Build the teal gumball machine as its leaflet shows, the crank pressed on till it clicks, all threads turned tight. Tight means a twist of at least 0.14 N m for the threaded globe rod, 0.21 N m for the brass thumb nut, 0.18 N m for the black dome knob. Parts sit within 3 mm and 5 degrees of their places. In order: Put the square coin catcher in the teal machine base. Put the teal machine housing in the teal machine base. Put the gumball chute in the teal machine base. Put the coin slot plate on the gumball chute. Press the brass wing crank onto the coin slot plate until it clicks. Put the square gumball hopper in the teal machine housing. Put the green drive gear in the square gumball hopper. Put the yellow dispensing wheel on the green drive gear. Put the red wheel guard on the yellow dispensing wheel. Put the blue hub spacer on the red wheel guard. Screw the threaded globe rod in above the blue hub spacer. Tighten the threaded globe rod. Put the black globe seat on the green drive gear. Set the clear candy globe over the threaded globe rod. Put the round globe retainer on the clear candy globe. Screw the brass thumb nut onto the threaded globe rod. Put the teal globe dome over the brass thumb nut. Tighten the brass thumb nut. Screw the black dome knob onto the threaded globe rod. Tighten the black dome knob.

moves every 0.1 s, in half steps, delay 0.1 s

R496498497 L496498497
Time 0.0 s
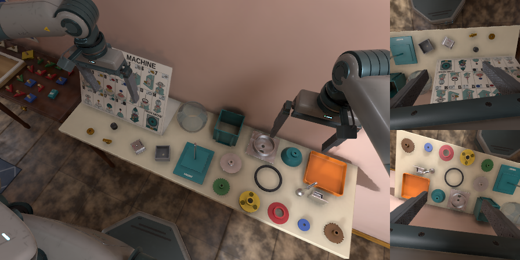C562 R573640316500600500405500531128e572573230 L439644358500600500405500530128e356592357

R496494499 L498496498
R496488499e499490506 L498488498e502492502
R498476500e499478506 L498478500e502482502
R498464498e501464506 L496464499e500468502
R496452497e501454506 L496454499e500456502
R496440497e499446506 L496442497e502448500
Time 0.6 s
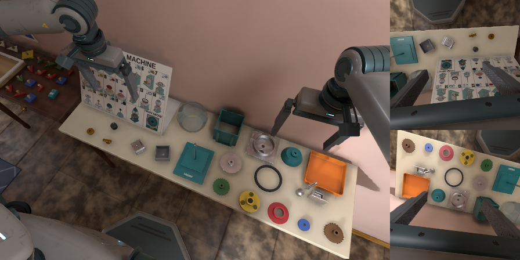C562 R573637316500600500405500531128e572568230 L439641358500600500405500530128e356587357

R496430497e497440508 L496432497e504442499
R498432500e497440508 L498432498e504442501
R498432500e497440508 L498434500e502442500
R498438500e499442506 L498438500e502444500
R496442497e499444506 L496442499e502446502
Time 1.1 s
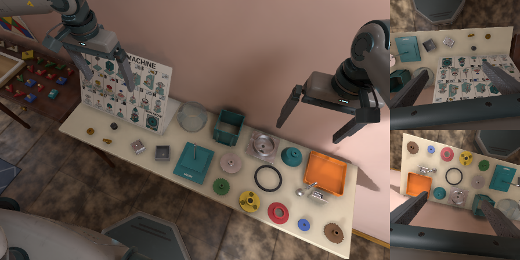C562 R573624316500600500405500531128e572557230 L439628358500600500405500530128e356575357

R496442497e499444506 L496442497e502446502
R496444497e501444506 L496444497e502448502
R496440497e501444506 L496442497e502446502
R496438497e499442506 L496442499e502446502
R498440500e499442506 L496442499e502446502
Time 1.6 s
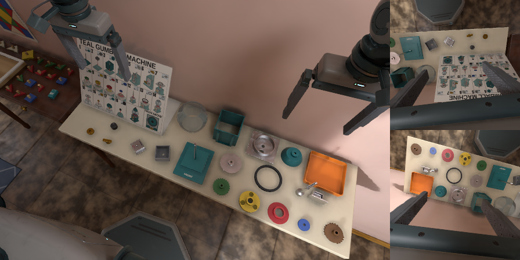C562 R573613316500600500405500531128e572546230 L439617358500600500405500530128e356564357

R498440500e499442508 L496442499e502446502
R498440500e499442508 L498440498e502444500
R496442497e501444506 L498444498e502446502
R496442497e501444506 L498444498e502446502
R496440497e501442506 L496442497e502446502
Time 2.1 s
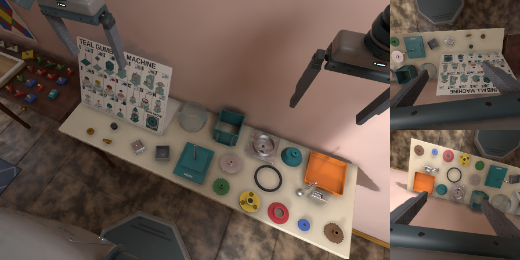C562 R573601316500600500405500531128e572534230 L439605358500600500405500530128e356553357

R496438499e499440506 L496438499e502444502
R496438499e499440508 L496438499e502444500
R496440497e499442508 L496442499e502446500
R496444497e499446506 L496444497e502448502
R496446497e501446506 L496446497e502448502
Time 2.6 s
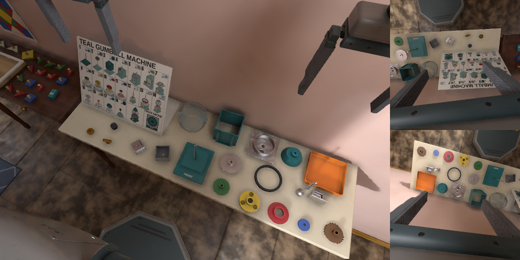C562 R573590316500600500405500531128e572523230 L439594358500600500405500530128e356541357

R496448497e503446507 L498448498e502448502
R498454498e503448507 L498456498e501452504
R496464499e503460507 L496466497e501464504
R496478499e501474508 L496478497e501478504
R496488499
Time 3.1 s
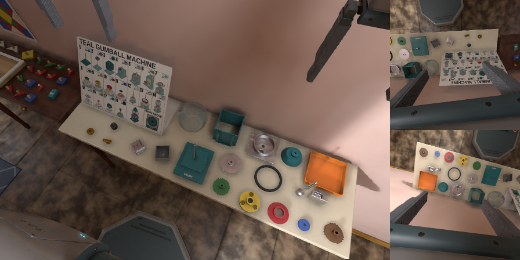C562 R573582316500600500405500531128e573514230 L439585358500600500405500530128e356532357

hold
hold
hold
hold
B499499494
L496498499 B498496480
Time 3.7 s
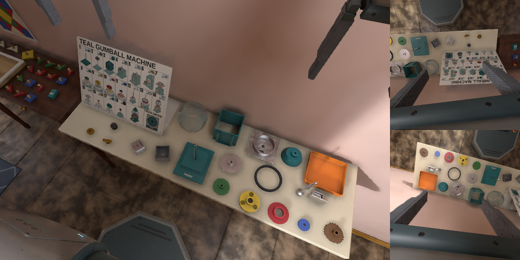C562 R573581315500600500405500531128e573513229 L440585358500600500405500531128e356532357

B496493462
B495491447
B494490437
B493489434
B493489437
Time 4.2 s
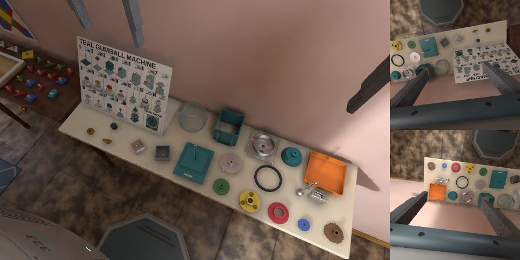C562 R589581286500600500411500546128e574513197 L464585350500600500411500546128e385532364

B494491447
B496494462
B498497480
hold
hold
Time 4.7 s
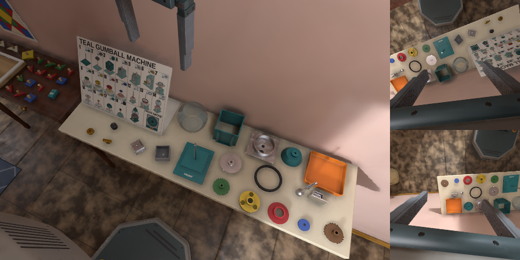C562 R598581259500600500419500558128e571513178 L483585340500600500419500558128e403532365

hold
hold
hold
hold
hold
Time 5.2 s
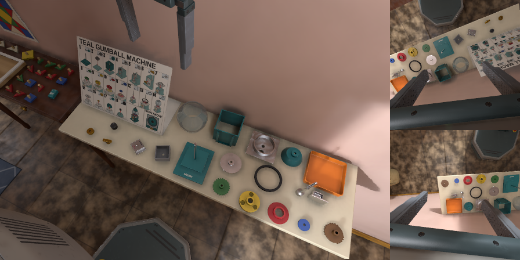C562 R598581259500600500419500558128e571513178 L484585340500600500419500558128e404532365

hold
hold
R496498497
R501498492
R507498481500502500500
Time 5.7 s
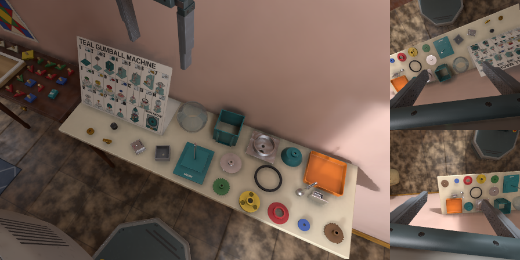C562 R598581259500600500419500558128e571513178 L483585340500600500419500558128e404532365

R513500472500506498500
R519502461500508498500
R526504448500510498500e498512467
R530506436500510498500e497514459
R534510425500512498500e495518450
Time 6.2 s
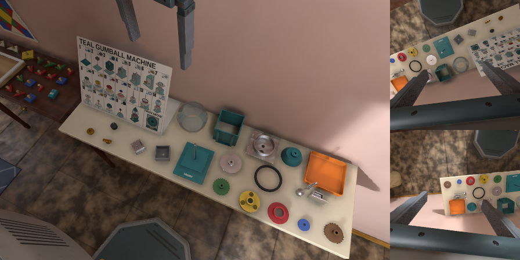C562 R602581253500600500421500562128e571516171 L483585340500600500419500558128e404532365

R535516417500514498500e498526443
R539524409500516498500e499534439
R538532403500516500500e499542435
R536540399500516500500e500550433
R532550398498516502500e500556433
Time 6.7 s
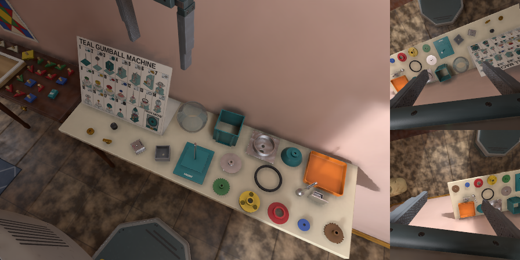C562 R610586236501600501428500569128e571523157 L483585340500600500419500558128e403532365

R528560399497514504500e501562435
R524570403497514506500
R516580409499512506500
R511588419499510508500
R504596430499506508500e510592453
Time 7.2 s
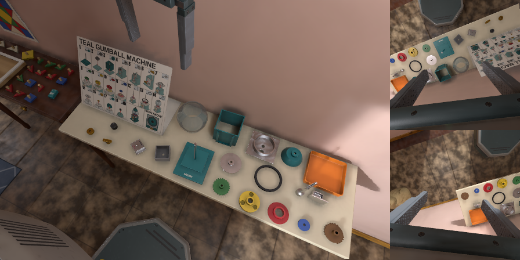C562 R617601215497600501435497576128e571538143 L483585340500600500419500558128e403532365

R500602443496504509500e515596464
R493608458496500509500e519604473
R488610474496498511500e523602486
R486610489496494511500e527606497
R481606503496490509500e529604507
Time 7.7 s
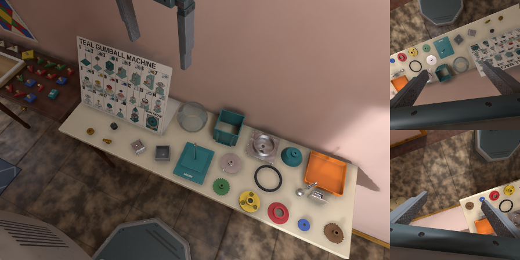C562 R617621207491600500436494577128e574557137 L483585340500600500419500558128e403532365

R479602517496488509500e532606516
R477594528495486507500e532600524
R476588540495484505500e536592537
R477580549495482503500
R478570555495480503500
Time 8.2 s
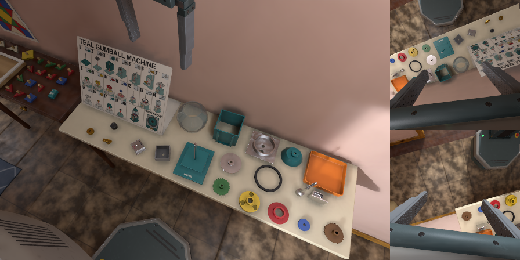C562 R613641211485599496430492571128e580575142 L483585340500600500419500558128e403532365

R480562557496480501500e535570553
R480552557494480499500e533560557
R482542558494480497500e532546561
R484534558494480497500e528540558
R486528554497480495500e526532558
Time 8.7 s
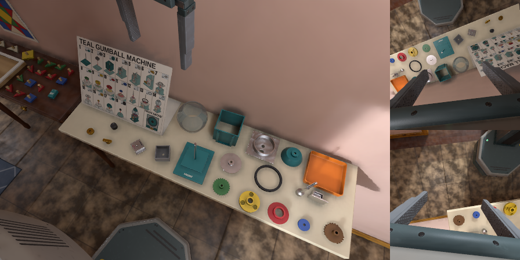C562 R609653224486598490420494560128e585587152 L483585340500600500419500558128e403532365

R487522550497482495500e523526553
R488516545497484495500e520520548
R491510539497486495500e518516546
R492506533497488495500e515512539
R493504525e512508533
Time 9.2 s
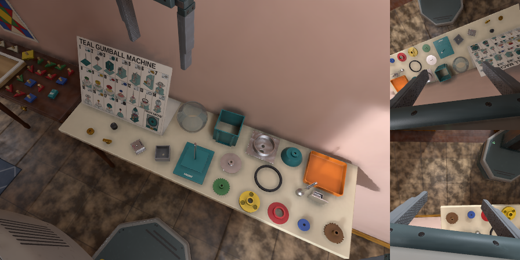C562 R608657232489598486414498552128e589590161 L483585340500600500419500558128e403532365

R493502519498494498500
R496500511498496498500
hold
hold
hold
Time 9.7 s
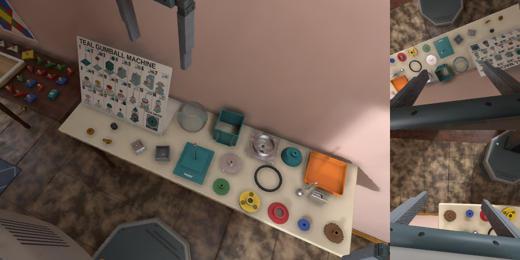C562 R607658235492598485413500548128e590591163 L483585340500600500419500558128e403532365

R496498499
hold
hold
R494496499
R492496499
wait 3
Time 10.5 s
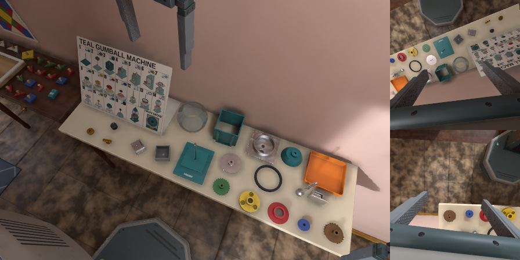C562 R607657235492598485413500549128e590591163 L483585340500600500419500558128e403532365

R502512521 L492528497500496500500
R506526546 L489560496500490500500
R511546577 L484600497500484500500
R513558596500500500460 L482626499500480500500e489556527
R515568608500500500460 L478642496500478500500e491564527
R515570610500500498460 L477646494500476498460e489566527
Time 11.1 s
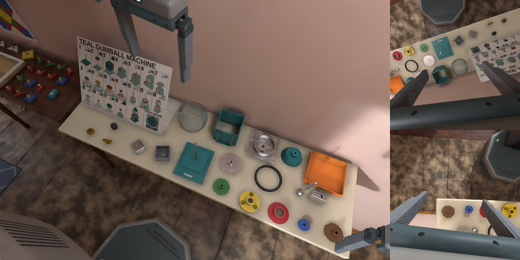C562 R609665247491598484413500549113e593598177 L482600340499600500414499551128e402540369

R515570610500498498460 L475648491500476498460e493572525
R514570612502498498464 L477648492500476500460e500576524
R516570613 L477648492498476500486e500580522
R518572613 L477648494498476500500e500582520
R516572613 L477648494500476498500
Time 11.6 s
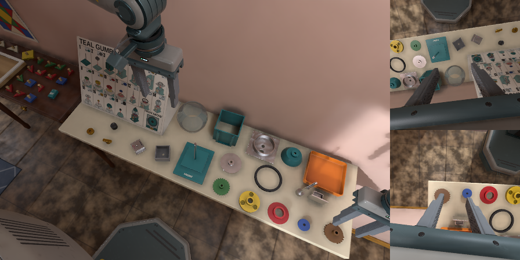C562 R612681271490598484412499548052e593608200 L478633338499600500406499534075e401555374

R516574613 L477650494500478498500
R515576606 L477648494500478498500
R515576596 L477650492500476500500
R511570573 L479648494500476500500e503596509
R507558550e474516566 L479648492500476500500e506596503
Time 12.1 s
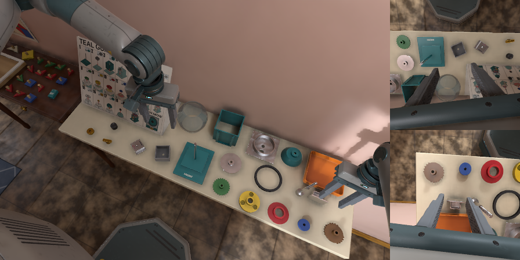C562 R615695290490598484412499548052e587616225 L474660338499600500402500520075e402574376

R504536525e484512546 L479648492500476498500e502596500
L479648492500476498500e501600496
L481646493500476498500e499598494
R498500500 L481640495500478498500
L487616496500484498500
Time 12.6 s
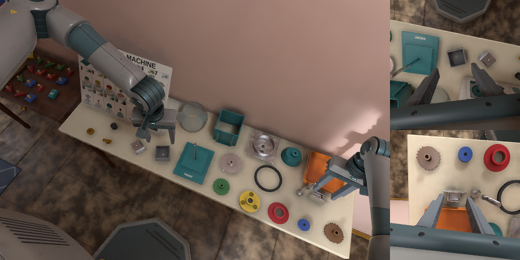C562 R616701295491598485412499548052e586617229 L471690336500600499400500504075e402593376

L490588498
L494550499
hold
L496508497500498500500
hold
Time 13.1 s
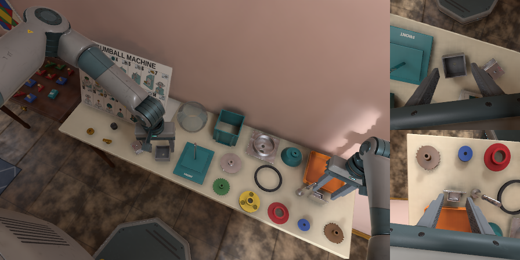C562 R616702295491598485412500548052e586618229 L469704336500600500400500498075e402601374

hold
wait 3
R498496498 L498496498
hold
R500496498
hold
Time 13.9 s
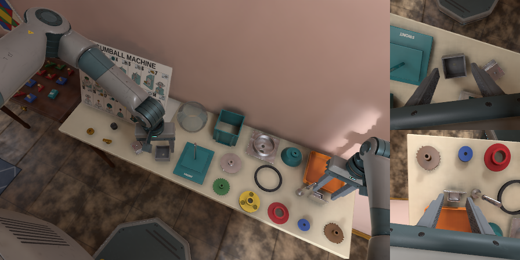C562 R616701295491598485412500548052e586617229 L469704336500600499400500497075e402601374

L496498499
hold
hold
L498514498500502500500
L500528498
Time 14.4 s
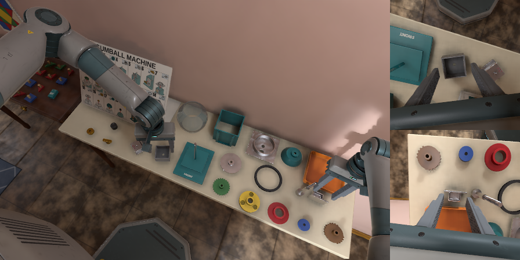C562 R616701295491598485412499548052e586617229 L469704336500600499400500497075e402601374

L500536498
L500532500502502498500
L498520498
hold
L498502498500500500500
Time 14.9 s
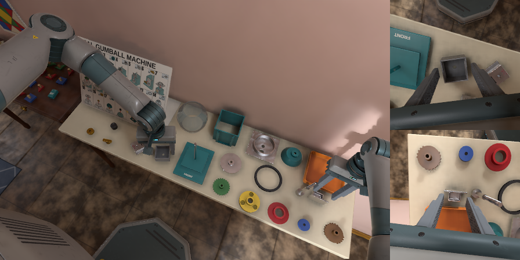C562 R616701295491598485412499548052e586617229 L469710336500600500400500499075e403605373

hold
L498498500500500500470
L498498500
hold
hold
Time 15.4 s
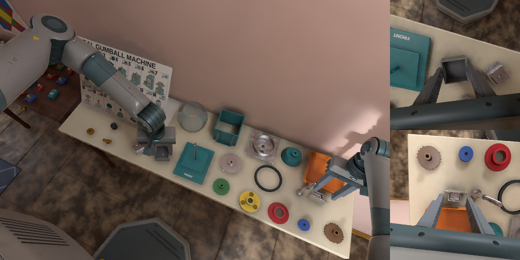C562 R616701295491598485412499548052e586617229 L469710336500600500400500499057e403605373

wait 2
L500470498
L504440499500502500500
L517404497500508500500
L526384492500516500500e523424510
L538372491500524500500e535410508
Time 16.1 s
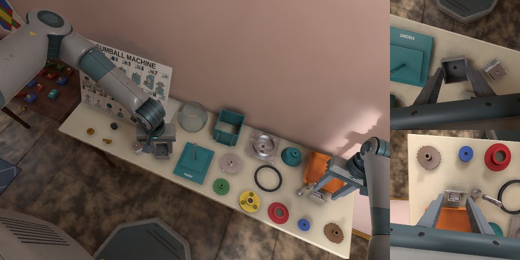C562 R616701295491598485412500548052e586617229 L471701336500600500400500501057e404597375

L546370490500526500500
L553370487500528502500
L559374486500526502500
L570382484500528500500
L582394482500526500500
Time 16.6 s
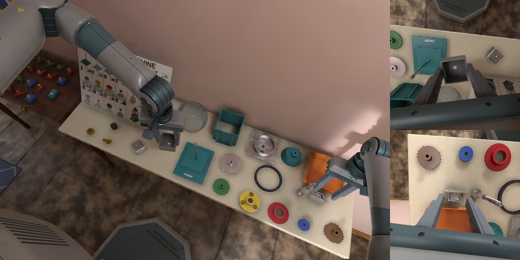C562 R616701295491598485412499548052e586617230 L481676334500600500402500519057e413580375

L597424479500526500500
L604458478500524500500e599476469
L587496481500520500500
L559520488500514498500
L528526493
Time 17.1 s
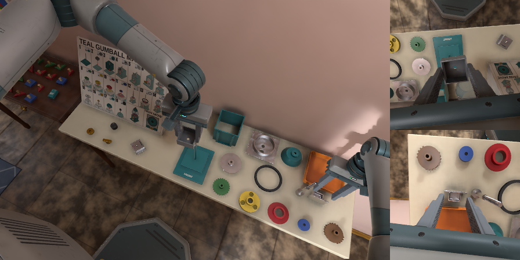C562 R617702295491598485412499548052e585617230 L500665330499600500406499535057e429575370

L509516497
hold
R496496499
hold
hold
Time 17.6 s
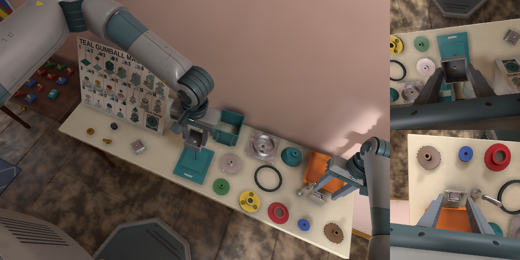C562 R616701295491598485412500548052e585617230 L502668330500600500407500537057e430577370

hold
L498502500500500502500
L498504498
L498508498
L498512498
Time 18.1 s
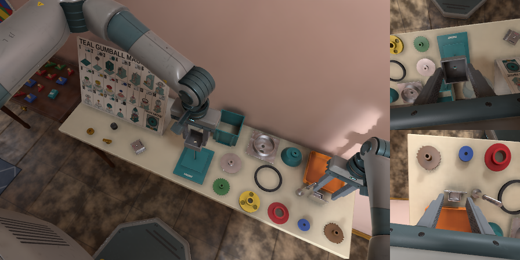C562 R616701295491598485412499548052e585617230 L502668330500600500407500537057e431577370

L496514499
L496510499
L496506499
hold
hold
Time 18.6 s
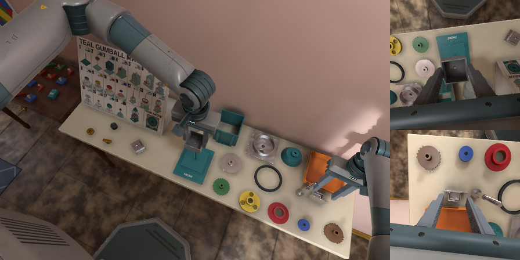C562 R616701295491598485412499548052e585617230 L502671330499600500407499537057e431579370

hold
L498522500
L498546500
L498572500
L498582500
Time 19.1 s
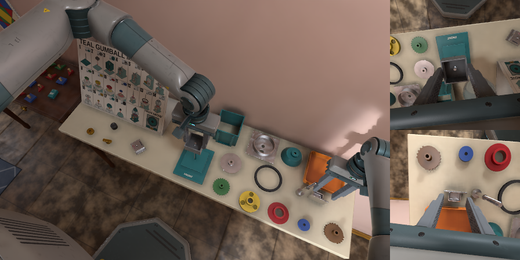C562 R616701295491598485412499548052e585617230 L502677330499600500407499537057e432583369

L496588499
L496590499
L496588499
L496588499e510556488
L496580499
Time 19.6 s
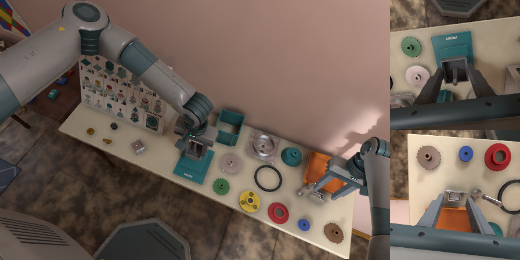C562 R616702295491598485412499548052e586617230 L502695330499600500407499537057e434595367

L498570500
L498552500
L498536500
L498520500
hold
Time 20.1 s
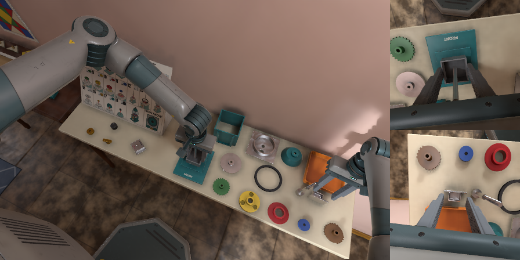C562 R616701295491598485412499548052e586617229 L502706330499600500407499537057e435601366

hold
hold
L496498499500500500519
hold
hold
hold
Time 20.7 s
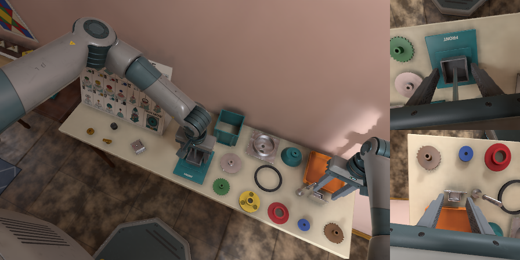C562 R616701295491598485412499548052e586617229 L502706330499600500407499537076e435602366

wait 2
L498492500
L503472505
L514448513
L536432535
L561428556500498500540
L580436573500498500540
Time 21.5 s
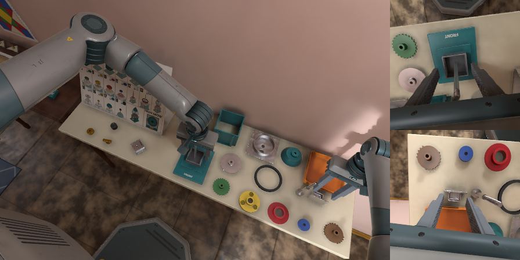C562 R616701295491598485412499548052e586617229 L506698333500600500407499537078e436596366

L592444586500498500524
L598454589500498498500
L600460591500498498500
L598470591500498498500
L592478586
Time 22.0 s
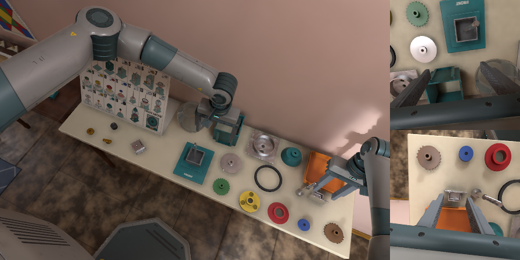C562 R616702295491598485412500548052e586617229 L524689350499600500406499535118e446593361

L573498568
L550512548
L526518525
hold
hold
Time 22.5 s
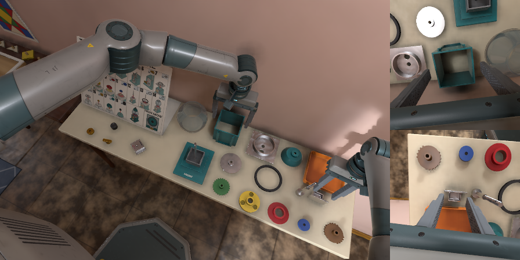C562 R616702295491598485412499548052e586617229 L537689362499600499406499535118e455596355

hold
L496498499
hold
hold
hold
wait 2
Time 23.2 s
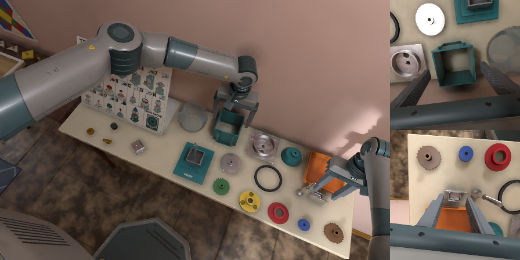C562 R616701295491598485412499548052e586617229 L537690362500600500406500535118e455596355

L496514499
L496532499
L496548499
L496552499
L496544499500498498500
L496532497
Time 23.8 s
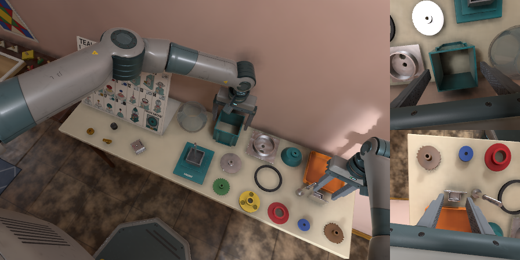C562 R616702295491598485412499548052e586617229 L537697362499600500406500535118e456602353

L496518497
hold
hold
hold
L496498499500500500470
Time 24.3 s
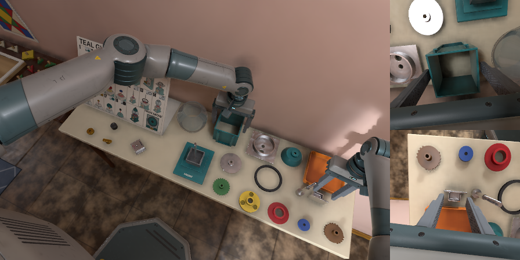C562 R616701295491598485412499548052e586617229 L537700362500600500406500534118e456603353

hold
L496498499
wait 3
L496474499
L494448497
L491414494
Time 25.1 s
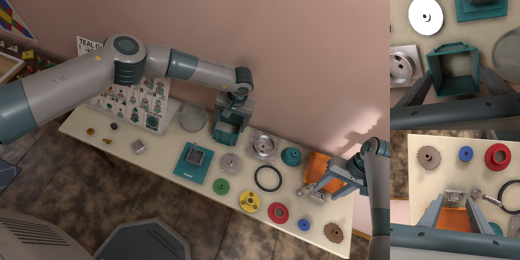C562 R616702295491598485412499548052e586617229 L536699362500600500406500534100e456602353

L482390487
L470374474
L460366464500502500500e463410538
L449366456
L440368451
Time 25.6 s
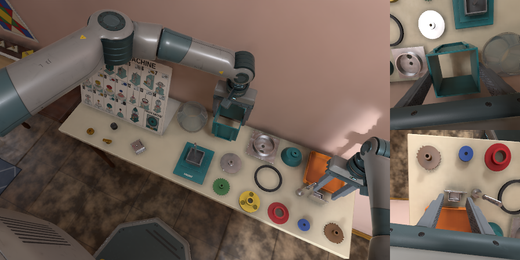C562 R616702295491598485412499548052e586617229 L533678358501600501406500534100e448586361

L431376441
L425384434498502502500
L414400426
L407422418
L401464415
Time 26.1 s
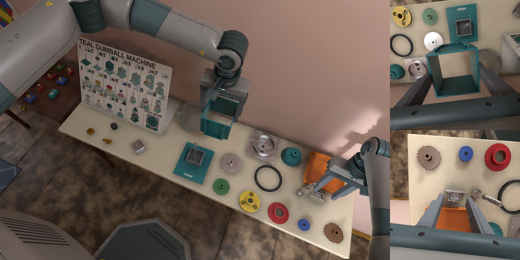C562 R616701295491598485412499548052e586617229 L519656346501600501406500535100e436571367

L405508416e463494516
L421560431e480528511
L442600449e493556507
L461628467498502502500e503578505
L475638479
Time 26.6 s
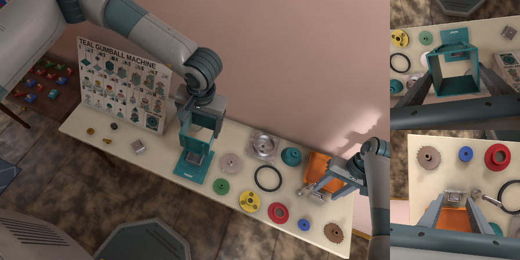C562 R616701295491598485412499548052e586617229 L504663332500600500406500535100e431575370

L486638487
L491632492
L495610495
L494582497
L496548499
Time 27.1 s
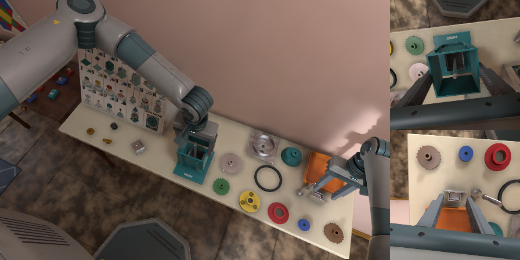C562 R616702295491598485412499548052e586617229 L502689330500600500407500536100e433592368

L496522499
hold
hold
hold
hold
L498498500
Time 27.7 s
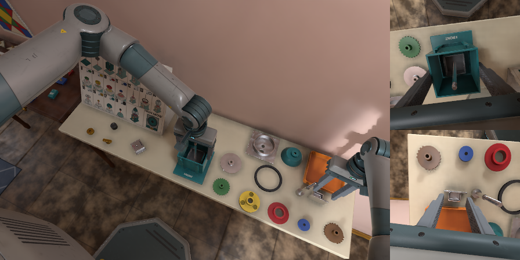C562 R616702295491598485412499548052e586617229 L502694330500600500407500536100e433594368

L498500500
L498502498
L496504497
L496506497
L496508499
L498508500
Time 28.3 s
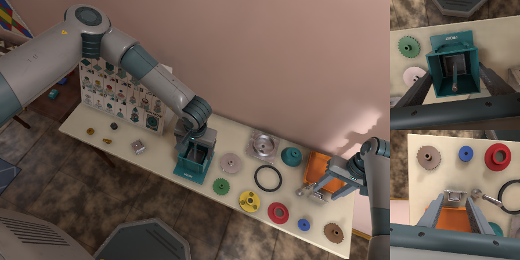C562 R616702295491598485412499548052e586617229 L502695330500600500407500536100e433595368

L498508500
hold
hold
hold
hold
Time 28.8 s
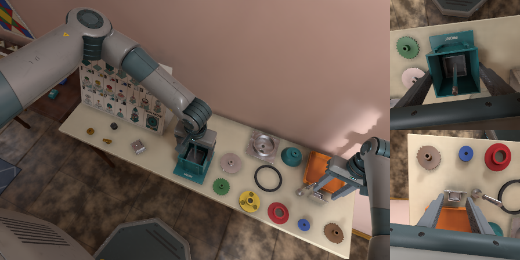C562 R616702295491598485412499548052e586617229 L502697330500600500407500536100e433596367

R498512500500496500500 L496498499500498500518
R498528502500492500500
R498548502
R498558500
R496554499500498498500
R496544497
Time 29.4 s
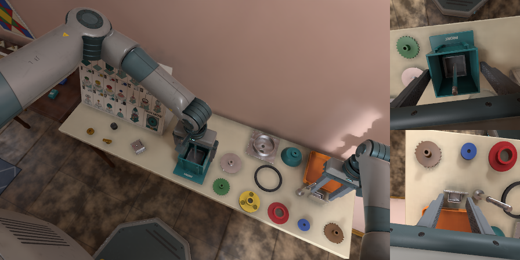C562 R617709295491598485411499545052e583621233 L502697330500600500407500535118e433596367

R496526499
hold
hold
hold
R498498498500500500472
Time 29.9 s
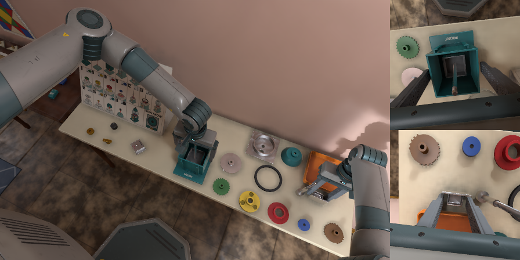C562 R617714295492599485411500545052e582623234 L502697330500600500407500535118e433596367

hold
R496498499
R496498499
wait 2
R496472499 L498470500
R496442499 L496438499
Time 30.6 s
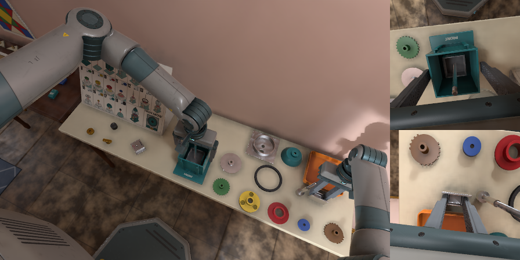C562 R616714295492598485410500545035e582623234 L502697330500600500407500536118e433596367

R498398500 L494400501
R496366499e530442479 L486378501500502500500e481420517
R494346499e532432481 L468366507493508503500e464414520
R488340498498498500500e529430485 L450370509487514506500e445420525
R476346500498486502500e523436486 L418394516478522510500e417444530
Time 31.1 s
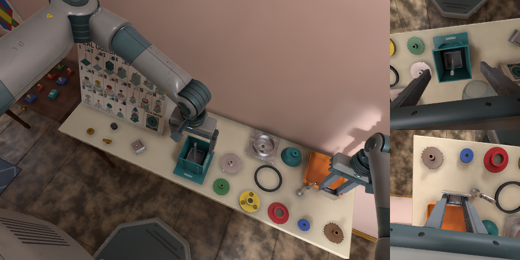C562 R616690295493599485410500544036e588612227 L499674331499600498408500538118e428581371

R463360503498468502500e518444491 L391428521473528513460e399470533
R444384506498450502500e513454494 L371470528471530517460e391498527
R430406506498434500500 L361506530468532519460e394520524
R413434507498426500500 L363540528470532521473
R405456507500422502500 L369562527469532523500
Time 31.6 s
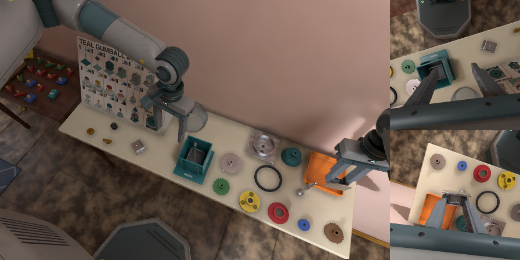C562 R604667297500599483400501508036e592603224 L473669336485596478419500558078e407580376

R399476510500420502500e501486506 L378580525471532523500
R394492512500420502500e502478513 L386590524473532526500
R392504513498420502500 L392598523475532526500
R390512511498420502500 L396604522477532526500
R392514513500420502500 L405606522479532527500
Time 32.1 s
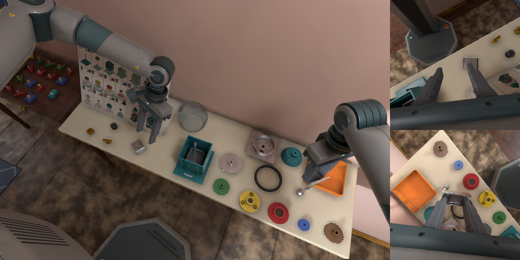C562 R586666299508598484409501459036e592601225 L453686340465588467431500573057e399592376

R392516511500420502500 L413604521481530525500
R392516511500420502500 L434590515486524520500
R392516513500420502500 L458570509492516513500
R392516513500420502500 L477544504e522526492
R392516513500420502500
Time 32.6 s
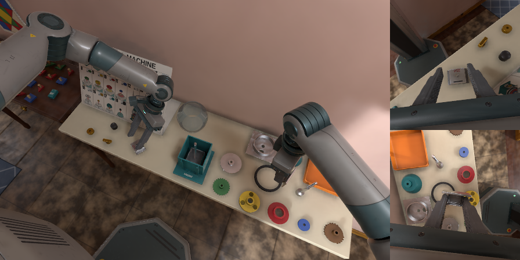C562 R565670301515598490444500417036e590604230 L441703343450579465443501582057e403605374

R392516515500420500500
R392516513500420500500
R392516515500420500500
R392516513500420500500
R390516515500422502500
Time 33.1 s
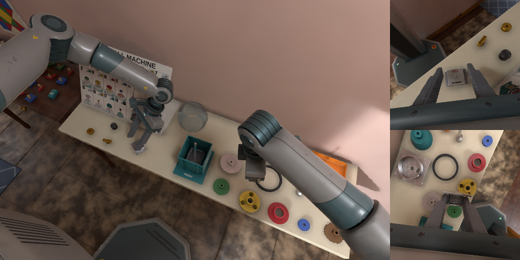C562 R542674304518598500501500400036e586607239 L440704344449579465444500583057e403604374

R390518515500422502500e471510558
R390518515500422502500e471504560
R390518513500420500500e467508561
R390516513500420500500e464508563
R390516513500420500500
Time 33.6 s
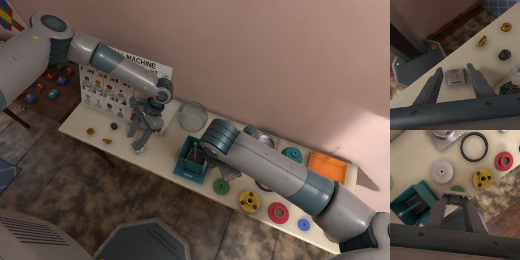C562 R522677307515598508549499413036e580608251 L440704344449579465444500583057e403604374

R390518515500420500500
R390522515500420502500
R394526515500424502500
R404530513500430502500
R427534511502446500500
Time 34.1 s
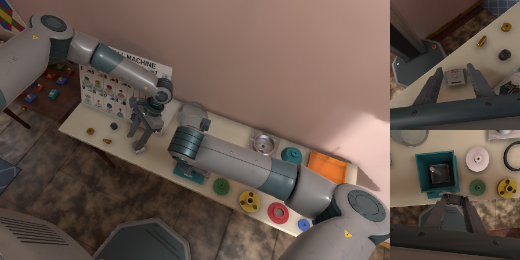C562 R501682310509599514586499450036e571611263 L440704344449579465444500583057e403604374

R454532510502466500500
R475524506
hold
R496504499
R498500498500498500500
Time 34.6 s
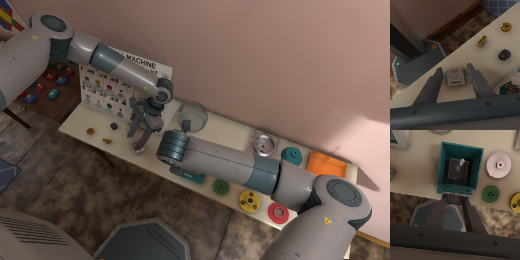C562 R495687312507599516593500463036e567613266 L440704344449579465444500583057e403604374

hold
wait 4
R503498496 L503498496
hold
hold
hold
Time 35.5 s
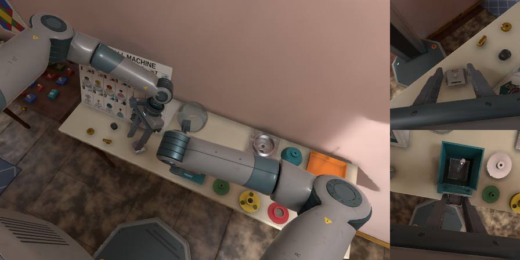C562 R495687312507599516593500464036e567613266 L441704344450579465444500583057e404604374

hold
R500498498
R502500498
R502502500502502500500
R502506502
R502508502
R502508500
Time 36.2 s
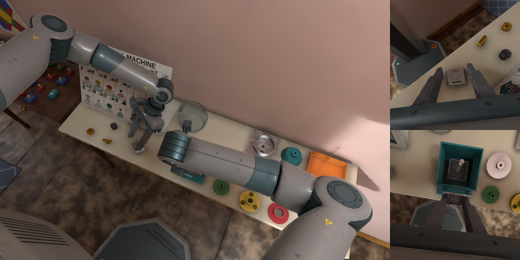C562 R496688312506598516593500463036e568614266 L441704343449579465444500583057e404604374

R502508500
R502506502
R503504507
R503504507
R502504502
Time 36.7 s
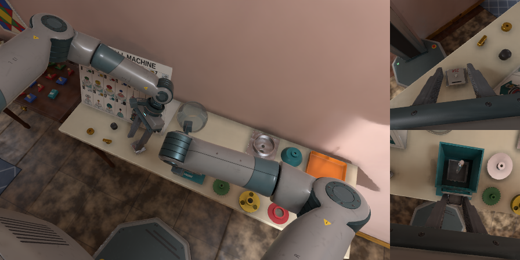C562 R496690313507598516593500463036e567614265 L441704343449579465444500583057e404604374

R500506500
R500508498
R500508498
R500508498
hold
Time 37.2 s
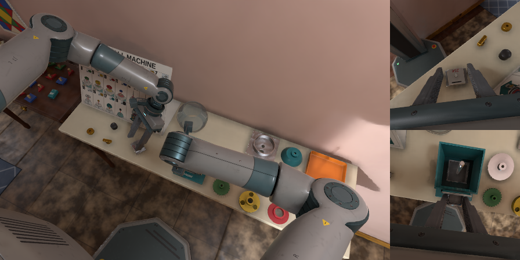C562 R496692313506598516593500463036e567615265 L441704343450579465444500583057e404604374

hold
hold
hold
R499520496 L501516496
R499542496 L501532496
R499564496 L501540494
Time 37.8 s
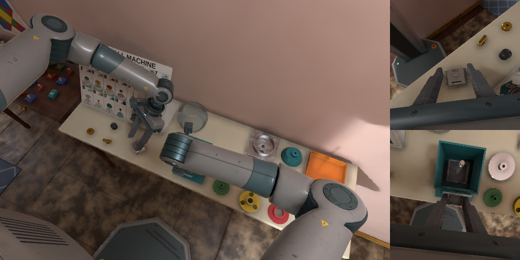C562 R496695313506598516593500463036e567617265 L441706343450579465444500583057e404606373

R500572498 L501536496
R498566498
R499556496 L498510498500500500474
R499540496
R501528496
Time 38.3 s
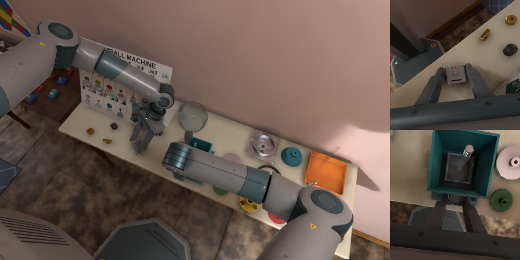C562 R496707313507598516593500463036e565624263 L441711343449579465444500583043e405609372

R500516498 L500500498
hold
hold
hold
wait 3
R500498498500500500516
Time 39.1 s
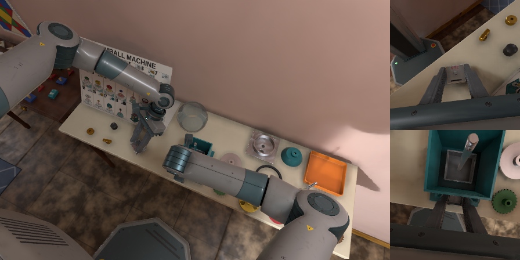C562 R496710313507598516593500463036e564625262 L441711343449579465444500583043e405609372

hold
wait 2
R498498498
R498496498
R499482496
R497460491
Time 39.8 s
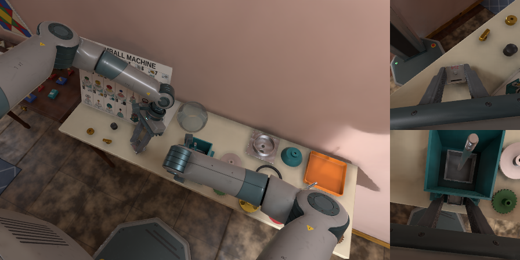C562 R496708313507598516593500463052e564625262 L441711343449579465444500583043e405609372

R501430482 L508490491505498495500
R509404473498500502500 L521472483511492484500
R525394462496500501500 L539450473522486469500
R545398453491500503500 L557432465532480457500
R570412460491500503500 L569422457539476450500
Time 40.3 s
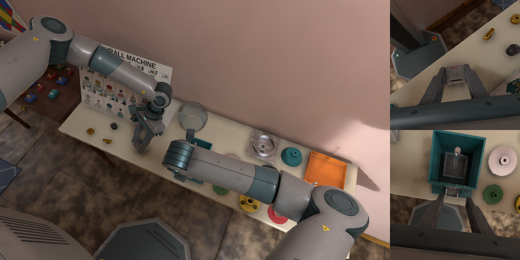C562 R499692308506599515593500463052e571615261 L446706340462588471439499579043e400603374

R593428478489500504500 L578418453544474447500
R609442503489500504500 L580418451546472445500
R618452523489500504500 L582420450548472448500
R619458538489500504500 L584424450550472448500
R618462545489500504500 L589428447554472451500
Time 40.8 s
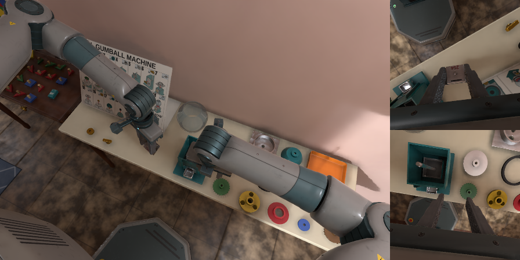C562 R520681309503600508593500463052e582602250 L461690332498600500425498567043e396595376

R615466549489500504500 L591438445555472453500
R613468551491500504500 L596448442557472453500
R601472547491500503500 L598462440559472456500
R583476537 L598474438562472458500
R554482526496500501500 L590486441560474462500e707582387
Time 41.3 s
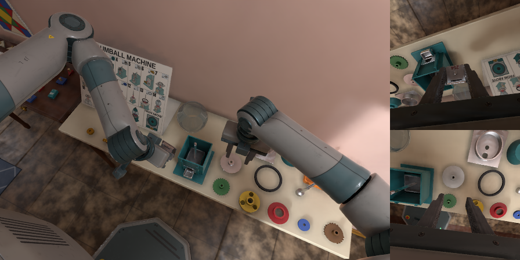C562 R542675320500600500593500463052e585595247 L482681321524586545413499549043e427606368

R530488514 L577496445552478469500e700536379
L563504452547482474500e702474372
L551510464540484479500e688436369
L540520479531488485500e647440384
L528524491522490490500e594462415
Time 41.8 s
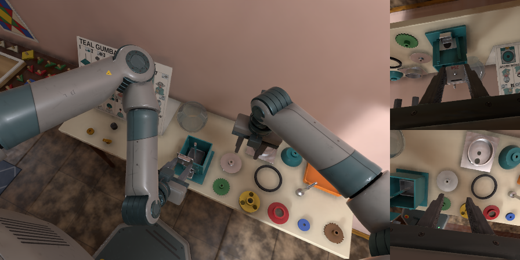C562 R545674321500600500593500463052e585594247 L494682313530566569408500539043e466605343

L514520499e547482454
hold
hold
hold
L498498498
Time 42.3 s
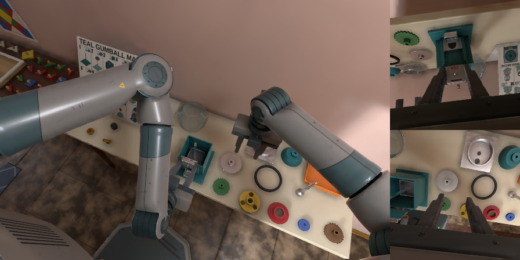C562 R545674321500600500593500463052e585594247 L496685313529562573407500537043e472603337

hold
hold
R496498499
R494498501 L496498501
hold
hold
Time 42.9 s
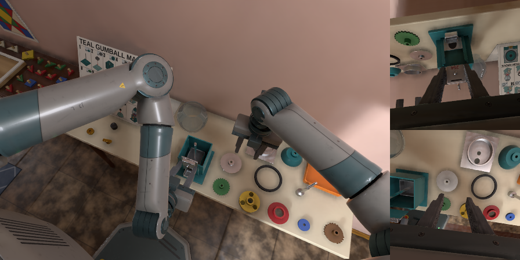C562 R545674321500600500593500463052e585594247 L496685313529562573407500537043e472603337

L496498499
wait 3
L496502497
L496504497
L496506499
L498506500
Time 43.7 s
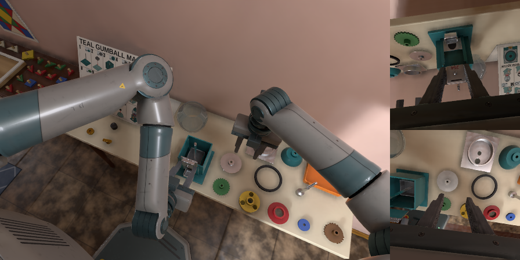C562 R545674321500600500593500463052e585594247 L496686313529562573407500537043e472603337

L498508502
L499508504
L499506506
L501504508
L501504506
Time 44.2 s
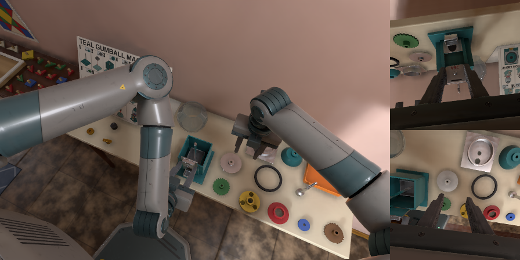C562 R545674321500600500593500463052e585594247 L496688314529562573407500537043e472604337

L499506504
L498508500
L496508499
L496508499
L498506500
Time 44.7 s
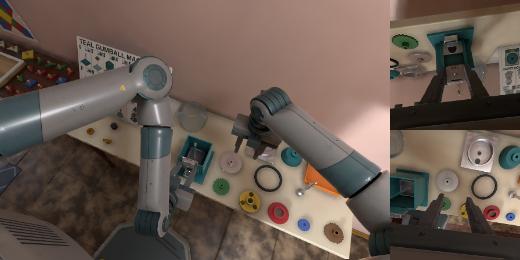C562 R545674321500600500593500463052e585594247 L496689314529562573407500537043e472605337

L498504500
hold
hold
hold
L496514499
L496530497
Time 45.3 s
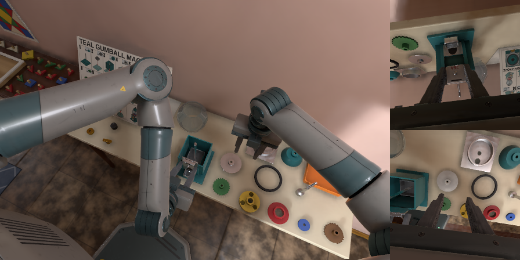C562 R545674321500600500593500463052e585594247 L496690314529562573407500537043e472606337

L496538497
L496534497
L496526497
L496520499
hold
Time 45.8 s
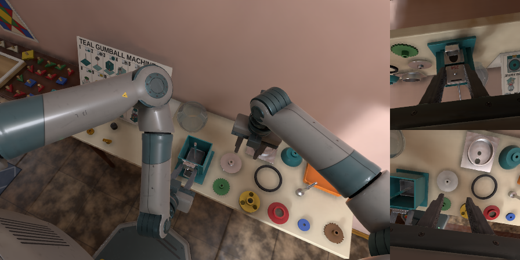C562 R545674321500600500593500463052e585594247 L496697314529561573407500537043e472610335

L498506500
hold
hold
L498500500498500500500
hold
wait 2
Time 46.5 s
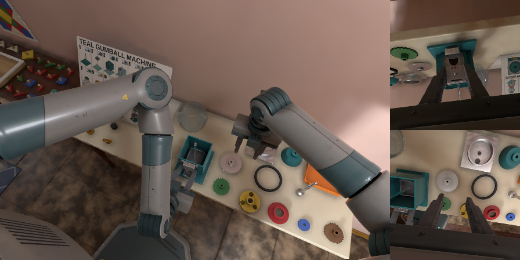C562 R545674321500600500593500463052e585594247 L496698314529562573407500537043e472610335

L498500500500500500515
L498500498
hold
L496498497
hold
L496496499
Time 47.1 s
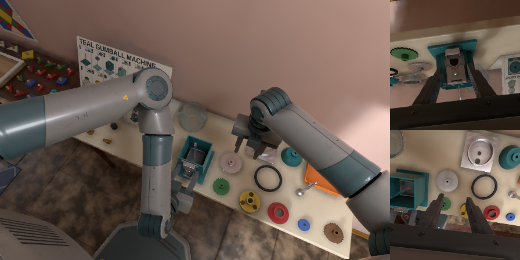C562 R545674321500600500593500463052e585594247 L496698314529562573407500537058e472611335

L495492493
L491484484
L480474474
L467466470
L450466475493500503500
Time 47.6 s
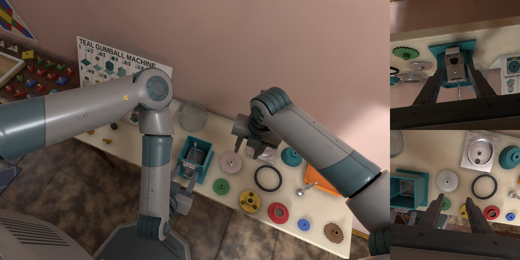C562 R545674321500600500593500463052e585594247 L495696311529562573407500537058e472611334

L433470488485498505500
L417482508474498512500
L406492524463496514500
L402502535456496517500
L404508540454496518500
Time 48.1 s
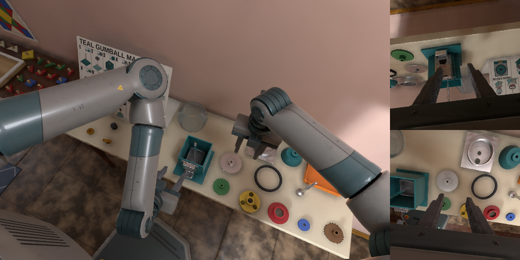C562 R545674321500600500593500463052e585594247 L481692311524573563407500536058e462605347

L407512544454496518494
L409514545452494518500e326444621
L408514547452494518500e288464616
L410512547452494518500e260478605
L410512549452496516500e248486581
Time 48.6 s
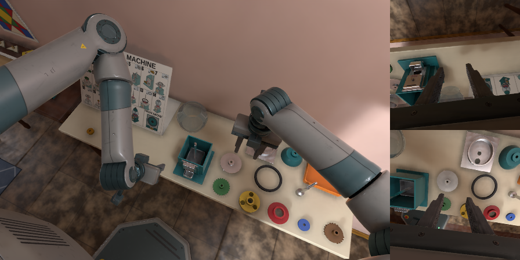C562 R545674321500600500593500463052e585594247 L462694320512592537405499532052e428596370

L410512549452496516500e258478556
L412512549452496516500e271480532
L412510547450496516500e297472512
L414508548451496514500e325464499
L414508548451494514500e348472489
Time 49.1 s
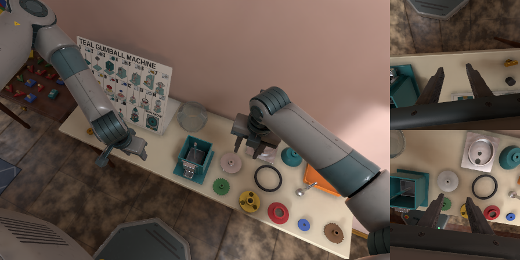C562 R544674321500600500593500463052e585594247 L444697329500600505405499530052e384592376

L414506548453494514500e365484482
L415506546453494514500
L415506546451496514500
L417508546451496514500
L419508546451496514500
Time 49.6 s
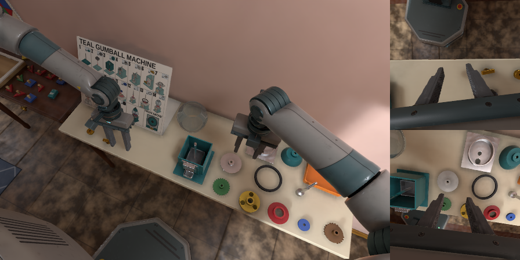C562 R544674321500600500593500463052e585594247 L427699339492596472404500527052e361590372

L419510544453496512500
L426512540457496511500
L437516533464498510500
L455518524472498507500
L471522513
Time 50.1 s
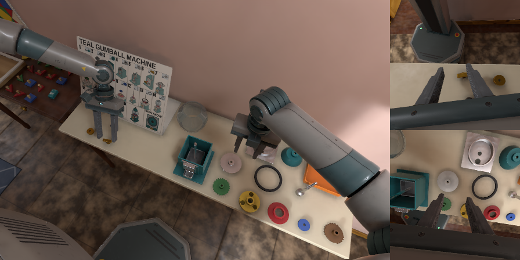C562 R544674321500600500593500463052e585594247 L412702347486582444403500524052e356594370

L485520505
Le517504505
L498504500
hold
hold
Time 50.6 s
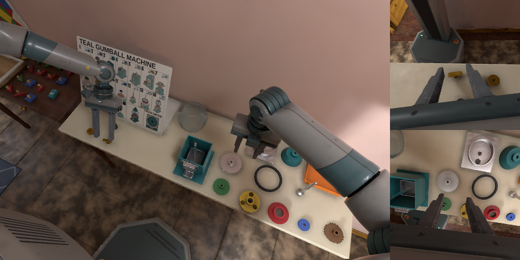C562 R544674321500600500593500463052e585594247 L410705349486579440403500524052e358595370

hold
hold
hold
L501498496
L503498496
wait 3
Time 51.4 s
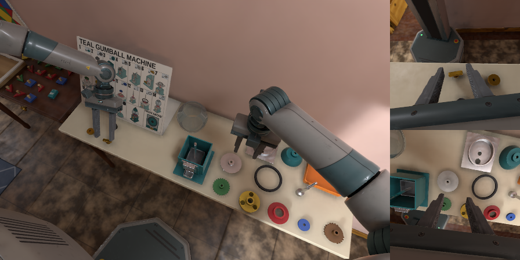C562 R544674321500600500593500463052e585594247 L410705349486579440403500524052e358595370

L501516496500498500500
L501534496500496500500
L501544496
L500538498500496500500
L501524496
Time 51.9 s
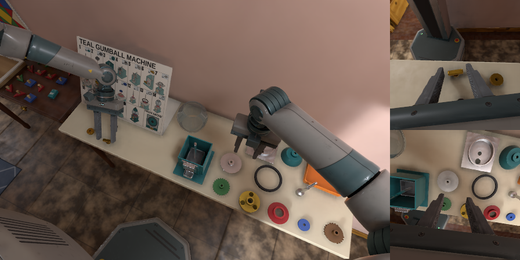C562 R544674321500600500593500463052e585594247 L410711349487579440402500522052e360599370

L500512498
hold
hold
hold
L500498498502500500473
hold
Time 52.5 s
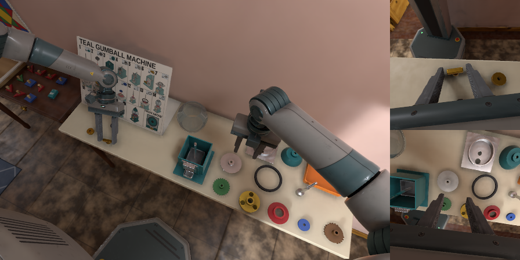C562 R544674321500600500593500463052e585594247 L410713349487579440402500521052e360600370

hold
L501498496500500500500
hold
hold
L500498498
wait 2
R477492512 L508484491502500500500
R454484530500500500462 L521472485506500499500
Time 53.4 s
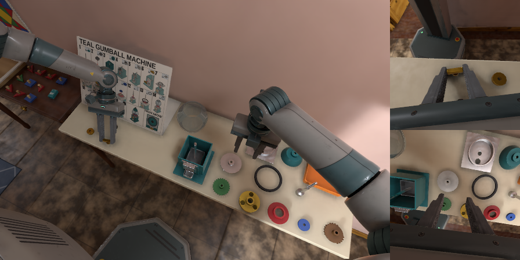C562 R544674321500600500593500463052e585594248 L410713349487579440402500521037e360600370

R426474552 L544466471521502496500
R407468565 L566468459536504492500
R396470573 L587474446549506486500
R393478576 L600476439556506484500e536484513
R398496571 L609478434558508482500e562502515
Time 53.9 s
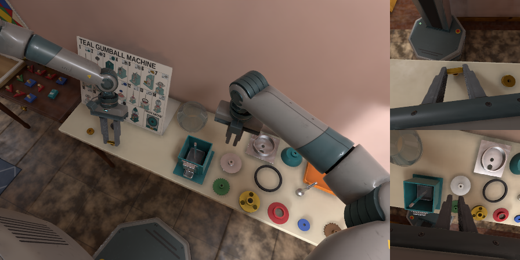C562 R528669332500600499593500463014e574594264 L421708343488590457403499524037e362594372

R405518566 L613480435560506480500e587520516
R419546557 L615482435560506480500
R433574545e438542554 L617482436561506478500
R454598530 L619480436561506478500
R471610517 L619480434561506476500e698566485
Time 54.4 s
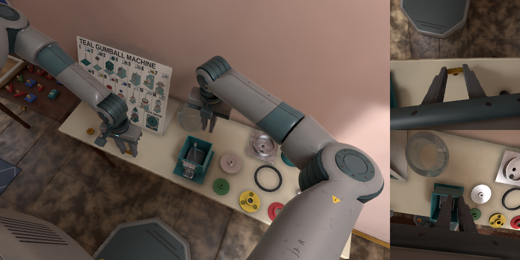C562 R510679345500600499593500463014e561599278 L445704329499600502404498529037e385601375

R487602506 L619478434561506476500e713574465
R494582501 L618476434561506474500e722580440
R500552498 L618474434561506474500
L615472435561506476500
L604474439557506478500
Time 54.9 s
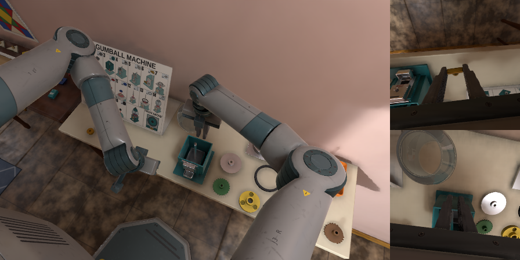C562 R508694346500600499593500463014e557608279 L466701319513591538406500533037e428617364

L595476446550506481500
L586480450546504482500e662512387
L585482456544504481500e681462374
L586484463542504483500e683432364
L573490479533504488500e633438394
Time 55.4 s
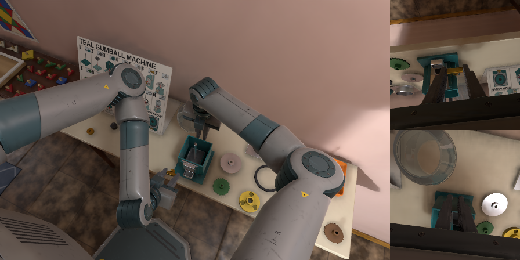C562 R509694346500600499593500463014e557608279 L485697309526571565407501536037e463619340

L554498495519502493500e574458436
L528500505
L511500508
hold
hold
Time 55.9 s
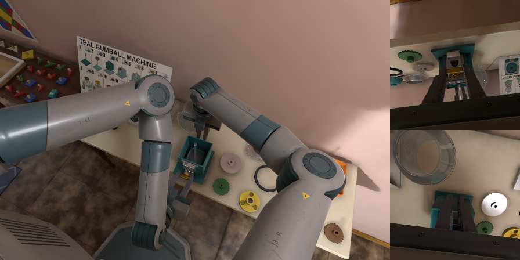C562 R509694346500600499593500463014e557608279 L494697308529562573407500537037e473613332

hold
hold
hold
hold
L496500499
hold
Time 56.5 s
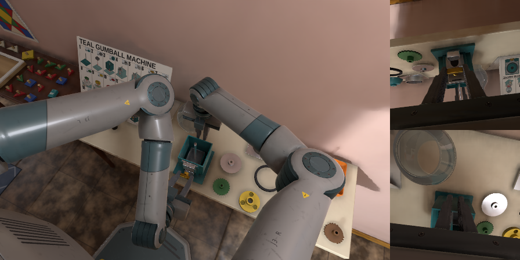C562 R509694346500600499593500463014e557608279 L494697308529562573407500537037e473613332

L496500499
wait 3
L500498500
L502498502502500498500
L503498507
L504498511
L504498513
L504498513
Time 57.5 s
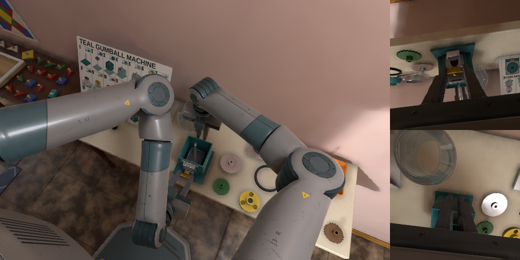C562 R509694346500600499593500463014e557608279 L494697309530561573407500537037e473613333

L504498513
L502498511
hold
L501498506500500500500
hold
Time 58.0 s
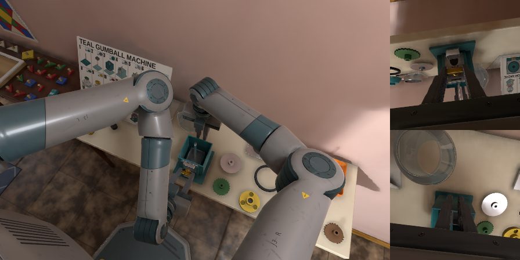C562 R509694346500600500593500463014e557608279 L495697312530561573407500537037e472612334

hold
hold
hold
hold
R497498495
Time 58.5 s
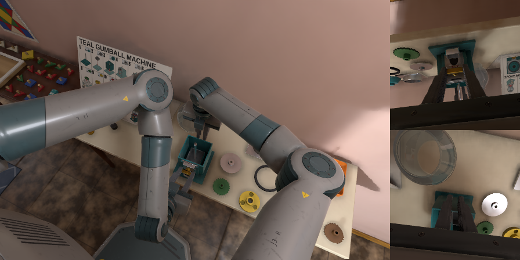C562 R509694346500600500593500463014e557608279 L495697312530561573407500537037e472612334

R496498491
R492498486 L500500502
R492498486 L501500504
R494498489 L501498506
L502498511
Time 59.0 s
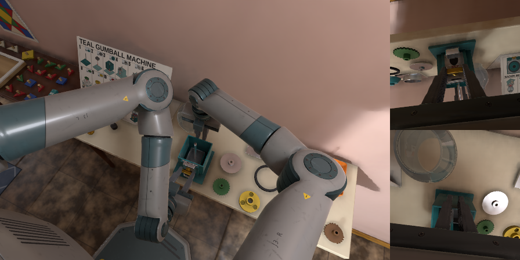C562 R508694345500600500593500463013e557609278 L495697312530561573407500537037e472611334

R497500495500500500500 L504500513
L505500515
L505500517
L506500521
L508500522
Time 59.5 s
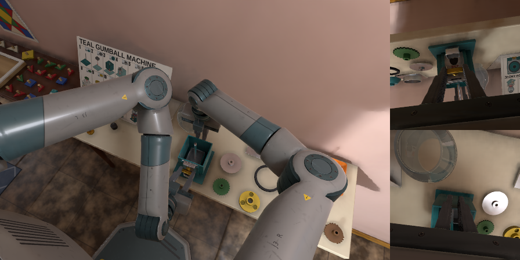C562 R508694345500600501593500463013e558609278 L495697312529562573407500537037e472610335

L508500524
hold
L508500524
hold
hold
R497500495 L507500519
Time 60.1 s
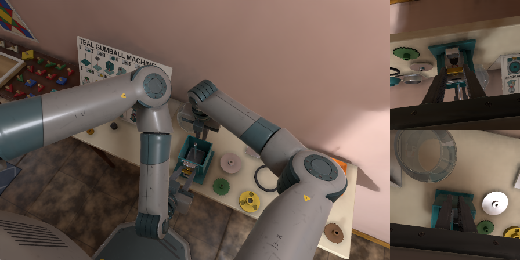C562 R508694345500600501593500463013e558609278 L496697313529563572407500538037e471610336

R498500498 L505500515
R500500500 L502500511
R500500502 L501500508
R501500504 L499500504
L498500500
L497500495
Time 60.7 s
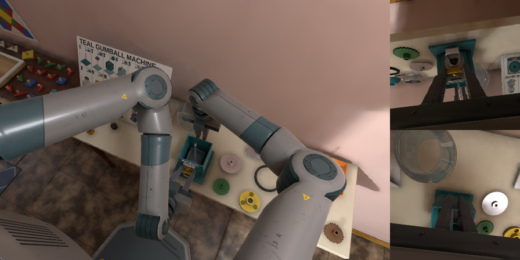C562 R508694345500600500593500463014e557609278 L496697312530562573407500538037e472611335

L495500493
hold
L495498493
hold
hold
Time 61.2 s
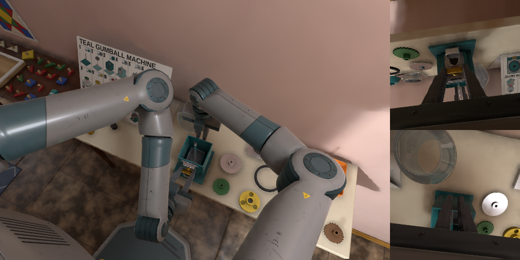C562 R508694345500600500593500463014e557609278 L495697312530561573407500537037e472612334

hold
R502470498 L496498497500500500515
R507444497500502500500 L497498495
R521432498500514500500
R535442496500530500500 L497494493
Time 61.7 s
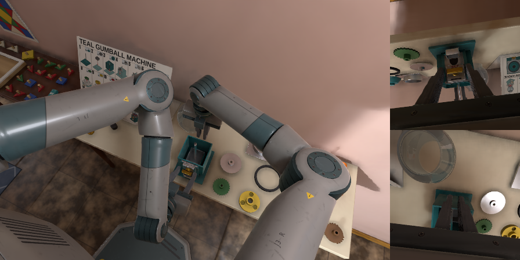C562 R510688345500600500592500462014e559605278 L495697311530561573407500538052e472612334

R541462497500550500500 L487480483
R537478498500564500500 L475466471496500501500
R533488498500574500500e512498488 L456458476484500507500e491468525
R529494497500576500500 L441458489472498511482
R529496499500578500500 L431464512463496516500
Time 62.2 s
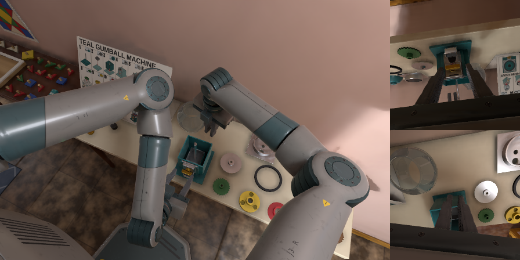C562 R517683345500600500569500428014e563603275 L490691308528567569407500538035e471608336

R529500499500578500540 L426468525458496517500
R531502499500578500540 L422472529456496519500
R531502499500578500540 L420470524454496518500
R531502497500578500540 L420468518454494518500
R529502497500578500540 L420466514454494518500
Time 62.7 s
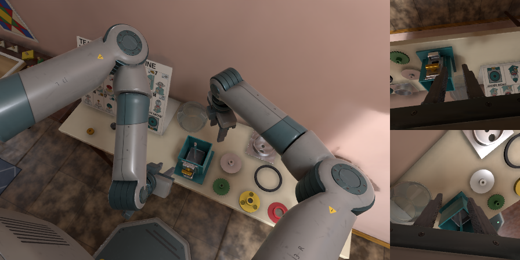C562 R524684345499600500517501401098e565606272 L473685313516588544406500534034e452594358

R531502497498578500516 L421464512454496516500
R531504497498578500500e503508492 L421462510454496516500
R529504497500578500500e505504493 L419462508454496516500
R529506497500578498500e503508492 L420460506454496516500
R529506497500578498500 L426462505457496515500
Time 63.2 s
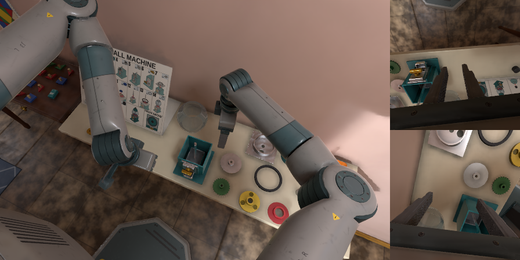C562 R530685345500600500463500407104e567607269 L457678315505599515405500532034e422580373

R531506497500578500500 L437464503461496513500
R531506497500578500500 L457476500
R531506497500578500500
R531506495500578500500
R531508495500578500500 L498498498498500502500
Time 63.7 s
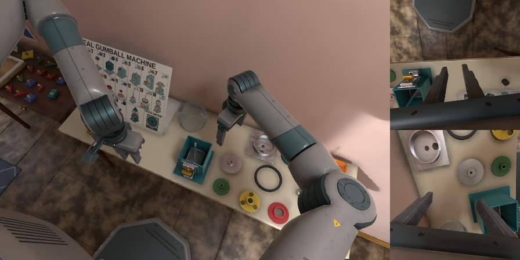C562 R536686345500600500424500435104e568611267 L451674315500600501405500531034e403573376

R531508495500578500500e501512492
R533508498500576498500e501510492 L498498498
R545512498500568498500e504508491
R565518497500558500500
R596530497500538500500
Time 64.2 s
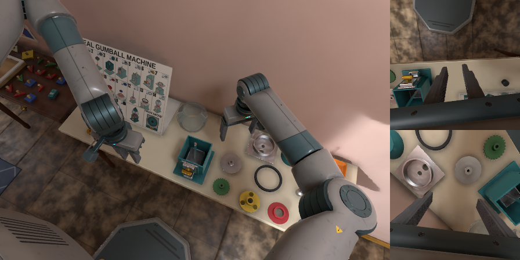C562 R544689345500600500402500479104e569613264 L450674315500600500405500531034e403573376

R623540496
R633550493
R629554493
R603554494502500498500
R570548496
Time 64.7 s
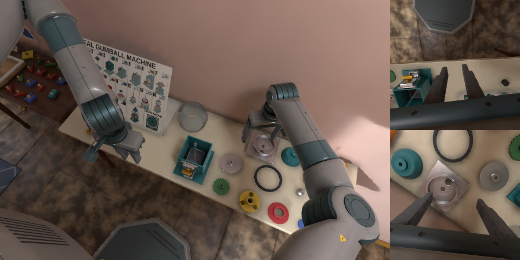C562 R569700345499600499401499488104e570615261 L451674315500600500405500531034e403573376

R537534497
hold
hold
hold
hold
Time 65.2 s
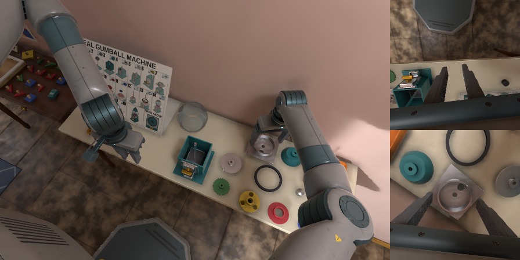C562 R573703345500600500401500488104e569617261 L451674315500600500405500531034e403573376

hold
hold
L500498498
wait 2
R500518498
R500538498
R498548498
R498542498
R498526498
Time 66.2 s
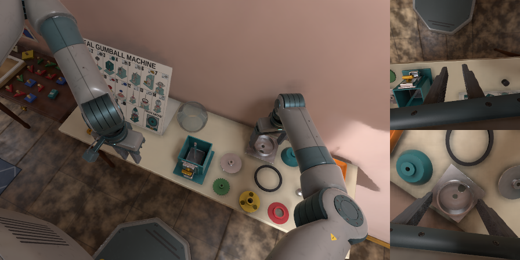C562 R573709345500600500401500488104e567620262 L451674315500600500405500531034e403573376

hold
hold
hold
R498498498500500500472
hold
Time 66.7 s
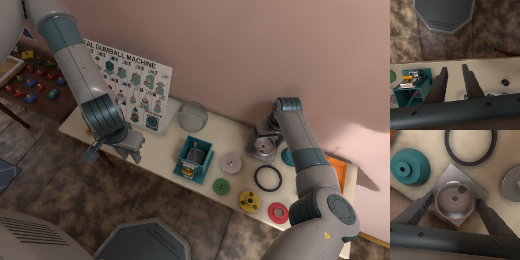C562 R573711345500600500401500488086e566621263 L451674315500600500405500531034e403573376

R498500498
hold
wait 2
R485476495e508486499
R467450490
R443418488
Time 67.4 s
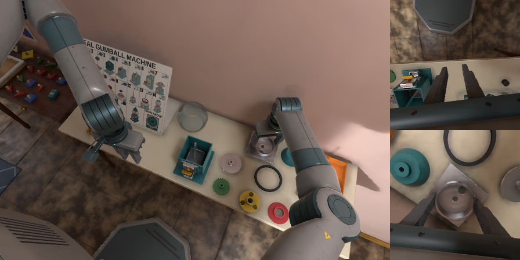C562 R570708345501600500401501488087e568620262 L451674316500600500405500531034e403573376

R424396480 L499498496
R410386478500498502500
R407384477
R402388478e514460502
R400392478e508458510
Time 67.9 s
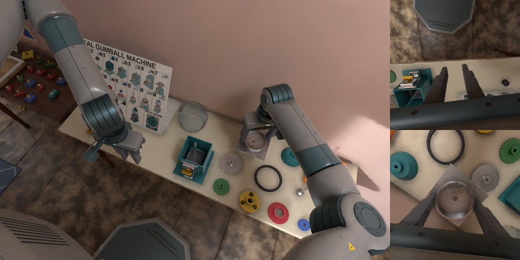C562 R555689341500600501401500487087e574613258 L451674315500600500405500531034e403573376

R392396477500498500500e503460517
R387402476e495464526
R381412475
R375422474498498502500
R367438470
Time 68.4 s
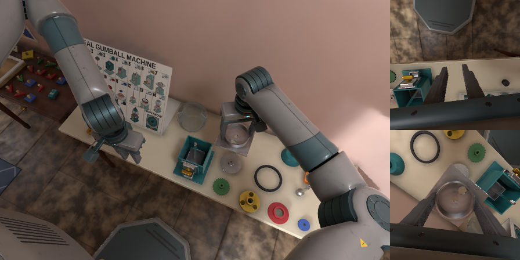C562 R530670336501600500401501486087e574606261 L451674315500600500405500531034e403573376

R363454469498498502500
R361470469
R367484472
R395504475500498500500
R426518483
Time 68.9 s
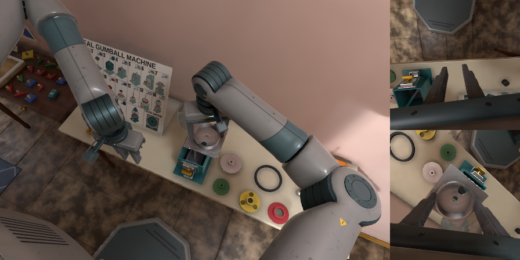C562 R507666331501600500401501486087e566607270 L451674315500600500405500531034e403573376

R461520489
hold
hold
hold
hold
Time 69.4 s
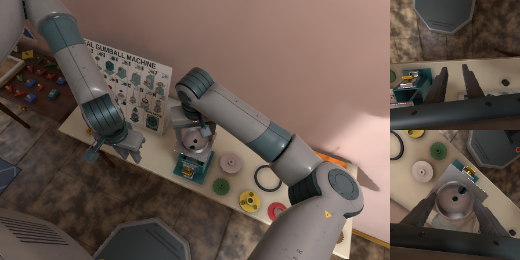C562 R502669330500600500401500485087e563610272 L451674315500600500405500531034e403573376

R498514498
R500534498
R500558498
R500568498e496534489
R500568498502498500500e494534489
R500560498e496528491
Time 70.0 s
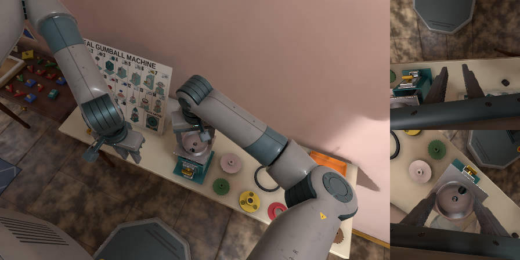C562 R502678330500600500401500485087e562615270 L451674315500600500405500531034e403573376

R498540498
hold
R500504498
hold
hold
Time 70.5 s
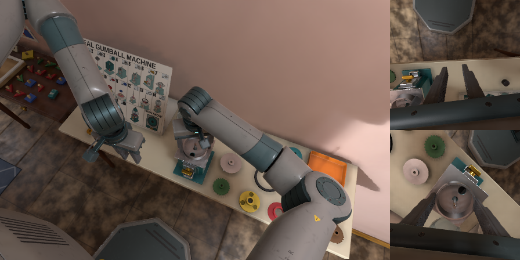C562 R502685330500600501401500484087e562617269 L451674315500600500405500531034e403573376

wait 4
R500500498500502500500
R500506498
R498510498
R499512496
R499508496
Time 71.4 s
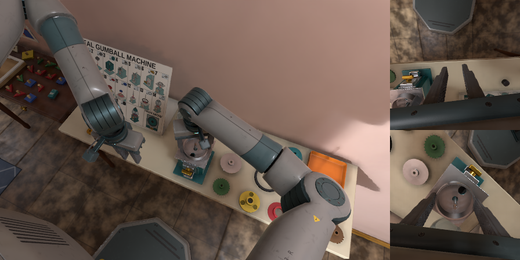C562 R502686330500600500401500485087e562619269 L451674315500600500405500531034e403573376

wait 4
R500498498
hold
hold
R500500498500500500517
hold
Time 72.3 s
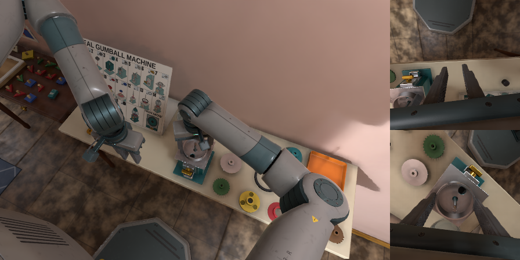C562 R502687330500600500401500485087e562619269 L451674315500600500405500531034e403573376

hold
R501498496
L510504488
R501496496 L529512473
R500482498 L555526453e594528484
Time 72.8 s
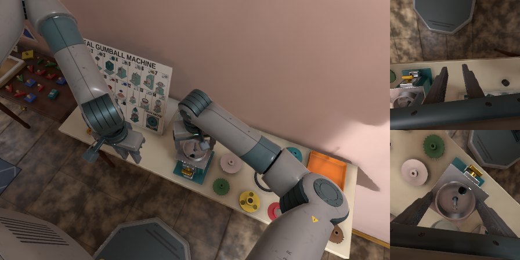C562 R502687330500600500401500485104e562619269 L452675314500600500405500530034e406574376

R500456498 L579536435
R513424496 L597544426
R536400494 L609548426
R567398492500504500500 L615548435
R597418489500506500500 L622548445e613546449
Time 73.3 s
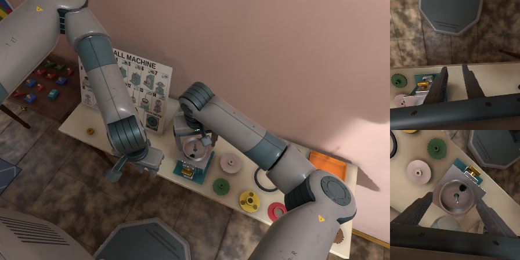C562 R507674330500600500401500485104e566612269 L471683302499600500405499531034e432584369

R620446487500510500460 L625546459e601536447
R634472487500512500460 L631546473
R643492487500512500460 L632544487
R645504487500512500475 L634540500
R644512489500512500500 L632538511
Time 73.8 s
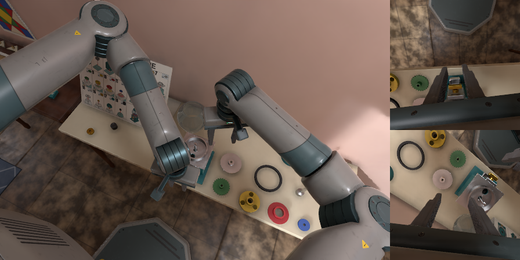C562 R530668328500600500400500492048e578606256 L494692297499600500405499530034e451591359

R642516489500512500500e538488438 L633538520
R643516487500514498500 L630540525
R643516487500514498500 L623546526
R643516487500514498500 L604548523
R640516489500512498500 L574548517
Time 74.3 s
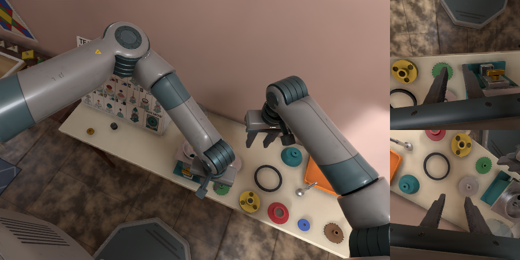C562 R559671326499600500400499501045e584604244 L520701301499600500405499531034e462598349

R624514490500510498500 L543538512
R599510491500508498500 L519524507
R566504496500506498500
R535500496
R514498499
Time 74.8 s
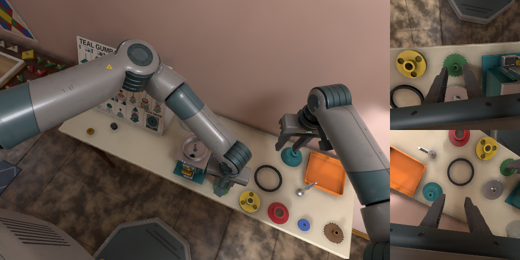C562 R581674325499600500400499507045e586604240 L528707303500600500405500531034e464602346

hold
hold
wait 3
L496498499
R494496501 L494498501
hold
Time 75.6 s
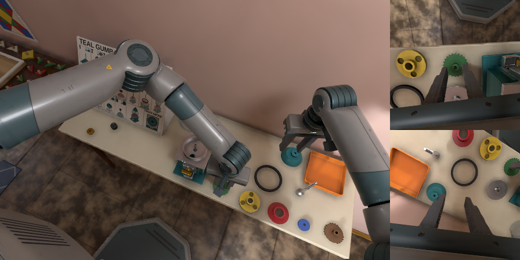C562 R582674325500600500400500507045e586604240 L528707303500600500405500531034e464602346

R494496501
hold
hold
hold
L498514498
L498530498
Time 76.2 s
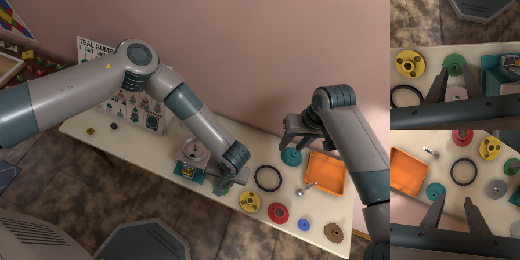C562 R581674325500600500400500507045e586604240 L527707304500600500405500531034e464602346

L498538498
L498532498
L498518500
hold
hold
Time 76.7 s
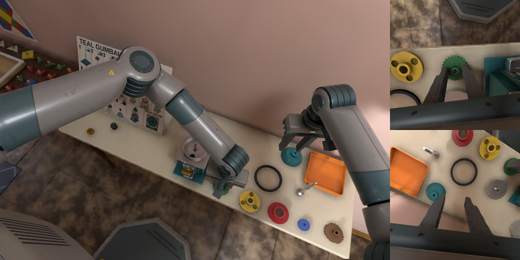C562 R581674325500600500400500507045e586604240 L528713303500600500405500531034e464606344

L498500500
L498500500500500500474
hold
hold
hold
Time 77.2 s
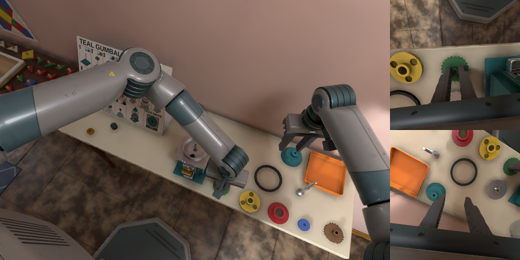C562 R581674325500600500400500507045e586604240 L528713303500600500405500531016e465606344

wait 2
L496472499
L496444499
L495408503
L491386506
L483372513e486412532
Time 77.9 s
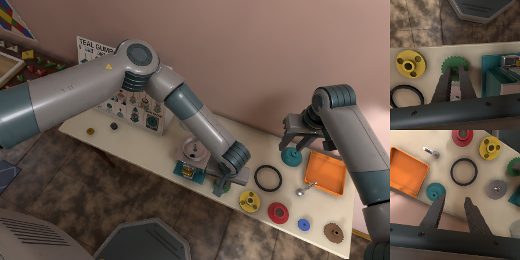C562 R581674325500600500400500507045e586604240 L527702304500600500405500530016e464599347

R494500497 L476370520500502500500e477408537
R481512480 L465376534500504500500
R465528459 L455384545
R445544435 L443394559500506502500
R431554421e511532439 L433406567500506502500
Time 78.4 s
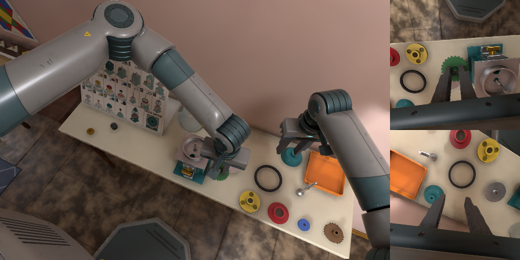C562 R577677321500600500400500507045e587606236 L521678311501600500405501532016e455581356

R423562409e510534435 L423420578500506502500
R421566407e508534434 L418436583500506502500
R420570404 L420458581
R419570406 L428482572500504500500
R423574409 L448510554
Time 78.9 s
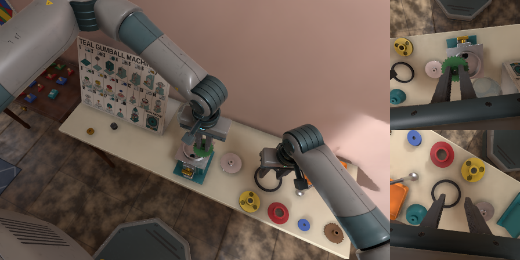C562 R561692300501600500400501507045e589613222 L505667327500600500407500536016e437572367

R428574416 L468528531
R443570433 L486528512
R462560453
R478540474 L498506502
hold
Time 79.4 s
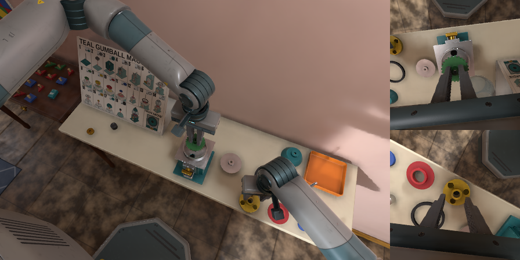C562 R553704290500600500400500507045e588621214 L503671330500600500407500537016e433575369

hold
R496500499
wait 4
R498498500
hold
hold
hold
L496502497
L496504497
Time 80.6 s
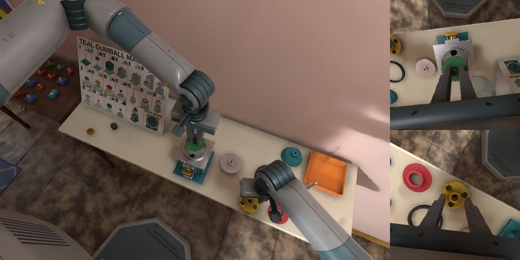C562 R553705289500600500400500507045e588621213 L502671330500600500407500537016e432575369

L496508497
L498508500
L498508500
L498508500
L496510499
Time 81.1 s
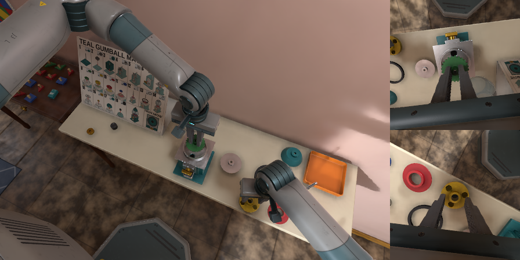C562 R553705289500600500400500507045e588621213 L502673330500600500407500537016e433576369

hold
hold
L498500500
hold
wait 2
R498516500 L496522499
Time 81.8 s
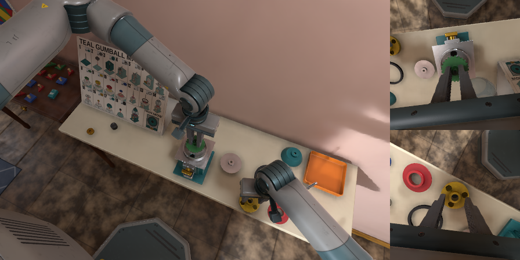C562 R553705289500600500400500507045e588621213 L502674330500600500407500537016e433577369

R498530500 L496544499e511526498
R498538500 L496560499
R500532500 L498558500
R500520500 L498546500
L498532498
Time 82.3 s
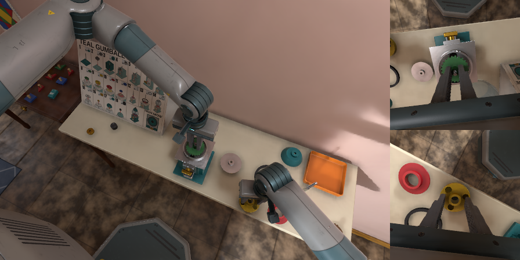C562 R553711289500600500400500507045e586624214 L502683330500600500407500537016e434582368

L496518497
hold
hold
R496498499500500500472 L498500500
hold
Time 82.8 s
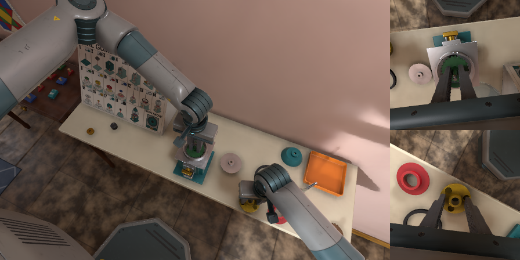C562 R553712289500600500400500507037e586625214 L502686330500600500407500537016e435584368

hold
R498498500
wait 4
L498500500
hold
hold
L498500500500500500517
hold
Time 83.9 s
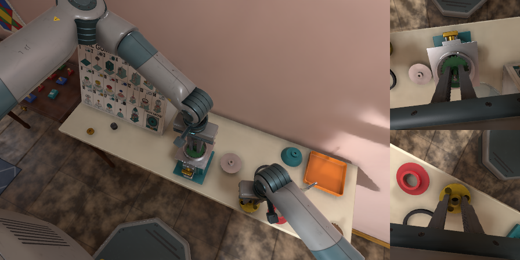C562 R553712289500600500400500507028e586625214 L502686330500600500407500537025e435584368

L498498500
hold
R491486503e500490510
R482464511
R467436525500502500500 L496482499
R453414536 L496456499
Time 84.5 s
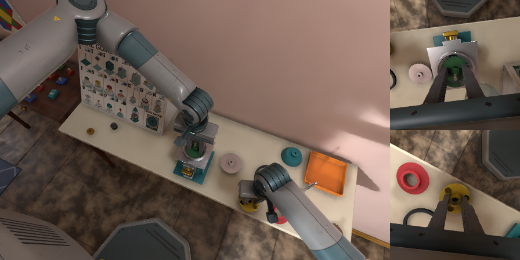C562 R552709290500600500400500508028e587623216 L503686330500600500407500537033e435584368

R441398546 L491424506
R436392550 L478398518
R432390553500502500500 L461388538500498500500
R429394554 L441394558
R427398558e482466598 L424410574500496500540
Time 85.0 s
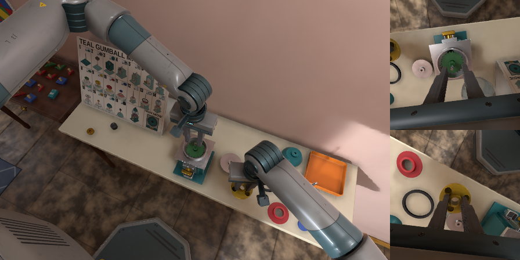C562 R540690299500600500400500509028e585618229 L499670333500600500407500536033e426572371

R422402561e477464604 L413428586500496500540e383454528
R417410564500502500500e468464610 L406446593500496500540e378464525
R412418570 L402458596500496502518e377472519
R408432573 L399466600500496502500
R403446578500502500500 L399470600500496502500
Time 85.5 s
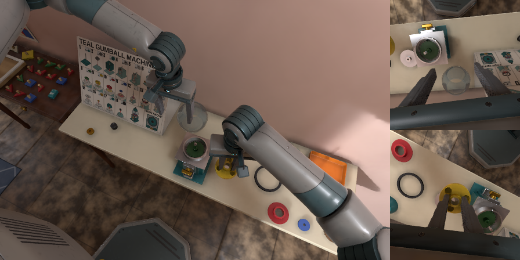C562 R523670314500600500401500510028e579611250 L480657353500600500406500534090e402565376

R400464580 L401472598500496500500
R400478580 L403474597500496500500
R413496568 L413476588e401498495
R437514548 L428480570502496500500e426494493
R463522526 L451486546
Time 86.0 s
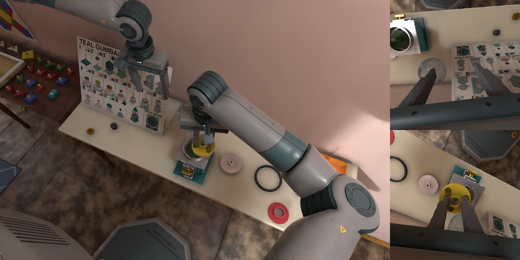C562 R505666327500600499401500511028e565610270 L463653370501600499405501532090e378564375

R484518509 L473490524502498502500
hold
hold
hold
hold
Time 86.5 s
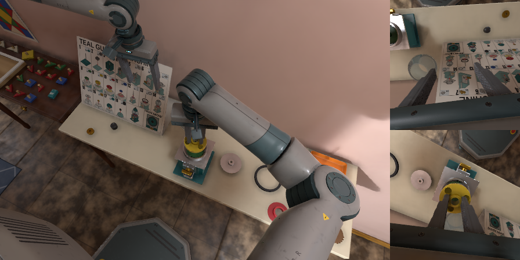C562 R502669330500600500401500511028e563612271 L458651375500600500405500531090e375563374

R498498498500502500500
L501498496
L503498494
hold
L503496494
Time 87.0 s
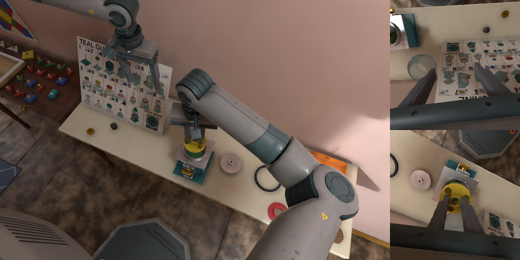C562 R502669330500600500401500512028e563612271 L458651375500600500405500531090e375563374

hold
hold
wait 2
R501516496500498500500
R503536496
R503550496
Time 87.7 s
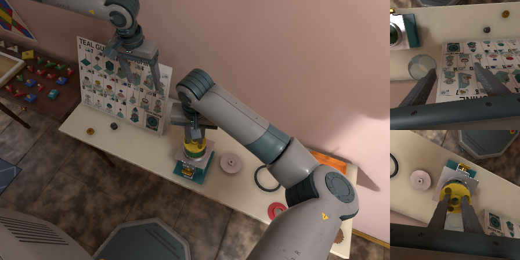C562 R502671330500600500401500511028e563613271 L458651374500600500405500531090e376563375

R503552496
R501538496502500500500
hold
hold
hold
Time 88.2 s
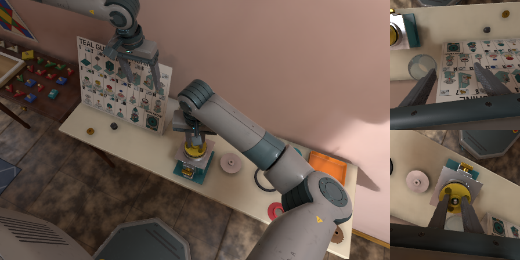C562 R502679330500600500401500511028e562617269 L458651375500600500405500531090e376563375

hold
hold
hold
hold
R503498496
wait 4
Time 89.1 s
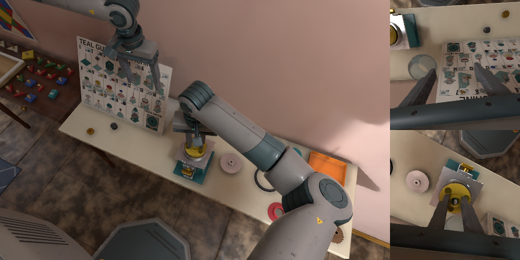C562 R503679330500600500401500511028e563617269 L458651375500600500405500531090e376563375

hold
R501500496
R501502496
R499506496
R498508498
R500510498
R500512498
R501512496
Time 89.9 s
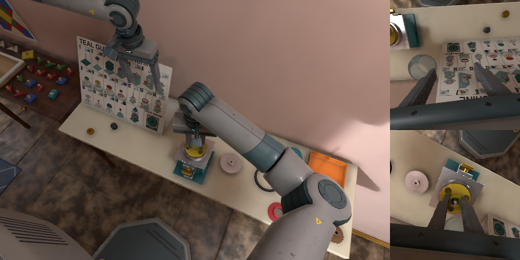C562 R503680330500600501401500511028e562618269 L458651375500600500405500531090e376563375

R501512496
R500512498
R501510496
hold
hold
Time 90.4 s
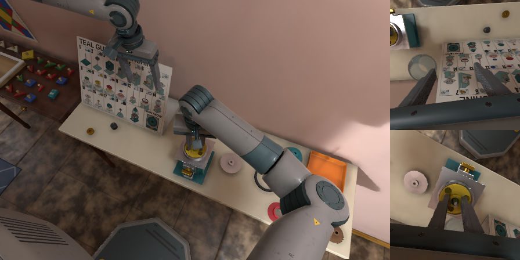C562 R503683330500600501401500511028e562620268 L458651375500600500405500531090e376563375

hold
R500498498500500500518
hold
hold
hold
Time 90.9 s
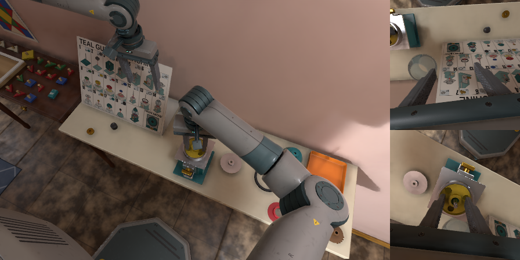C562 R503683330500600500401500511046e562620268 L458651375500600500405500531090e376563375

hold
R501496496
R501492496
R501470496
R503444494
R519418483
R540408469e542446481
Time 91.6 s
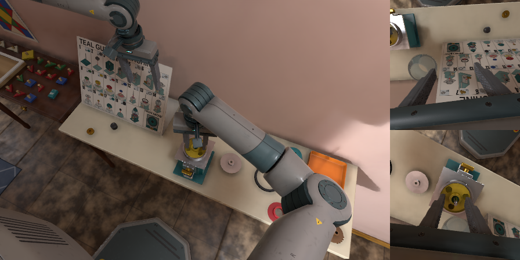C562 R503677329500600501401500511046e563616269 L458651375500600500405500531090e376563375

R570432450500498500500e562454450
R593466433
R607504424
R612530420498498500510 L501498496
R612546420498498500500
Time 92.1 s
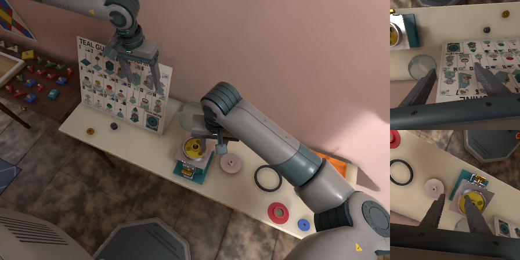C562 R521670318500600501400500510048e577611254 L458651374500600500405500531090e376563374

R609556422
R609558422500498500500
R609560424500496500500
R607560422
R609560424
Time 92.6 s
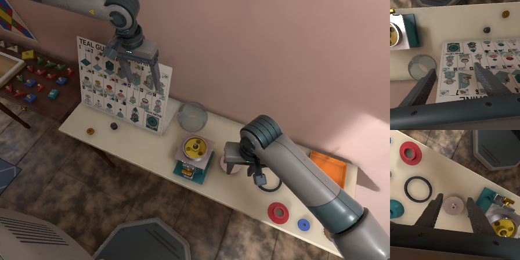C562 R543682303499600500400499508056e587614230 L458651374500600500405500531090e375564374

R607560424500498498500e526496391
R607560424
R607562424500498498500
R607564426500498500500
R602568429500496500500
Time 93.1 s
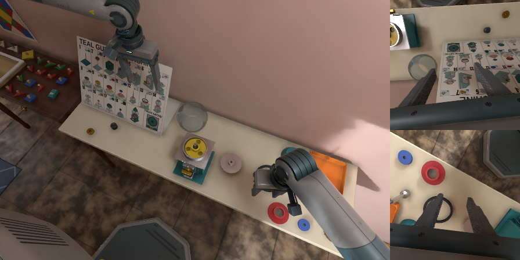C562 R566696288499600500400499506056e591614209 L458651374500600500405500531090e375564375

R593568433
R570564450
R547554466
R523536484
R510518492
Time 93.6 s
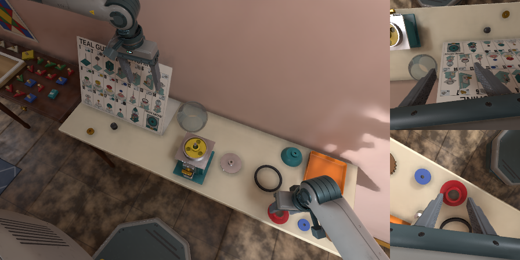C562 R578707280499600500400499505056e591615199 L458651374500600500405500531090e375564375

hold
hold
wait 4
R496496501
hold
hold
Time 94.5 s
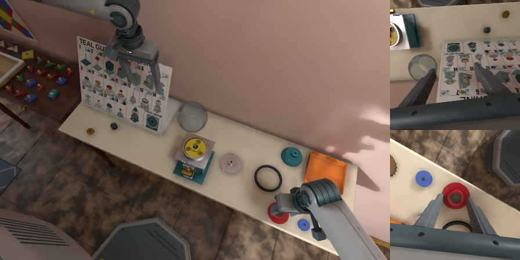C562 R578708280500600500400500505056e591616199 L458651374500600500405500531090e376564375

hold
hold
R498516498
R498530498
R498538498
R498532500
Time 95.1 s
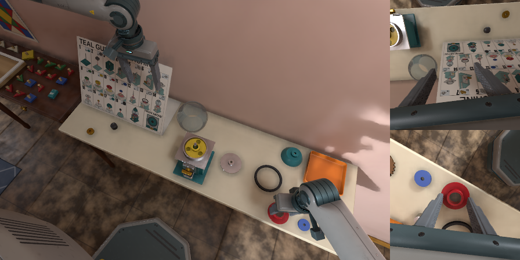C562 R578711280500600500400500505056e590617199 L458651374500600500405500531090e375564375

R498520500
hold
hold
hold
R498498500500500500474
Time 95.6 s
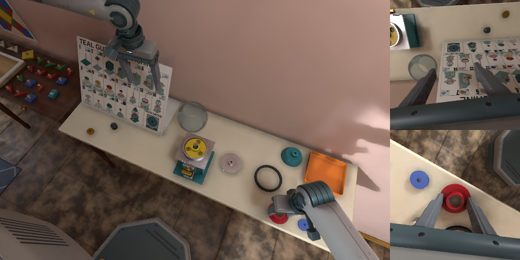C562 R578714280500600500400500505056e590619200 L458651374500600500405500531090e376564375

R498500500
hold
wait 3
R482482509
R464464522e503492529
R436442541e504490547
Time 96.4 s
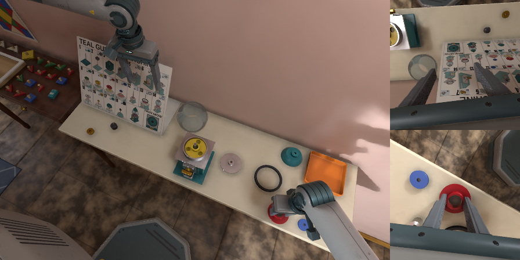C562 R576712281500600500400499505040e590618201 L459651374500600500405500531090e376564375

R417432554498502500500
R404428562498502500500
R399426567500504500500
R399426567
R397428567
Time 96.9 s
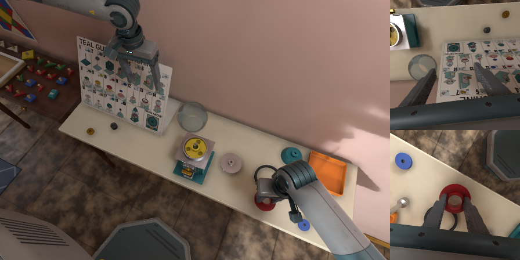C562 R558699293500600500400500507040e589618214 L458651374500600500405500531090e376564374

R397428567500502500500
R397428567e476492610
R396428569500504500500e472488613
R396428569
R397428567
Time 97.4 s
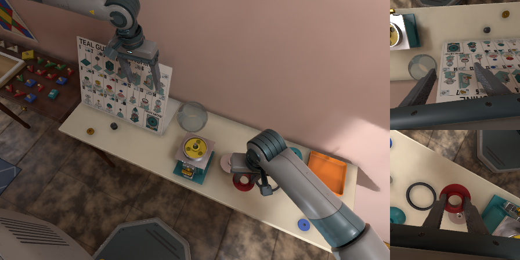C562 R540686305500600500400500508040e584616235 L458651374500600500405500531090e376563375

R397428567500502502500
R397430567
R394434568500504500500
R392442570
R392456570
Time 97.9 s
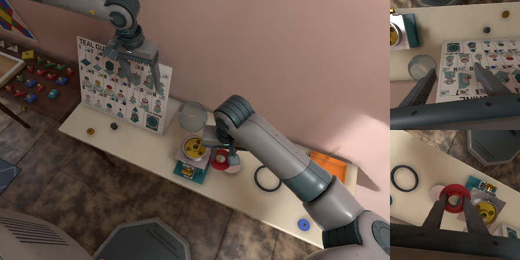C562 R517672320500600500401500511040e574613258 L458651374500600500405500531090e375563375

R404486560502502500500
R422518549e442510565
R452542530
R475550514
R491536503
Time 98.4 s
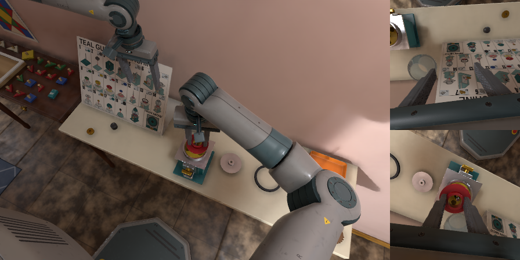C562 R503673330500600500401500511040e563615270 L458651375500600500405500531090e376563375

R498520498
hold
hold
hold
hold
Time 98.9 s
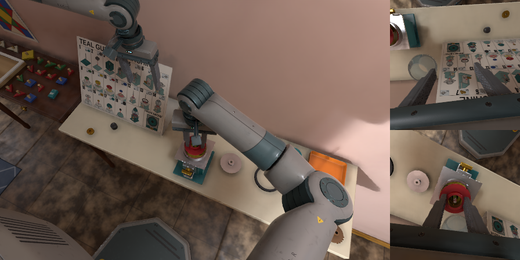C562 R502677330500600501401500511040e562617270 L458651374500600500405500531090e375563374

hold
hold
R503498496
hold
hold
R501498496
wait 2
R501500496
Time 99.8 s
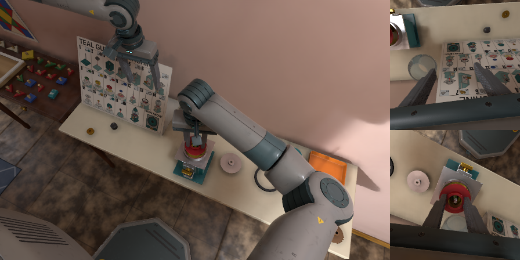C562 R503677330500600501401500511040e563617269 L458651374500600500405500531090e375563375

R500502498
R500504498
R500506498
R500508498
R501508496
R501508496
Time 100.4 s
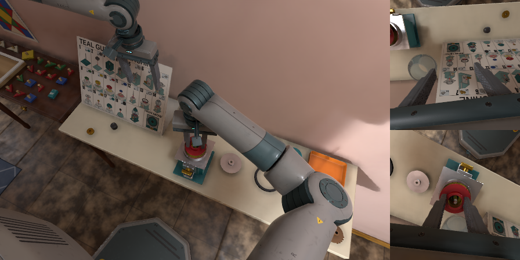C562 R503678330500600501401500511040e562618269 L458651374500600500405500531090e375563375

R501508496
R500510498
R498510498
R498510498
R498508498
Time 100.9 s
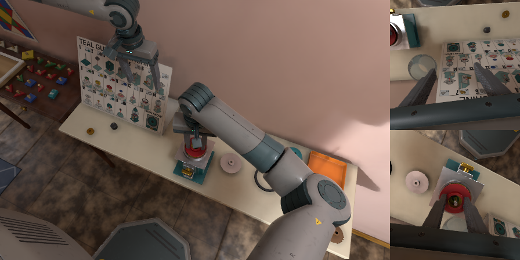C562 R503681330500600501401500511040e562619269 L458651374500600500405500531090e375563375

R498508498
R498508498
hold
R501504496
hold
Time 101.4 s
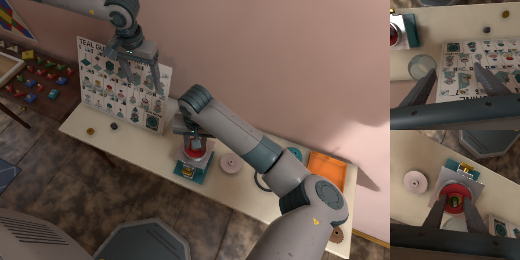C562 R502682330500600501401500511040e562620268 L458651374500600500405500531090e375563375

R501500496
hold
hold
R500498498500500500516
hold
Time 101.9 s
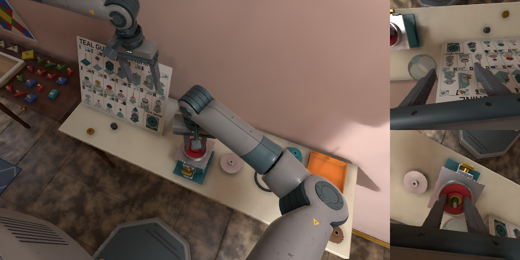C562 R502683330500600501401500511056e562620268 L458651374500600500405500531090e375563375

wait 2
R501496496
hold
R501482496
R501458496
R510430490
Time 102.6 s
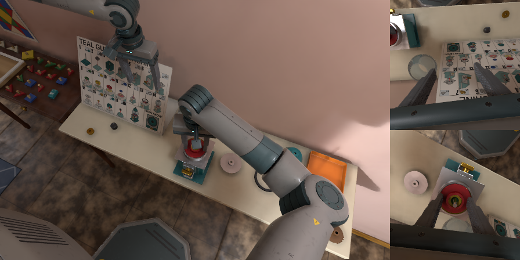C562 R503681330500600501401500511056e562619269 L458651374500600500405500531090e375563375

R528408479
R556414461
R583440444500498500500
R604476429
R615506423498498500500
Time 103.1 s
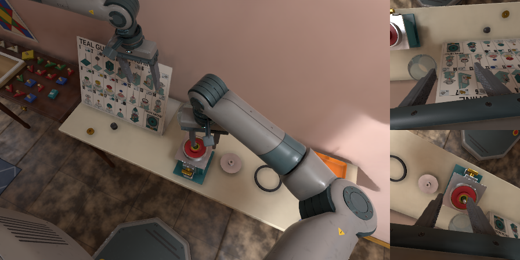C562 R514667323500600501401500511056e572612261 L458651374500600500405500531090e376563375

R616528421498498500500e569498388
R615542423498498500500
R613548425
R613550425500498500500
R613550425
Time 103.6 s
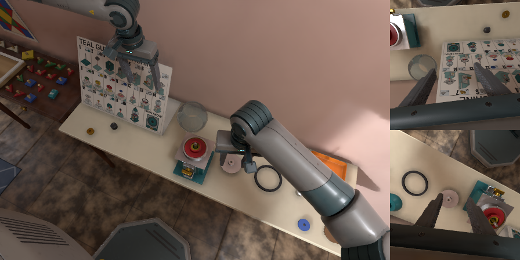C562 R537675308500600500400500510056e585612238 L458651374500600500405500531090e375564374

R613550423500496500500
R613550425
R613550425
R613550425
R613550425500498498500e513490403
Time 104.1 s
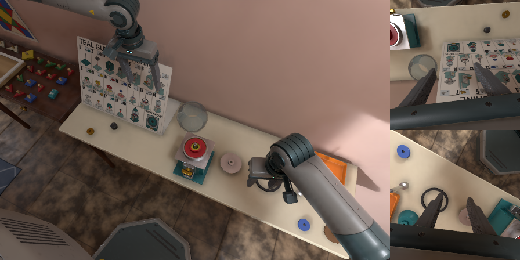C562 R560685294499600500400499508056e591613215 L458651374500600500405500531090e375564374

R613550425e510486410
R613552425
R613552425500498500500
R613554427
R608556428500496498500
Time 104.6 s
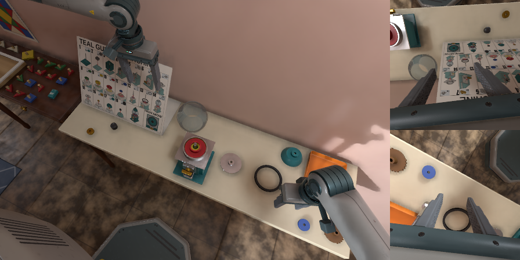C562 R582696280499600500400499506056e592610197 L458651374500600500405500531090e375563375

R603560433
R584558442
R558554460
R533540475
R514524488
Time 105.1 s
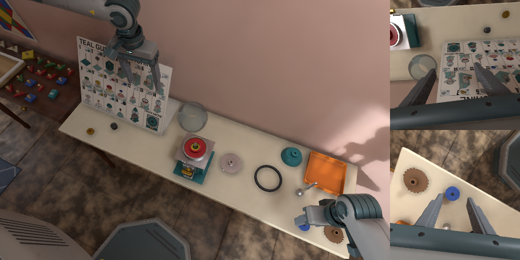C562 R599708270500600500400500505056e591612189 L459651374500600500405500531090e376563375

hold
hold
R498498500498500500500
hold
hold
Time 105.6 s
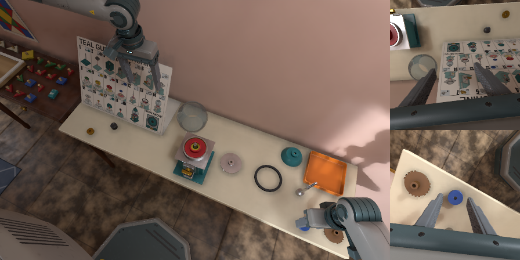C562 R599709270500600500400500505056e591612190 L458651374500600500405500531090e376563375

R498498500500500500500
hold
hold
R498514500
R498528500
R498536500
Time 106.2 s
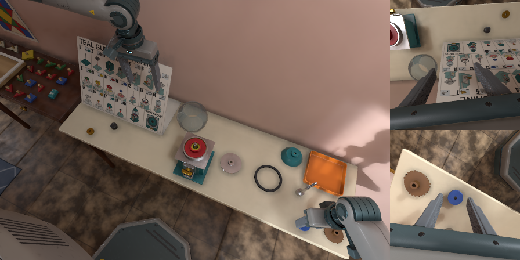C562 R599711270500600500400500505056e591613190 L458651374500600500405500531090e376563375

R498530500
R498518500
hold
hold
hold
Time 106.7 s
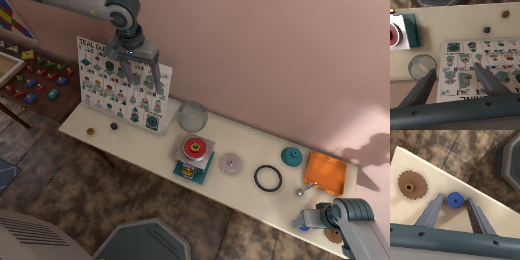C562 R599715270500600500400500505056e590615191 L458651374500600500405500531090e376563375

R498498500500500500472
hold
R498500500
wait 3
R480482511e504494511
R457466525e505490517
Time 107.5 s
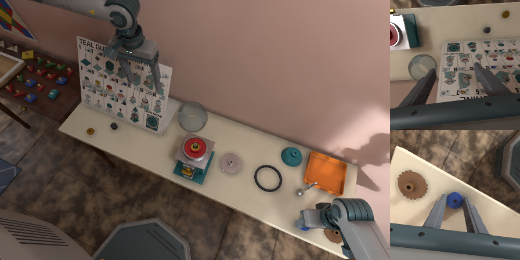C562 R599715270500600500400500505038e590615191 L458651374500600500405500531090e376564375

R429448544500502500500e507490532
R406438558500502500500
R393436566500502500500
R386436571500502500500
R386438571
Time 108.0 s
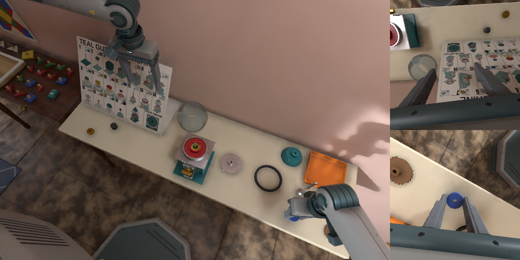C562 R581704281500600500400500506038e591614199 L458651374500600500405500531090e376564375

R384438571
R386438571500502500500
R386438571e488504599
R386438571500504500500e485502605
R386436571e480500610
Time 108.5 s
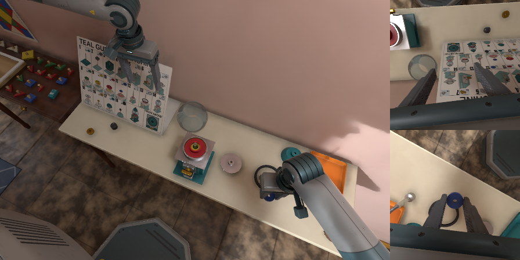C562 R561693294501600500400500507038e589615216 L458651374500600500405500531090e376563375

R384438571e476500613
R384438571500502502500
R384438571
R384438571500502500500
R384438571500502500500
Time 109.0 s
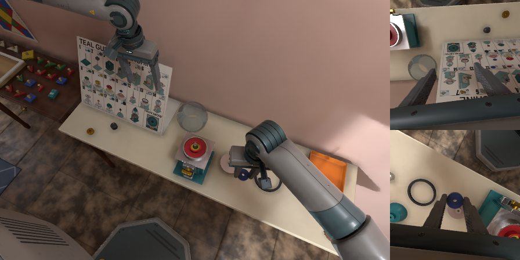C562 R538681308500600500400500509038e583615239 L458651374500600500405500531090e375564375

R384440571
R384442571500502502500
R384448571
R388462569
R395482563502502500500e428492597
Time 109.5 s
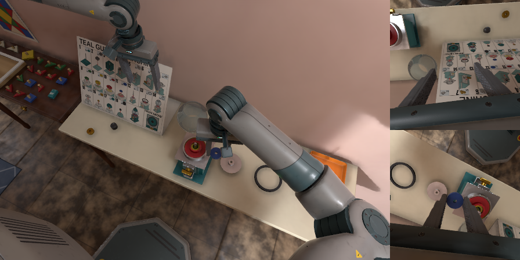C562 R515670322500600499401500510038e570613262 L458651374500600500405500531090e375564374

R423506545e444502565
R455526526
R480526509
hold
hold
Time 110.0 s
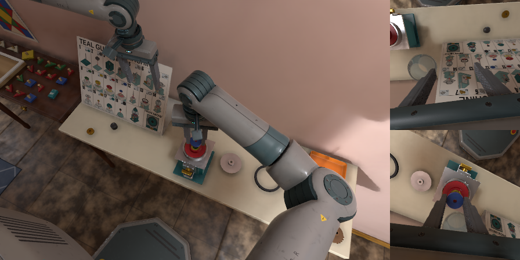C562 R503672330500600500401500511038e563615270 L458651375500600500405500531090e376563375

hold
hold
hold
hold
R502498498
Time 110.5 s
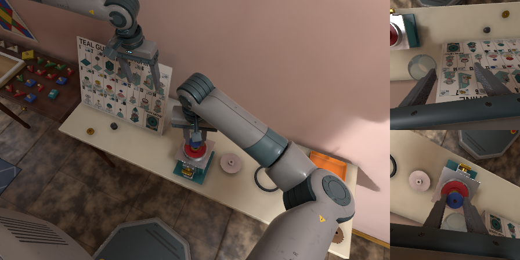C562 R502672330500600500401500511038e563615270 L458651375500600500405500531090e375563374

R502500498
R502504498
R500508498
R500510498
R500512498
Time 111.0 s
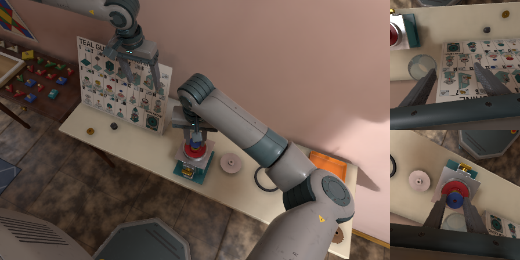C562 R502674330500600500401500511038e562615270 L458651374500600500405500531090e375563375

R500512498
R501512496
R501512496
R501512496
R500512498
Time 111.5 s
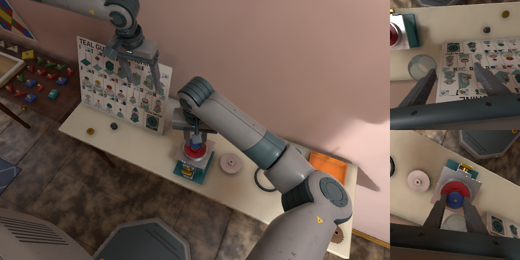C562 R503676330500600500401500511038e562617270 L458651374500600500405500531090e375563375

R500512498
R498512498
R499512496
R501510496
R500506498
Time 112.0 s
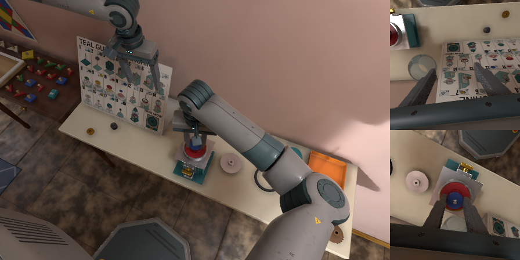C562 R502679330500600500401500511038e562618269 L458651374500600500405500531090e375563375

hold
hold
hold
R501498496500500500518
hold
R501496496
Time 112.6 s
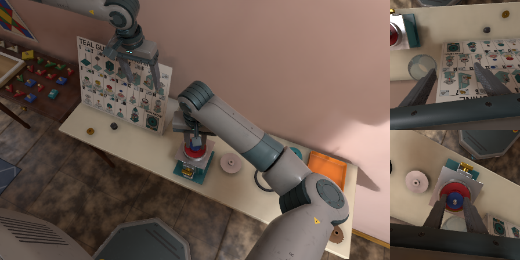C562 R502680330500600500401500511056e562619269 L458651374500600500405500531090e375563375

hold
hold
hold
R500492498
R503472496
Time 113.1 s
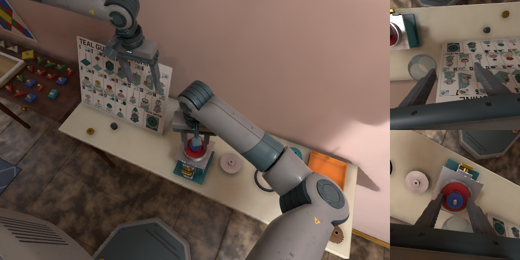C562 R502679330500600500401500511056e562618269 L458651374500600500405500531090e375563375

R511446494500498500500
R539428485500486500500
R572426474500470500500
R604442462500450500500
R622462455500434500487
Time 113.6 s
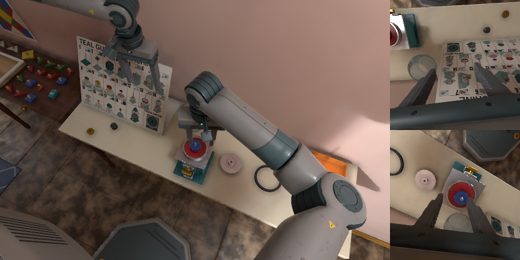C562 R511668327500600500400500498056e569611265 L458651375500600500405500531090e376563375

R633482451500426500500
R637494451500422500500
R637502449500422500500
R637506451500422500500
R637508449500422498500
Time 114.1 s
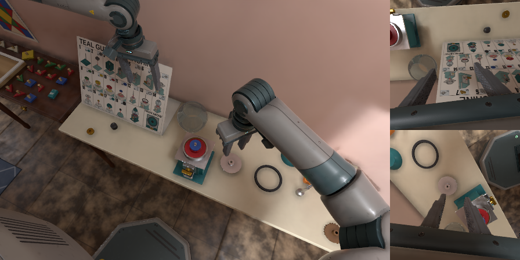C562 R538666318499600500414500449043e583605246 L458651374500600500405500531090e375563374

R637510449500420498500e542474412
R637510449500420498500e538472413
R639510450500420498500
R639510452500420500500
R639510452500420500500
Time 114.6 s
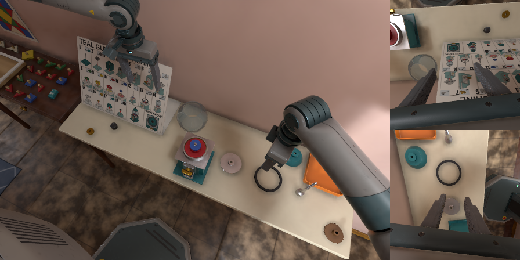C562 R569669309500600500458500409043e591600228 L458651374500600500405500531090e375564374

R637512451500420500500
R635514451500422498500
R630518452500422498500
R622524455500428498500
R596532464500444498500
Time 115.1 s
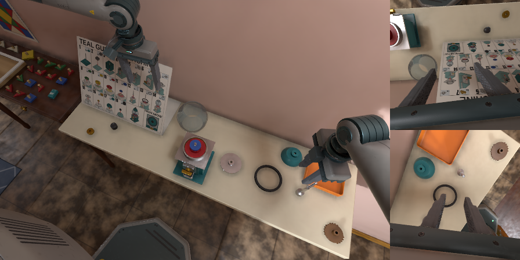C562 R593672301499600499505500400043e594598216 L458651374500600500405500531090e375564374

R563534475500464498500
R533526488
R513514494500492498500
hold
hold
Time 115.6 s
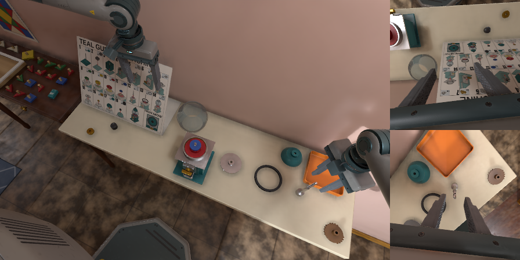C562 R601677298500600499521499402043e594600213 L458651374500600500405500531090e375564374

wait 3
R496496499
R494496499
hold
R496498499
hold
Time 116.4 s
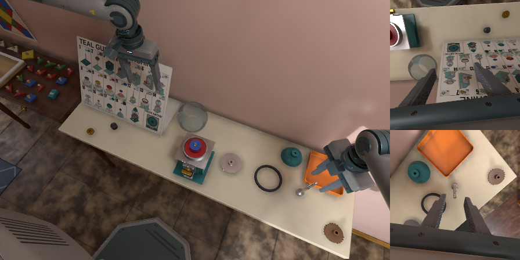C562 R601677298500600500521500402043e594600213 L458651374500600500405500531090e375563374

hold
R498518500
R498538500e496512509
R498556498
R498564498
R498566498
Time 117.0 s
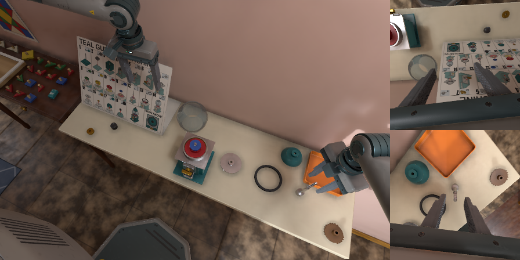C562 R601684298500600499521499402043e594602214 L458651374500600500405500531090e375564374

R498568498
R500568498
R498568498
R498568500
R498568500
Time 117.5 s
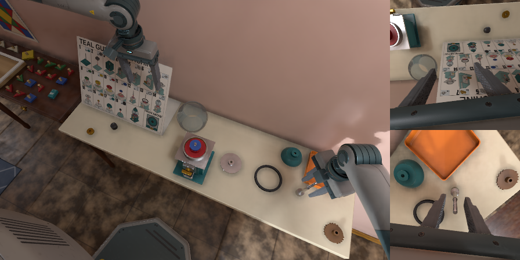C562 R601700298500600499521499402043e592609216 L458651374500600500405500531090e375564374

R498568498
R498566498
R498554498
R498542500
hold
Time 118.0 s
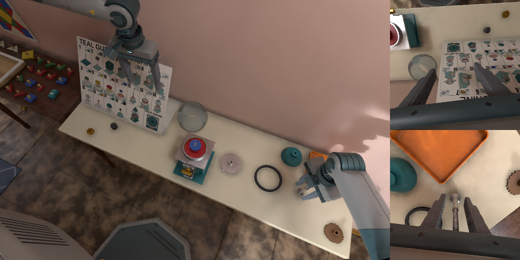C562 R601711298500600499521499402043e589615218 L458651374500600500405500531090e375564374

R498512500
hold
R498500498
hold
R498498498502500500472
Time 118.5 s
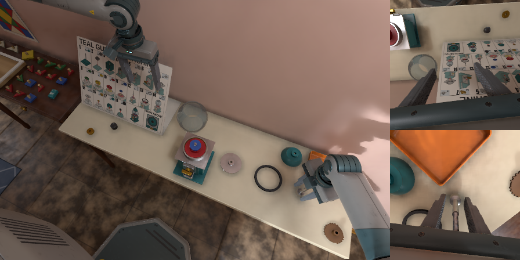C562 R601712298500600500521500402040e589616219 L458651374500600500405500531090e375564374

hold
hold
R498498500500500500500
hold
hold
R479482506500488500500
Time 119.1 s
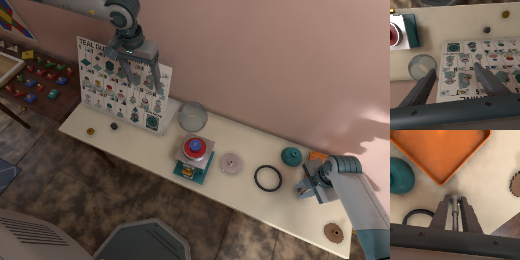C562 R601712298500600500521500402025e589616218 L458651374500600500405500531090e375564374

R455464514500474500500e504482511
R420444524500454500500e505474517
R397434532500438500500e505470527
R379428539500428500500
R371430540500422502500
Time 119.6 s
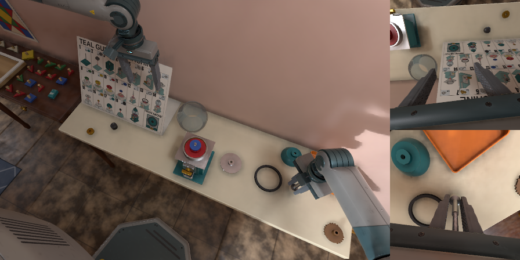C562 R589705302500600500545500411025e590611221 L458651374500600500405500531090e375564374

R369430541500422502500
R369430541498420502500
R369430541498420500500
R369430541500420500500
R369432541500422502500
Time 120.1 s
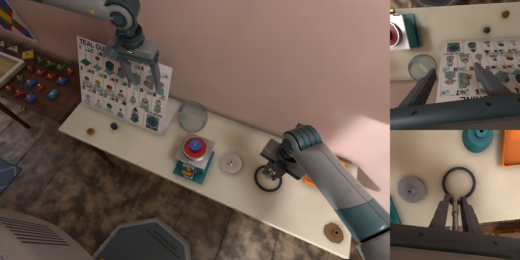C562 R563691311500600500585500447025e588607232 L458651374500600500405500531090e375564374

R369430541500422502500e474472589
R369432541500422502500e469466596
R371430542500420500500
R369432540500420500500
R369432540500420500500
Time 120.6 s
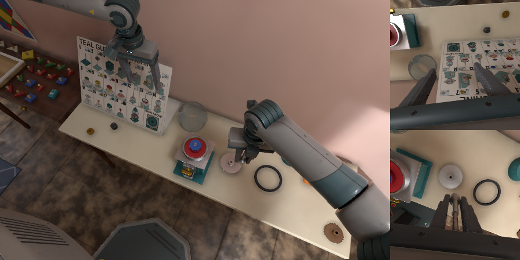C562 R537678319500600500600500499025e582600250 L458651374500600500405500531090e375564374

R367436541500422500500
R367440541500422502500
R373458540500428502500
R384476536500436500500
R416504526500456500500
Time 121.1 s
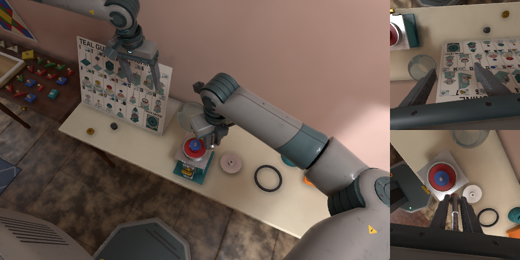C562 R509666328500600500585500553025e570595269 L458651374500600500405500531090e375564374

R449522513
R479524504
R494516499
hold
hold
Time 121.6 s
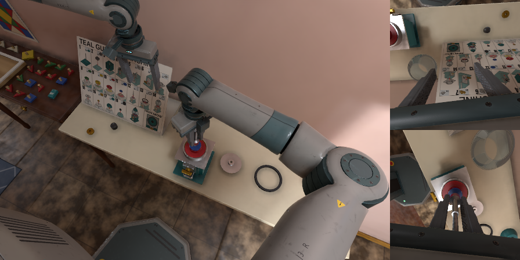C562 R502670330500600500579500562025e566597274 L458651374500600500405500531090e376563374

hold
hold
hold
R503498494
hold
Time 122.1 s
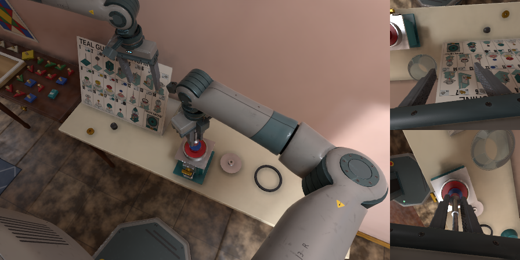C562 R502670330500600500579500562025e566597274 L458651375500600500405500531090e375564374

hold
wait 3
R500500498502500500500
R500504498
R500508498
R501512496
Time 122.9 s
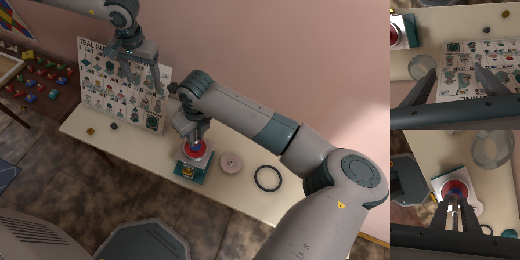C562 R503671330500600500579500562025e566598273 L458651374500600500405500531090e375564374

R501514496
R501514496
R500514498
R500510498
R500506498
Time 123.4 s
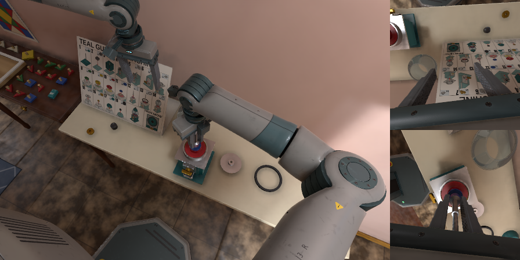C562 R503674330500600500579500562025e566600273 L458651374500600500405500531090e375564374

hold
hold
hold
R501500496500546500500
R500500498500592500500
R500500498500630500500
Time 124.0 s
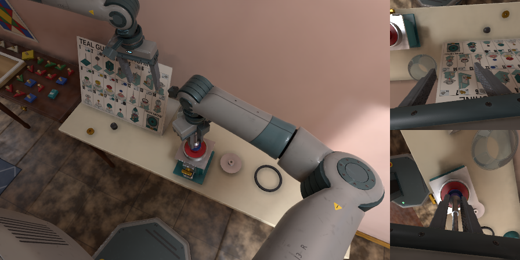C562 R503674330500600500585500553025e566601273 L458651374500600500405500531090e375564374

R500500498500646500500
R500500498500650500500
R500500498502652500500e495528495
R500500498502652500500
R500500498502652500500
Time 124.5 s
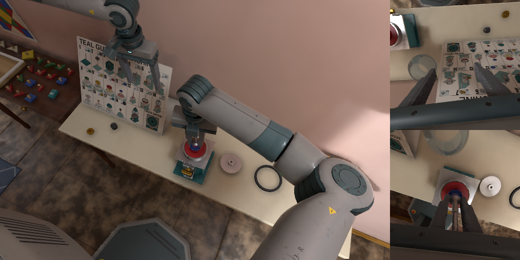C562 R502674330500600500591500459025e565607272 L458651374500600500405500531090e375563375

R502500498502652500500
R502500498502652502500
R502500498502652502500
R502500498500652500500
R502500498500652500500
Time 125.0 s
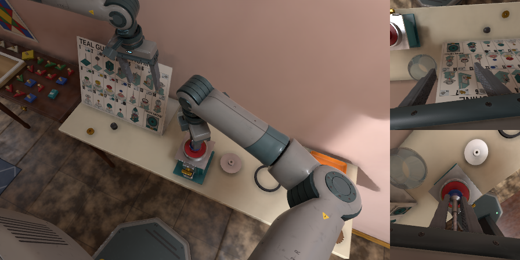C562 R502674330500600500511501401025e563614270 L458651374500600500405500531090e376563375

R502500498500652500500
R502500498500652500500
R502500498500652500500
R502500498500652500500e483540495
R502500498502652500500
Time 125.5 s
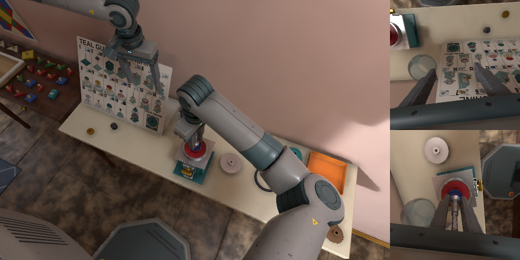C562 R502674330500600500420500440025e559622269 L458651374500600500405500531090e376563375

R502500498502652500500
R503500496502652500500
R503500496502652502500
R503500496502650502500
R503500496502650502500
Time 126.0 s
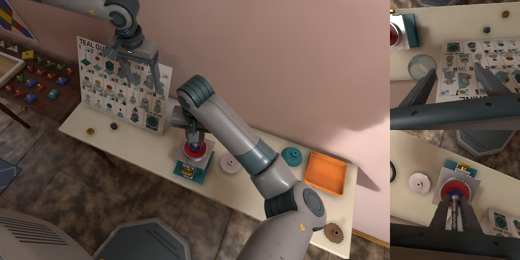C562 R502674330500600500408500539025e555632267 L458651374500600500405500531090e376564374

R503500496500652502500e463550493
R503500496500652502500e470536495
R503500496500650500500e486516498
R503500496500646500500e514482502
R501500496500632500500e535454506
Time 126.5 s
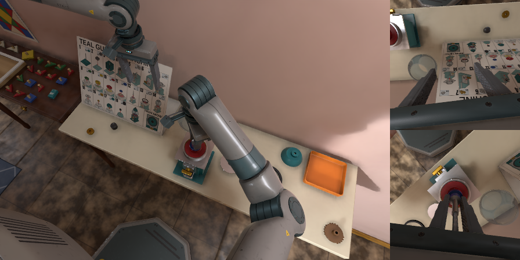C562 R503674330500600500486500599025e550638266 L458651374500600500405500531090e376563375

R501500496500596500500e535454506
R501500496500546500510e530458505
R500500498500476498500e543428512
R500498498500418498500e548408515
R502496498500378498500
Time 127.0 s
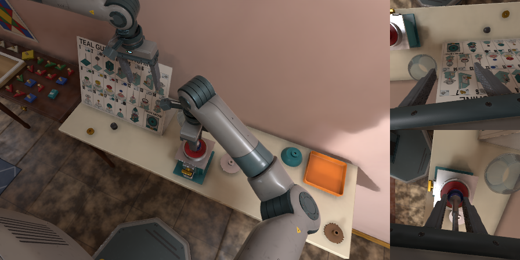C562 R503675330500600500526500597035e558626268 L458651375500600500405500531090e376564375

R501496496500360500500
R501498494500354502500e523448506
R501498496500352502500
R501498496498352500500
R498498498500352500500
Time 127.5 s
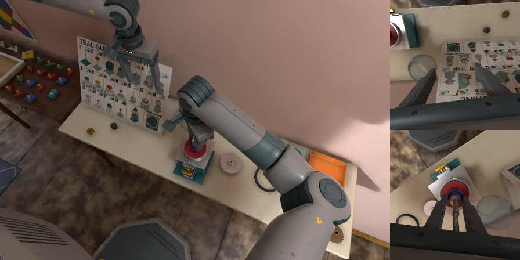C562 R503675330500600501437500577035e563615270 L458651374500600500405500531090e375564374

R498498498500352500500
R499498496500352500500
R501496496500352498500e506460509
R501498496500352498500
R500498498500352498500
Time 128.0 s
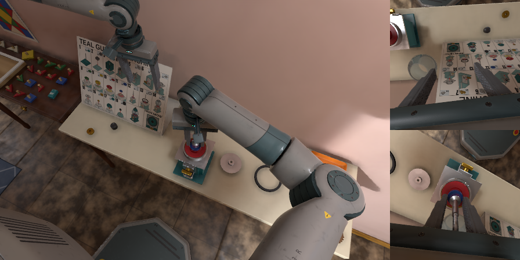C562 R503675330500600501401500487035e565608271 L458651374500600500405500531090e375563374

R500498498500352500500
R500498498500352500500
R500498498500352500500
R501498496500352498500
R500498498500352498500e503470507
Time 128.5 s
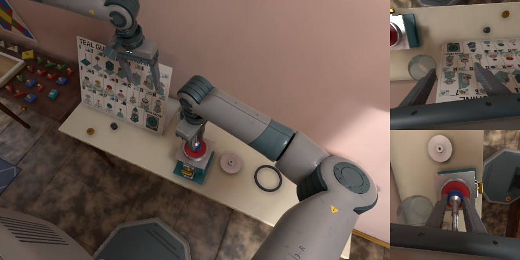C562 R503675330500600500459500409035e565602272 L458651374500600500405500531090e375563375

R501498496500352498500
R501498496500352500500
R501496496500352500500
R500498498500352500500
R500498498500352500500e499472508
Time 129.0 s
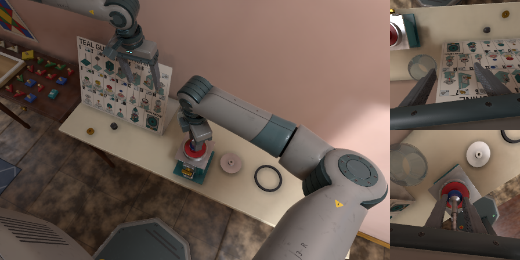C562 R503675330500600500556500417035e566597273 L458651374500600500405500531090e375563374

R500498498500352500500
R500498498500352498500
R500498498500352498500
R499498496500352500500
R499498496500360500500
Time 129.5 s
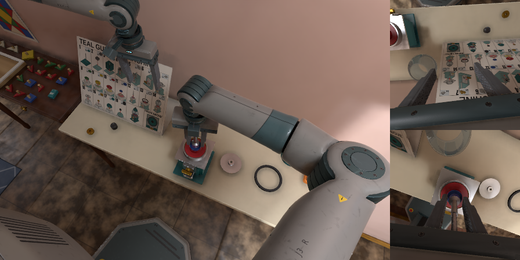C562 R503675330501600500600499504035e566592275 L458651374500600500405500531090e375564374

R501498496500398500500
R501498496500442500500
hold
hold
R500498498
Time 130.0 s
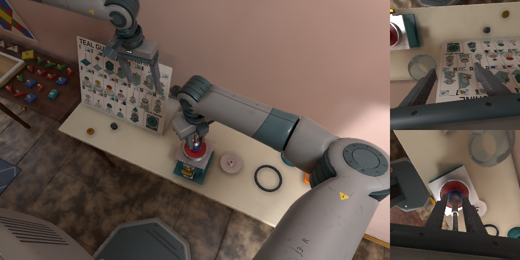C562 R503675330500600500583500556035e566591275 L458651374500600500405500531090e375564374

hold
hold
R500498498500502500478
R500498498500512500500
R502498498500550500500
R502498498502594500500e500508498
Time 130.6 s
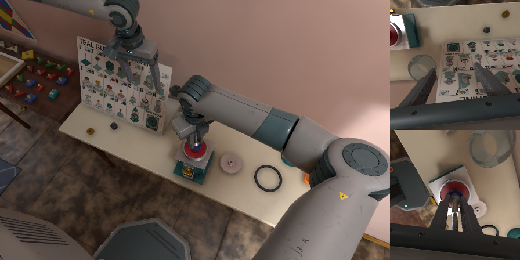C562 R502675330500600500585500553024e566591275 L458651374500600500405500531090e375564374

R502498498502628500500
R502498498502644500500
R502498498500650500500
R502498498500652500500
R502498498500652500500e498520498
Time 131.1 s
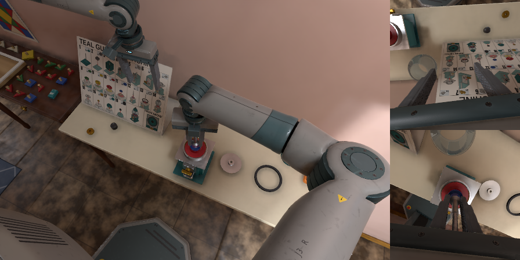C562 R502675330500600500592500460024e566595274 L458651374500600500405500531090e375563375

R502498498502652500500
R502498498502652500500
R502498498502652500500
R502498498502652500500
R502498498502652500500
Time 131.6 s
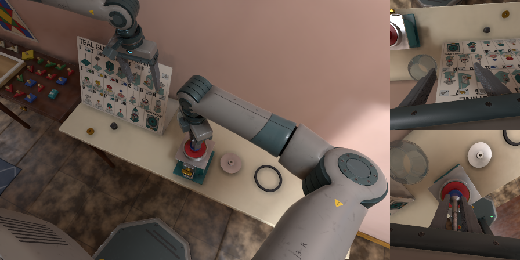C562 R502675330500600500512500401024e566599273 L458651374500600500405500531090e375563375

R502498498500652500500e497526495
R502498498500652500500
R503498496500652500500
R503498496502652500500
R503498496502650500500
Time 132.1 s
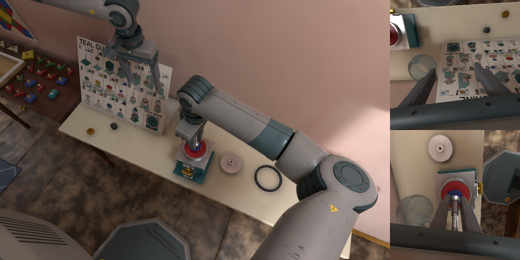C562 R502675330500600500420500439024e565605272 L458651374500600500405500531090e376563375

R503498496500650500500e495530495
R503498496500650500500
R503498496500652500500
R503498496500652500500
R503498496502652502500
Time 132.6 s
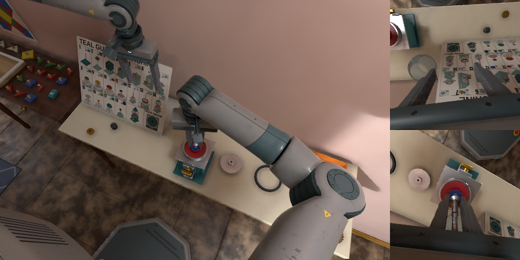C562 R502675330500600500404500528024e564612271 L458651374500600500405500531090e375564374

R503498496502652502500e489536492
R502498498502652500500
R502498498500652500500
R502498498500648500500
R502498498502632500500
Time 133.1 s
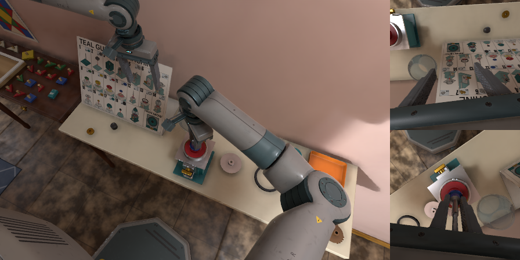C562 R502675330500600500475500597024e561620269 L458651374500600500405500531090e376563375

R503498496502610500500e489530494
R503498496502572500500
R503498496502532500511
R502498498500470500500
R500498498500416500500
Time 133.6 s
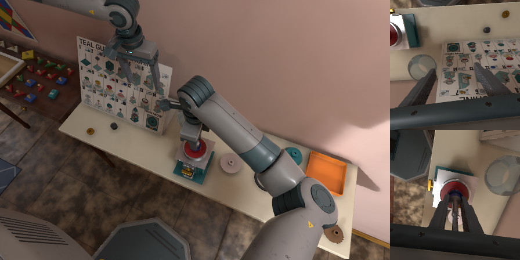C562 R503675330500600500532500595035e560623268 L458651374500600500405500531090e376563375

R498498498500376500500
R498498498500360500500
R499498496500354500500e517456507
R501498496500354500500
R501498496500352500500
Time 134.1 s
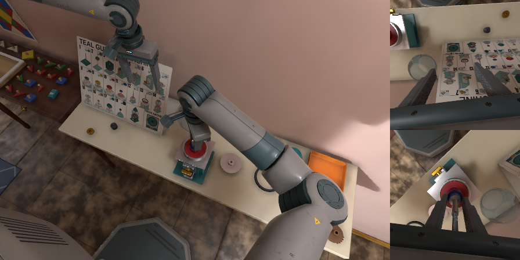C562 R503675330500600500451500587035e562616270 L458651374500600500405500531090e375564374

R501498496500352500500
R500498498500352498500
R498498498500352500500e509462508
R500496498500352500500
R501498496500352500500
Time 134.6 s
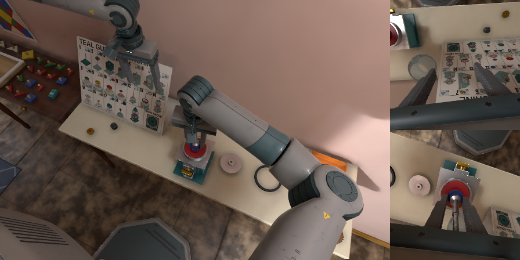C562 R503675330500600500400500505035e564608271 L458651374500600500405500531090e375564374

R501498496500352498500
R501498496500352498500
R500498498500352500500
R498498498500352500500e503468507
R500498498500352500500
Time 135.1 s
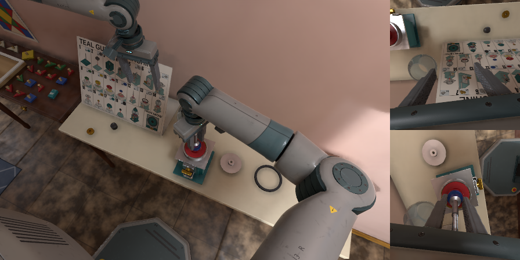C562 R503675330500600500443500417035e565603273 L458651374500600500405500531090e375564374

R500498498500352500500
R501498496500352500500
R501496496500352500500
R501498496500352498500
R500498498500352500500e501472506
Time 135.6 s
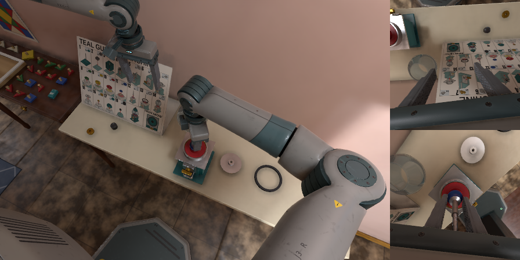C562 R503675330500600500540500409035e566597274 L458651374500600500405500531090e375563375

R500498498500352500500
R500498498500352500500
R500498498502352500500
R501498496500352500500
R501498496500352500500
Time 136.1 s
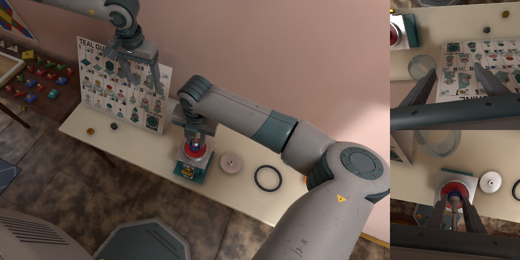C562 R503675330500600500599500486035e566593275 L458651374500600500405500531090e375564374

R501498496500360500500
R500498498500398500500
R498498498500442500500
hold
R501498496
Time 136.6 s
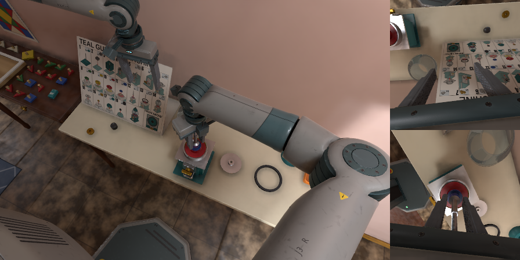C562 R503675330500600500582500557035e565591275 L458651374500600500405500531090e375564374

R501498496
Re500492502
hold
hold
hold
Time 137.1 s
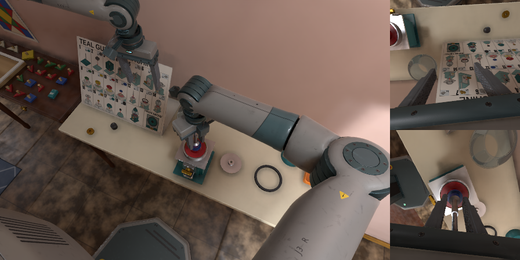C562 R503675330500600500582500558035e565590275 L458651374500600500405500531090e375564374

hold
R500498498500502500479
R500498498500512500500
R502498498502550500500
R502498498502594500500
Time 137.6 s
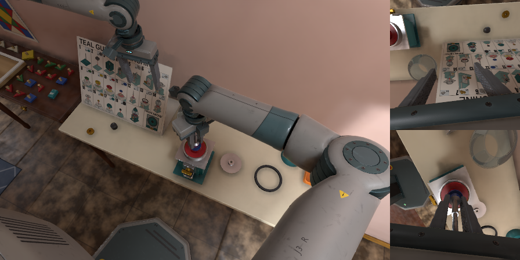C562 R502675330500600500586500552024e565590275 L458651374500600500405500531090e375564374

R502498498502628500500
R502498498500644500500
R502498498500648500500
R502498498502650500500
R502498498502650500500e501520494
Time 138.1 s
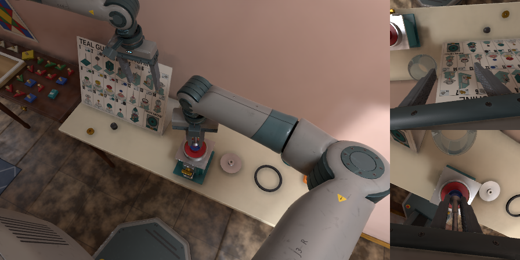C562 R502675330500600500596500472024e566594274 L458651374500600500405500531090e375564374

R502498498502652500500
R502498498502652500500
R502498498502652500500
R502498498502652500500
R502498498502652500500e499526494
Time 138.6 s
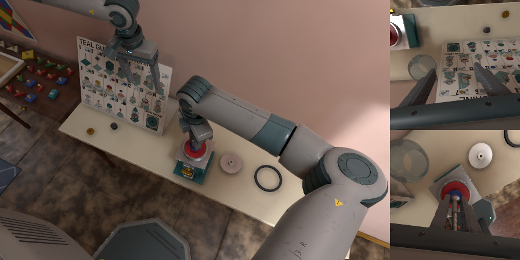C562 R502675330500600500525500403024e565599273 L458651374500600500405500531090e376563375

R502498498502652500500
R502498498502652500500
R503498496502652500500
R503498496502652502500e497528493
R503498496502652502500
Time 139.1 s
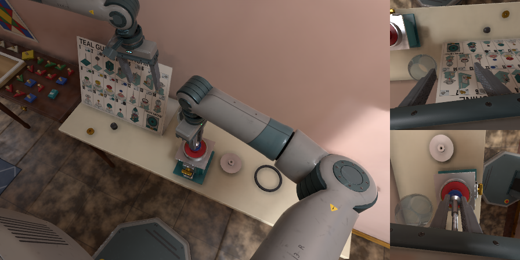C562 R502675330500600500429500430024e565605272 L458651374500600500405500531090e376563375

R503498496500652500500
R503498496500650500500
R503498496500650500500
R502498498500652502500
R502498498500652502500e491534494
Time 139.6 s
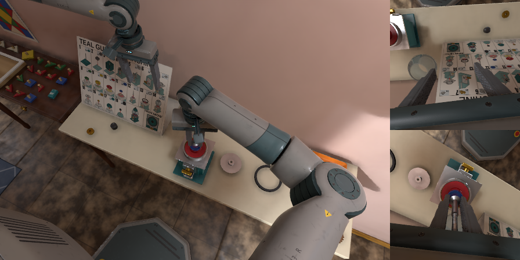C562 R502675330500600500403500525024e564612271 L458651375500600500405500531090e376563374

R502498498502652500500
R502498498502652500500
R502498498502652500500
R502498498502648500500
R503498496502634500500e485538493
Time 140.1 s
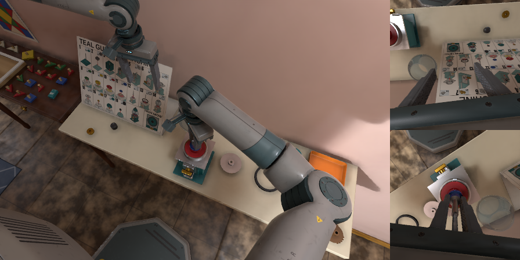C562 R502675330500600500473500596024e561619269 L458651374500600500405500531090e376564374

R503498496502614500500
R502498498502578500500
R502498498502534500511
R502498498502472500500
R501498496500416500500
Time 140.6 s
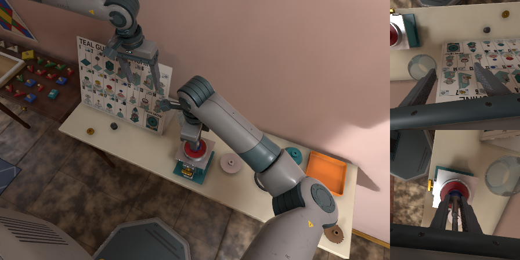C562 R503675330500600500532500595035e560623269 L458651374500600500405500531090e376563375

R499498496500378500500e515460509
R499498496500360498500
R500498498500354500500
R500498498500352500500
R500498498500352500500
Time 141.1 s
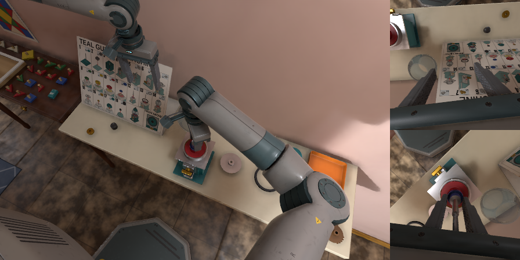C562 R503675330500600501451500587035e563616270 L458651374500600500405500531090e375564375

R501498496500352500500e511460508
R501498496500352500500
R499498496500352500500
R500498498500352498500
R500496498500352498500
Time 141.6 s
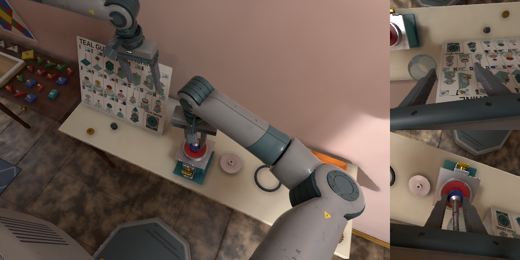C562 R503675330500600500400500504035e565608271 L458651374500600500405500531090e375564374

R501498496500352498500e504464509
R501498496500352500500
R501498496500352500500
R501498496500352500500
R500496498500352500500
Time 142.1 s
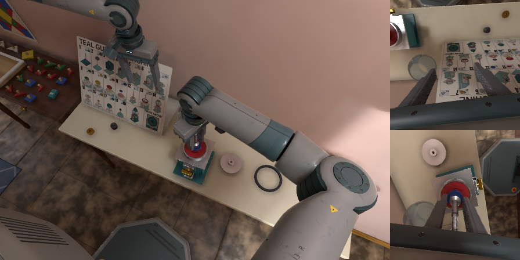C562 R503675330500600500444500417035e566602272 L458651374500600500405500531090e375564374

R500498498500352498500
R500498498500352498500e501472506
R500498498500352498500
R501498496500352500500
R498498498500352500500
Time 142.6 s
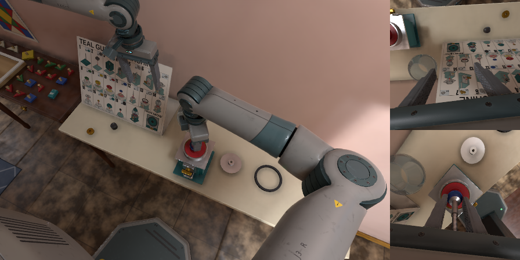C562 R503675330500600500541500409035e566597274 L458651374500600500405500531090e375563374

R501498496500352500500
R500498498500352500500
R500498498500352500500e499476506
R500498498500352500500
R500498498500352500500
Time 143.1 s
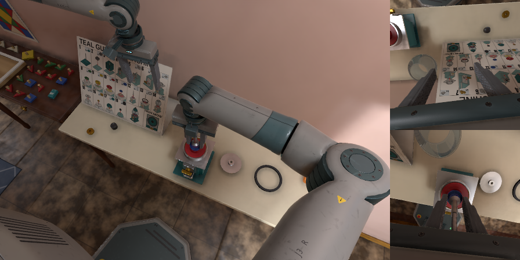C562 R503675330500600500599500486035e566592275 L458651374500600500405500531090e375563374

R499498496500360500500
R501498496500398500500
R501498496500442500500
R501498496500476500500
hold
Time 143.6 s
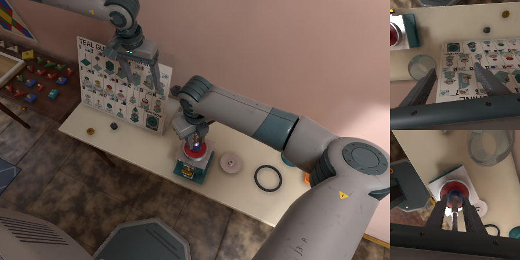C562 R503675330500600500582500557035e566590275 L458651374500600500405500531090e375563374

hold
hold
hold
R500498498502502500479
R500498498502512500500
R500498498502550500500
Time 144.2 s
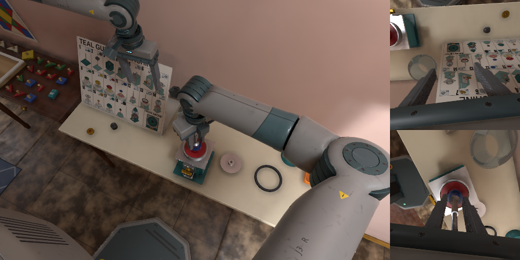C562 R503675330500600500581500558025e566590275 L458651374500600500405500531090e375563374

R500498498500594500500e498506502
R502498498500628500500
R502498498500644500500
R502498498500650500500
R502498498500646500500
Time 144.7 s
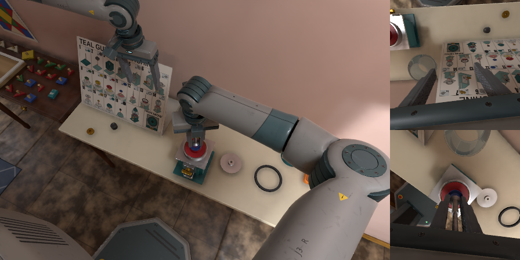C562 R502675330500600500600500493024e566593275 L458651374500600500405500531090e375564374

R502498498500622500500
R502498498502596500500
R502498498502574500500
R502498498502562500500
R502498498500558500500
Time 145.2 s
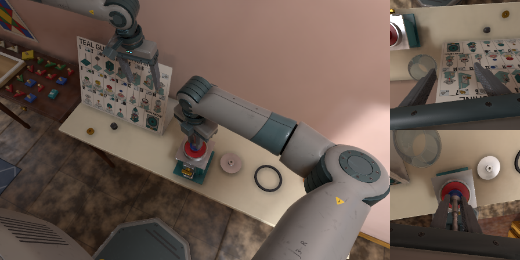C562 R502675330500600500568500427024e566596274 L458651374500600500405500531090e375564374

R502498498500556500500e500506498
R502498498502558500500
R502498498502558500500
R502498498502558500500
R502498498500556500500
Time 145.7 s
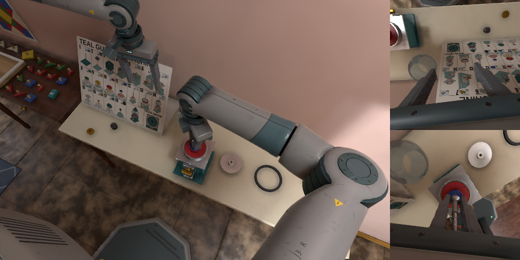C562 R502675330500600500535500406024e566598274 L458651374500600500405500531090e376563375

R502498498500546500500
R502498498500534500500
R501498496500500500500
hold
hold
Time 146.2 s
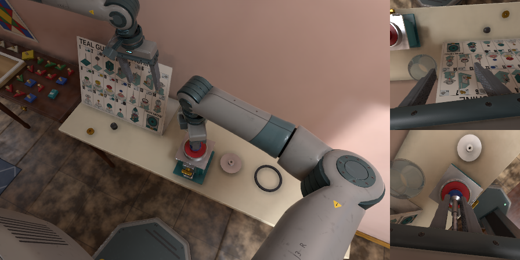C562 R502675330500600500513500401024e565599273 L458651374500600500405500531090e376563375

hold
hold
R501498496500498500519 L503498496
L517494495
L536494494
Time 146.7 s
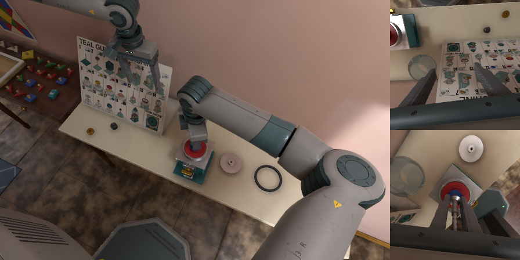C562 R502675330500600500517500401043e566599273 L458651375500600500405500531090e376563375

R500496498 L564498493
R502492498 L591508492
R507478497 L613516492
R519464495 L624522490
R548470494501514506500 L626532490e631520495
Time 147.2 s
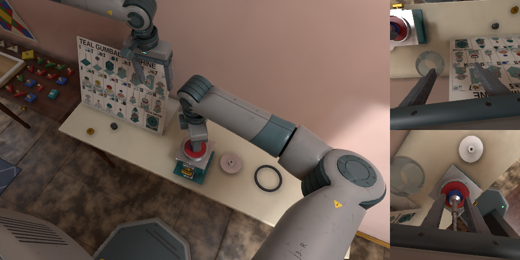C562 R503673330500600500517500401043e566597273 L476653374499600500405500531090e394565376

R577488491500530512500 L620546489
R606516488501548518500 L605566490
R622538487500560522540 L591582492
R631554485502566525540 L564600493
R633560483506568525540e558546382 L541608495
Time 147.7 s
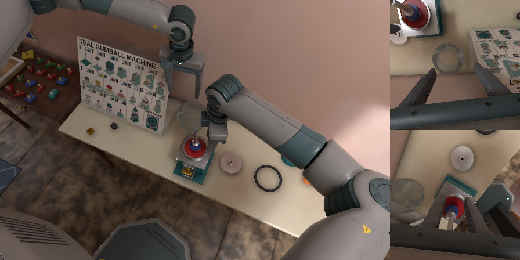C562 R523676329488599502487500401082e578601257 L496666373499600500405499530090e415573374

R634562477508568524540e553544375 L521598498
R633560473510570522500e548540370 L507578497
R630558464512570523500 L500546498
R630556456515570521500 L498524498
R629556450517570519500
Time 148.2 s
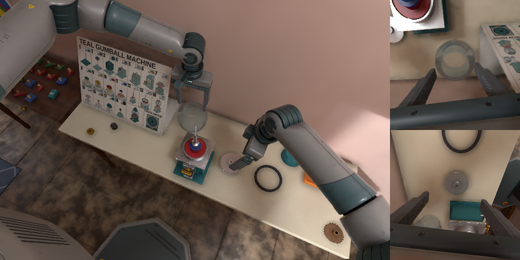C562 R549688324476596516443500418122e588610231 L499681373500600500405500531090e420582373

R626558445519570518500
R613568449520566516500
R597574456520560514500
R566574469515542509500e495530438
R538564482e493526472
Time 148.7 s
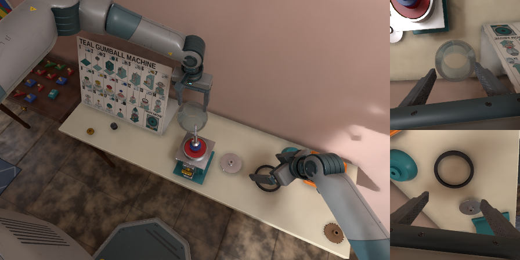C562 R570700316477590537415499447122e590617208 L499681373500600500405500531090e420582373

R514542492e492518497
hold
hold
hold
hold
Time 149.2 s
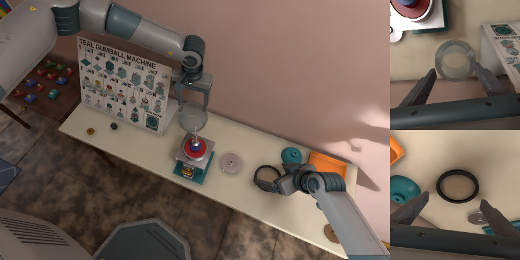C562 R573707314478589540412500453122e589619206 L499681373500600500405500531090e420582373

hold
hold
R496498501 L496498499
R493496503 L494498501
hold
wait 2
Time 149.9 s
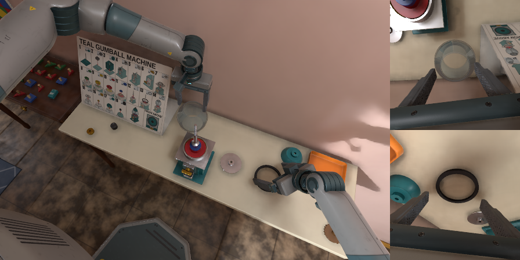C562 R573707315478589540412500453122e589619207 L499681373500600500405500531090e419582373

L498498500
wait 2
R496506497
R497520493500502498500
R497532493
R499536494
R498528498500502500500
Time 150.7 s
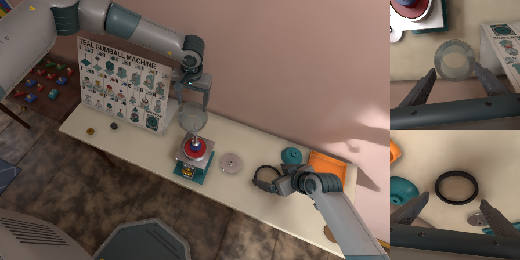C562 R573711314479589541411500454122e588621207 L499681373500600500405500531090e420582373

hold
hold
hold
R498498498500500500472
hold
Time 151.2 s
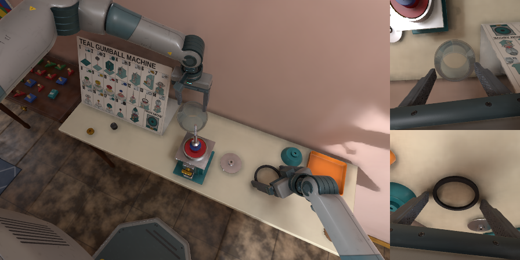C562 R573713314479589541411500454121e588622207 L499681373500600500405500531090e420582373

hold
hold
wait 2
R489472502 L477494480
R479442504 L454490459
R462406509 L428484438
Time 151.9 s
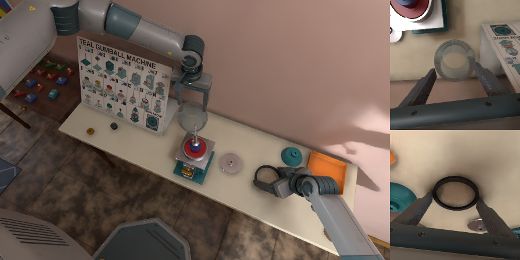C562 R572712314479589541411500454104e588621206 L498681372500600500405500531090e417581374

R445382512500502500500e510476500 L411480429e434476515
R430372516e518452513 L405478440e428474514
R425368519 L407476461
R423368519498502500500 L418476495
R421370520 L430476526
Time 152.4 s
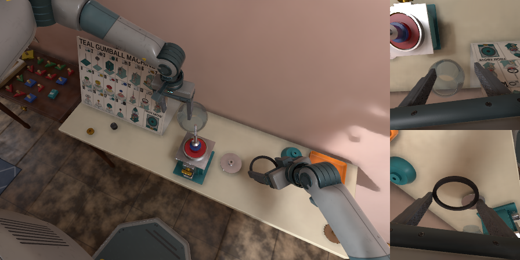C562 R561689317480589541410500455104e592612207 L481678361500600501405500531090e403576376

R417370520500502500500 L445478545
R417370520500502500500 L460482552
R413372521 L475486538
R411376523 L488492522
R406380524500502502500e496452581
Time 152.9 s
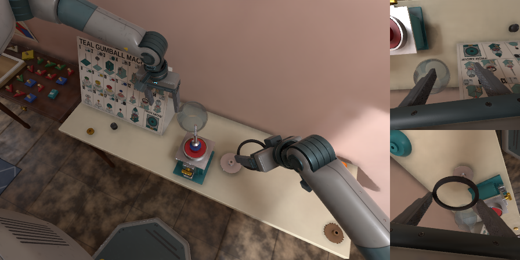C562 R545664321481589541410501457104e593604217 L472674369500600500405500531090e393575377

R400386525e493450586 L498498502
R394390526500502500500
R388398527500502500500
R381408528
R377428531500502500500
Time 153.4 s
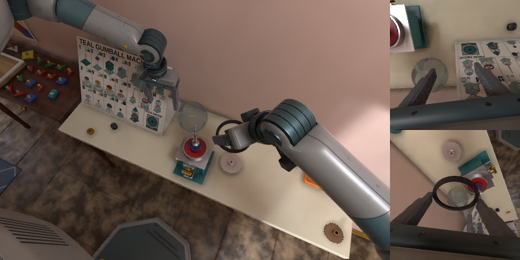C562 R525642326481589541409500459104e590594235 L472674369500600500405500531090e393575377

R379472529
R392522525500502500500
R418576518
R445612511502502502500
R471636503e480592498
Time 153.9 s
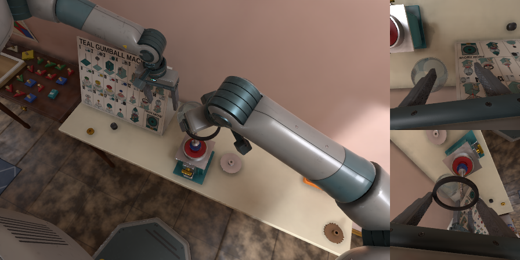C562 R503645332482589541408500460104e581598252 L472674369500600500405500531090e393575377

R488644500e485592483
R496644497
R499636496
R499612496
R499582496
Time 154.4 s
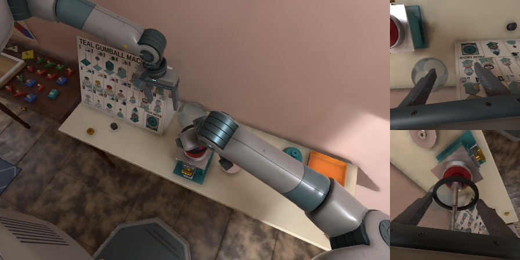C562 R501670332481589542408500460104e578616249 L472674369500600500405500531090e393575377

R500548498
hold
R500508498
hold
hold
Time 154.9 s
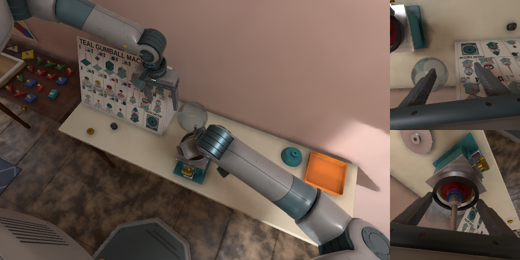C562 R502679332482589542408500460104e577620247 L472674369500600500405500531090e393575377

hold
hold
hold
R501498496 L501498496
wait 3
R500500498
R500504498 L500498498
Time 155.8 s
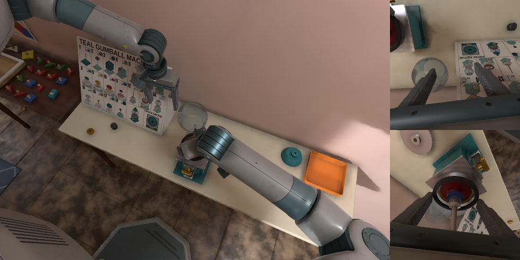C562 R502679332482589542408500460104e577620247 L472674369500600500405500531090e394575377

R498508498
R498510498
R498512498
R498512498
R498512498
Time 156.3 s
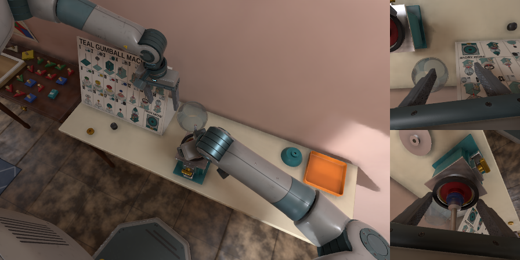C562 R502682332482589542408500460104e577621246 L472674369500600500405500531090e394575377

R500512498
R500512498
R500512498
R500512498
R500512498
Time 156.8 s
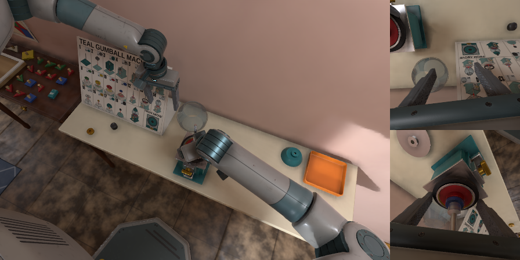C562 R502684332482589542408500460104e577623246 L472674369500600500405500531090e394575377

R498512498
R498510498
hold
hold
hold
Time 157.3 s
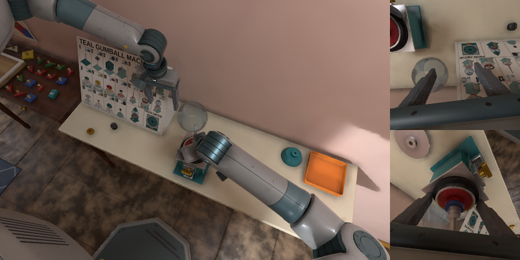C562 R502686332482589542408500460104e576624245 L472674369500600500405500531090e394575377

hold
R500498498500500498518 L514482499
L532468502
R501496496 L562450505
R501492494500500500500 L586444507e577472491
R507474485 L600448508
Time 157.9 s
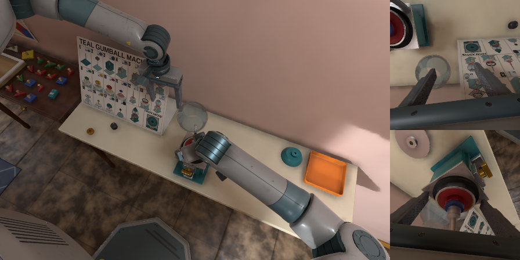C562 R502686332482589542408501460122e576624246 L478669370500600500405500531090e400572376

R519454475e523466486 L602460508
R543440465494506499500 L590490508
R569436457489512496460 L572522507
R595446458481520493460 L550560505
R613460459473526491460 L532584504
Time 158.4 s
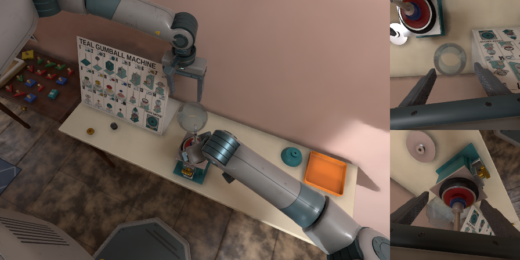C562 R509677326485590540407500464095e582615241 L496666372499600500405499531090e416573374

R625476461469530492460 L516588501
R632486465467532492470 L506576501
R634492467465532494500e519452483 L502548498
R632496469465534494500e516456489
R631498471464534496500 L498506498
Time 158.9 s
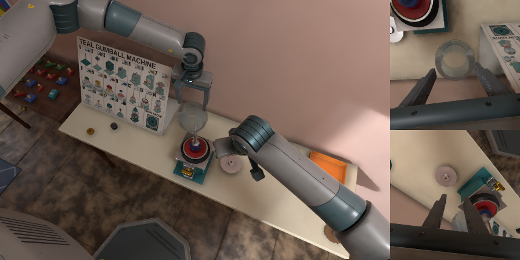C562 R535673320496598522401500483040e587605236 L499681373500600500405500531090e420581373

R625500472466532496500
R608500477472528499500
R583498480478522498500
R551498487486514500500
R526498492
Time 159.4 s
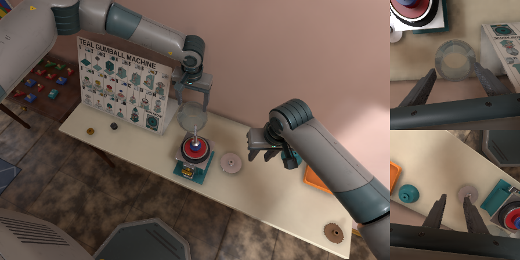C562 R557674316500600502400499503040e589601235 L499681373500600500405500531090e420582373

hold
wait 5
R498498500
L496498499
hold
hold
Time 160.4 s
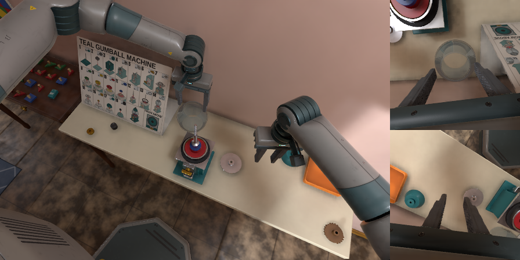C562 R559674315500600500400500505040e589601236 L499681373500600500405500531090e420582373

R496498499 L498514500
L498530498
L498538498
L498532498
L498518500
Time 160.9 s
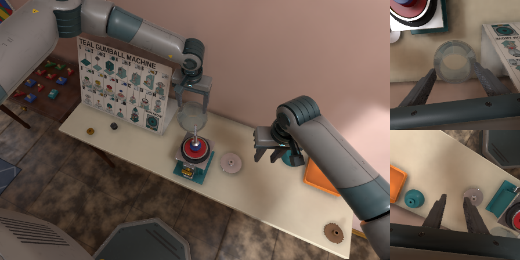C562 R559674315500600500400500505040e589601236 L499686373500600500405500531090e421585373

hold
hold
hold
L498498498500500500478
L498500498
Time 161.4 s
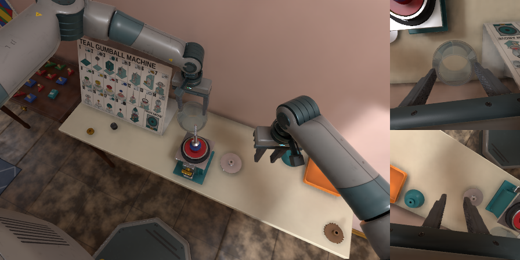C562 R559674315500600500400500505040e589601236 L499688373500600500405500531088e421586373

hold
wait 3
L498472498
L499442494e498462502
L500400486
L500374478500502500500
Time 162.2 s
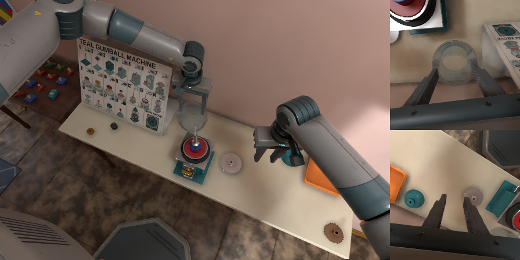C562 R559674316500600500400500505040e589600236 L499681372500600500405500531079e420581373

L500360467
R498498498 L498354463
L499354461500502500500
L501354460500504500500e498416489
L501354458
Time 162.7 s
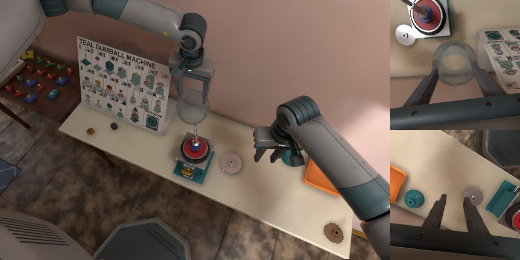C562 R559674315500600500400500505040e589600236 L500656366500600500405500532079e417565373

L502354456
L500356453
L501358451500502500500
L500360445500504500500e509424475
L501364437e511424472
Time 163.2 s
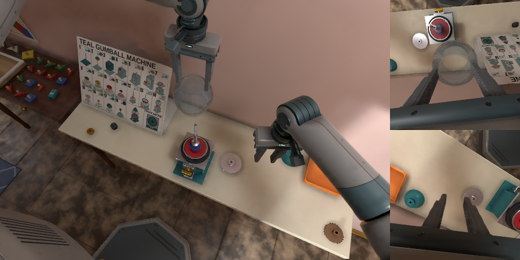C562 R559674315500600500400500505040e589600236 L500625357500600500406500534079e416548370

L504378419e518426469
L505402403500502500500e526438468
L505456395e535462474
L504512397500504502500e542492483
L503570415e543524496
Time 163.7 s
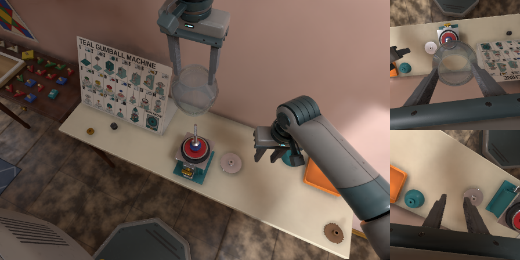C562 R559674315500600500400500505040e589601236 L502609341500600501406500535079e421537364

L501608437498504500500e539550507
L499632461e534568514
L496640475e529576517
L496638487e530580515
L496632491e526580515
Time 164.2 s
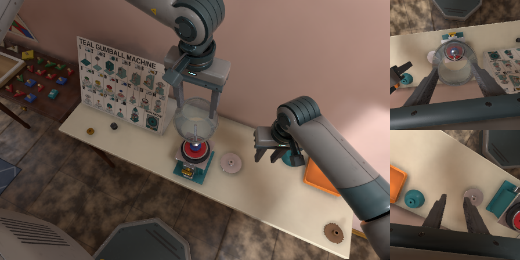C562 R559674315500600500400500505040e589601236 L503632331500600500407500537079e428548366

L497608495e523570510
L496580497e515550507
L498546500e509532504
hold
hold
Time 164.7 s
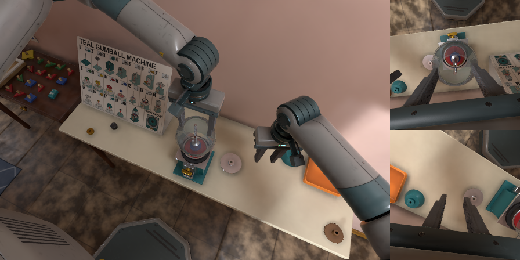C562 R559674315500600500400500505040e589601236 L503650330500600500407500537079e430557368

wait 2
L496498497
L494500497
L495504495
L494506497
L496510497
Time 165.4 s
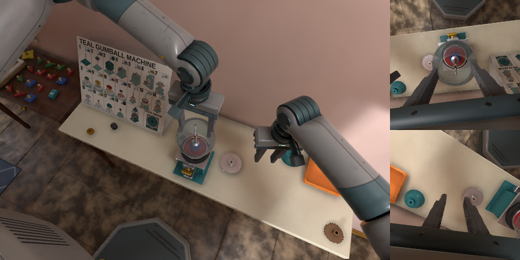C562 R559674315500600500400500505040e589601236 L502651330500600500407500537079e431558368

L498510500
L498512500
L498512500
L496512497
L496510497
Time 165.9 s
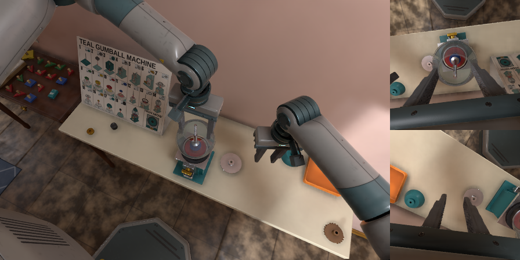C562 R559674315500600500400500505040e589601236 L502654330500600500407500537079e431560368

L496510497
L498510500
L498512500
L498512500
L498512500
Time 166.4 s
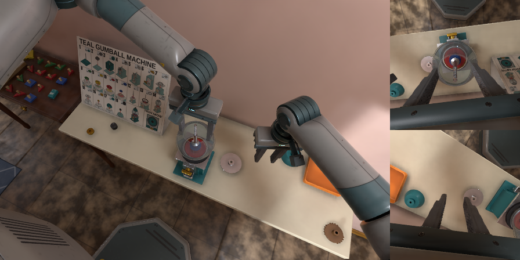C562 R559674315500600500400500505040e589601236 L502657330500600500407500537079e432561368

L496510499
L496508499
hold
L496502499500500500511
hold
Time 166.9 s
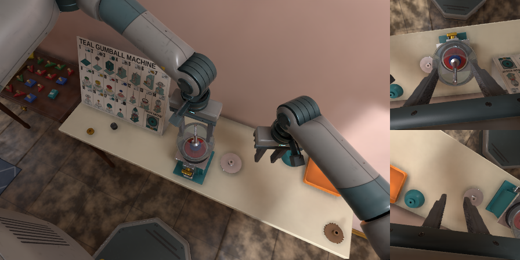C562 R559674315500600500400500505040e589601236 L502659330500600500407500537079e432563368

L498500498
hold
hold
hold
hold
R482516507 L496470499
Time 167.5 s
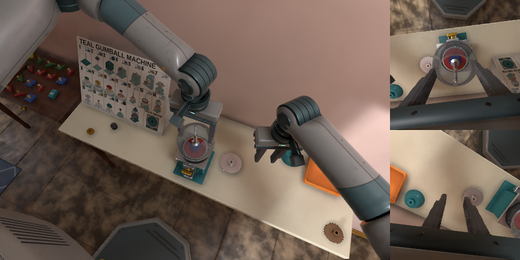C562 R559674315500600500400500505040e589601236 L502659330500600500407500537090e432563368

R467536516 L494438501
R448562527 L485398503e474438497
R437578533 L470378507500496500500e458424499
R431588536 L440392516500482500500
R429592536 L410426525500462500500
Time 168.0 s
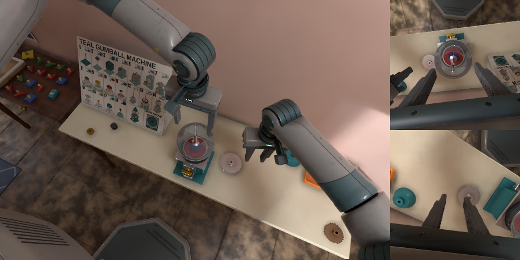C562 R550686320500600499400500505040e584608243 L499642331500600500406500534090e425552368

R431594536 L387478531500442500500
R435592535e454552551 L376518535500428500500
R449582523 L376550535500422502500e390520527
R469566517 L378566535500420502460e390530525
R484542507 L383572532498418502460e395540520
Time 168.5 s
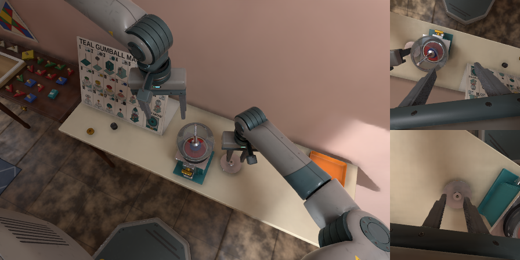C562 R539703326500600499400500505040e576618252 L476644338500600501401500489081e403551373

L383576530500418502465e391548519
L383576530500418500500e388550512
L383576530500418500500
L385576532500418500500
R498498498 L385576530500418500500
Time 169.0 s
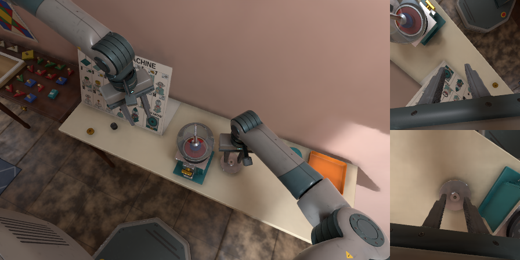C562 R538706327500600500400500505040e575619252 L451661345500600500426500433046e380561375

L385576530500418502500
L385576530500418502500e380558480
L385576532500418500500e373568469
L383576532502418500500e371574461
L383576532502418500500
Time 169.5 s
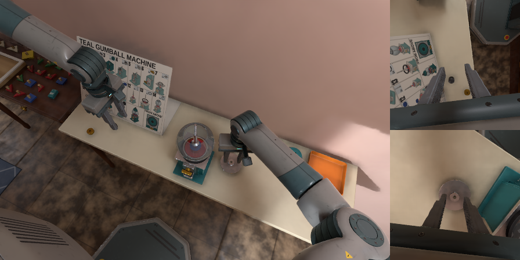C562 R538706327500600500400500505040e575619252 L430675350500600499468500405046e354574370

L383576532502418500500
L385576532502418500500
L385576530500418500500
L387578531500418500500
L387578531500418502500
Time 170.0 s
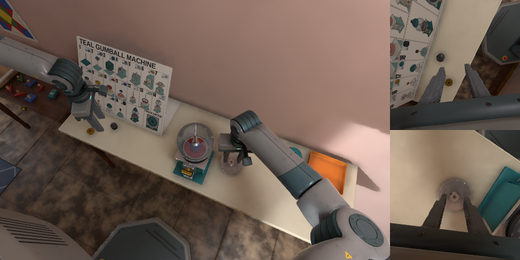C562 R538706327500600500400500505040e575619252 L407691357501600499524499403046e331584358

L393580530502420502500
L404580527502426500500
L427572520502444500500
L453558512502464500500
L477536504
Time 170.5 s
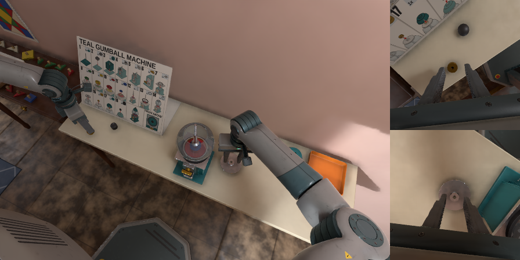C562 R538706327500600500400500505040e575619252 L390706362500600499565499424046e322588351

hold
hold
hold
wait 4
R503498496 L503496496
hold
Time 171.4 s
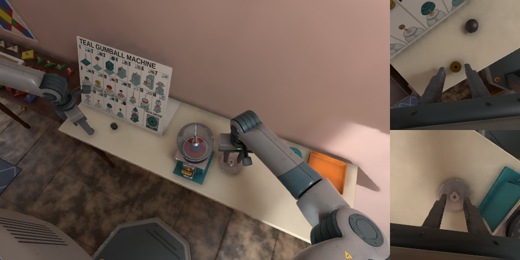C562 R538706327500600500400500505040e575619252 L388709362500600500567500426046e322589351

hold
hold
hold
R500514498
R500530498
R499538496 L500498498
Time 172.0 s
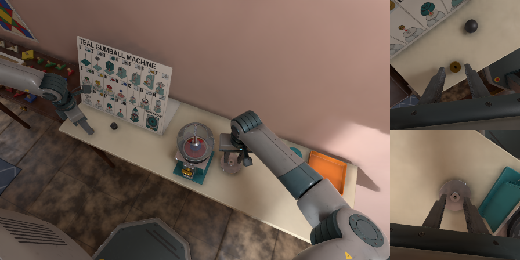C562 R538708327500600500400500505040e574620252 L389709362500600500567500426046e322589351

R501532496
R500518498
hold
hold
R500500498
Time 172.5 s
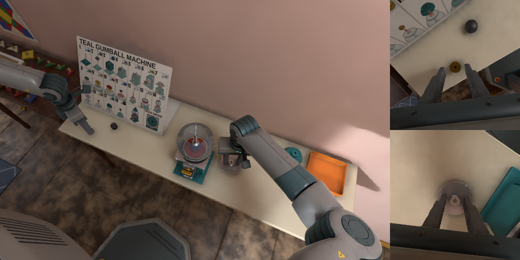C562 R538712327500600500400500505040e573622252 L389709362500600500567500426046e322589351

R501500496500500500472
hold
hold
R500500498
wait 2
R500472498
R500442498
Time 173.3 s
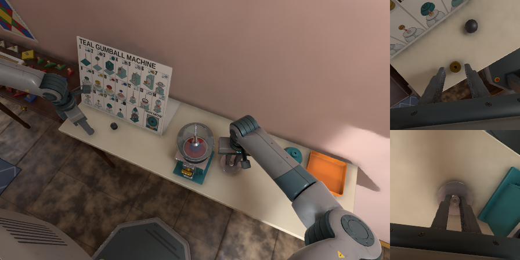C562 R538712327500600500400500505022e573622252 L389709362500600500567500426046e322589351

R500402498
R498378498
R496362497e525430507
R494358497e523426510
R488356498e518424513
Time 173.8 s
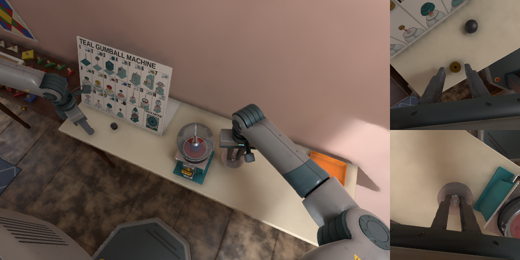C562 R538689327500600500400500505022e578611252 L389709362500600500567500426046e322589351

R482358499500502500500e511428518
R476358500e506428521
R470360499500504500500e501430527
R461362501498504500500e494430535
R453366502498504500500e489432539
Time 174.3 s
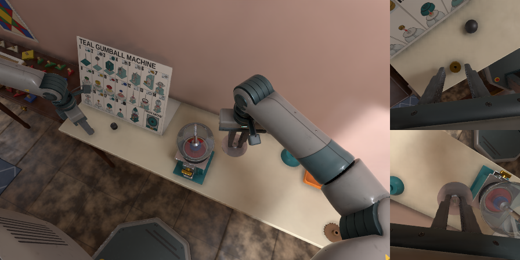C562 R534665327500600501400500506022e580597256 L389709362500600500567500426046e322589351

R442370504500504500500e482434544
R432376504500504500500e477434547
R418386506500504500500e468436555
R406402505e460424564
R393432507500504500500e452428565
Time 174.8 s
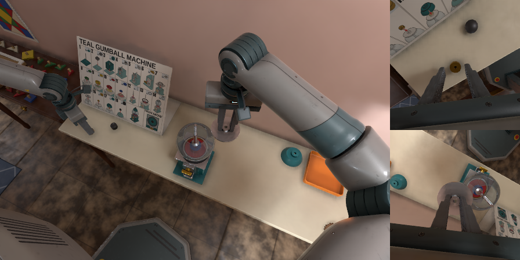C562 R521640328500600500400500509022e575583265 L389709362500600500567500426046e322589351

R389468507e448450564
R410504504500504502500
R441524502
R472524499
hold
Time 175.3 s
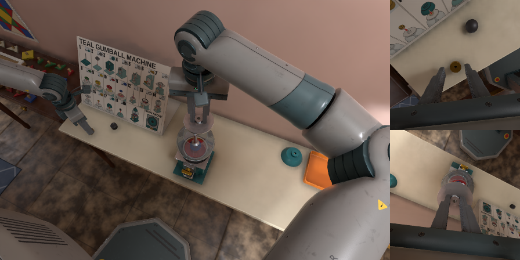C562 R503637330500600500401501511022e567579274 L388709362500600500567500426046e322589351

hold
hold
R498498498
hold
hold
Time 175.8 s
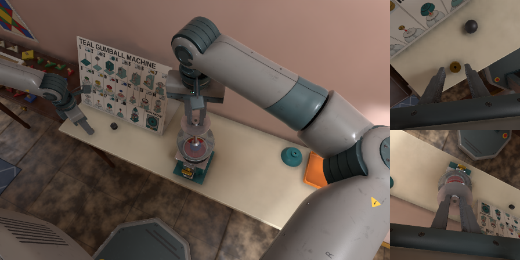C562 R502638330500600500401500512022e567579275 L389709362500600500567500426046e322589351

R500500498
R500504498
R498506498
R498508498
R500508498
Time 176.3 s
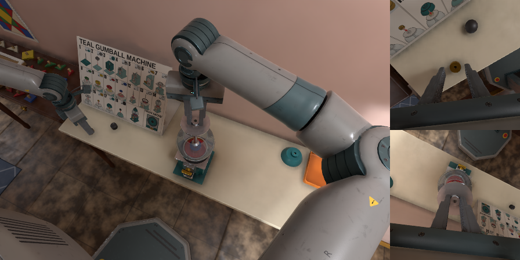C562 R502639330500600500401500512022e567580275 L389709362500600500567500426046e322589351

R500508498
R500508498500500500500
R501506496
R501504496
hold
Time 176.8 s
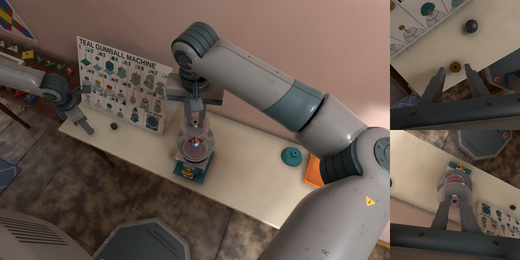C562 R502641330500600500401500512022e567581275 L389709362500600500567500426046e322589351

hold
hold
R501514496 L501514496
R501530496 L501528496
R501546496 L501536496
R500550498 L500530498
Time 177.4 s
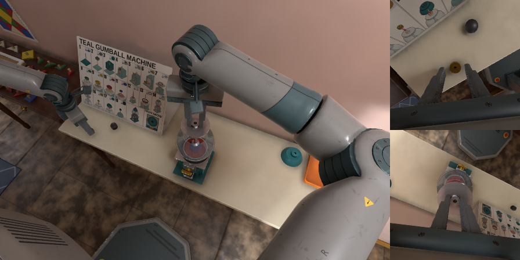C562 R502644330500600500401500512022e567584275 L389711362500600500567500426046e324590352

R500546498 L500518498
R499536496 L500508498
R499522496
hold
hold
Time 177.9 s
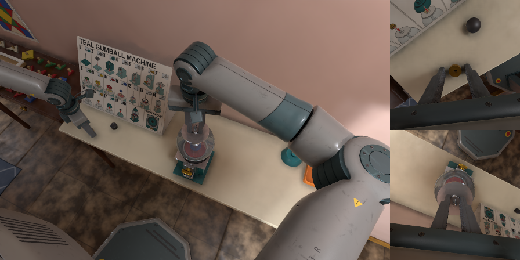C562 R502652330500600500401500512022e567588274 L389715362500600500567500426046e325591353

L500498498500500500472
hold
hold
L501498496
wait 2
R501498496
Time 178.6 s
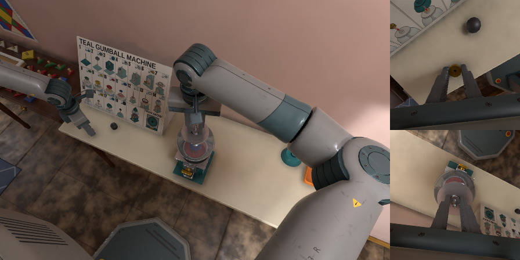C562 R502653330500600500401500512022e567589274 L389715362500600500567500426029e325591353

R503500496
R503502496
R502504498
R500508498
R500510498
R501510496
R501506496
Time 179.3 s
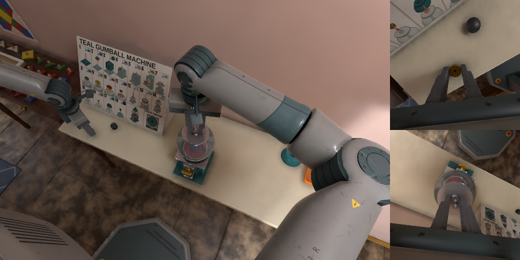C562 R502655330500600499401500512022e567590274 L389715362500600500567500426029e325591353

hold
hold
R500500498500500500518 L518480493500492500500
R500498498 L539460487500484500500
L569436478500474500500
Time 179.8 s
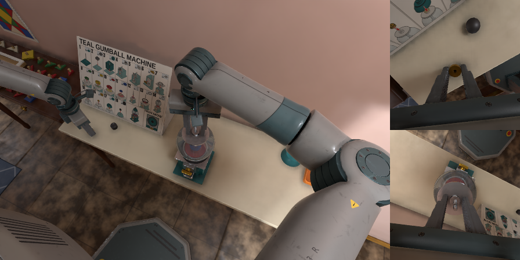C562 R502655330500600499401500512040e567590274 L391713361500600500569500428029e325591353

R501492496 L590422471500466500500
R501468496 L606416466500460500500e558492541
R503440496 L610414465500458500500e573490548
R511404498 L612414463500456500500
R525386498 L612416463500456500500
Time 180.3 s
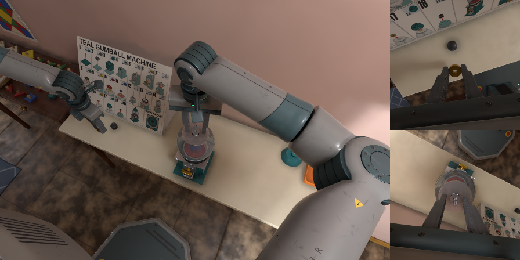C562 R503648330500600499401500512040e567586274 L410697356500600500586500448029e336590360

R555398500 L614414464500456500500
R587432499500502500500 L614416464500456500500
R614484498500506500500e546488445 L614416464500456500500e609480548
R626526500500506500500 L615416462500454500500
R628560501500508500500 L615416462500454500500
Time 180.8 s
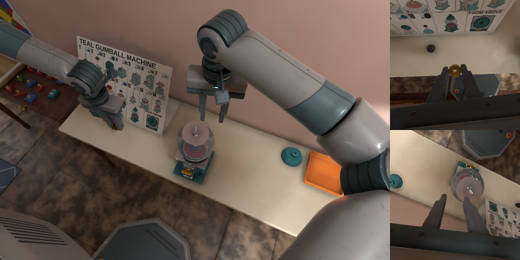C562 R522638331500600500401500514040e574579266 L435679349500600500598500480029e355587370

R626578500500508500504 L615416462500456500500
R624584500500508498500 L614416464500456500500e629468529
R622588499500508498500 L614416464500456500500e630464523
R622588499502506498500 L614414464500456500500e629460519
R622588499502506498500 L612414463500456500500e628458509
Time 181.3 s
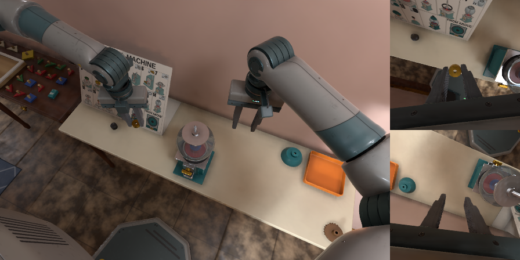C562 R544653332500600499402500519044e581588256 L456665343500600500600500508029e380581376

R622588499502508498500 L615414462498456500500e626452502
R622588499500508498500 L612416463500456500500
R622588501500508498500 L614416464500456500500
R622588499500508498500 L614418464500456498500
R622588501502508498500e495538493 L615420462500456498500
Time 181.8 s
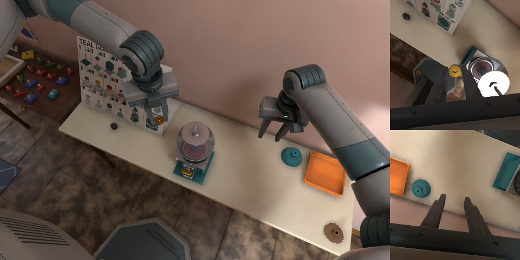C562 R568671333499600499403500524044e583597250 L479648337499600500593501537029e405571376

R620588501502508498500e491534503 L615424462500456498500
R620590501502506498500 L612440463500460500500
R615590502502506498500 L604464466500464500500
R605590503502506498500 L574494475
R593584502503506496500 L543516485500486498500
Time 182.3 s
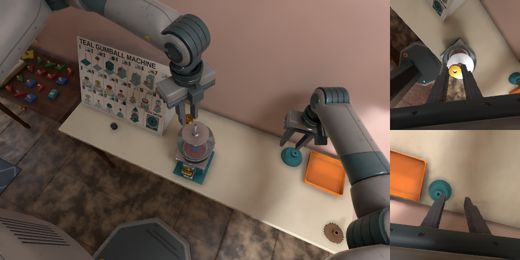C562 R592690334499600499404499528044e581604251 L501638331499600500580501560029e426564370

R565572501 L515520495
R540556501501504496500
R516534501 L496504499
R506516501
hold
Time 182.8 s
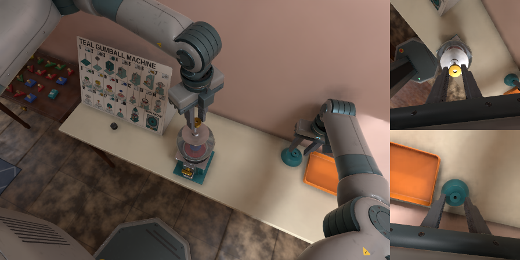C562 R601701334500600500405500531044e576610256 L503641330500600500578500562029e428566370

hold
hold
hold
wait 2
R494496499 L494498499
R492496499
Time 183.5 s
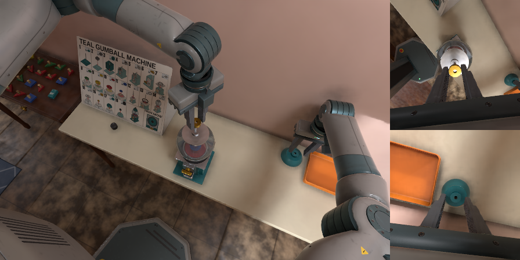C562 R601701334500600500405500531044e576610256 L503641330500600500578500562029e428566370

hold
R494496499 L496498499
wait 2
L498500500
hold
L498504500
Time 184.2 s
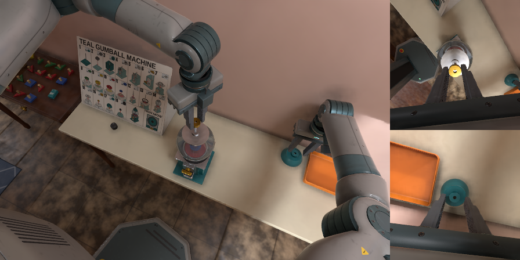C562 R601701335500600500405500531044e576610256 L502641330500600500578500562029e428566370

L496506499
L496508499
L496508499
L498508500
L498510500
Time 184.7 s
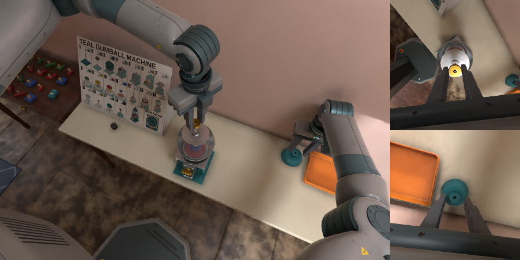C562 R601701335500600500405500531044e576610256 L502643330500600500578500562029e428567370

L498508498
hold
hold
hold
R498512498 L498514500
R498528498 L498530500
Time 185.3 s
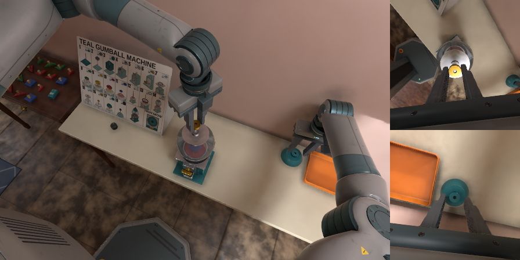C562 R601701335500600500405500531044e576610256 L502644330500600500578500562029e428568370

R498536498 L496538499
R498530500 L498534500
R498518500 L498526500
L498520500
hold
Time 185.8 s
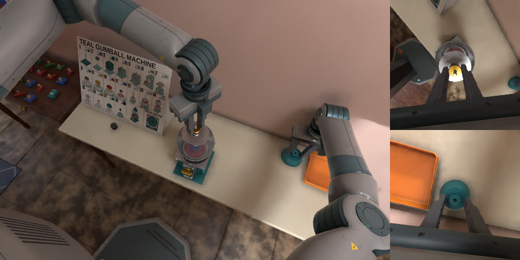C562 R601707335500600500405500531044e574614258 L502651330500600500578500562029e428573370

R498498498
L498502500
R498498498500500500472
hold
hold
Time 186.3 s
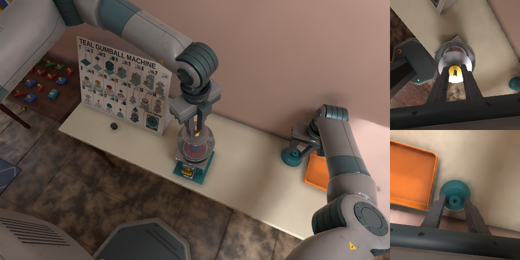C562 R601707335500600500405500531027e573614258 L502652330500600500578500562029e429573370

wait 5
R498500498
hold
hold
hold
L498500500500546500500
L498500500500592500500e498500502
L498500500500630500500
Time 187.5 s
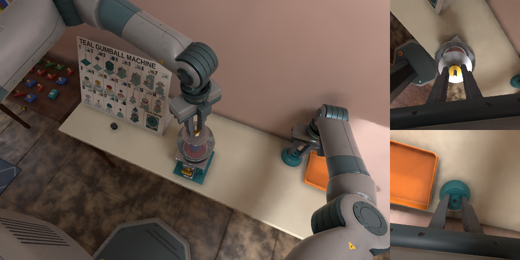C562 R601707335500600500405500531027e573614258 L502652330500600500588500547029e429573370

L498500500500644500500
L498500500500650500500
L498500500500652500500
L498500500500652500500e498502502
L498500500500652500500
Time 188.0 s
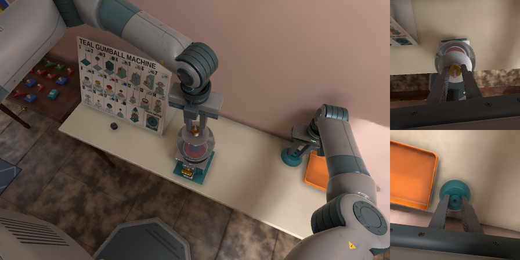C562 R601707335500600500405500531027e573614258 L502652330500600500587500450029e429574371

L496500499500650500500
L496500499500650500500
L496500499500652500500
L496500499500652500500e500500500
L496500499500652500500
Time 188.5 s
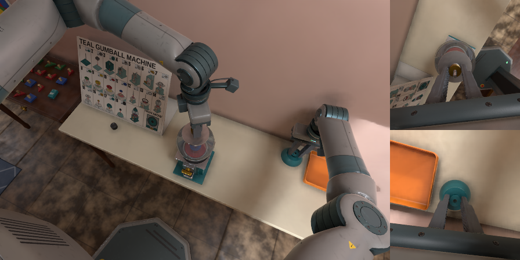C562 R601707335500600500405500531027e573614258 L503652330500600500501500400029e428574371

L496500499500652500500
L496500501502652500500
L496500501502652500500
L496500501502650500500
L496500501500650500500
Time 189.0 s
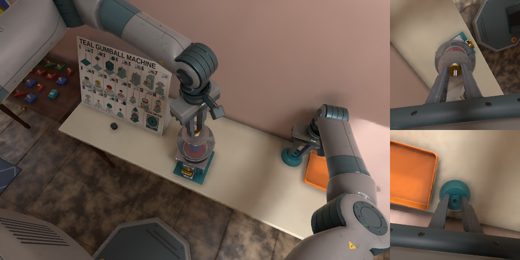C562 R601707335500600500405500531027e573614258 L502652330500600500414500448029e428575371

L496500501500650500500e500502500
L496500501500652500500
L496500501502652500500
L498500502502652500500
L498500502502652500500
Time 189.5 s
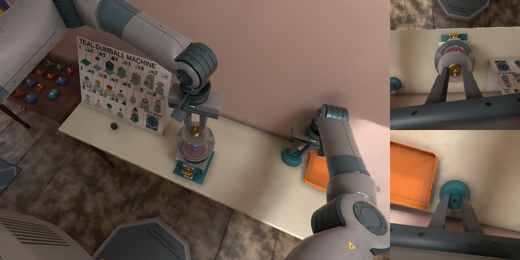C562 R601707335500600500405500531027e573614258 L502652330500600500412500548029e428575371

L498500502500652500500e500500500
L498500502500652500500
L498500502502650500500
L498500502502644500500
L498500502500632500500
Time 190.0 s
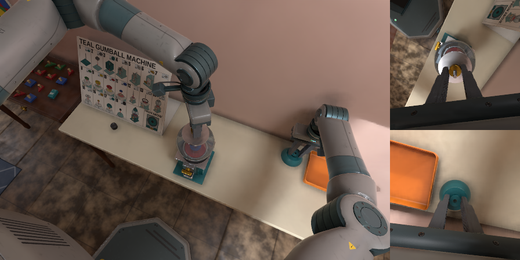C562 R601707335500600500405500531027e573614258 L502652330500600500496500600029e428575371

L498500502500594500500
L498500502500546500510
L498500502500476500509e500494500
L498500500500416500500
L498498498502376500500
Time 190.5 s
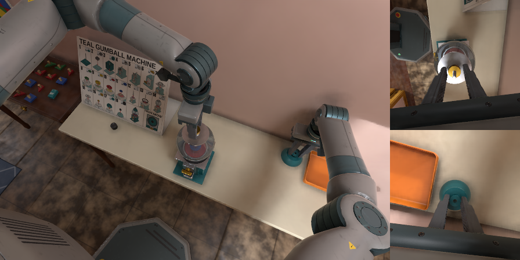C562 R601707335500600500405500531027e573614258 L502653331500600500518500598038e428575371

L498498498502360500500
L498498498500354500500
L498498498500354498500
L498498498500352498500
L498498498500352500500e498498502
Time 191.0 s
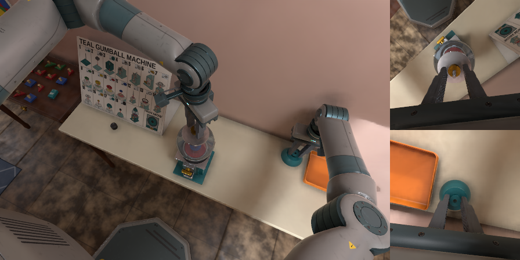C562 R601707335500600500405500531027e573614258 L502652330500600500422500562038e428575371

L498498500500352500500
L498498500500352500500
L498498498500352500500
L498498498500352498500
L498498498500352498500e500500500
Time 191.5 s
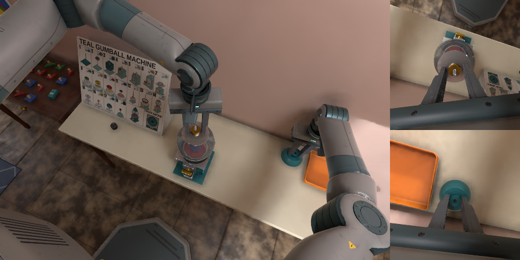C562 R601707335500600500405500531027e573614258 L502652330500600500403500476038e429575371

L498498500500352498500
L498498500500352500500
L498500500500352500500
L498500498500352500500e500498500
L498500498500352500500
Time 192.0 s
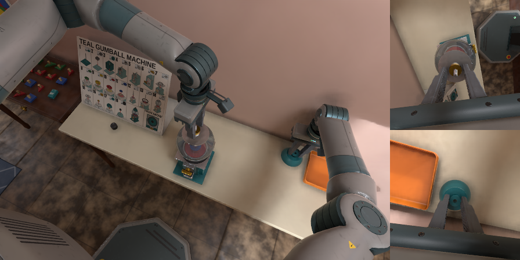C562 R601707335500600500405500531027e573614258 L502652330500600500470500405038e429575371

L498498498500352498500
L498498500500352500500
L498498500500352500500
L498498500500352500500
L498498500500352500500e500496500
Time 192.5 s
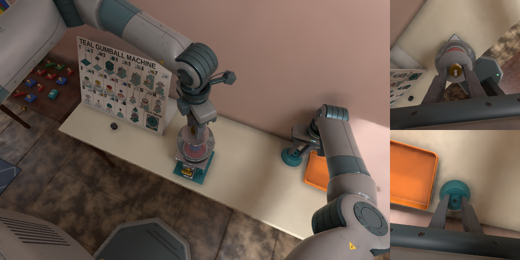C562 R601707335500600500405500531027e574614258 L502652330500600500565500424038e428574371

L498498498500352500500
L498498498500352500500
L496500497502352500500
L498500500502352500500
L498498500500360500500
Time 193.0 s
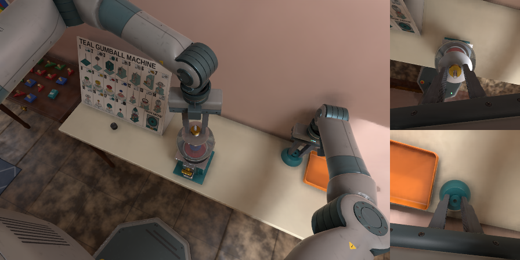C562 R601707335500600500405500531027e574614258 L502652330500600500599500515038e429573370

L498498500500398500500
L498498500500440500500
hold
hold
hold
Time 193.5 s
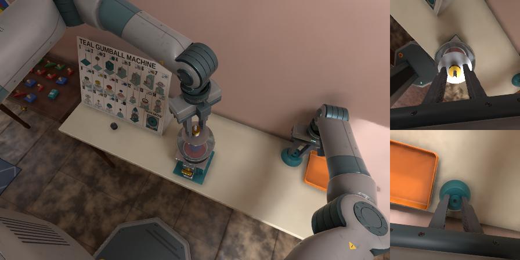C562 R601707335500600500405500531027e574614258 L502652330500600500582500558038e428574370

hold
hold
L498498498500504500479
L498498498500512500500
L498498498500550500500
L498498498500594500500e498500502
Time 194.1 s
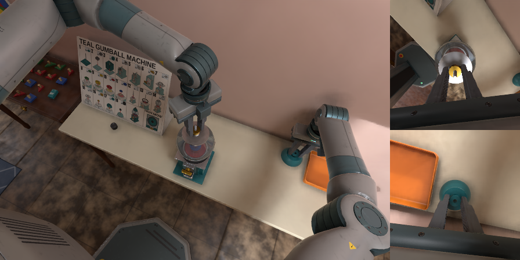C562 R601707335500600500405500531027e574614258 L502652330500600500589500546028e429574370

L498498498500628500500
L498498498500644500500
L498498498500650500500
L496498497500652500500e500502500
L496498499500652500500
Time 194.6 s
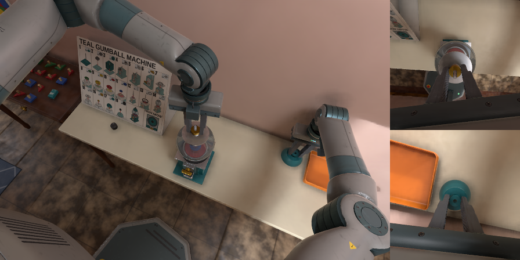C562 R601707335500600500405500531027e574614258 L503652330500600500587500451028e429574370

L496498499500650500500
L496498499500650500500
L494498499500652500500
L494498499500652502500e498502502
L494498499500652502500
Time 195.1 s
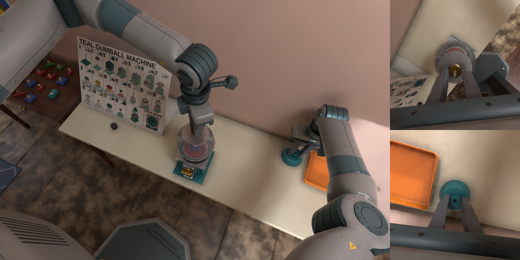C562 R601707335500600500405500531027e573614258 L503653330501600500513500401028e428575371

L494498501500652502500
L494498501500652502500
L494498501500650500500e500502500
L496498501502650500500
L495498503502650500500
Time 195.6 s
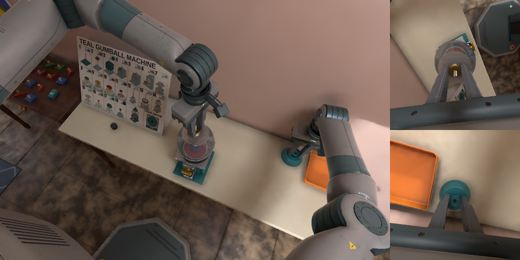C562 R601707335500600500405500531027e573613258 L503653330500600500421500438028e428575371

L495498503502652500500
L495498503502652500500
L495498503502652500500
L497498504502650500500e500498500
L497498504502650500500
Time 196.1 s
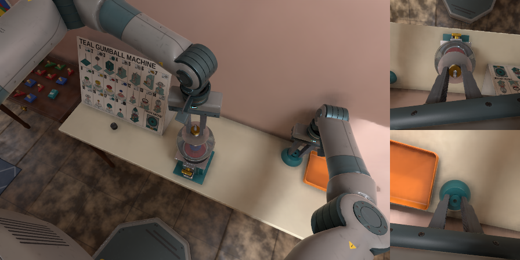C562 R601707335500600500405500531027e573613258 L502653330500600500411500546028e428576371

L497498504502650500500
L497498504502652500500
L500498502502652500500
L500498502502648500500e504500499
L500498502500636500500
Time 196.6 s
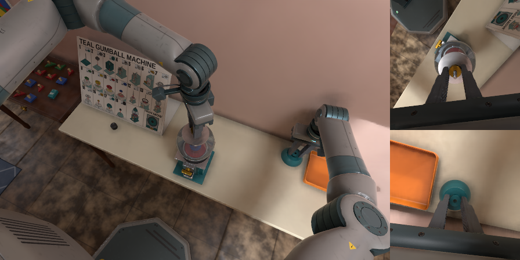C562 R601707335500600500405500531027e573614258 L502653330500600500494500600028e428576371

L500498502500616500500
L500498500500578498500
L500498500500536498510
L500498500500472498500
L500498500500416500500e500498500
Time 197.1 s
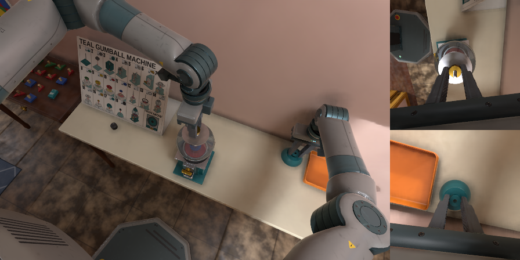C562 R601707335500600500405500531027e573613258 L502653330500600500526500597038e428576371

L498500500500376500500
L498498500500360500500
L498498498500354500500
L496498497500352500500
L496498497500352500500e500498500
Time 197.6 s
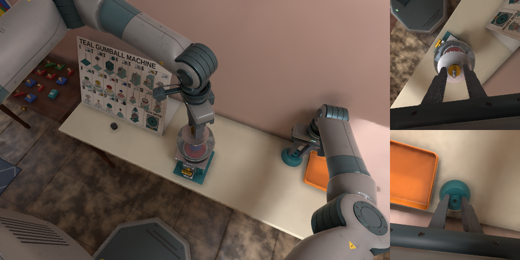C562 R601707335500600500405500531027e573614258 L502653330500600500444500583038e428576371

L498498500500352500500
L498498500500352500500
L498498500500352500500
L498498498500352500500
L498500498500352500500e500496500
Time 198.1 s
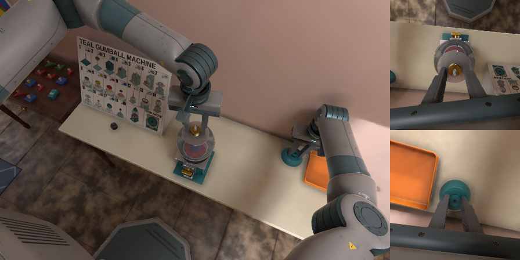C562 R601707335500600500405500531027e574614258 L502653330500600500400500496038e428575371

Re492498513 L498498498500352500500
L498498500500352500500
L498498500500352498500
L498500500500352498500
L498500500500352500500
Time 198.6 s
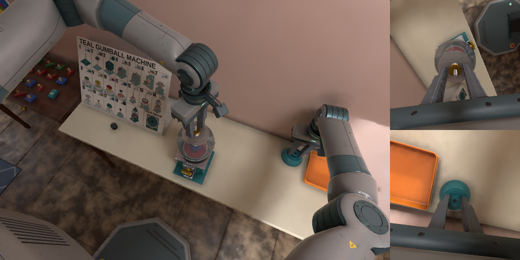C562 R601707335500600500405500531027e574613258 L502653330500600500451500413038e428574371

L498498500500352500500
L498498500500352500500
L498498498500352500500
L498498498500352500500
L498498498500352500500e500498500
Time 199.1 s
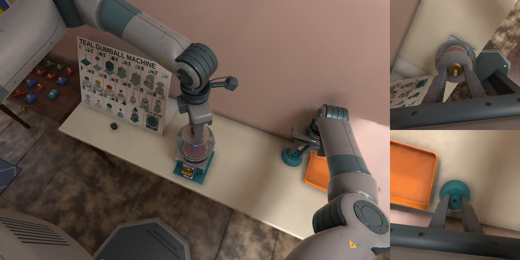C562 R601707335500600500405500531027e574613258 L502653330500600500548500412038e428575371

L498498500500352500500
L498498500502352500500
L498500500502352500500
L498500500500352500500
L498500498500352500500
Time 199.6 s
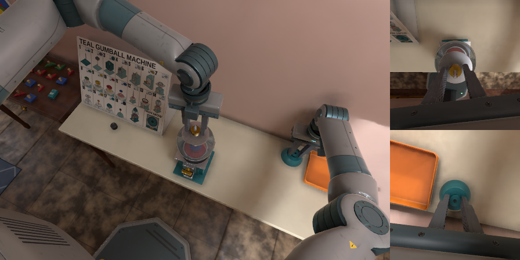C562 R601707335500600500405500531027e574613258 L502653330500600500600500505038e429574371

L496498497500360500500e498498502
L496498499500398500500
L498498500500442500500
L498498500500476500500
hold
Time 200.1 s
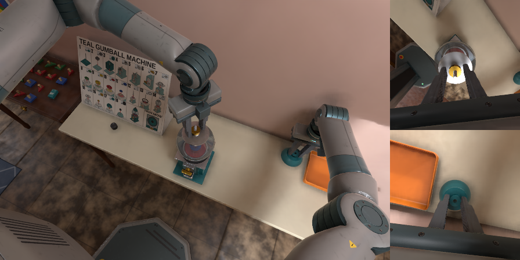C562 R601707335500600500405500531027e574613258 L502653330500600500583500556038e428574371

hold
hold
hold
L498498498500502500479
L498500498500512500500
L498500498500550500500
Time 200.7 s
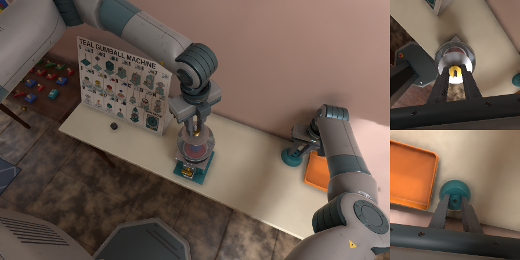C562 R601707335500600500405500531027e574613258 L502653330500600500583500556027e428574371

L498500498500594500500
L498500498500628500500
L498500498500644500500e500500500
L498500498500650500500
L496500497500650500500
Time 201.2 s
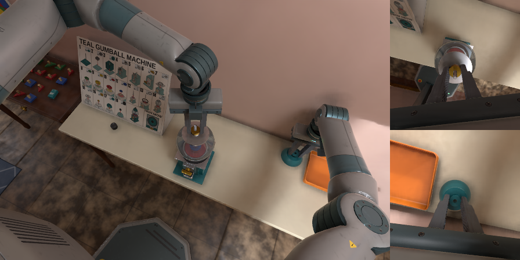C562 R601707335500600500405500531027e574613258 L502653330500600500598500480027e429574370

L496500499500652500500
L496500499500652500500
L496500499500652500500
L494500499500650500500e498502502
L494500499500650500500
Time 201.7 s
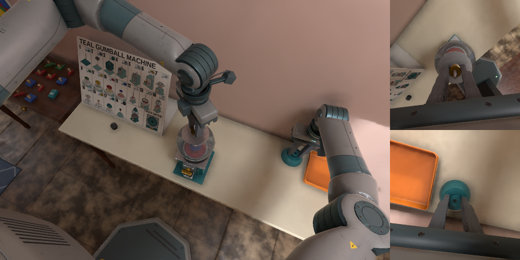C562 R601707335500600500405500531027e574613258 L503653330500600500533500405027e428575371

L494500499500652500500
L494500501500652500500
L494500501502652500500
L494500501502650500500
L495500503502652500500e500500500
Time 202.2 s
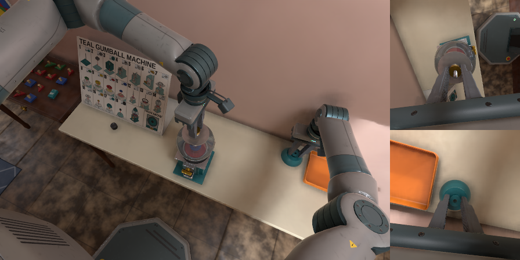C562 R601707335500600500405500531027e573613258 L503653330500600500428500431027e428575371

L495500503502652500500
L495500503502652500500
L495500503502650500500
L495500503502650500500
L497500504502650500500e500498500
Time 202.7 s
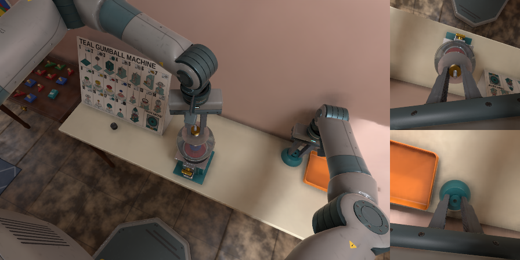C562 R601707335500600500405500531027e574613258 L502653330500600500404500527027e428575371

L497500504502652500500
L497500504502652500500
L497500504500652500500
L499500504500650500500
L500500502500648500500e504500499
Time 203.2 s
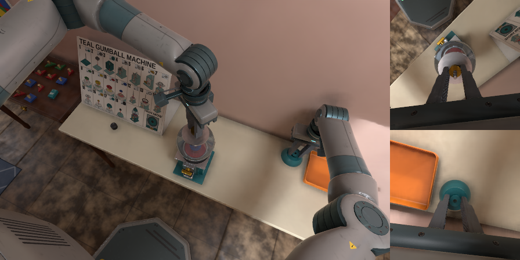C562 R601707335500600500405500531027e574613258 L502653330500600500465500594027e428576371

L500500502500634500500
L500500502500614498500
L500500500500576498500
L500500500500534498511
L500500500500472500500
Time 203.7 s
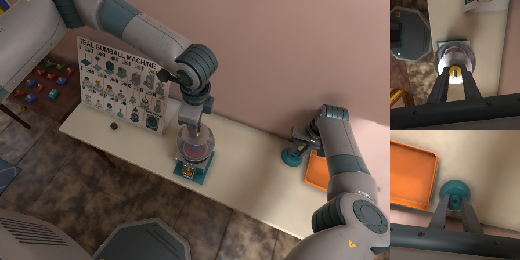C562 R601707335500600500405500531027e573613258 L502653330500600500534500594037e428575371

L498498500500416500500
L498498500500378500500
L498498498500360500500e500498500
L498498498500354500500
L498498498500352500500
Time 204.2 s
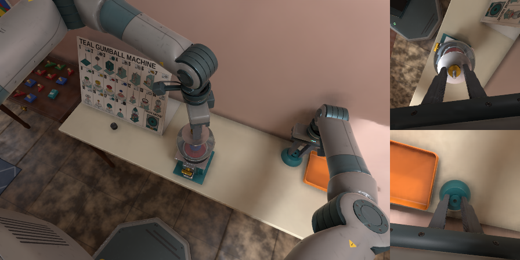C562 R601707335500600500405500531027e573613258 L502653330500600500462500592038e428575371

L498498500500352500500
L498498500500352500500
L498498500500352500500
L498498500500352500500e500496500
L498498500500352500500
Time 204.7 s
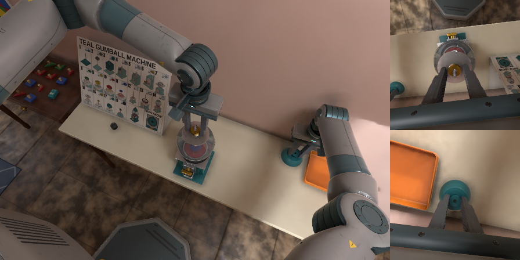C562 R601707335500600500405500531027e574613258 L502653330500600500401500516038e428575371

L498498498500352500500
L498500498500352500500
L498500498500352500500
L498500500502352500500
L498498500502352500500
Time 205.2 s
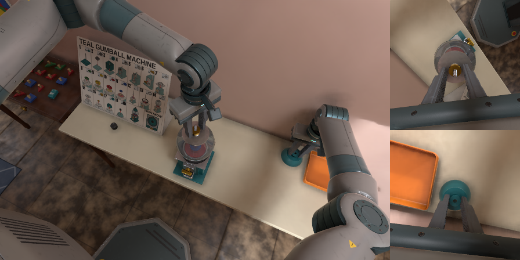C562 R601707335500600500405500531027e574613258 L502653330500600500434500425038e428575371

L498498500500352500500e500498500
L498498498500352498500
L498498500500352498500
L496498499500352500500
L496498499500352500500
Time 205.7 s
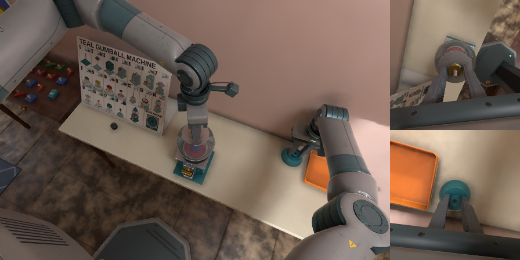C562 R601707335500600500405500531027e573613258 L502653330500600500529500404038e428575371

L498498500500352500500e500498500
L498500498500352500500
L498498498500352500500
L498498498500352500500
L498498500500352500500
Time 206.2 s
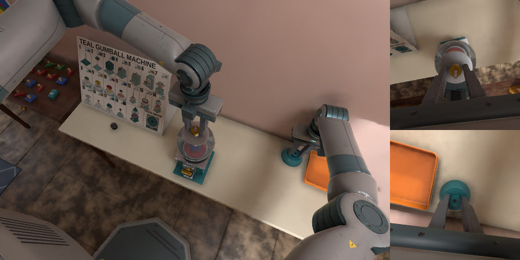C562 R601707335500600500405500531027e574613258 L502653330500600500597500475038e428574371

L498500500500352500500e507498497
L498500500500360500500
L498498500500398500500
L498498498500442500500
L498498498500476500500
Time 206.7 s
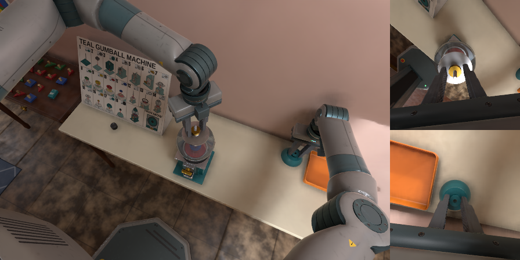C562 R601707335500600500405500531027e573612258 L502653330500600500584500554038e428574371

hold
hold
hold
hold
L498498500500502500479
L498498500500512500500
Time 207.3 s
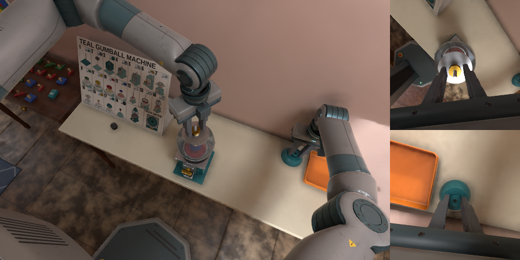C562 R601707335500600500405500531027e573612258 L502653330500600500582500557028e428574371

L498498500500550500500
L498498500500594500500
L498498500500628500500
L498498500500644500500
L496500499500648500500
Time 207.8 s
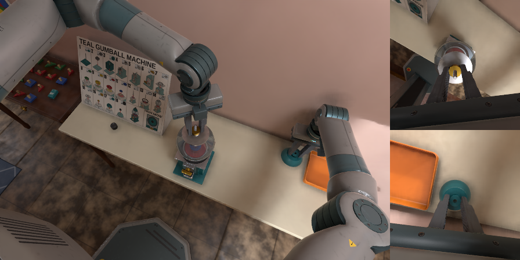C562 R601707335500600500405500531027e573612258 L502653330500600500599500511027e428575371

L496500499500648500500e502498498
L496498499500638500500
L496498499500626500500
L496500499500616500500
L496500499500612500500
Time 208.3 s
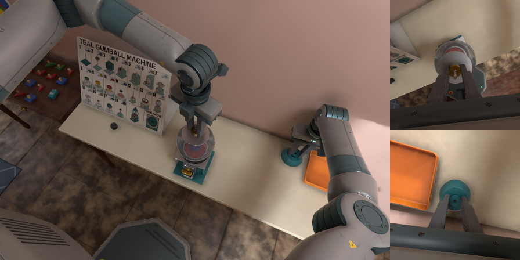C562 R601707335500600500405500531027e574613258 L503653330500600500567500426027e428574371

L496500499500610500500
L496500499500606500500
L496500501500586500500
L496500501500566500500
L496500501500548500500
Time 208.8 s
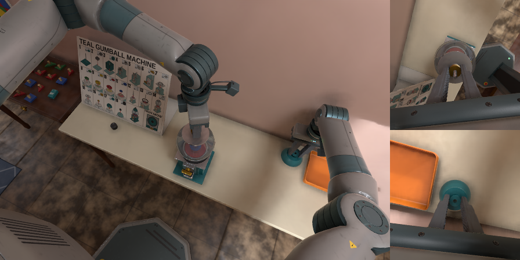C562 R601707335500600500405500531027e574613258 L503653330500600500504500400027e428575371

L496500501500542500500
R496498499 L498498500500496500500
hold
hold
hold
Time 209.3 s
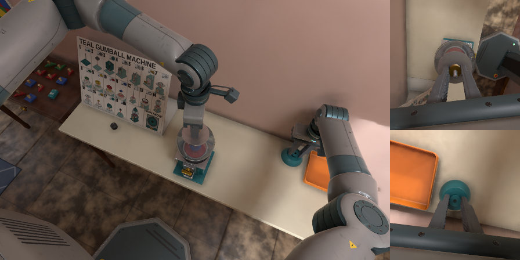C562 R601707335500600500405500531027e574613258 L503653330500600500493500400027e428576371

hold
R478474498 L498498500500498500519
R458450497 L498498500500498500500
R432422496500502500500 L496496499
R410404494 L496492497
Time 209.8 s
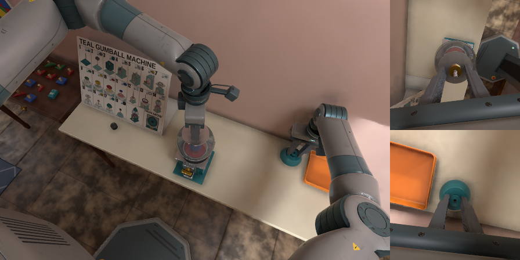C562 R598704335500600500405500531027e577610254 L503653330500600500495500400046e428576371

R393396495 L492470499
R385392496500502502500e523448484 L487450504
R385392496 L463448514500494500500
R383392493 L434464527500486500500
R383394493498502502500 L406498538500474500500
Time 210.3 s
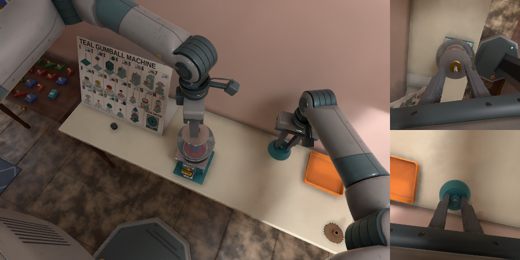C562 R575682333500600500405500532027e583601249 L498646332500600500498500400046e424572372

R381392495 L390528545500462500500e389514529
R381392497500504500500 L382556548500454500500
R381394497 L382570548500450500497
R383394495 L384576546500450500500
R385394494500502502500 L384578546500450500500
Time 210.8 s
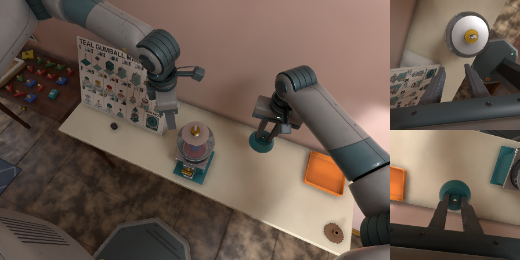C562 R553662332501600501406501534027e583592252 L476656341501600500528500404043e400577377

R385392494 L384580546500450502500
R383394495498502502500e472446552 L384580546500450502500e379544495
R383394495e468440555 L386580545500450502500e380542489
R383396495498502502500 L386580545502450500500e379538482
R383398493 L386580545502450500500e380538477
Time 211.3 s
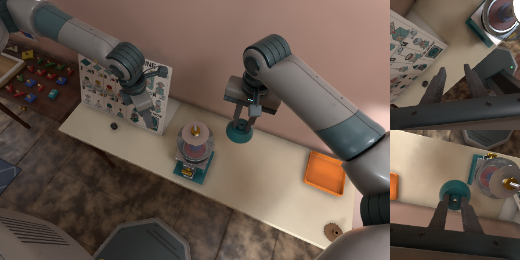C562 R530642332500600500406500535027e578581261 L454672350500600499559499419043e375586375

R381404493500502500500 L384580544502450500500e381534471
R379424493500502500500 L386578545500450500500
R381452493 L386580545500450500500
R404504493500502502500 L388582545500450500500
R432548494 L390582545502450500500
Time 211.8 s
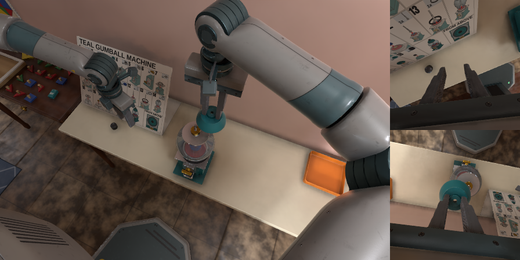C562 R509629331501600500407501536027e568573273 L433687358500600499581499441043e351593368

R465572494 L397584542502452500500
R485566495 L406582538502454500500
R497544495 L428574528502466500500e463516477
L452560518502478500500
L474538508
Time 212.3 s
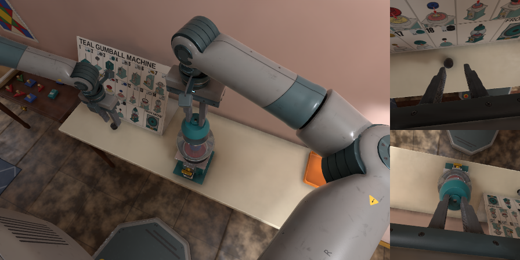C562 R502640330500600500407500537027e567580275 L415703366500600500595500468043e339596361

hold
hold
hold
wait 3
L503498496
R503498496 L505498497
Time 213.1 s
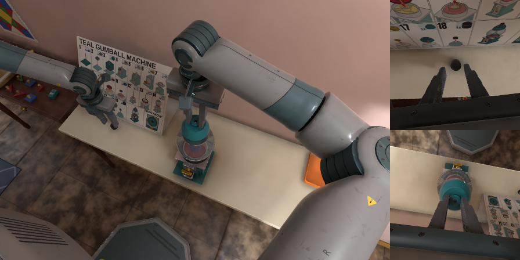C562 R502640330500600500407500537027e567581275 L412707367500600500596500470043e339597361

hold
L505496497
hold
hold
hold
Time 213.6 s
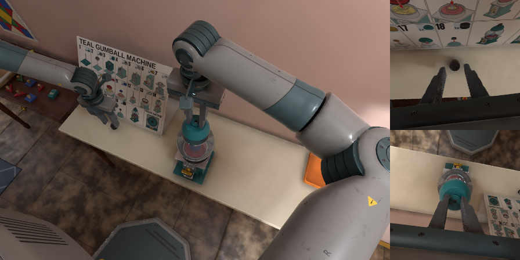C562 R503640330500600500407500537027e567581275 L413707367500600500596500470043e339597361

hold
R499498496
R499500496
R499504496
R499508496
R501510496
R501512496
R501512496
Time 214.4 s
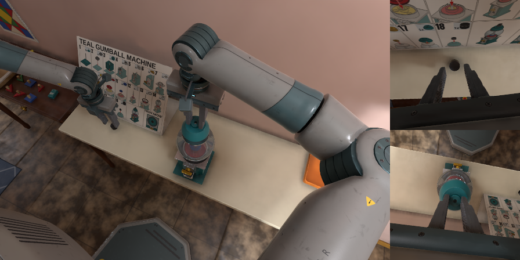C562 R502642330500600500407500537027e567582275 L413707367500600500596500470043e339597361

R501512496
R501512496
R501512496
R501512496
R501512496
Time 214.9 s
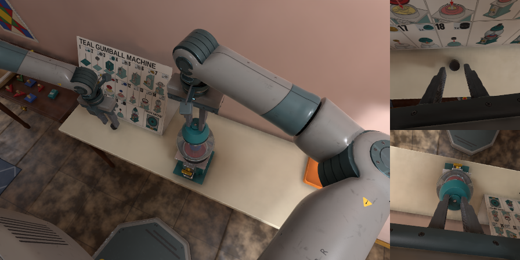C562 R502645330500600500407500537027e567584274 L413707367500600500596500470043e339597361

R500512498
R500512498
hold
hold
hold
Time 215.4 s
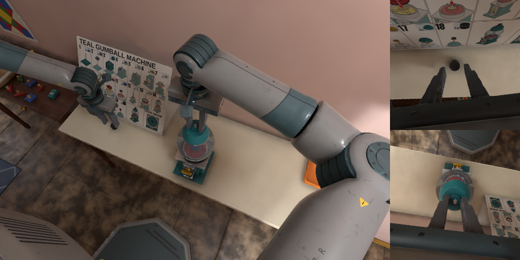C562 R503648330500600500407500537027e567585274 L413707367500600500596500470043e339597361

hold
R501498496500500500517 L500508500
L502518502
L501530504500502502500
L502536502
L500534500
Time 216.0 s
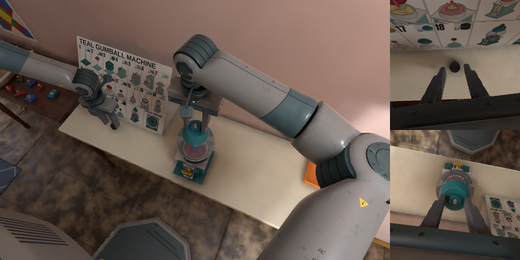C562 R503647330500600500407500537044e567585274 L413710368500600500595500470043e341599362

L500526498
hold
hold
L500500498
hold
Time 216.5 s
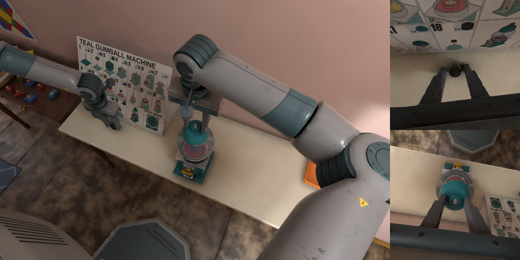C562 R503647330500600500407500537044e567585274 L413714368499600500595501470043e342601362

L500500498500500500473
hold
hold
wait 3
R505470493 L518476489500494500500
R513444484 L538452480500488500500
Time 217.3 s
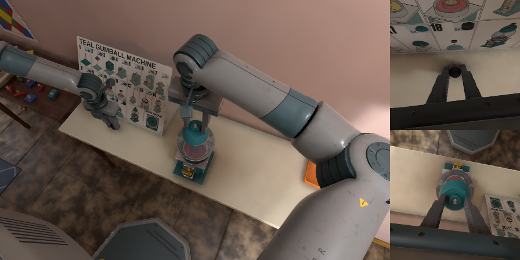C562 R503647330500600499407500537044e567585274 L413714368499600500595500470027e342601362

R540430460 L566426469500480500500e533486520
R569440435 L584412460500472500500e550484527
R590474415 L598402454500468500500e567484532
R600510408 L602400451500466500500e577484534
R595550411 L606400452500466500500e585482536
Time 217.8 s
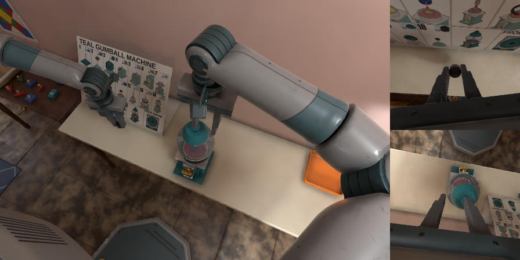C562 R513638321500600500407500537044e578580261 L427700362500600500599500485027e351598367

R585578420 L604400452500466500500
R574600428e548558403 L604402452500466500500
R567612435e539560409 L604402452500466500500
R562618440 L605402450500466500500
R554618447 L605400450498466502500
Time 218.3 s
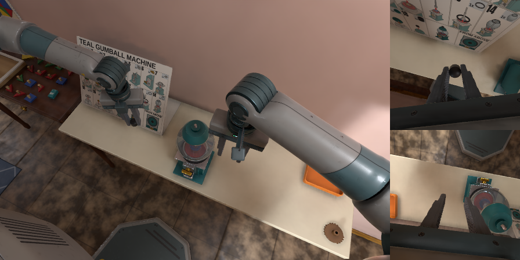C562 R530655306500600500407500537044e588591242 L448681353500600500600500509027e370594374

R542604459 L605400450498466502500
R527584472 L606400452500466500500e623456514
R513554484 L604402452500466500500
L604402452500466500500
L604402452500464500500
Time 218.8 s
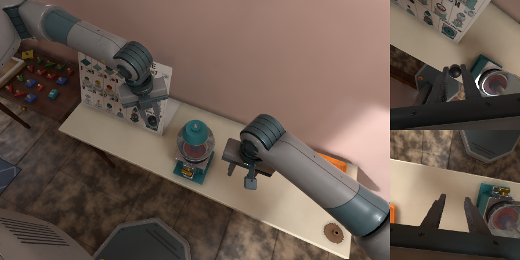C562 R537673300500600500407500537044e589600234 L470661344500600500595500532027e394586377

L605402450500466500500
L606404450500466500500
L606408450500466498500
L604424452500468498500e615450470
L596446454500472498500
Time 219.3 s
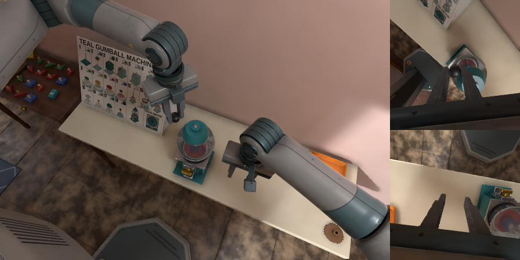C562 R537674300500600500407500537044e589600234 L491642335500600500584501554027e418575374

L569480466
L540510479500490500500
L518520491
hold
hold
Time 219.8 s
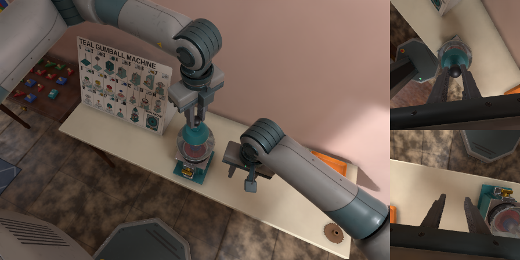C562 R537674300500600500407500537044e589600234 L503640330499600500578501562027e429574370

L498500498500500498500
hold
hold
hold
L496498499
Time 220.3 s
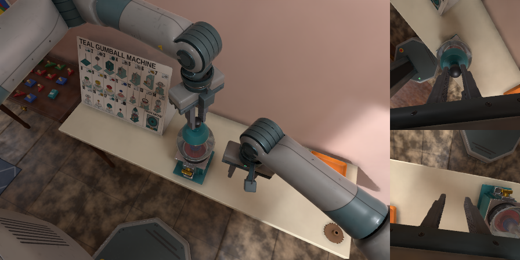C562 R537674300500600500407500537044e589600234 L503641330500600500578500562027e429574371

R496498501 L494498501
hold
R496498501
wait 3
L496500499
L494502499
L494506497
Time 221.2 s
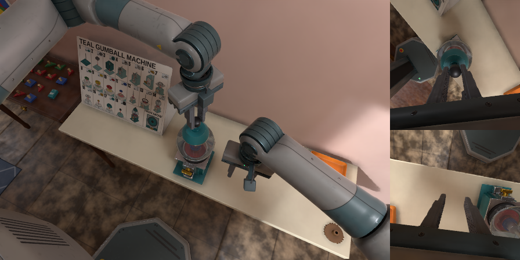C562 R537674300500600500407500537044e589600234 L503641330500600500578500562027e428575371

L496510497
L496512497
L498512498
L498512500
L496510499
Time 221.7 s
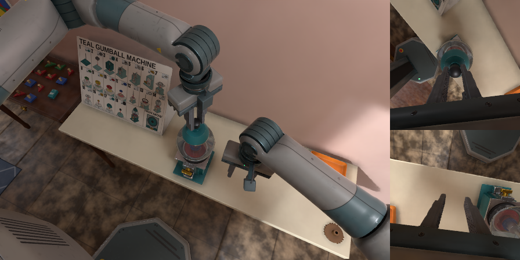C562 R537674300500600500407500537044e589600234 L502643330500600500578500562027e428576371

L496508499
hold
hold
L498500500500546500500
L498500500500592500500
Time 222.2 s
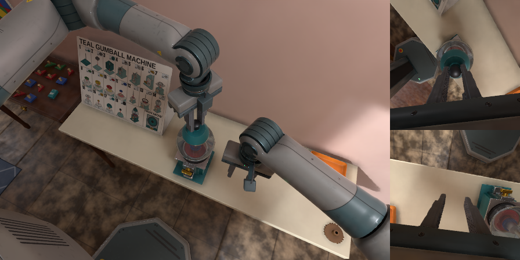C562 R537674300500600500407500537044e589600234 L502644330500600500578500562027e428577371

L498500500500630500500
L496500499500646500500
L496500499500650500500
L496500499500652500500
L496500499500650500500
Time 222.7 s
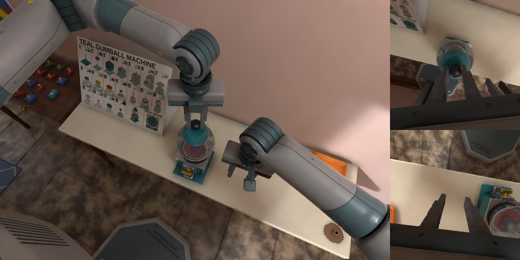C562 R537674300500600500407500537044e589600234 L502644330500600500598500479027e428578371

L496500499500652498500e502502498
L496500499500652500500
L496500501500652500500
L496500501500652500500
L496500501500652500500
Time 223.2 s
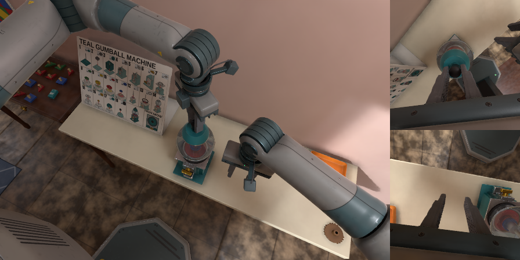C562 R537674300500600500407500537044e589600234 L502644330500600500532500405027e428578371

L496500501500650500500
L496500501500650500500
L496500501500650500500
L496500501500652500500e502502500
L498500502500652500500
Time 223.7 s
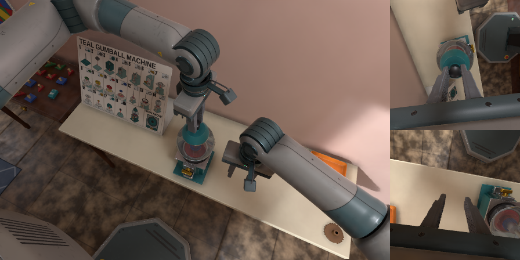C562 R537674300500600500407500537044e589600234 L502645330500600500427500431027e428579371

L498500502500652500500
L498500502500652500500
L498500502500652498500
L498500502500652498500
L498500502498650498500
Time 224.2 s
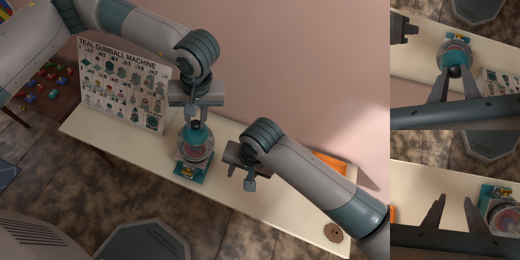C562 R537674300500600500407500537044e589600234 L502645330500600500402500518027e428579371

L498500502500650500500
L498500502500650500500
L498500502500652498500e500500502
L498500500500650498500
L498500500500646498500
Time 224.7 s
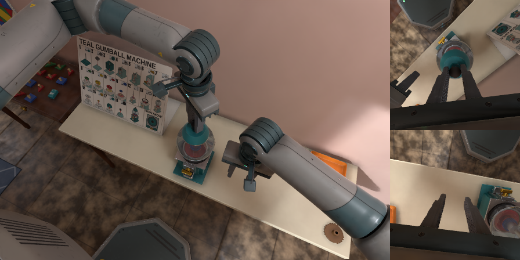C562 R537674300500600500407500537044e589600234 L502645330500600500466500594027e428580371

L498500500500632500500
L498500500500594500500
L498500500500546500510
L498500500500476500509
L498500500500418500500
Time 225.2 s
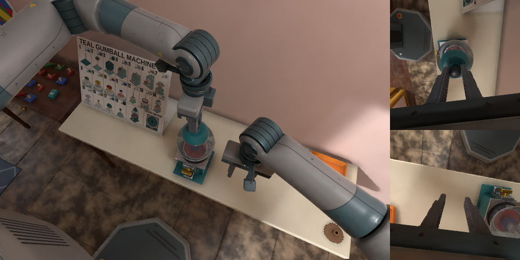C562 R537674300500600500407500537044e589600234 L502645330500600500533500594037e428580371

L496498499500378500500
L496498497500360500500e498498502
L496498497500354500500
L498498500500352500500
L498498500500352500500
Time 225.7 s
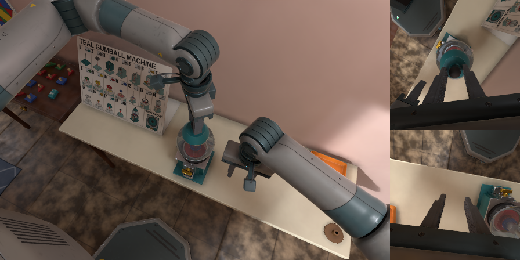C562 R537673300500600500407500537044e589600234 L502645330500600500452500588036e428580371

L498498500500352500500
L498498500500352500500e502500500
L496498499500352500500
L496498499500352500500
L496498497500352500500
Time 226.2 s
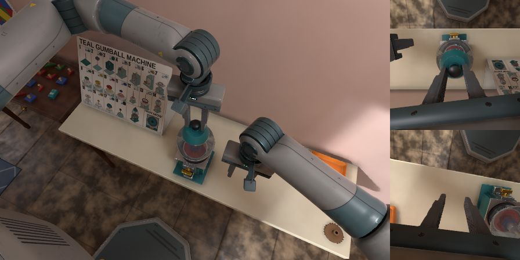C562 R537674300500600500407500537044e589600234 L502645330500600500400500506036e428579371

L498498498500352500500e502496498
L498498498500352500500
L498498500500352500500
L498498500500352500500
L498498500500352500500
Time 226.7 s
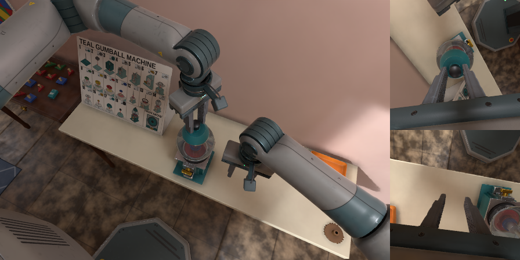C562 R537674300500600500407500537044e589600234 L502645330500600500442499418036e428579371

L498498500500352500500
L496500499500352500500
L496500499500352500500e502496498
L496498497502352500500
L498498498502352500500
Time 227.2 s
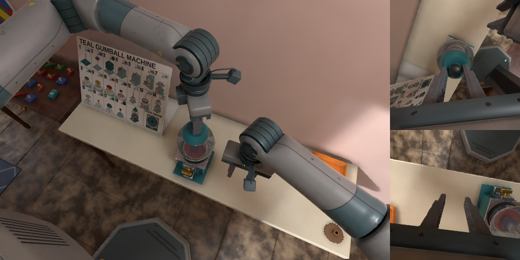C562 R537673300500600500407500537044e589600234 L502645330500600499548500413036e428578371

L498498498500352500500
L498498498500352500500
L498498500500352500500
L498498500500352500500e500498500
L498498500500352500500
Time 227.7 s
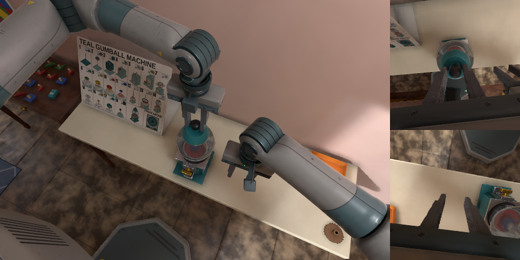C562 R537674300500600500407500537044e589600234 L502645330500600500600500495036e428578371

L496498499500360500500
L496498497500398500500
L496498499500442500500
L498498500500476500500
hold
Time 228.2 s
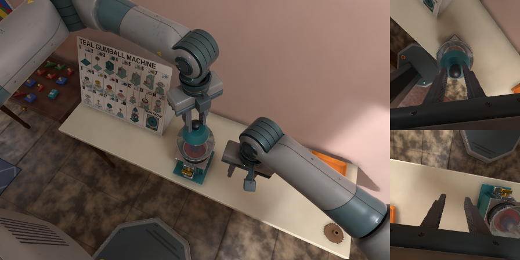C562 R537674300500600500407500537044e589600234 L502645330500600500583500556036e428578371

hold
hold
hold
L496498497500502500479
L496498497500512500500
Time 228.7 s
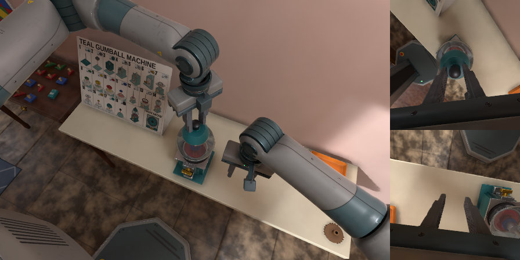C562 R537674300500600500407500537044e589600234 L502645330500600500582500557027e428578371

L498498500500550500500
L498498498500594500500
L498498498500628500500
L498498498500644500500e500498500
L496498497500650500500
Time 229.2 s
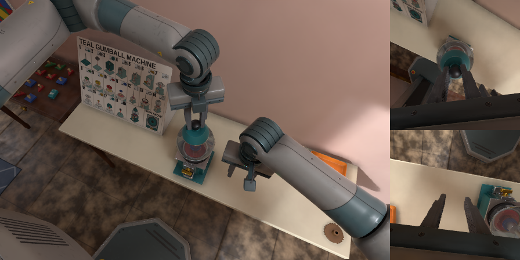C562 R537674300500600500407500537044e589600234 L502645330500600500600500501027e428578371

L496498497500650500500
L496498497500652500500
L496498499500652500500
L496498499500652500500
L496498499500652500500
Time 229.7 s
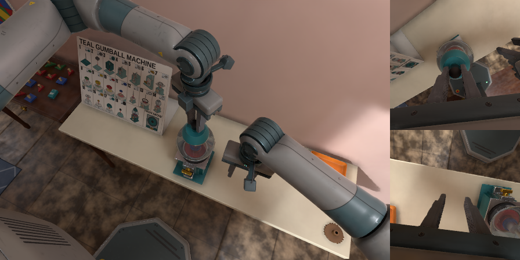C562 R537674300500600500407500537044e589600234 L503645330500600500552500415027e428578371

L494498499500650500500e500500500
L494498499500650500500
L494498501500650500500
L494498501500652500500
L496498501500652500500
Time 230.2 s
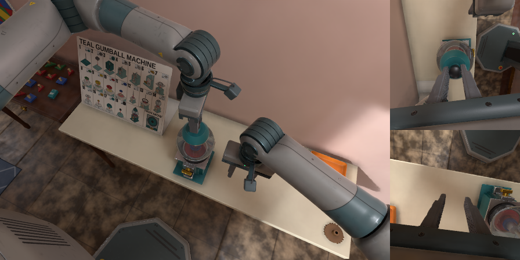C562 R537674300500600500407500537044e589600234 L503645330500600500444500417027e428579371

L496498501500652500500
L496498501500652500500
L495498503500652498500
L495498503500652500500e498502502
L495498503500650500500
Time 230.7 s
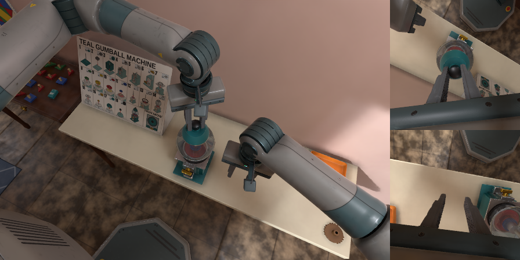C562 R537674300500600500407500537044e589600234 L502645330500600500400500496027e428580371

L497498504500650500500
L497498504500650498500
L497498504500652498500
L498498502500652498500
L498498502500652498500e498498502
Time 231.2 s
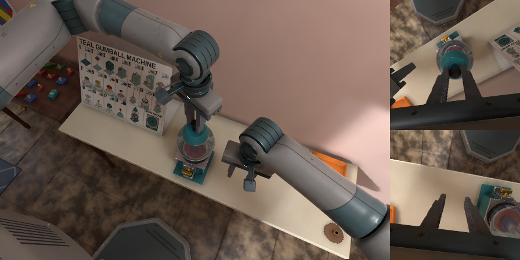C562 R537674300500600500407500537044e589600234 L502645330500600500446500584027e428580371

L500498502500648498500
L500498502498634500500
L500498502500614500500
L498498500500576500500
L498498500500534500510
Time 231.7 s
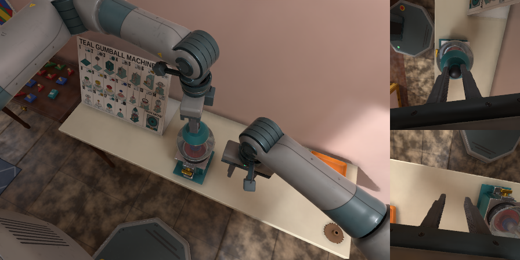C562 R536674300500600500407500537044e589600234 L502645330500600500529500596027e428580371

L498498500500472500509
L498498500500416500500
L498498500500378500500
L498498498500360500500
L498498498500354500500e500498502
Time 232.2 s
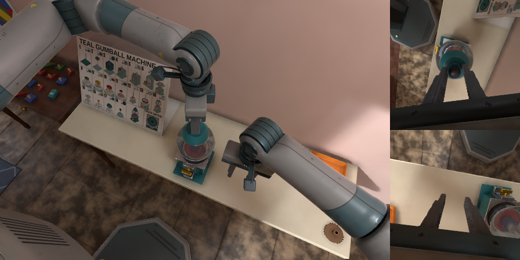C562 R537674300500600500407500537044e589600234 L502645330500600500481500598036e428580371

L498498498500352500500
L498498500500352500500
L496498499500352500500
L496500499500352500500
L496500499500352500500
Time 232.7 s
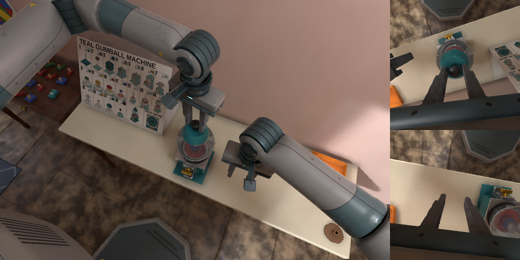C562 R537674300500600500407500537044e589600234 L502645330500600500406500535036e428580371

L498498500500352500500e502500500
L498498500500352500500
L498498500500352500500
L496498497500352500500
L496498497500352500500e498496500
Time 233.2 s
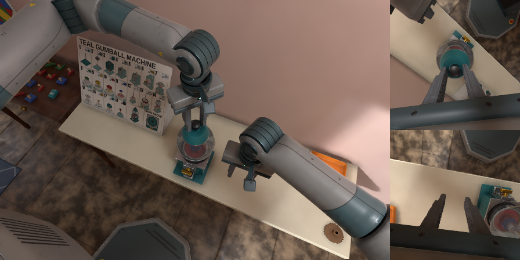C562 R537674300500600500407500537044e589600234 L502645330500600499421499439036e428580371

L496498497500352500500
L498498500500352500500
L498498500500352500500
L498498500500352500500
L498498500500352500500
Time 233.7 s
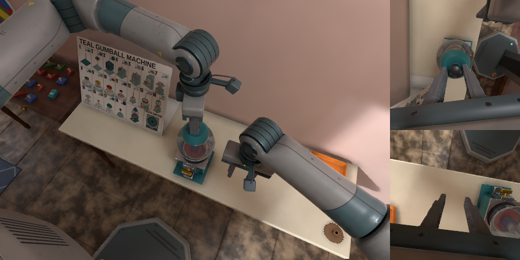C562 R537674300500600500407500537044e589600234 L502645330500600499520499402036e428579371

L498500498500352500500
L498498498500352500500e502496498
L496498497500352500500
L496498499500352502500
L496498499500352502500
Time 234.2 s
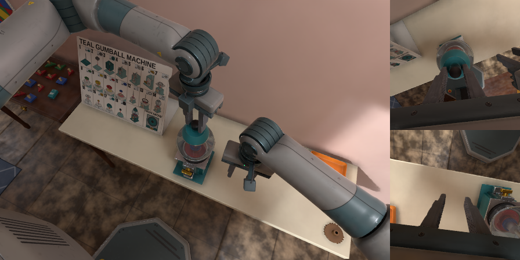C562 R537674300500600500407500537044e589600234 L502645330500600499590499456036e427578371

L498498500500352502500
L498498498500352500500
L498498498502360500500
L498498498502398500500e504498499
L498498500500442500500
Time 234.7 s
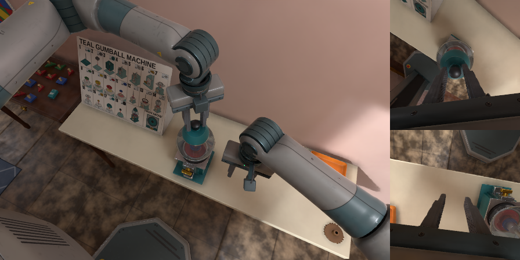C562 R537674300500600500407500537044e589600234 L502645330500600500588500548036e428578371

L498498500500476500500
hold
hold
hold
hold
L496498497500502500479
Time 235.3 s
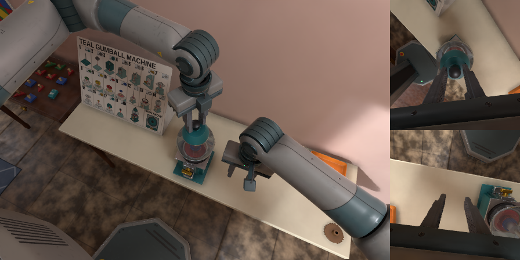C562 R537674300500600500407500537044e589599234 L502645330500600500582500557036e428578371

L496498497500512500500
L498498500500550500500
L498498500500594500500
L498498500500628500500
L498498500500644500500
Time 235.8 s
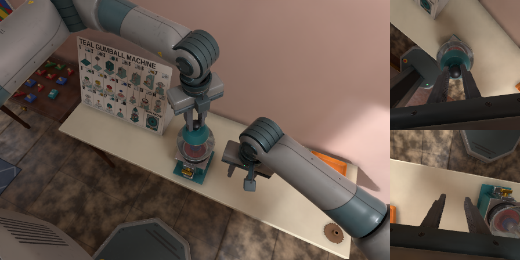C562 R537674300500600500407500537044e589599234 L502645330500600500598500521027e428578371

L498498498500650500500
L496500497500650500500
L496498499500652500500
L496498499500652500500e500498502
L496498499500652500500
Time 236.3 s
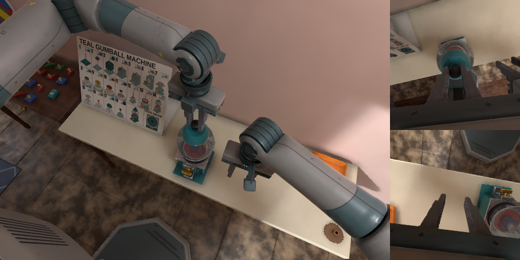C562 R537674300500600500407500537044e589599234 L503645330500600500576500435027e428579371

L496498499500650500500
L496498499500650500500
L496498499500652500500
L496498499498652500500
L496498501500652500500
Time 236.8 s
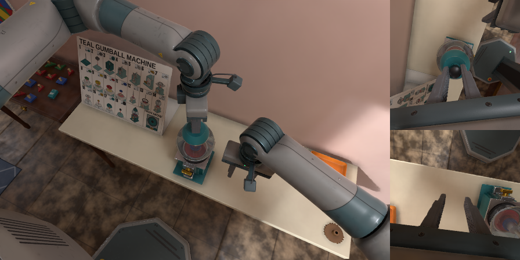C562 R537674300500600500407500537044e589599234 L503645330500600500482500402027e428579371

L496498501500652500500e498498502
L496498501500652500500
L496498501500650500500
L496498501500650500500
L496498501500650500500
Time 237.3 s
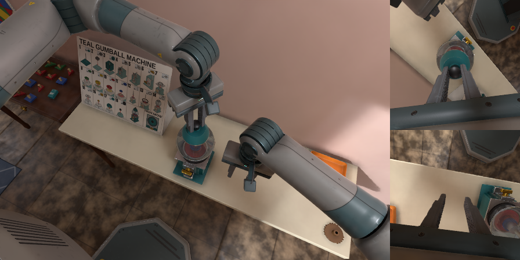C562 R537674300500600500407500537044e589599234 L503645330500600500406500465027e428579371

L496498501500652500500
L497498504500652500500
L498498502500652500500
L498498502500652500500e498498502
L498498502500650500500
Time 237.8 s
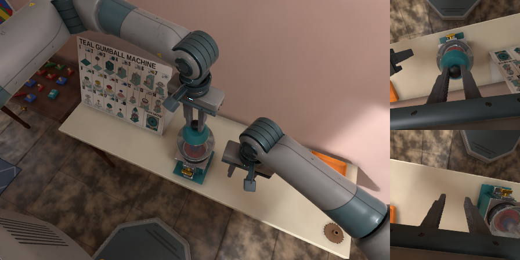C562 R537674300500600500407500537044e589599234 L502645330500600500423500563027e428580371

L498498502500650500500
L498498502500648500500
L498498502500636498500
L498498502500616498500
L498498500500578500500
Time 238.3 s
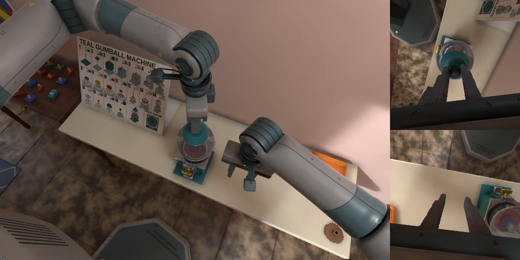C562 R537674300500600500407500537044e589599234 L502645330500600500519500598027e428579371

L498498500500534500510
L498498500500472500500
L498498500500416500500e498498502
L498500500500378500500
L498498498500360500500
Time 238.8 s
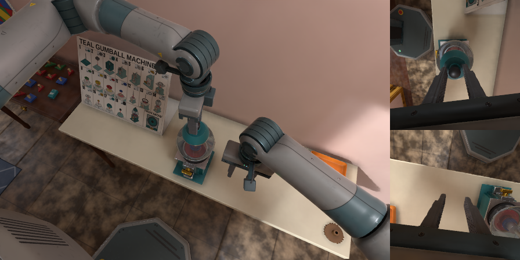C562 R537674300500600500407500537044e589600234 L502645330500600500510500600037e428579371

L498498498500354500500
L498498498500352500500
L496498499500352500500
L496498499500352500500e500498500
L496498499500352500500
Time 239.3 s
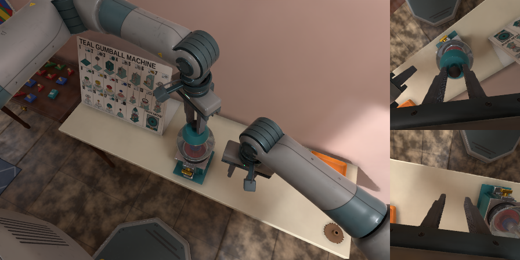C562 R537674300500600500407500537044e589599234 L502645330500600500416500554037e428579371

L498498498500352500500
L498498498500352500500
L498498498500352500500
L498498500500352500500
L498500500500352500500
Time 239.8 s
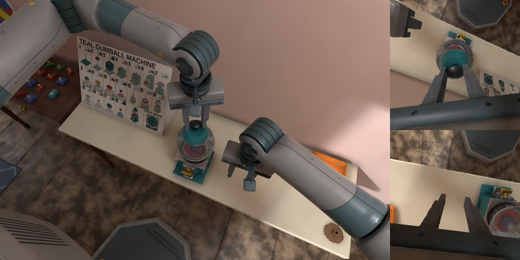C562 R537674300500600500407500537044e589599234 L502645330500600500410500457037e428579371

L498500500500352500500e498498502
L496498499500352500500
L496498499500352500500
L496498497500352500500
L498498498500352500500
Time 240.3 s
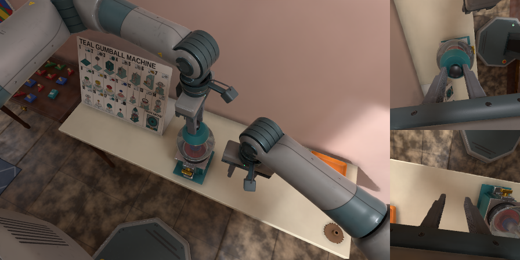C562 R537674300500600500407500537044e589599234 L502645330500600500479500402037e428579371

L498498498500352500500
L498498500500352500500
L498498500500352500500
L498498500500352500500e502496500
L496498499500352500500
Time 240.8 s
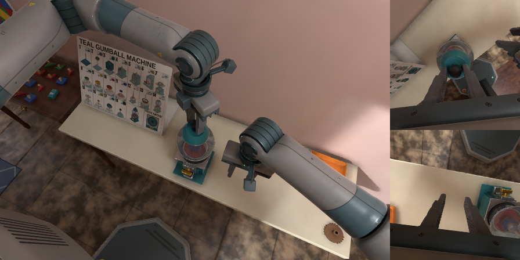C562 R537674300500600500407500537044e589599234 L502645330500600499579499439037e428579371

L496498499500352500500
L496498497500352502500
L498498498500352502500
L498498498500360502500
L498498500500398500500
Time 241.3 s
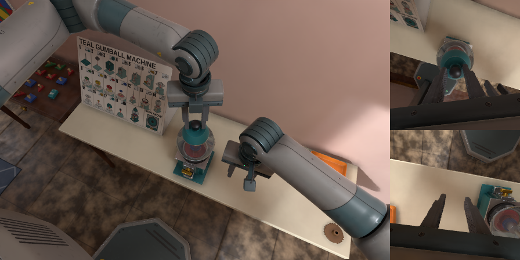C562 R537674300500600500407500537044e589599234 L502645330500600499597500525037e428579371

L498498500500442500500
L498498500500476500500
hold
hold
hold
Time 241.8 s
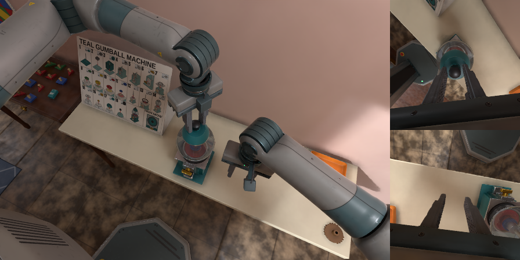C562 R537674300500600500407500537044e589599234 L502645330500600499582500557037e428579371

hold
L496498497500502500478
L496498497500512500500
L496500497500550500500
L498500500500594498500
L498500500500628498500e500498500
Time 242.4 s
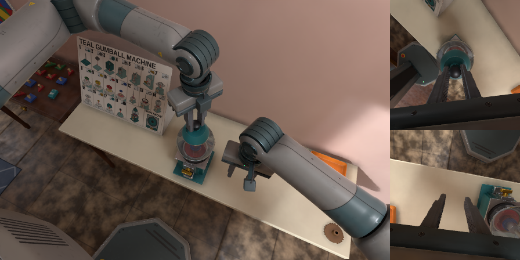C562 R537674300500600500407500537044e589599234 L502645330500600499592501539026e428579371

L498500500500644498500
L498500500500650498500
L496500499500650498500
L496500499500652498500
L496500499500646498500
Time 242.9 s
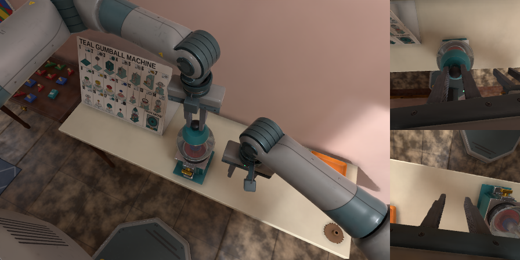C562 R537674300500600500407500537044e589599234 L503645330499600500582500443026e428579371

L496500499500624498500
L496500499498598498500
L496500499498578500500
L496500499498568500500
L496500499498566500500
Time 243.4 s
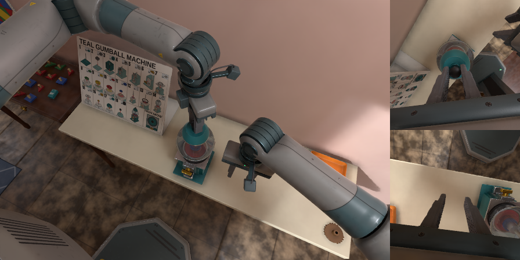C562 R537674300500600500407500537044e589599234 L503645330500600500530500405026e428579371

L496500499498562500500
L496500499498552500500
L496500501498540500500
L496500501498530500500
L496498499500500500500
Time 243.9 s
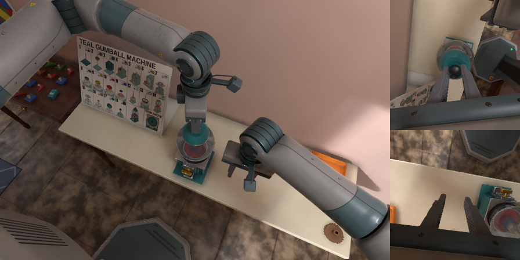C562 R537674300500600500407500537044e589599234 L503645330500600500494500400026e428579371

L496498499500490500500
hold
hold
hold
L496498499500498500517
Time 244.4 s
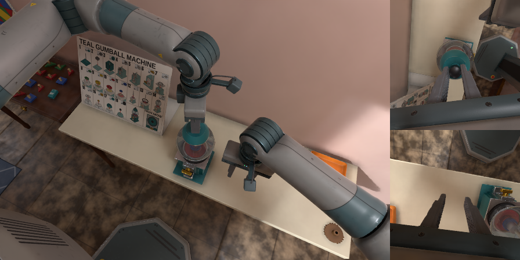C562 R537674300500600500407500537044e589599234 L503645330500600500496500400026e428579371

hold
hold
L498496500
hold
L496478499
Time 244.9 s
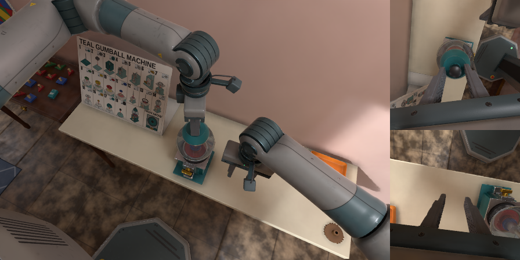C562 R537674300500600500407500537044e589599234 L502645330500600500497500400043e428579371

L492454499
L474436497
L452436497
L419452500
L390472501
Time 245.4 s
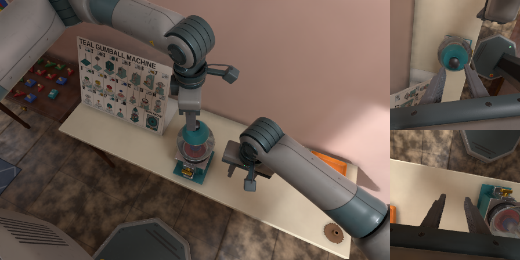C562 R537674300500600500407500537044e589599234 L497636330500600501497501400043e423574372

L370494501
L362510502
L374518500
L394520499
L429516498
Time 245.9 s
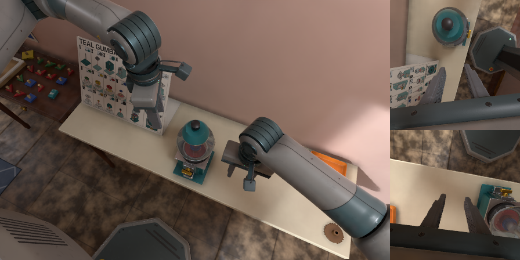C562 R536673300500600500407500537044e589599234 L471637330501600501497501400043e402575377

L460510497
hold
hold
hold
hold
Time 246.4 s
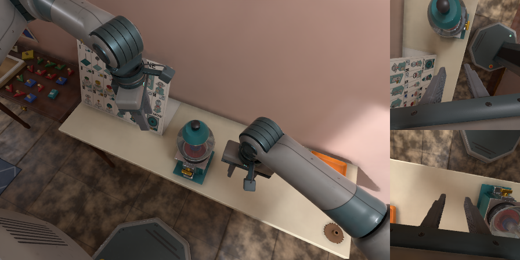C562 R537674300500600500407500537044e589599234 L468638330500600500497500400043e398576377

hold
hold
hold
hold
hold
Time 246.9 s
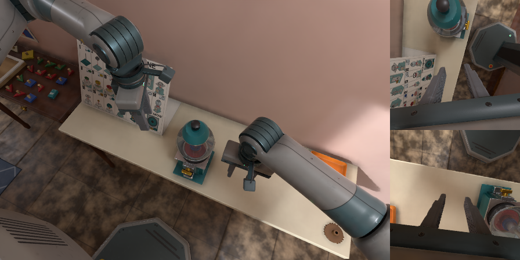C562 R536674300500600500407500537044e589599234 L468638330500600500497500400043e398576377

hold
hold
hold
hold
hold
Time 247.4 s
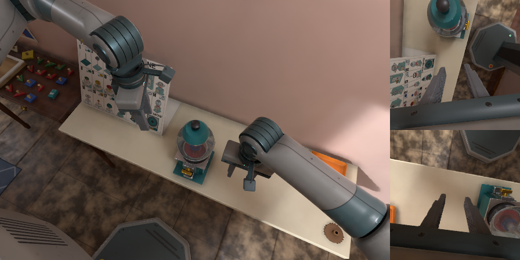C562 R536674300500600500407500537044e589599234 L468638330500600500497500400043e398576377

done
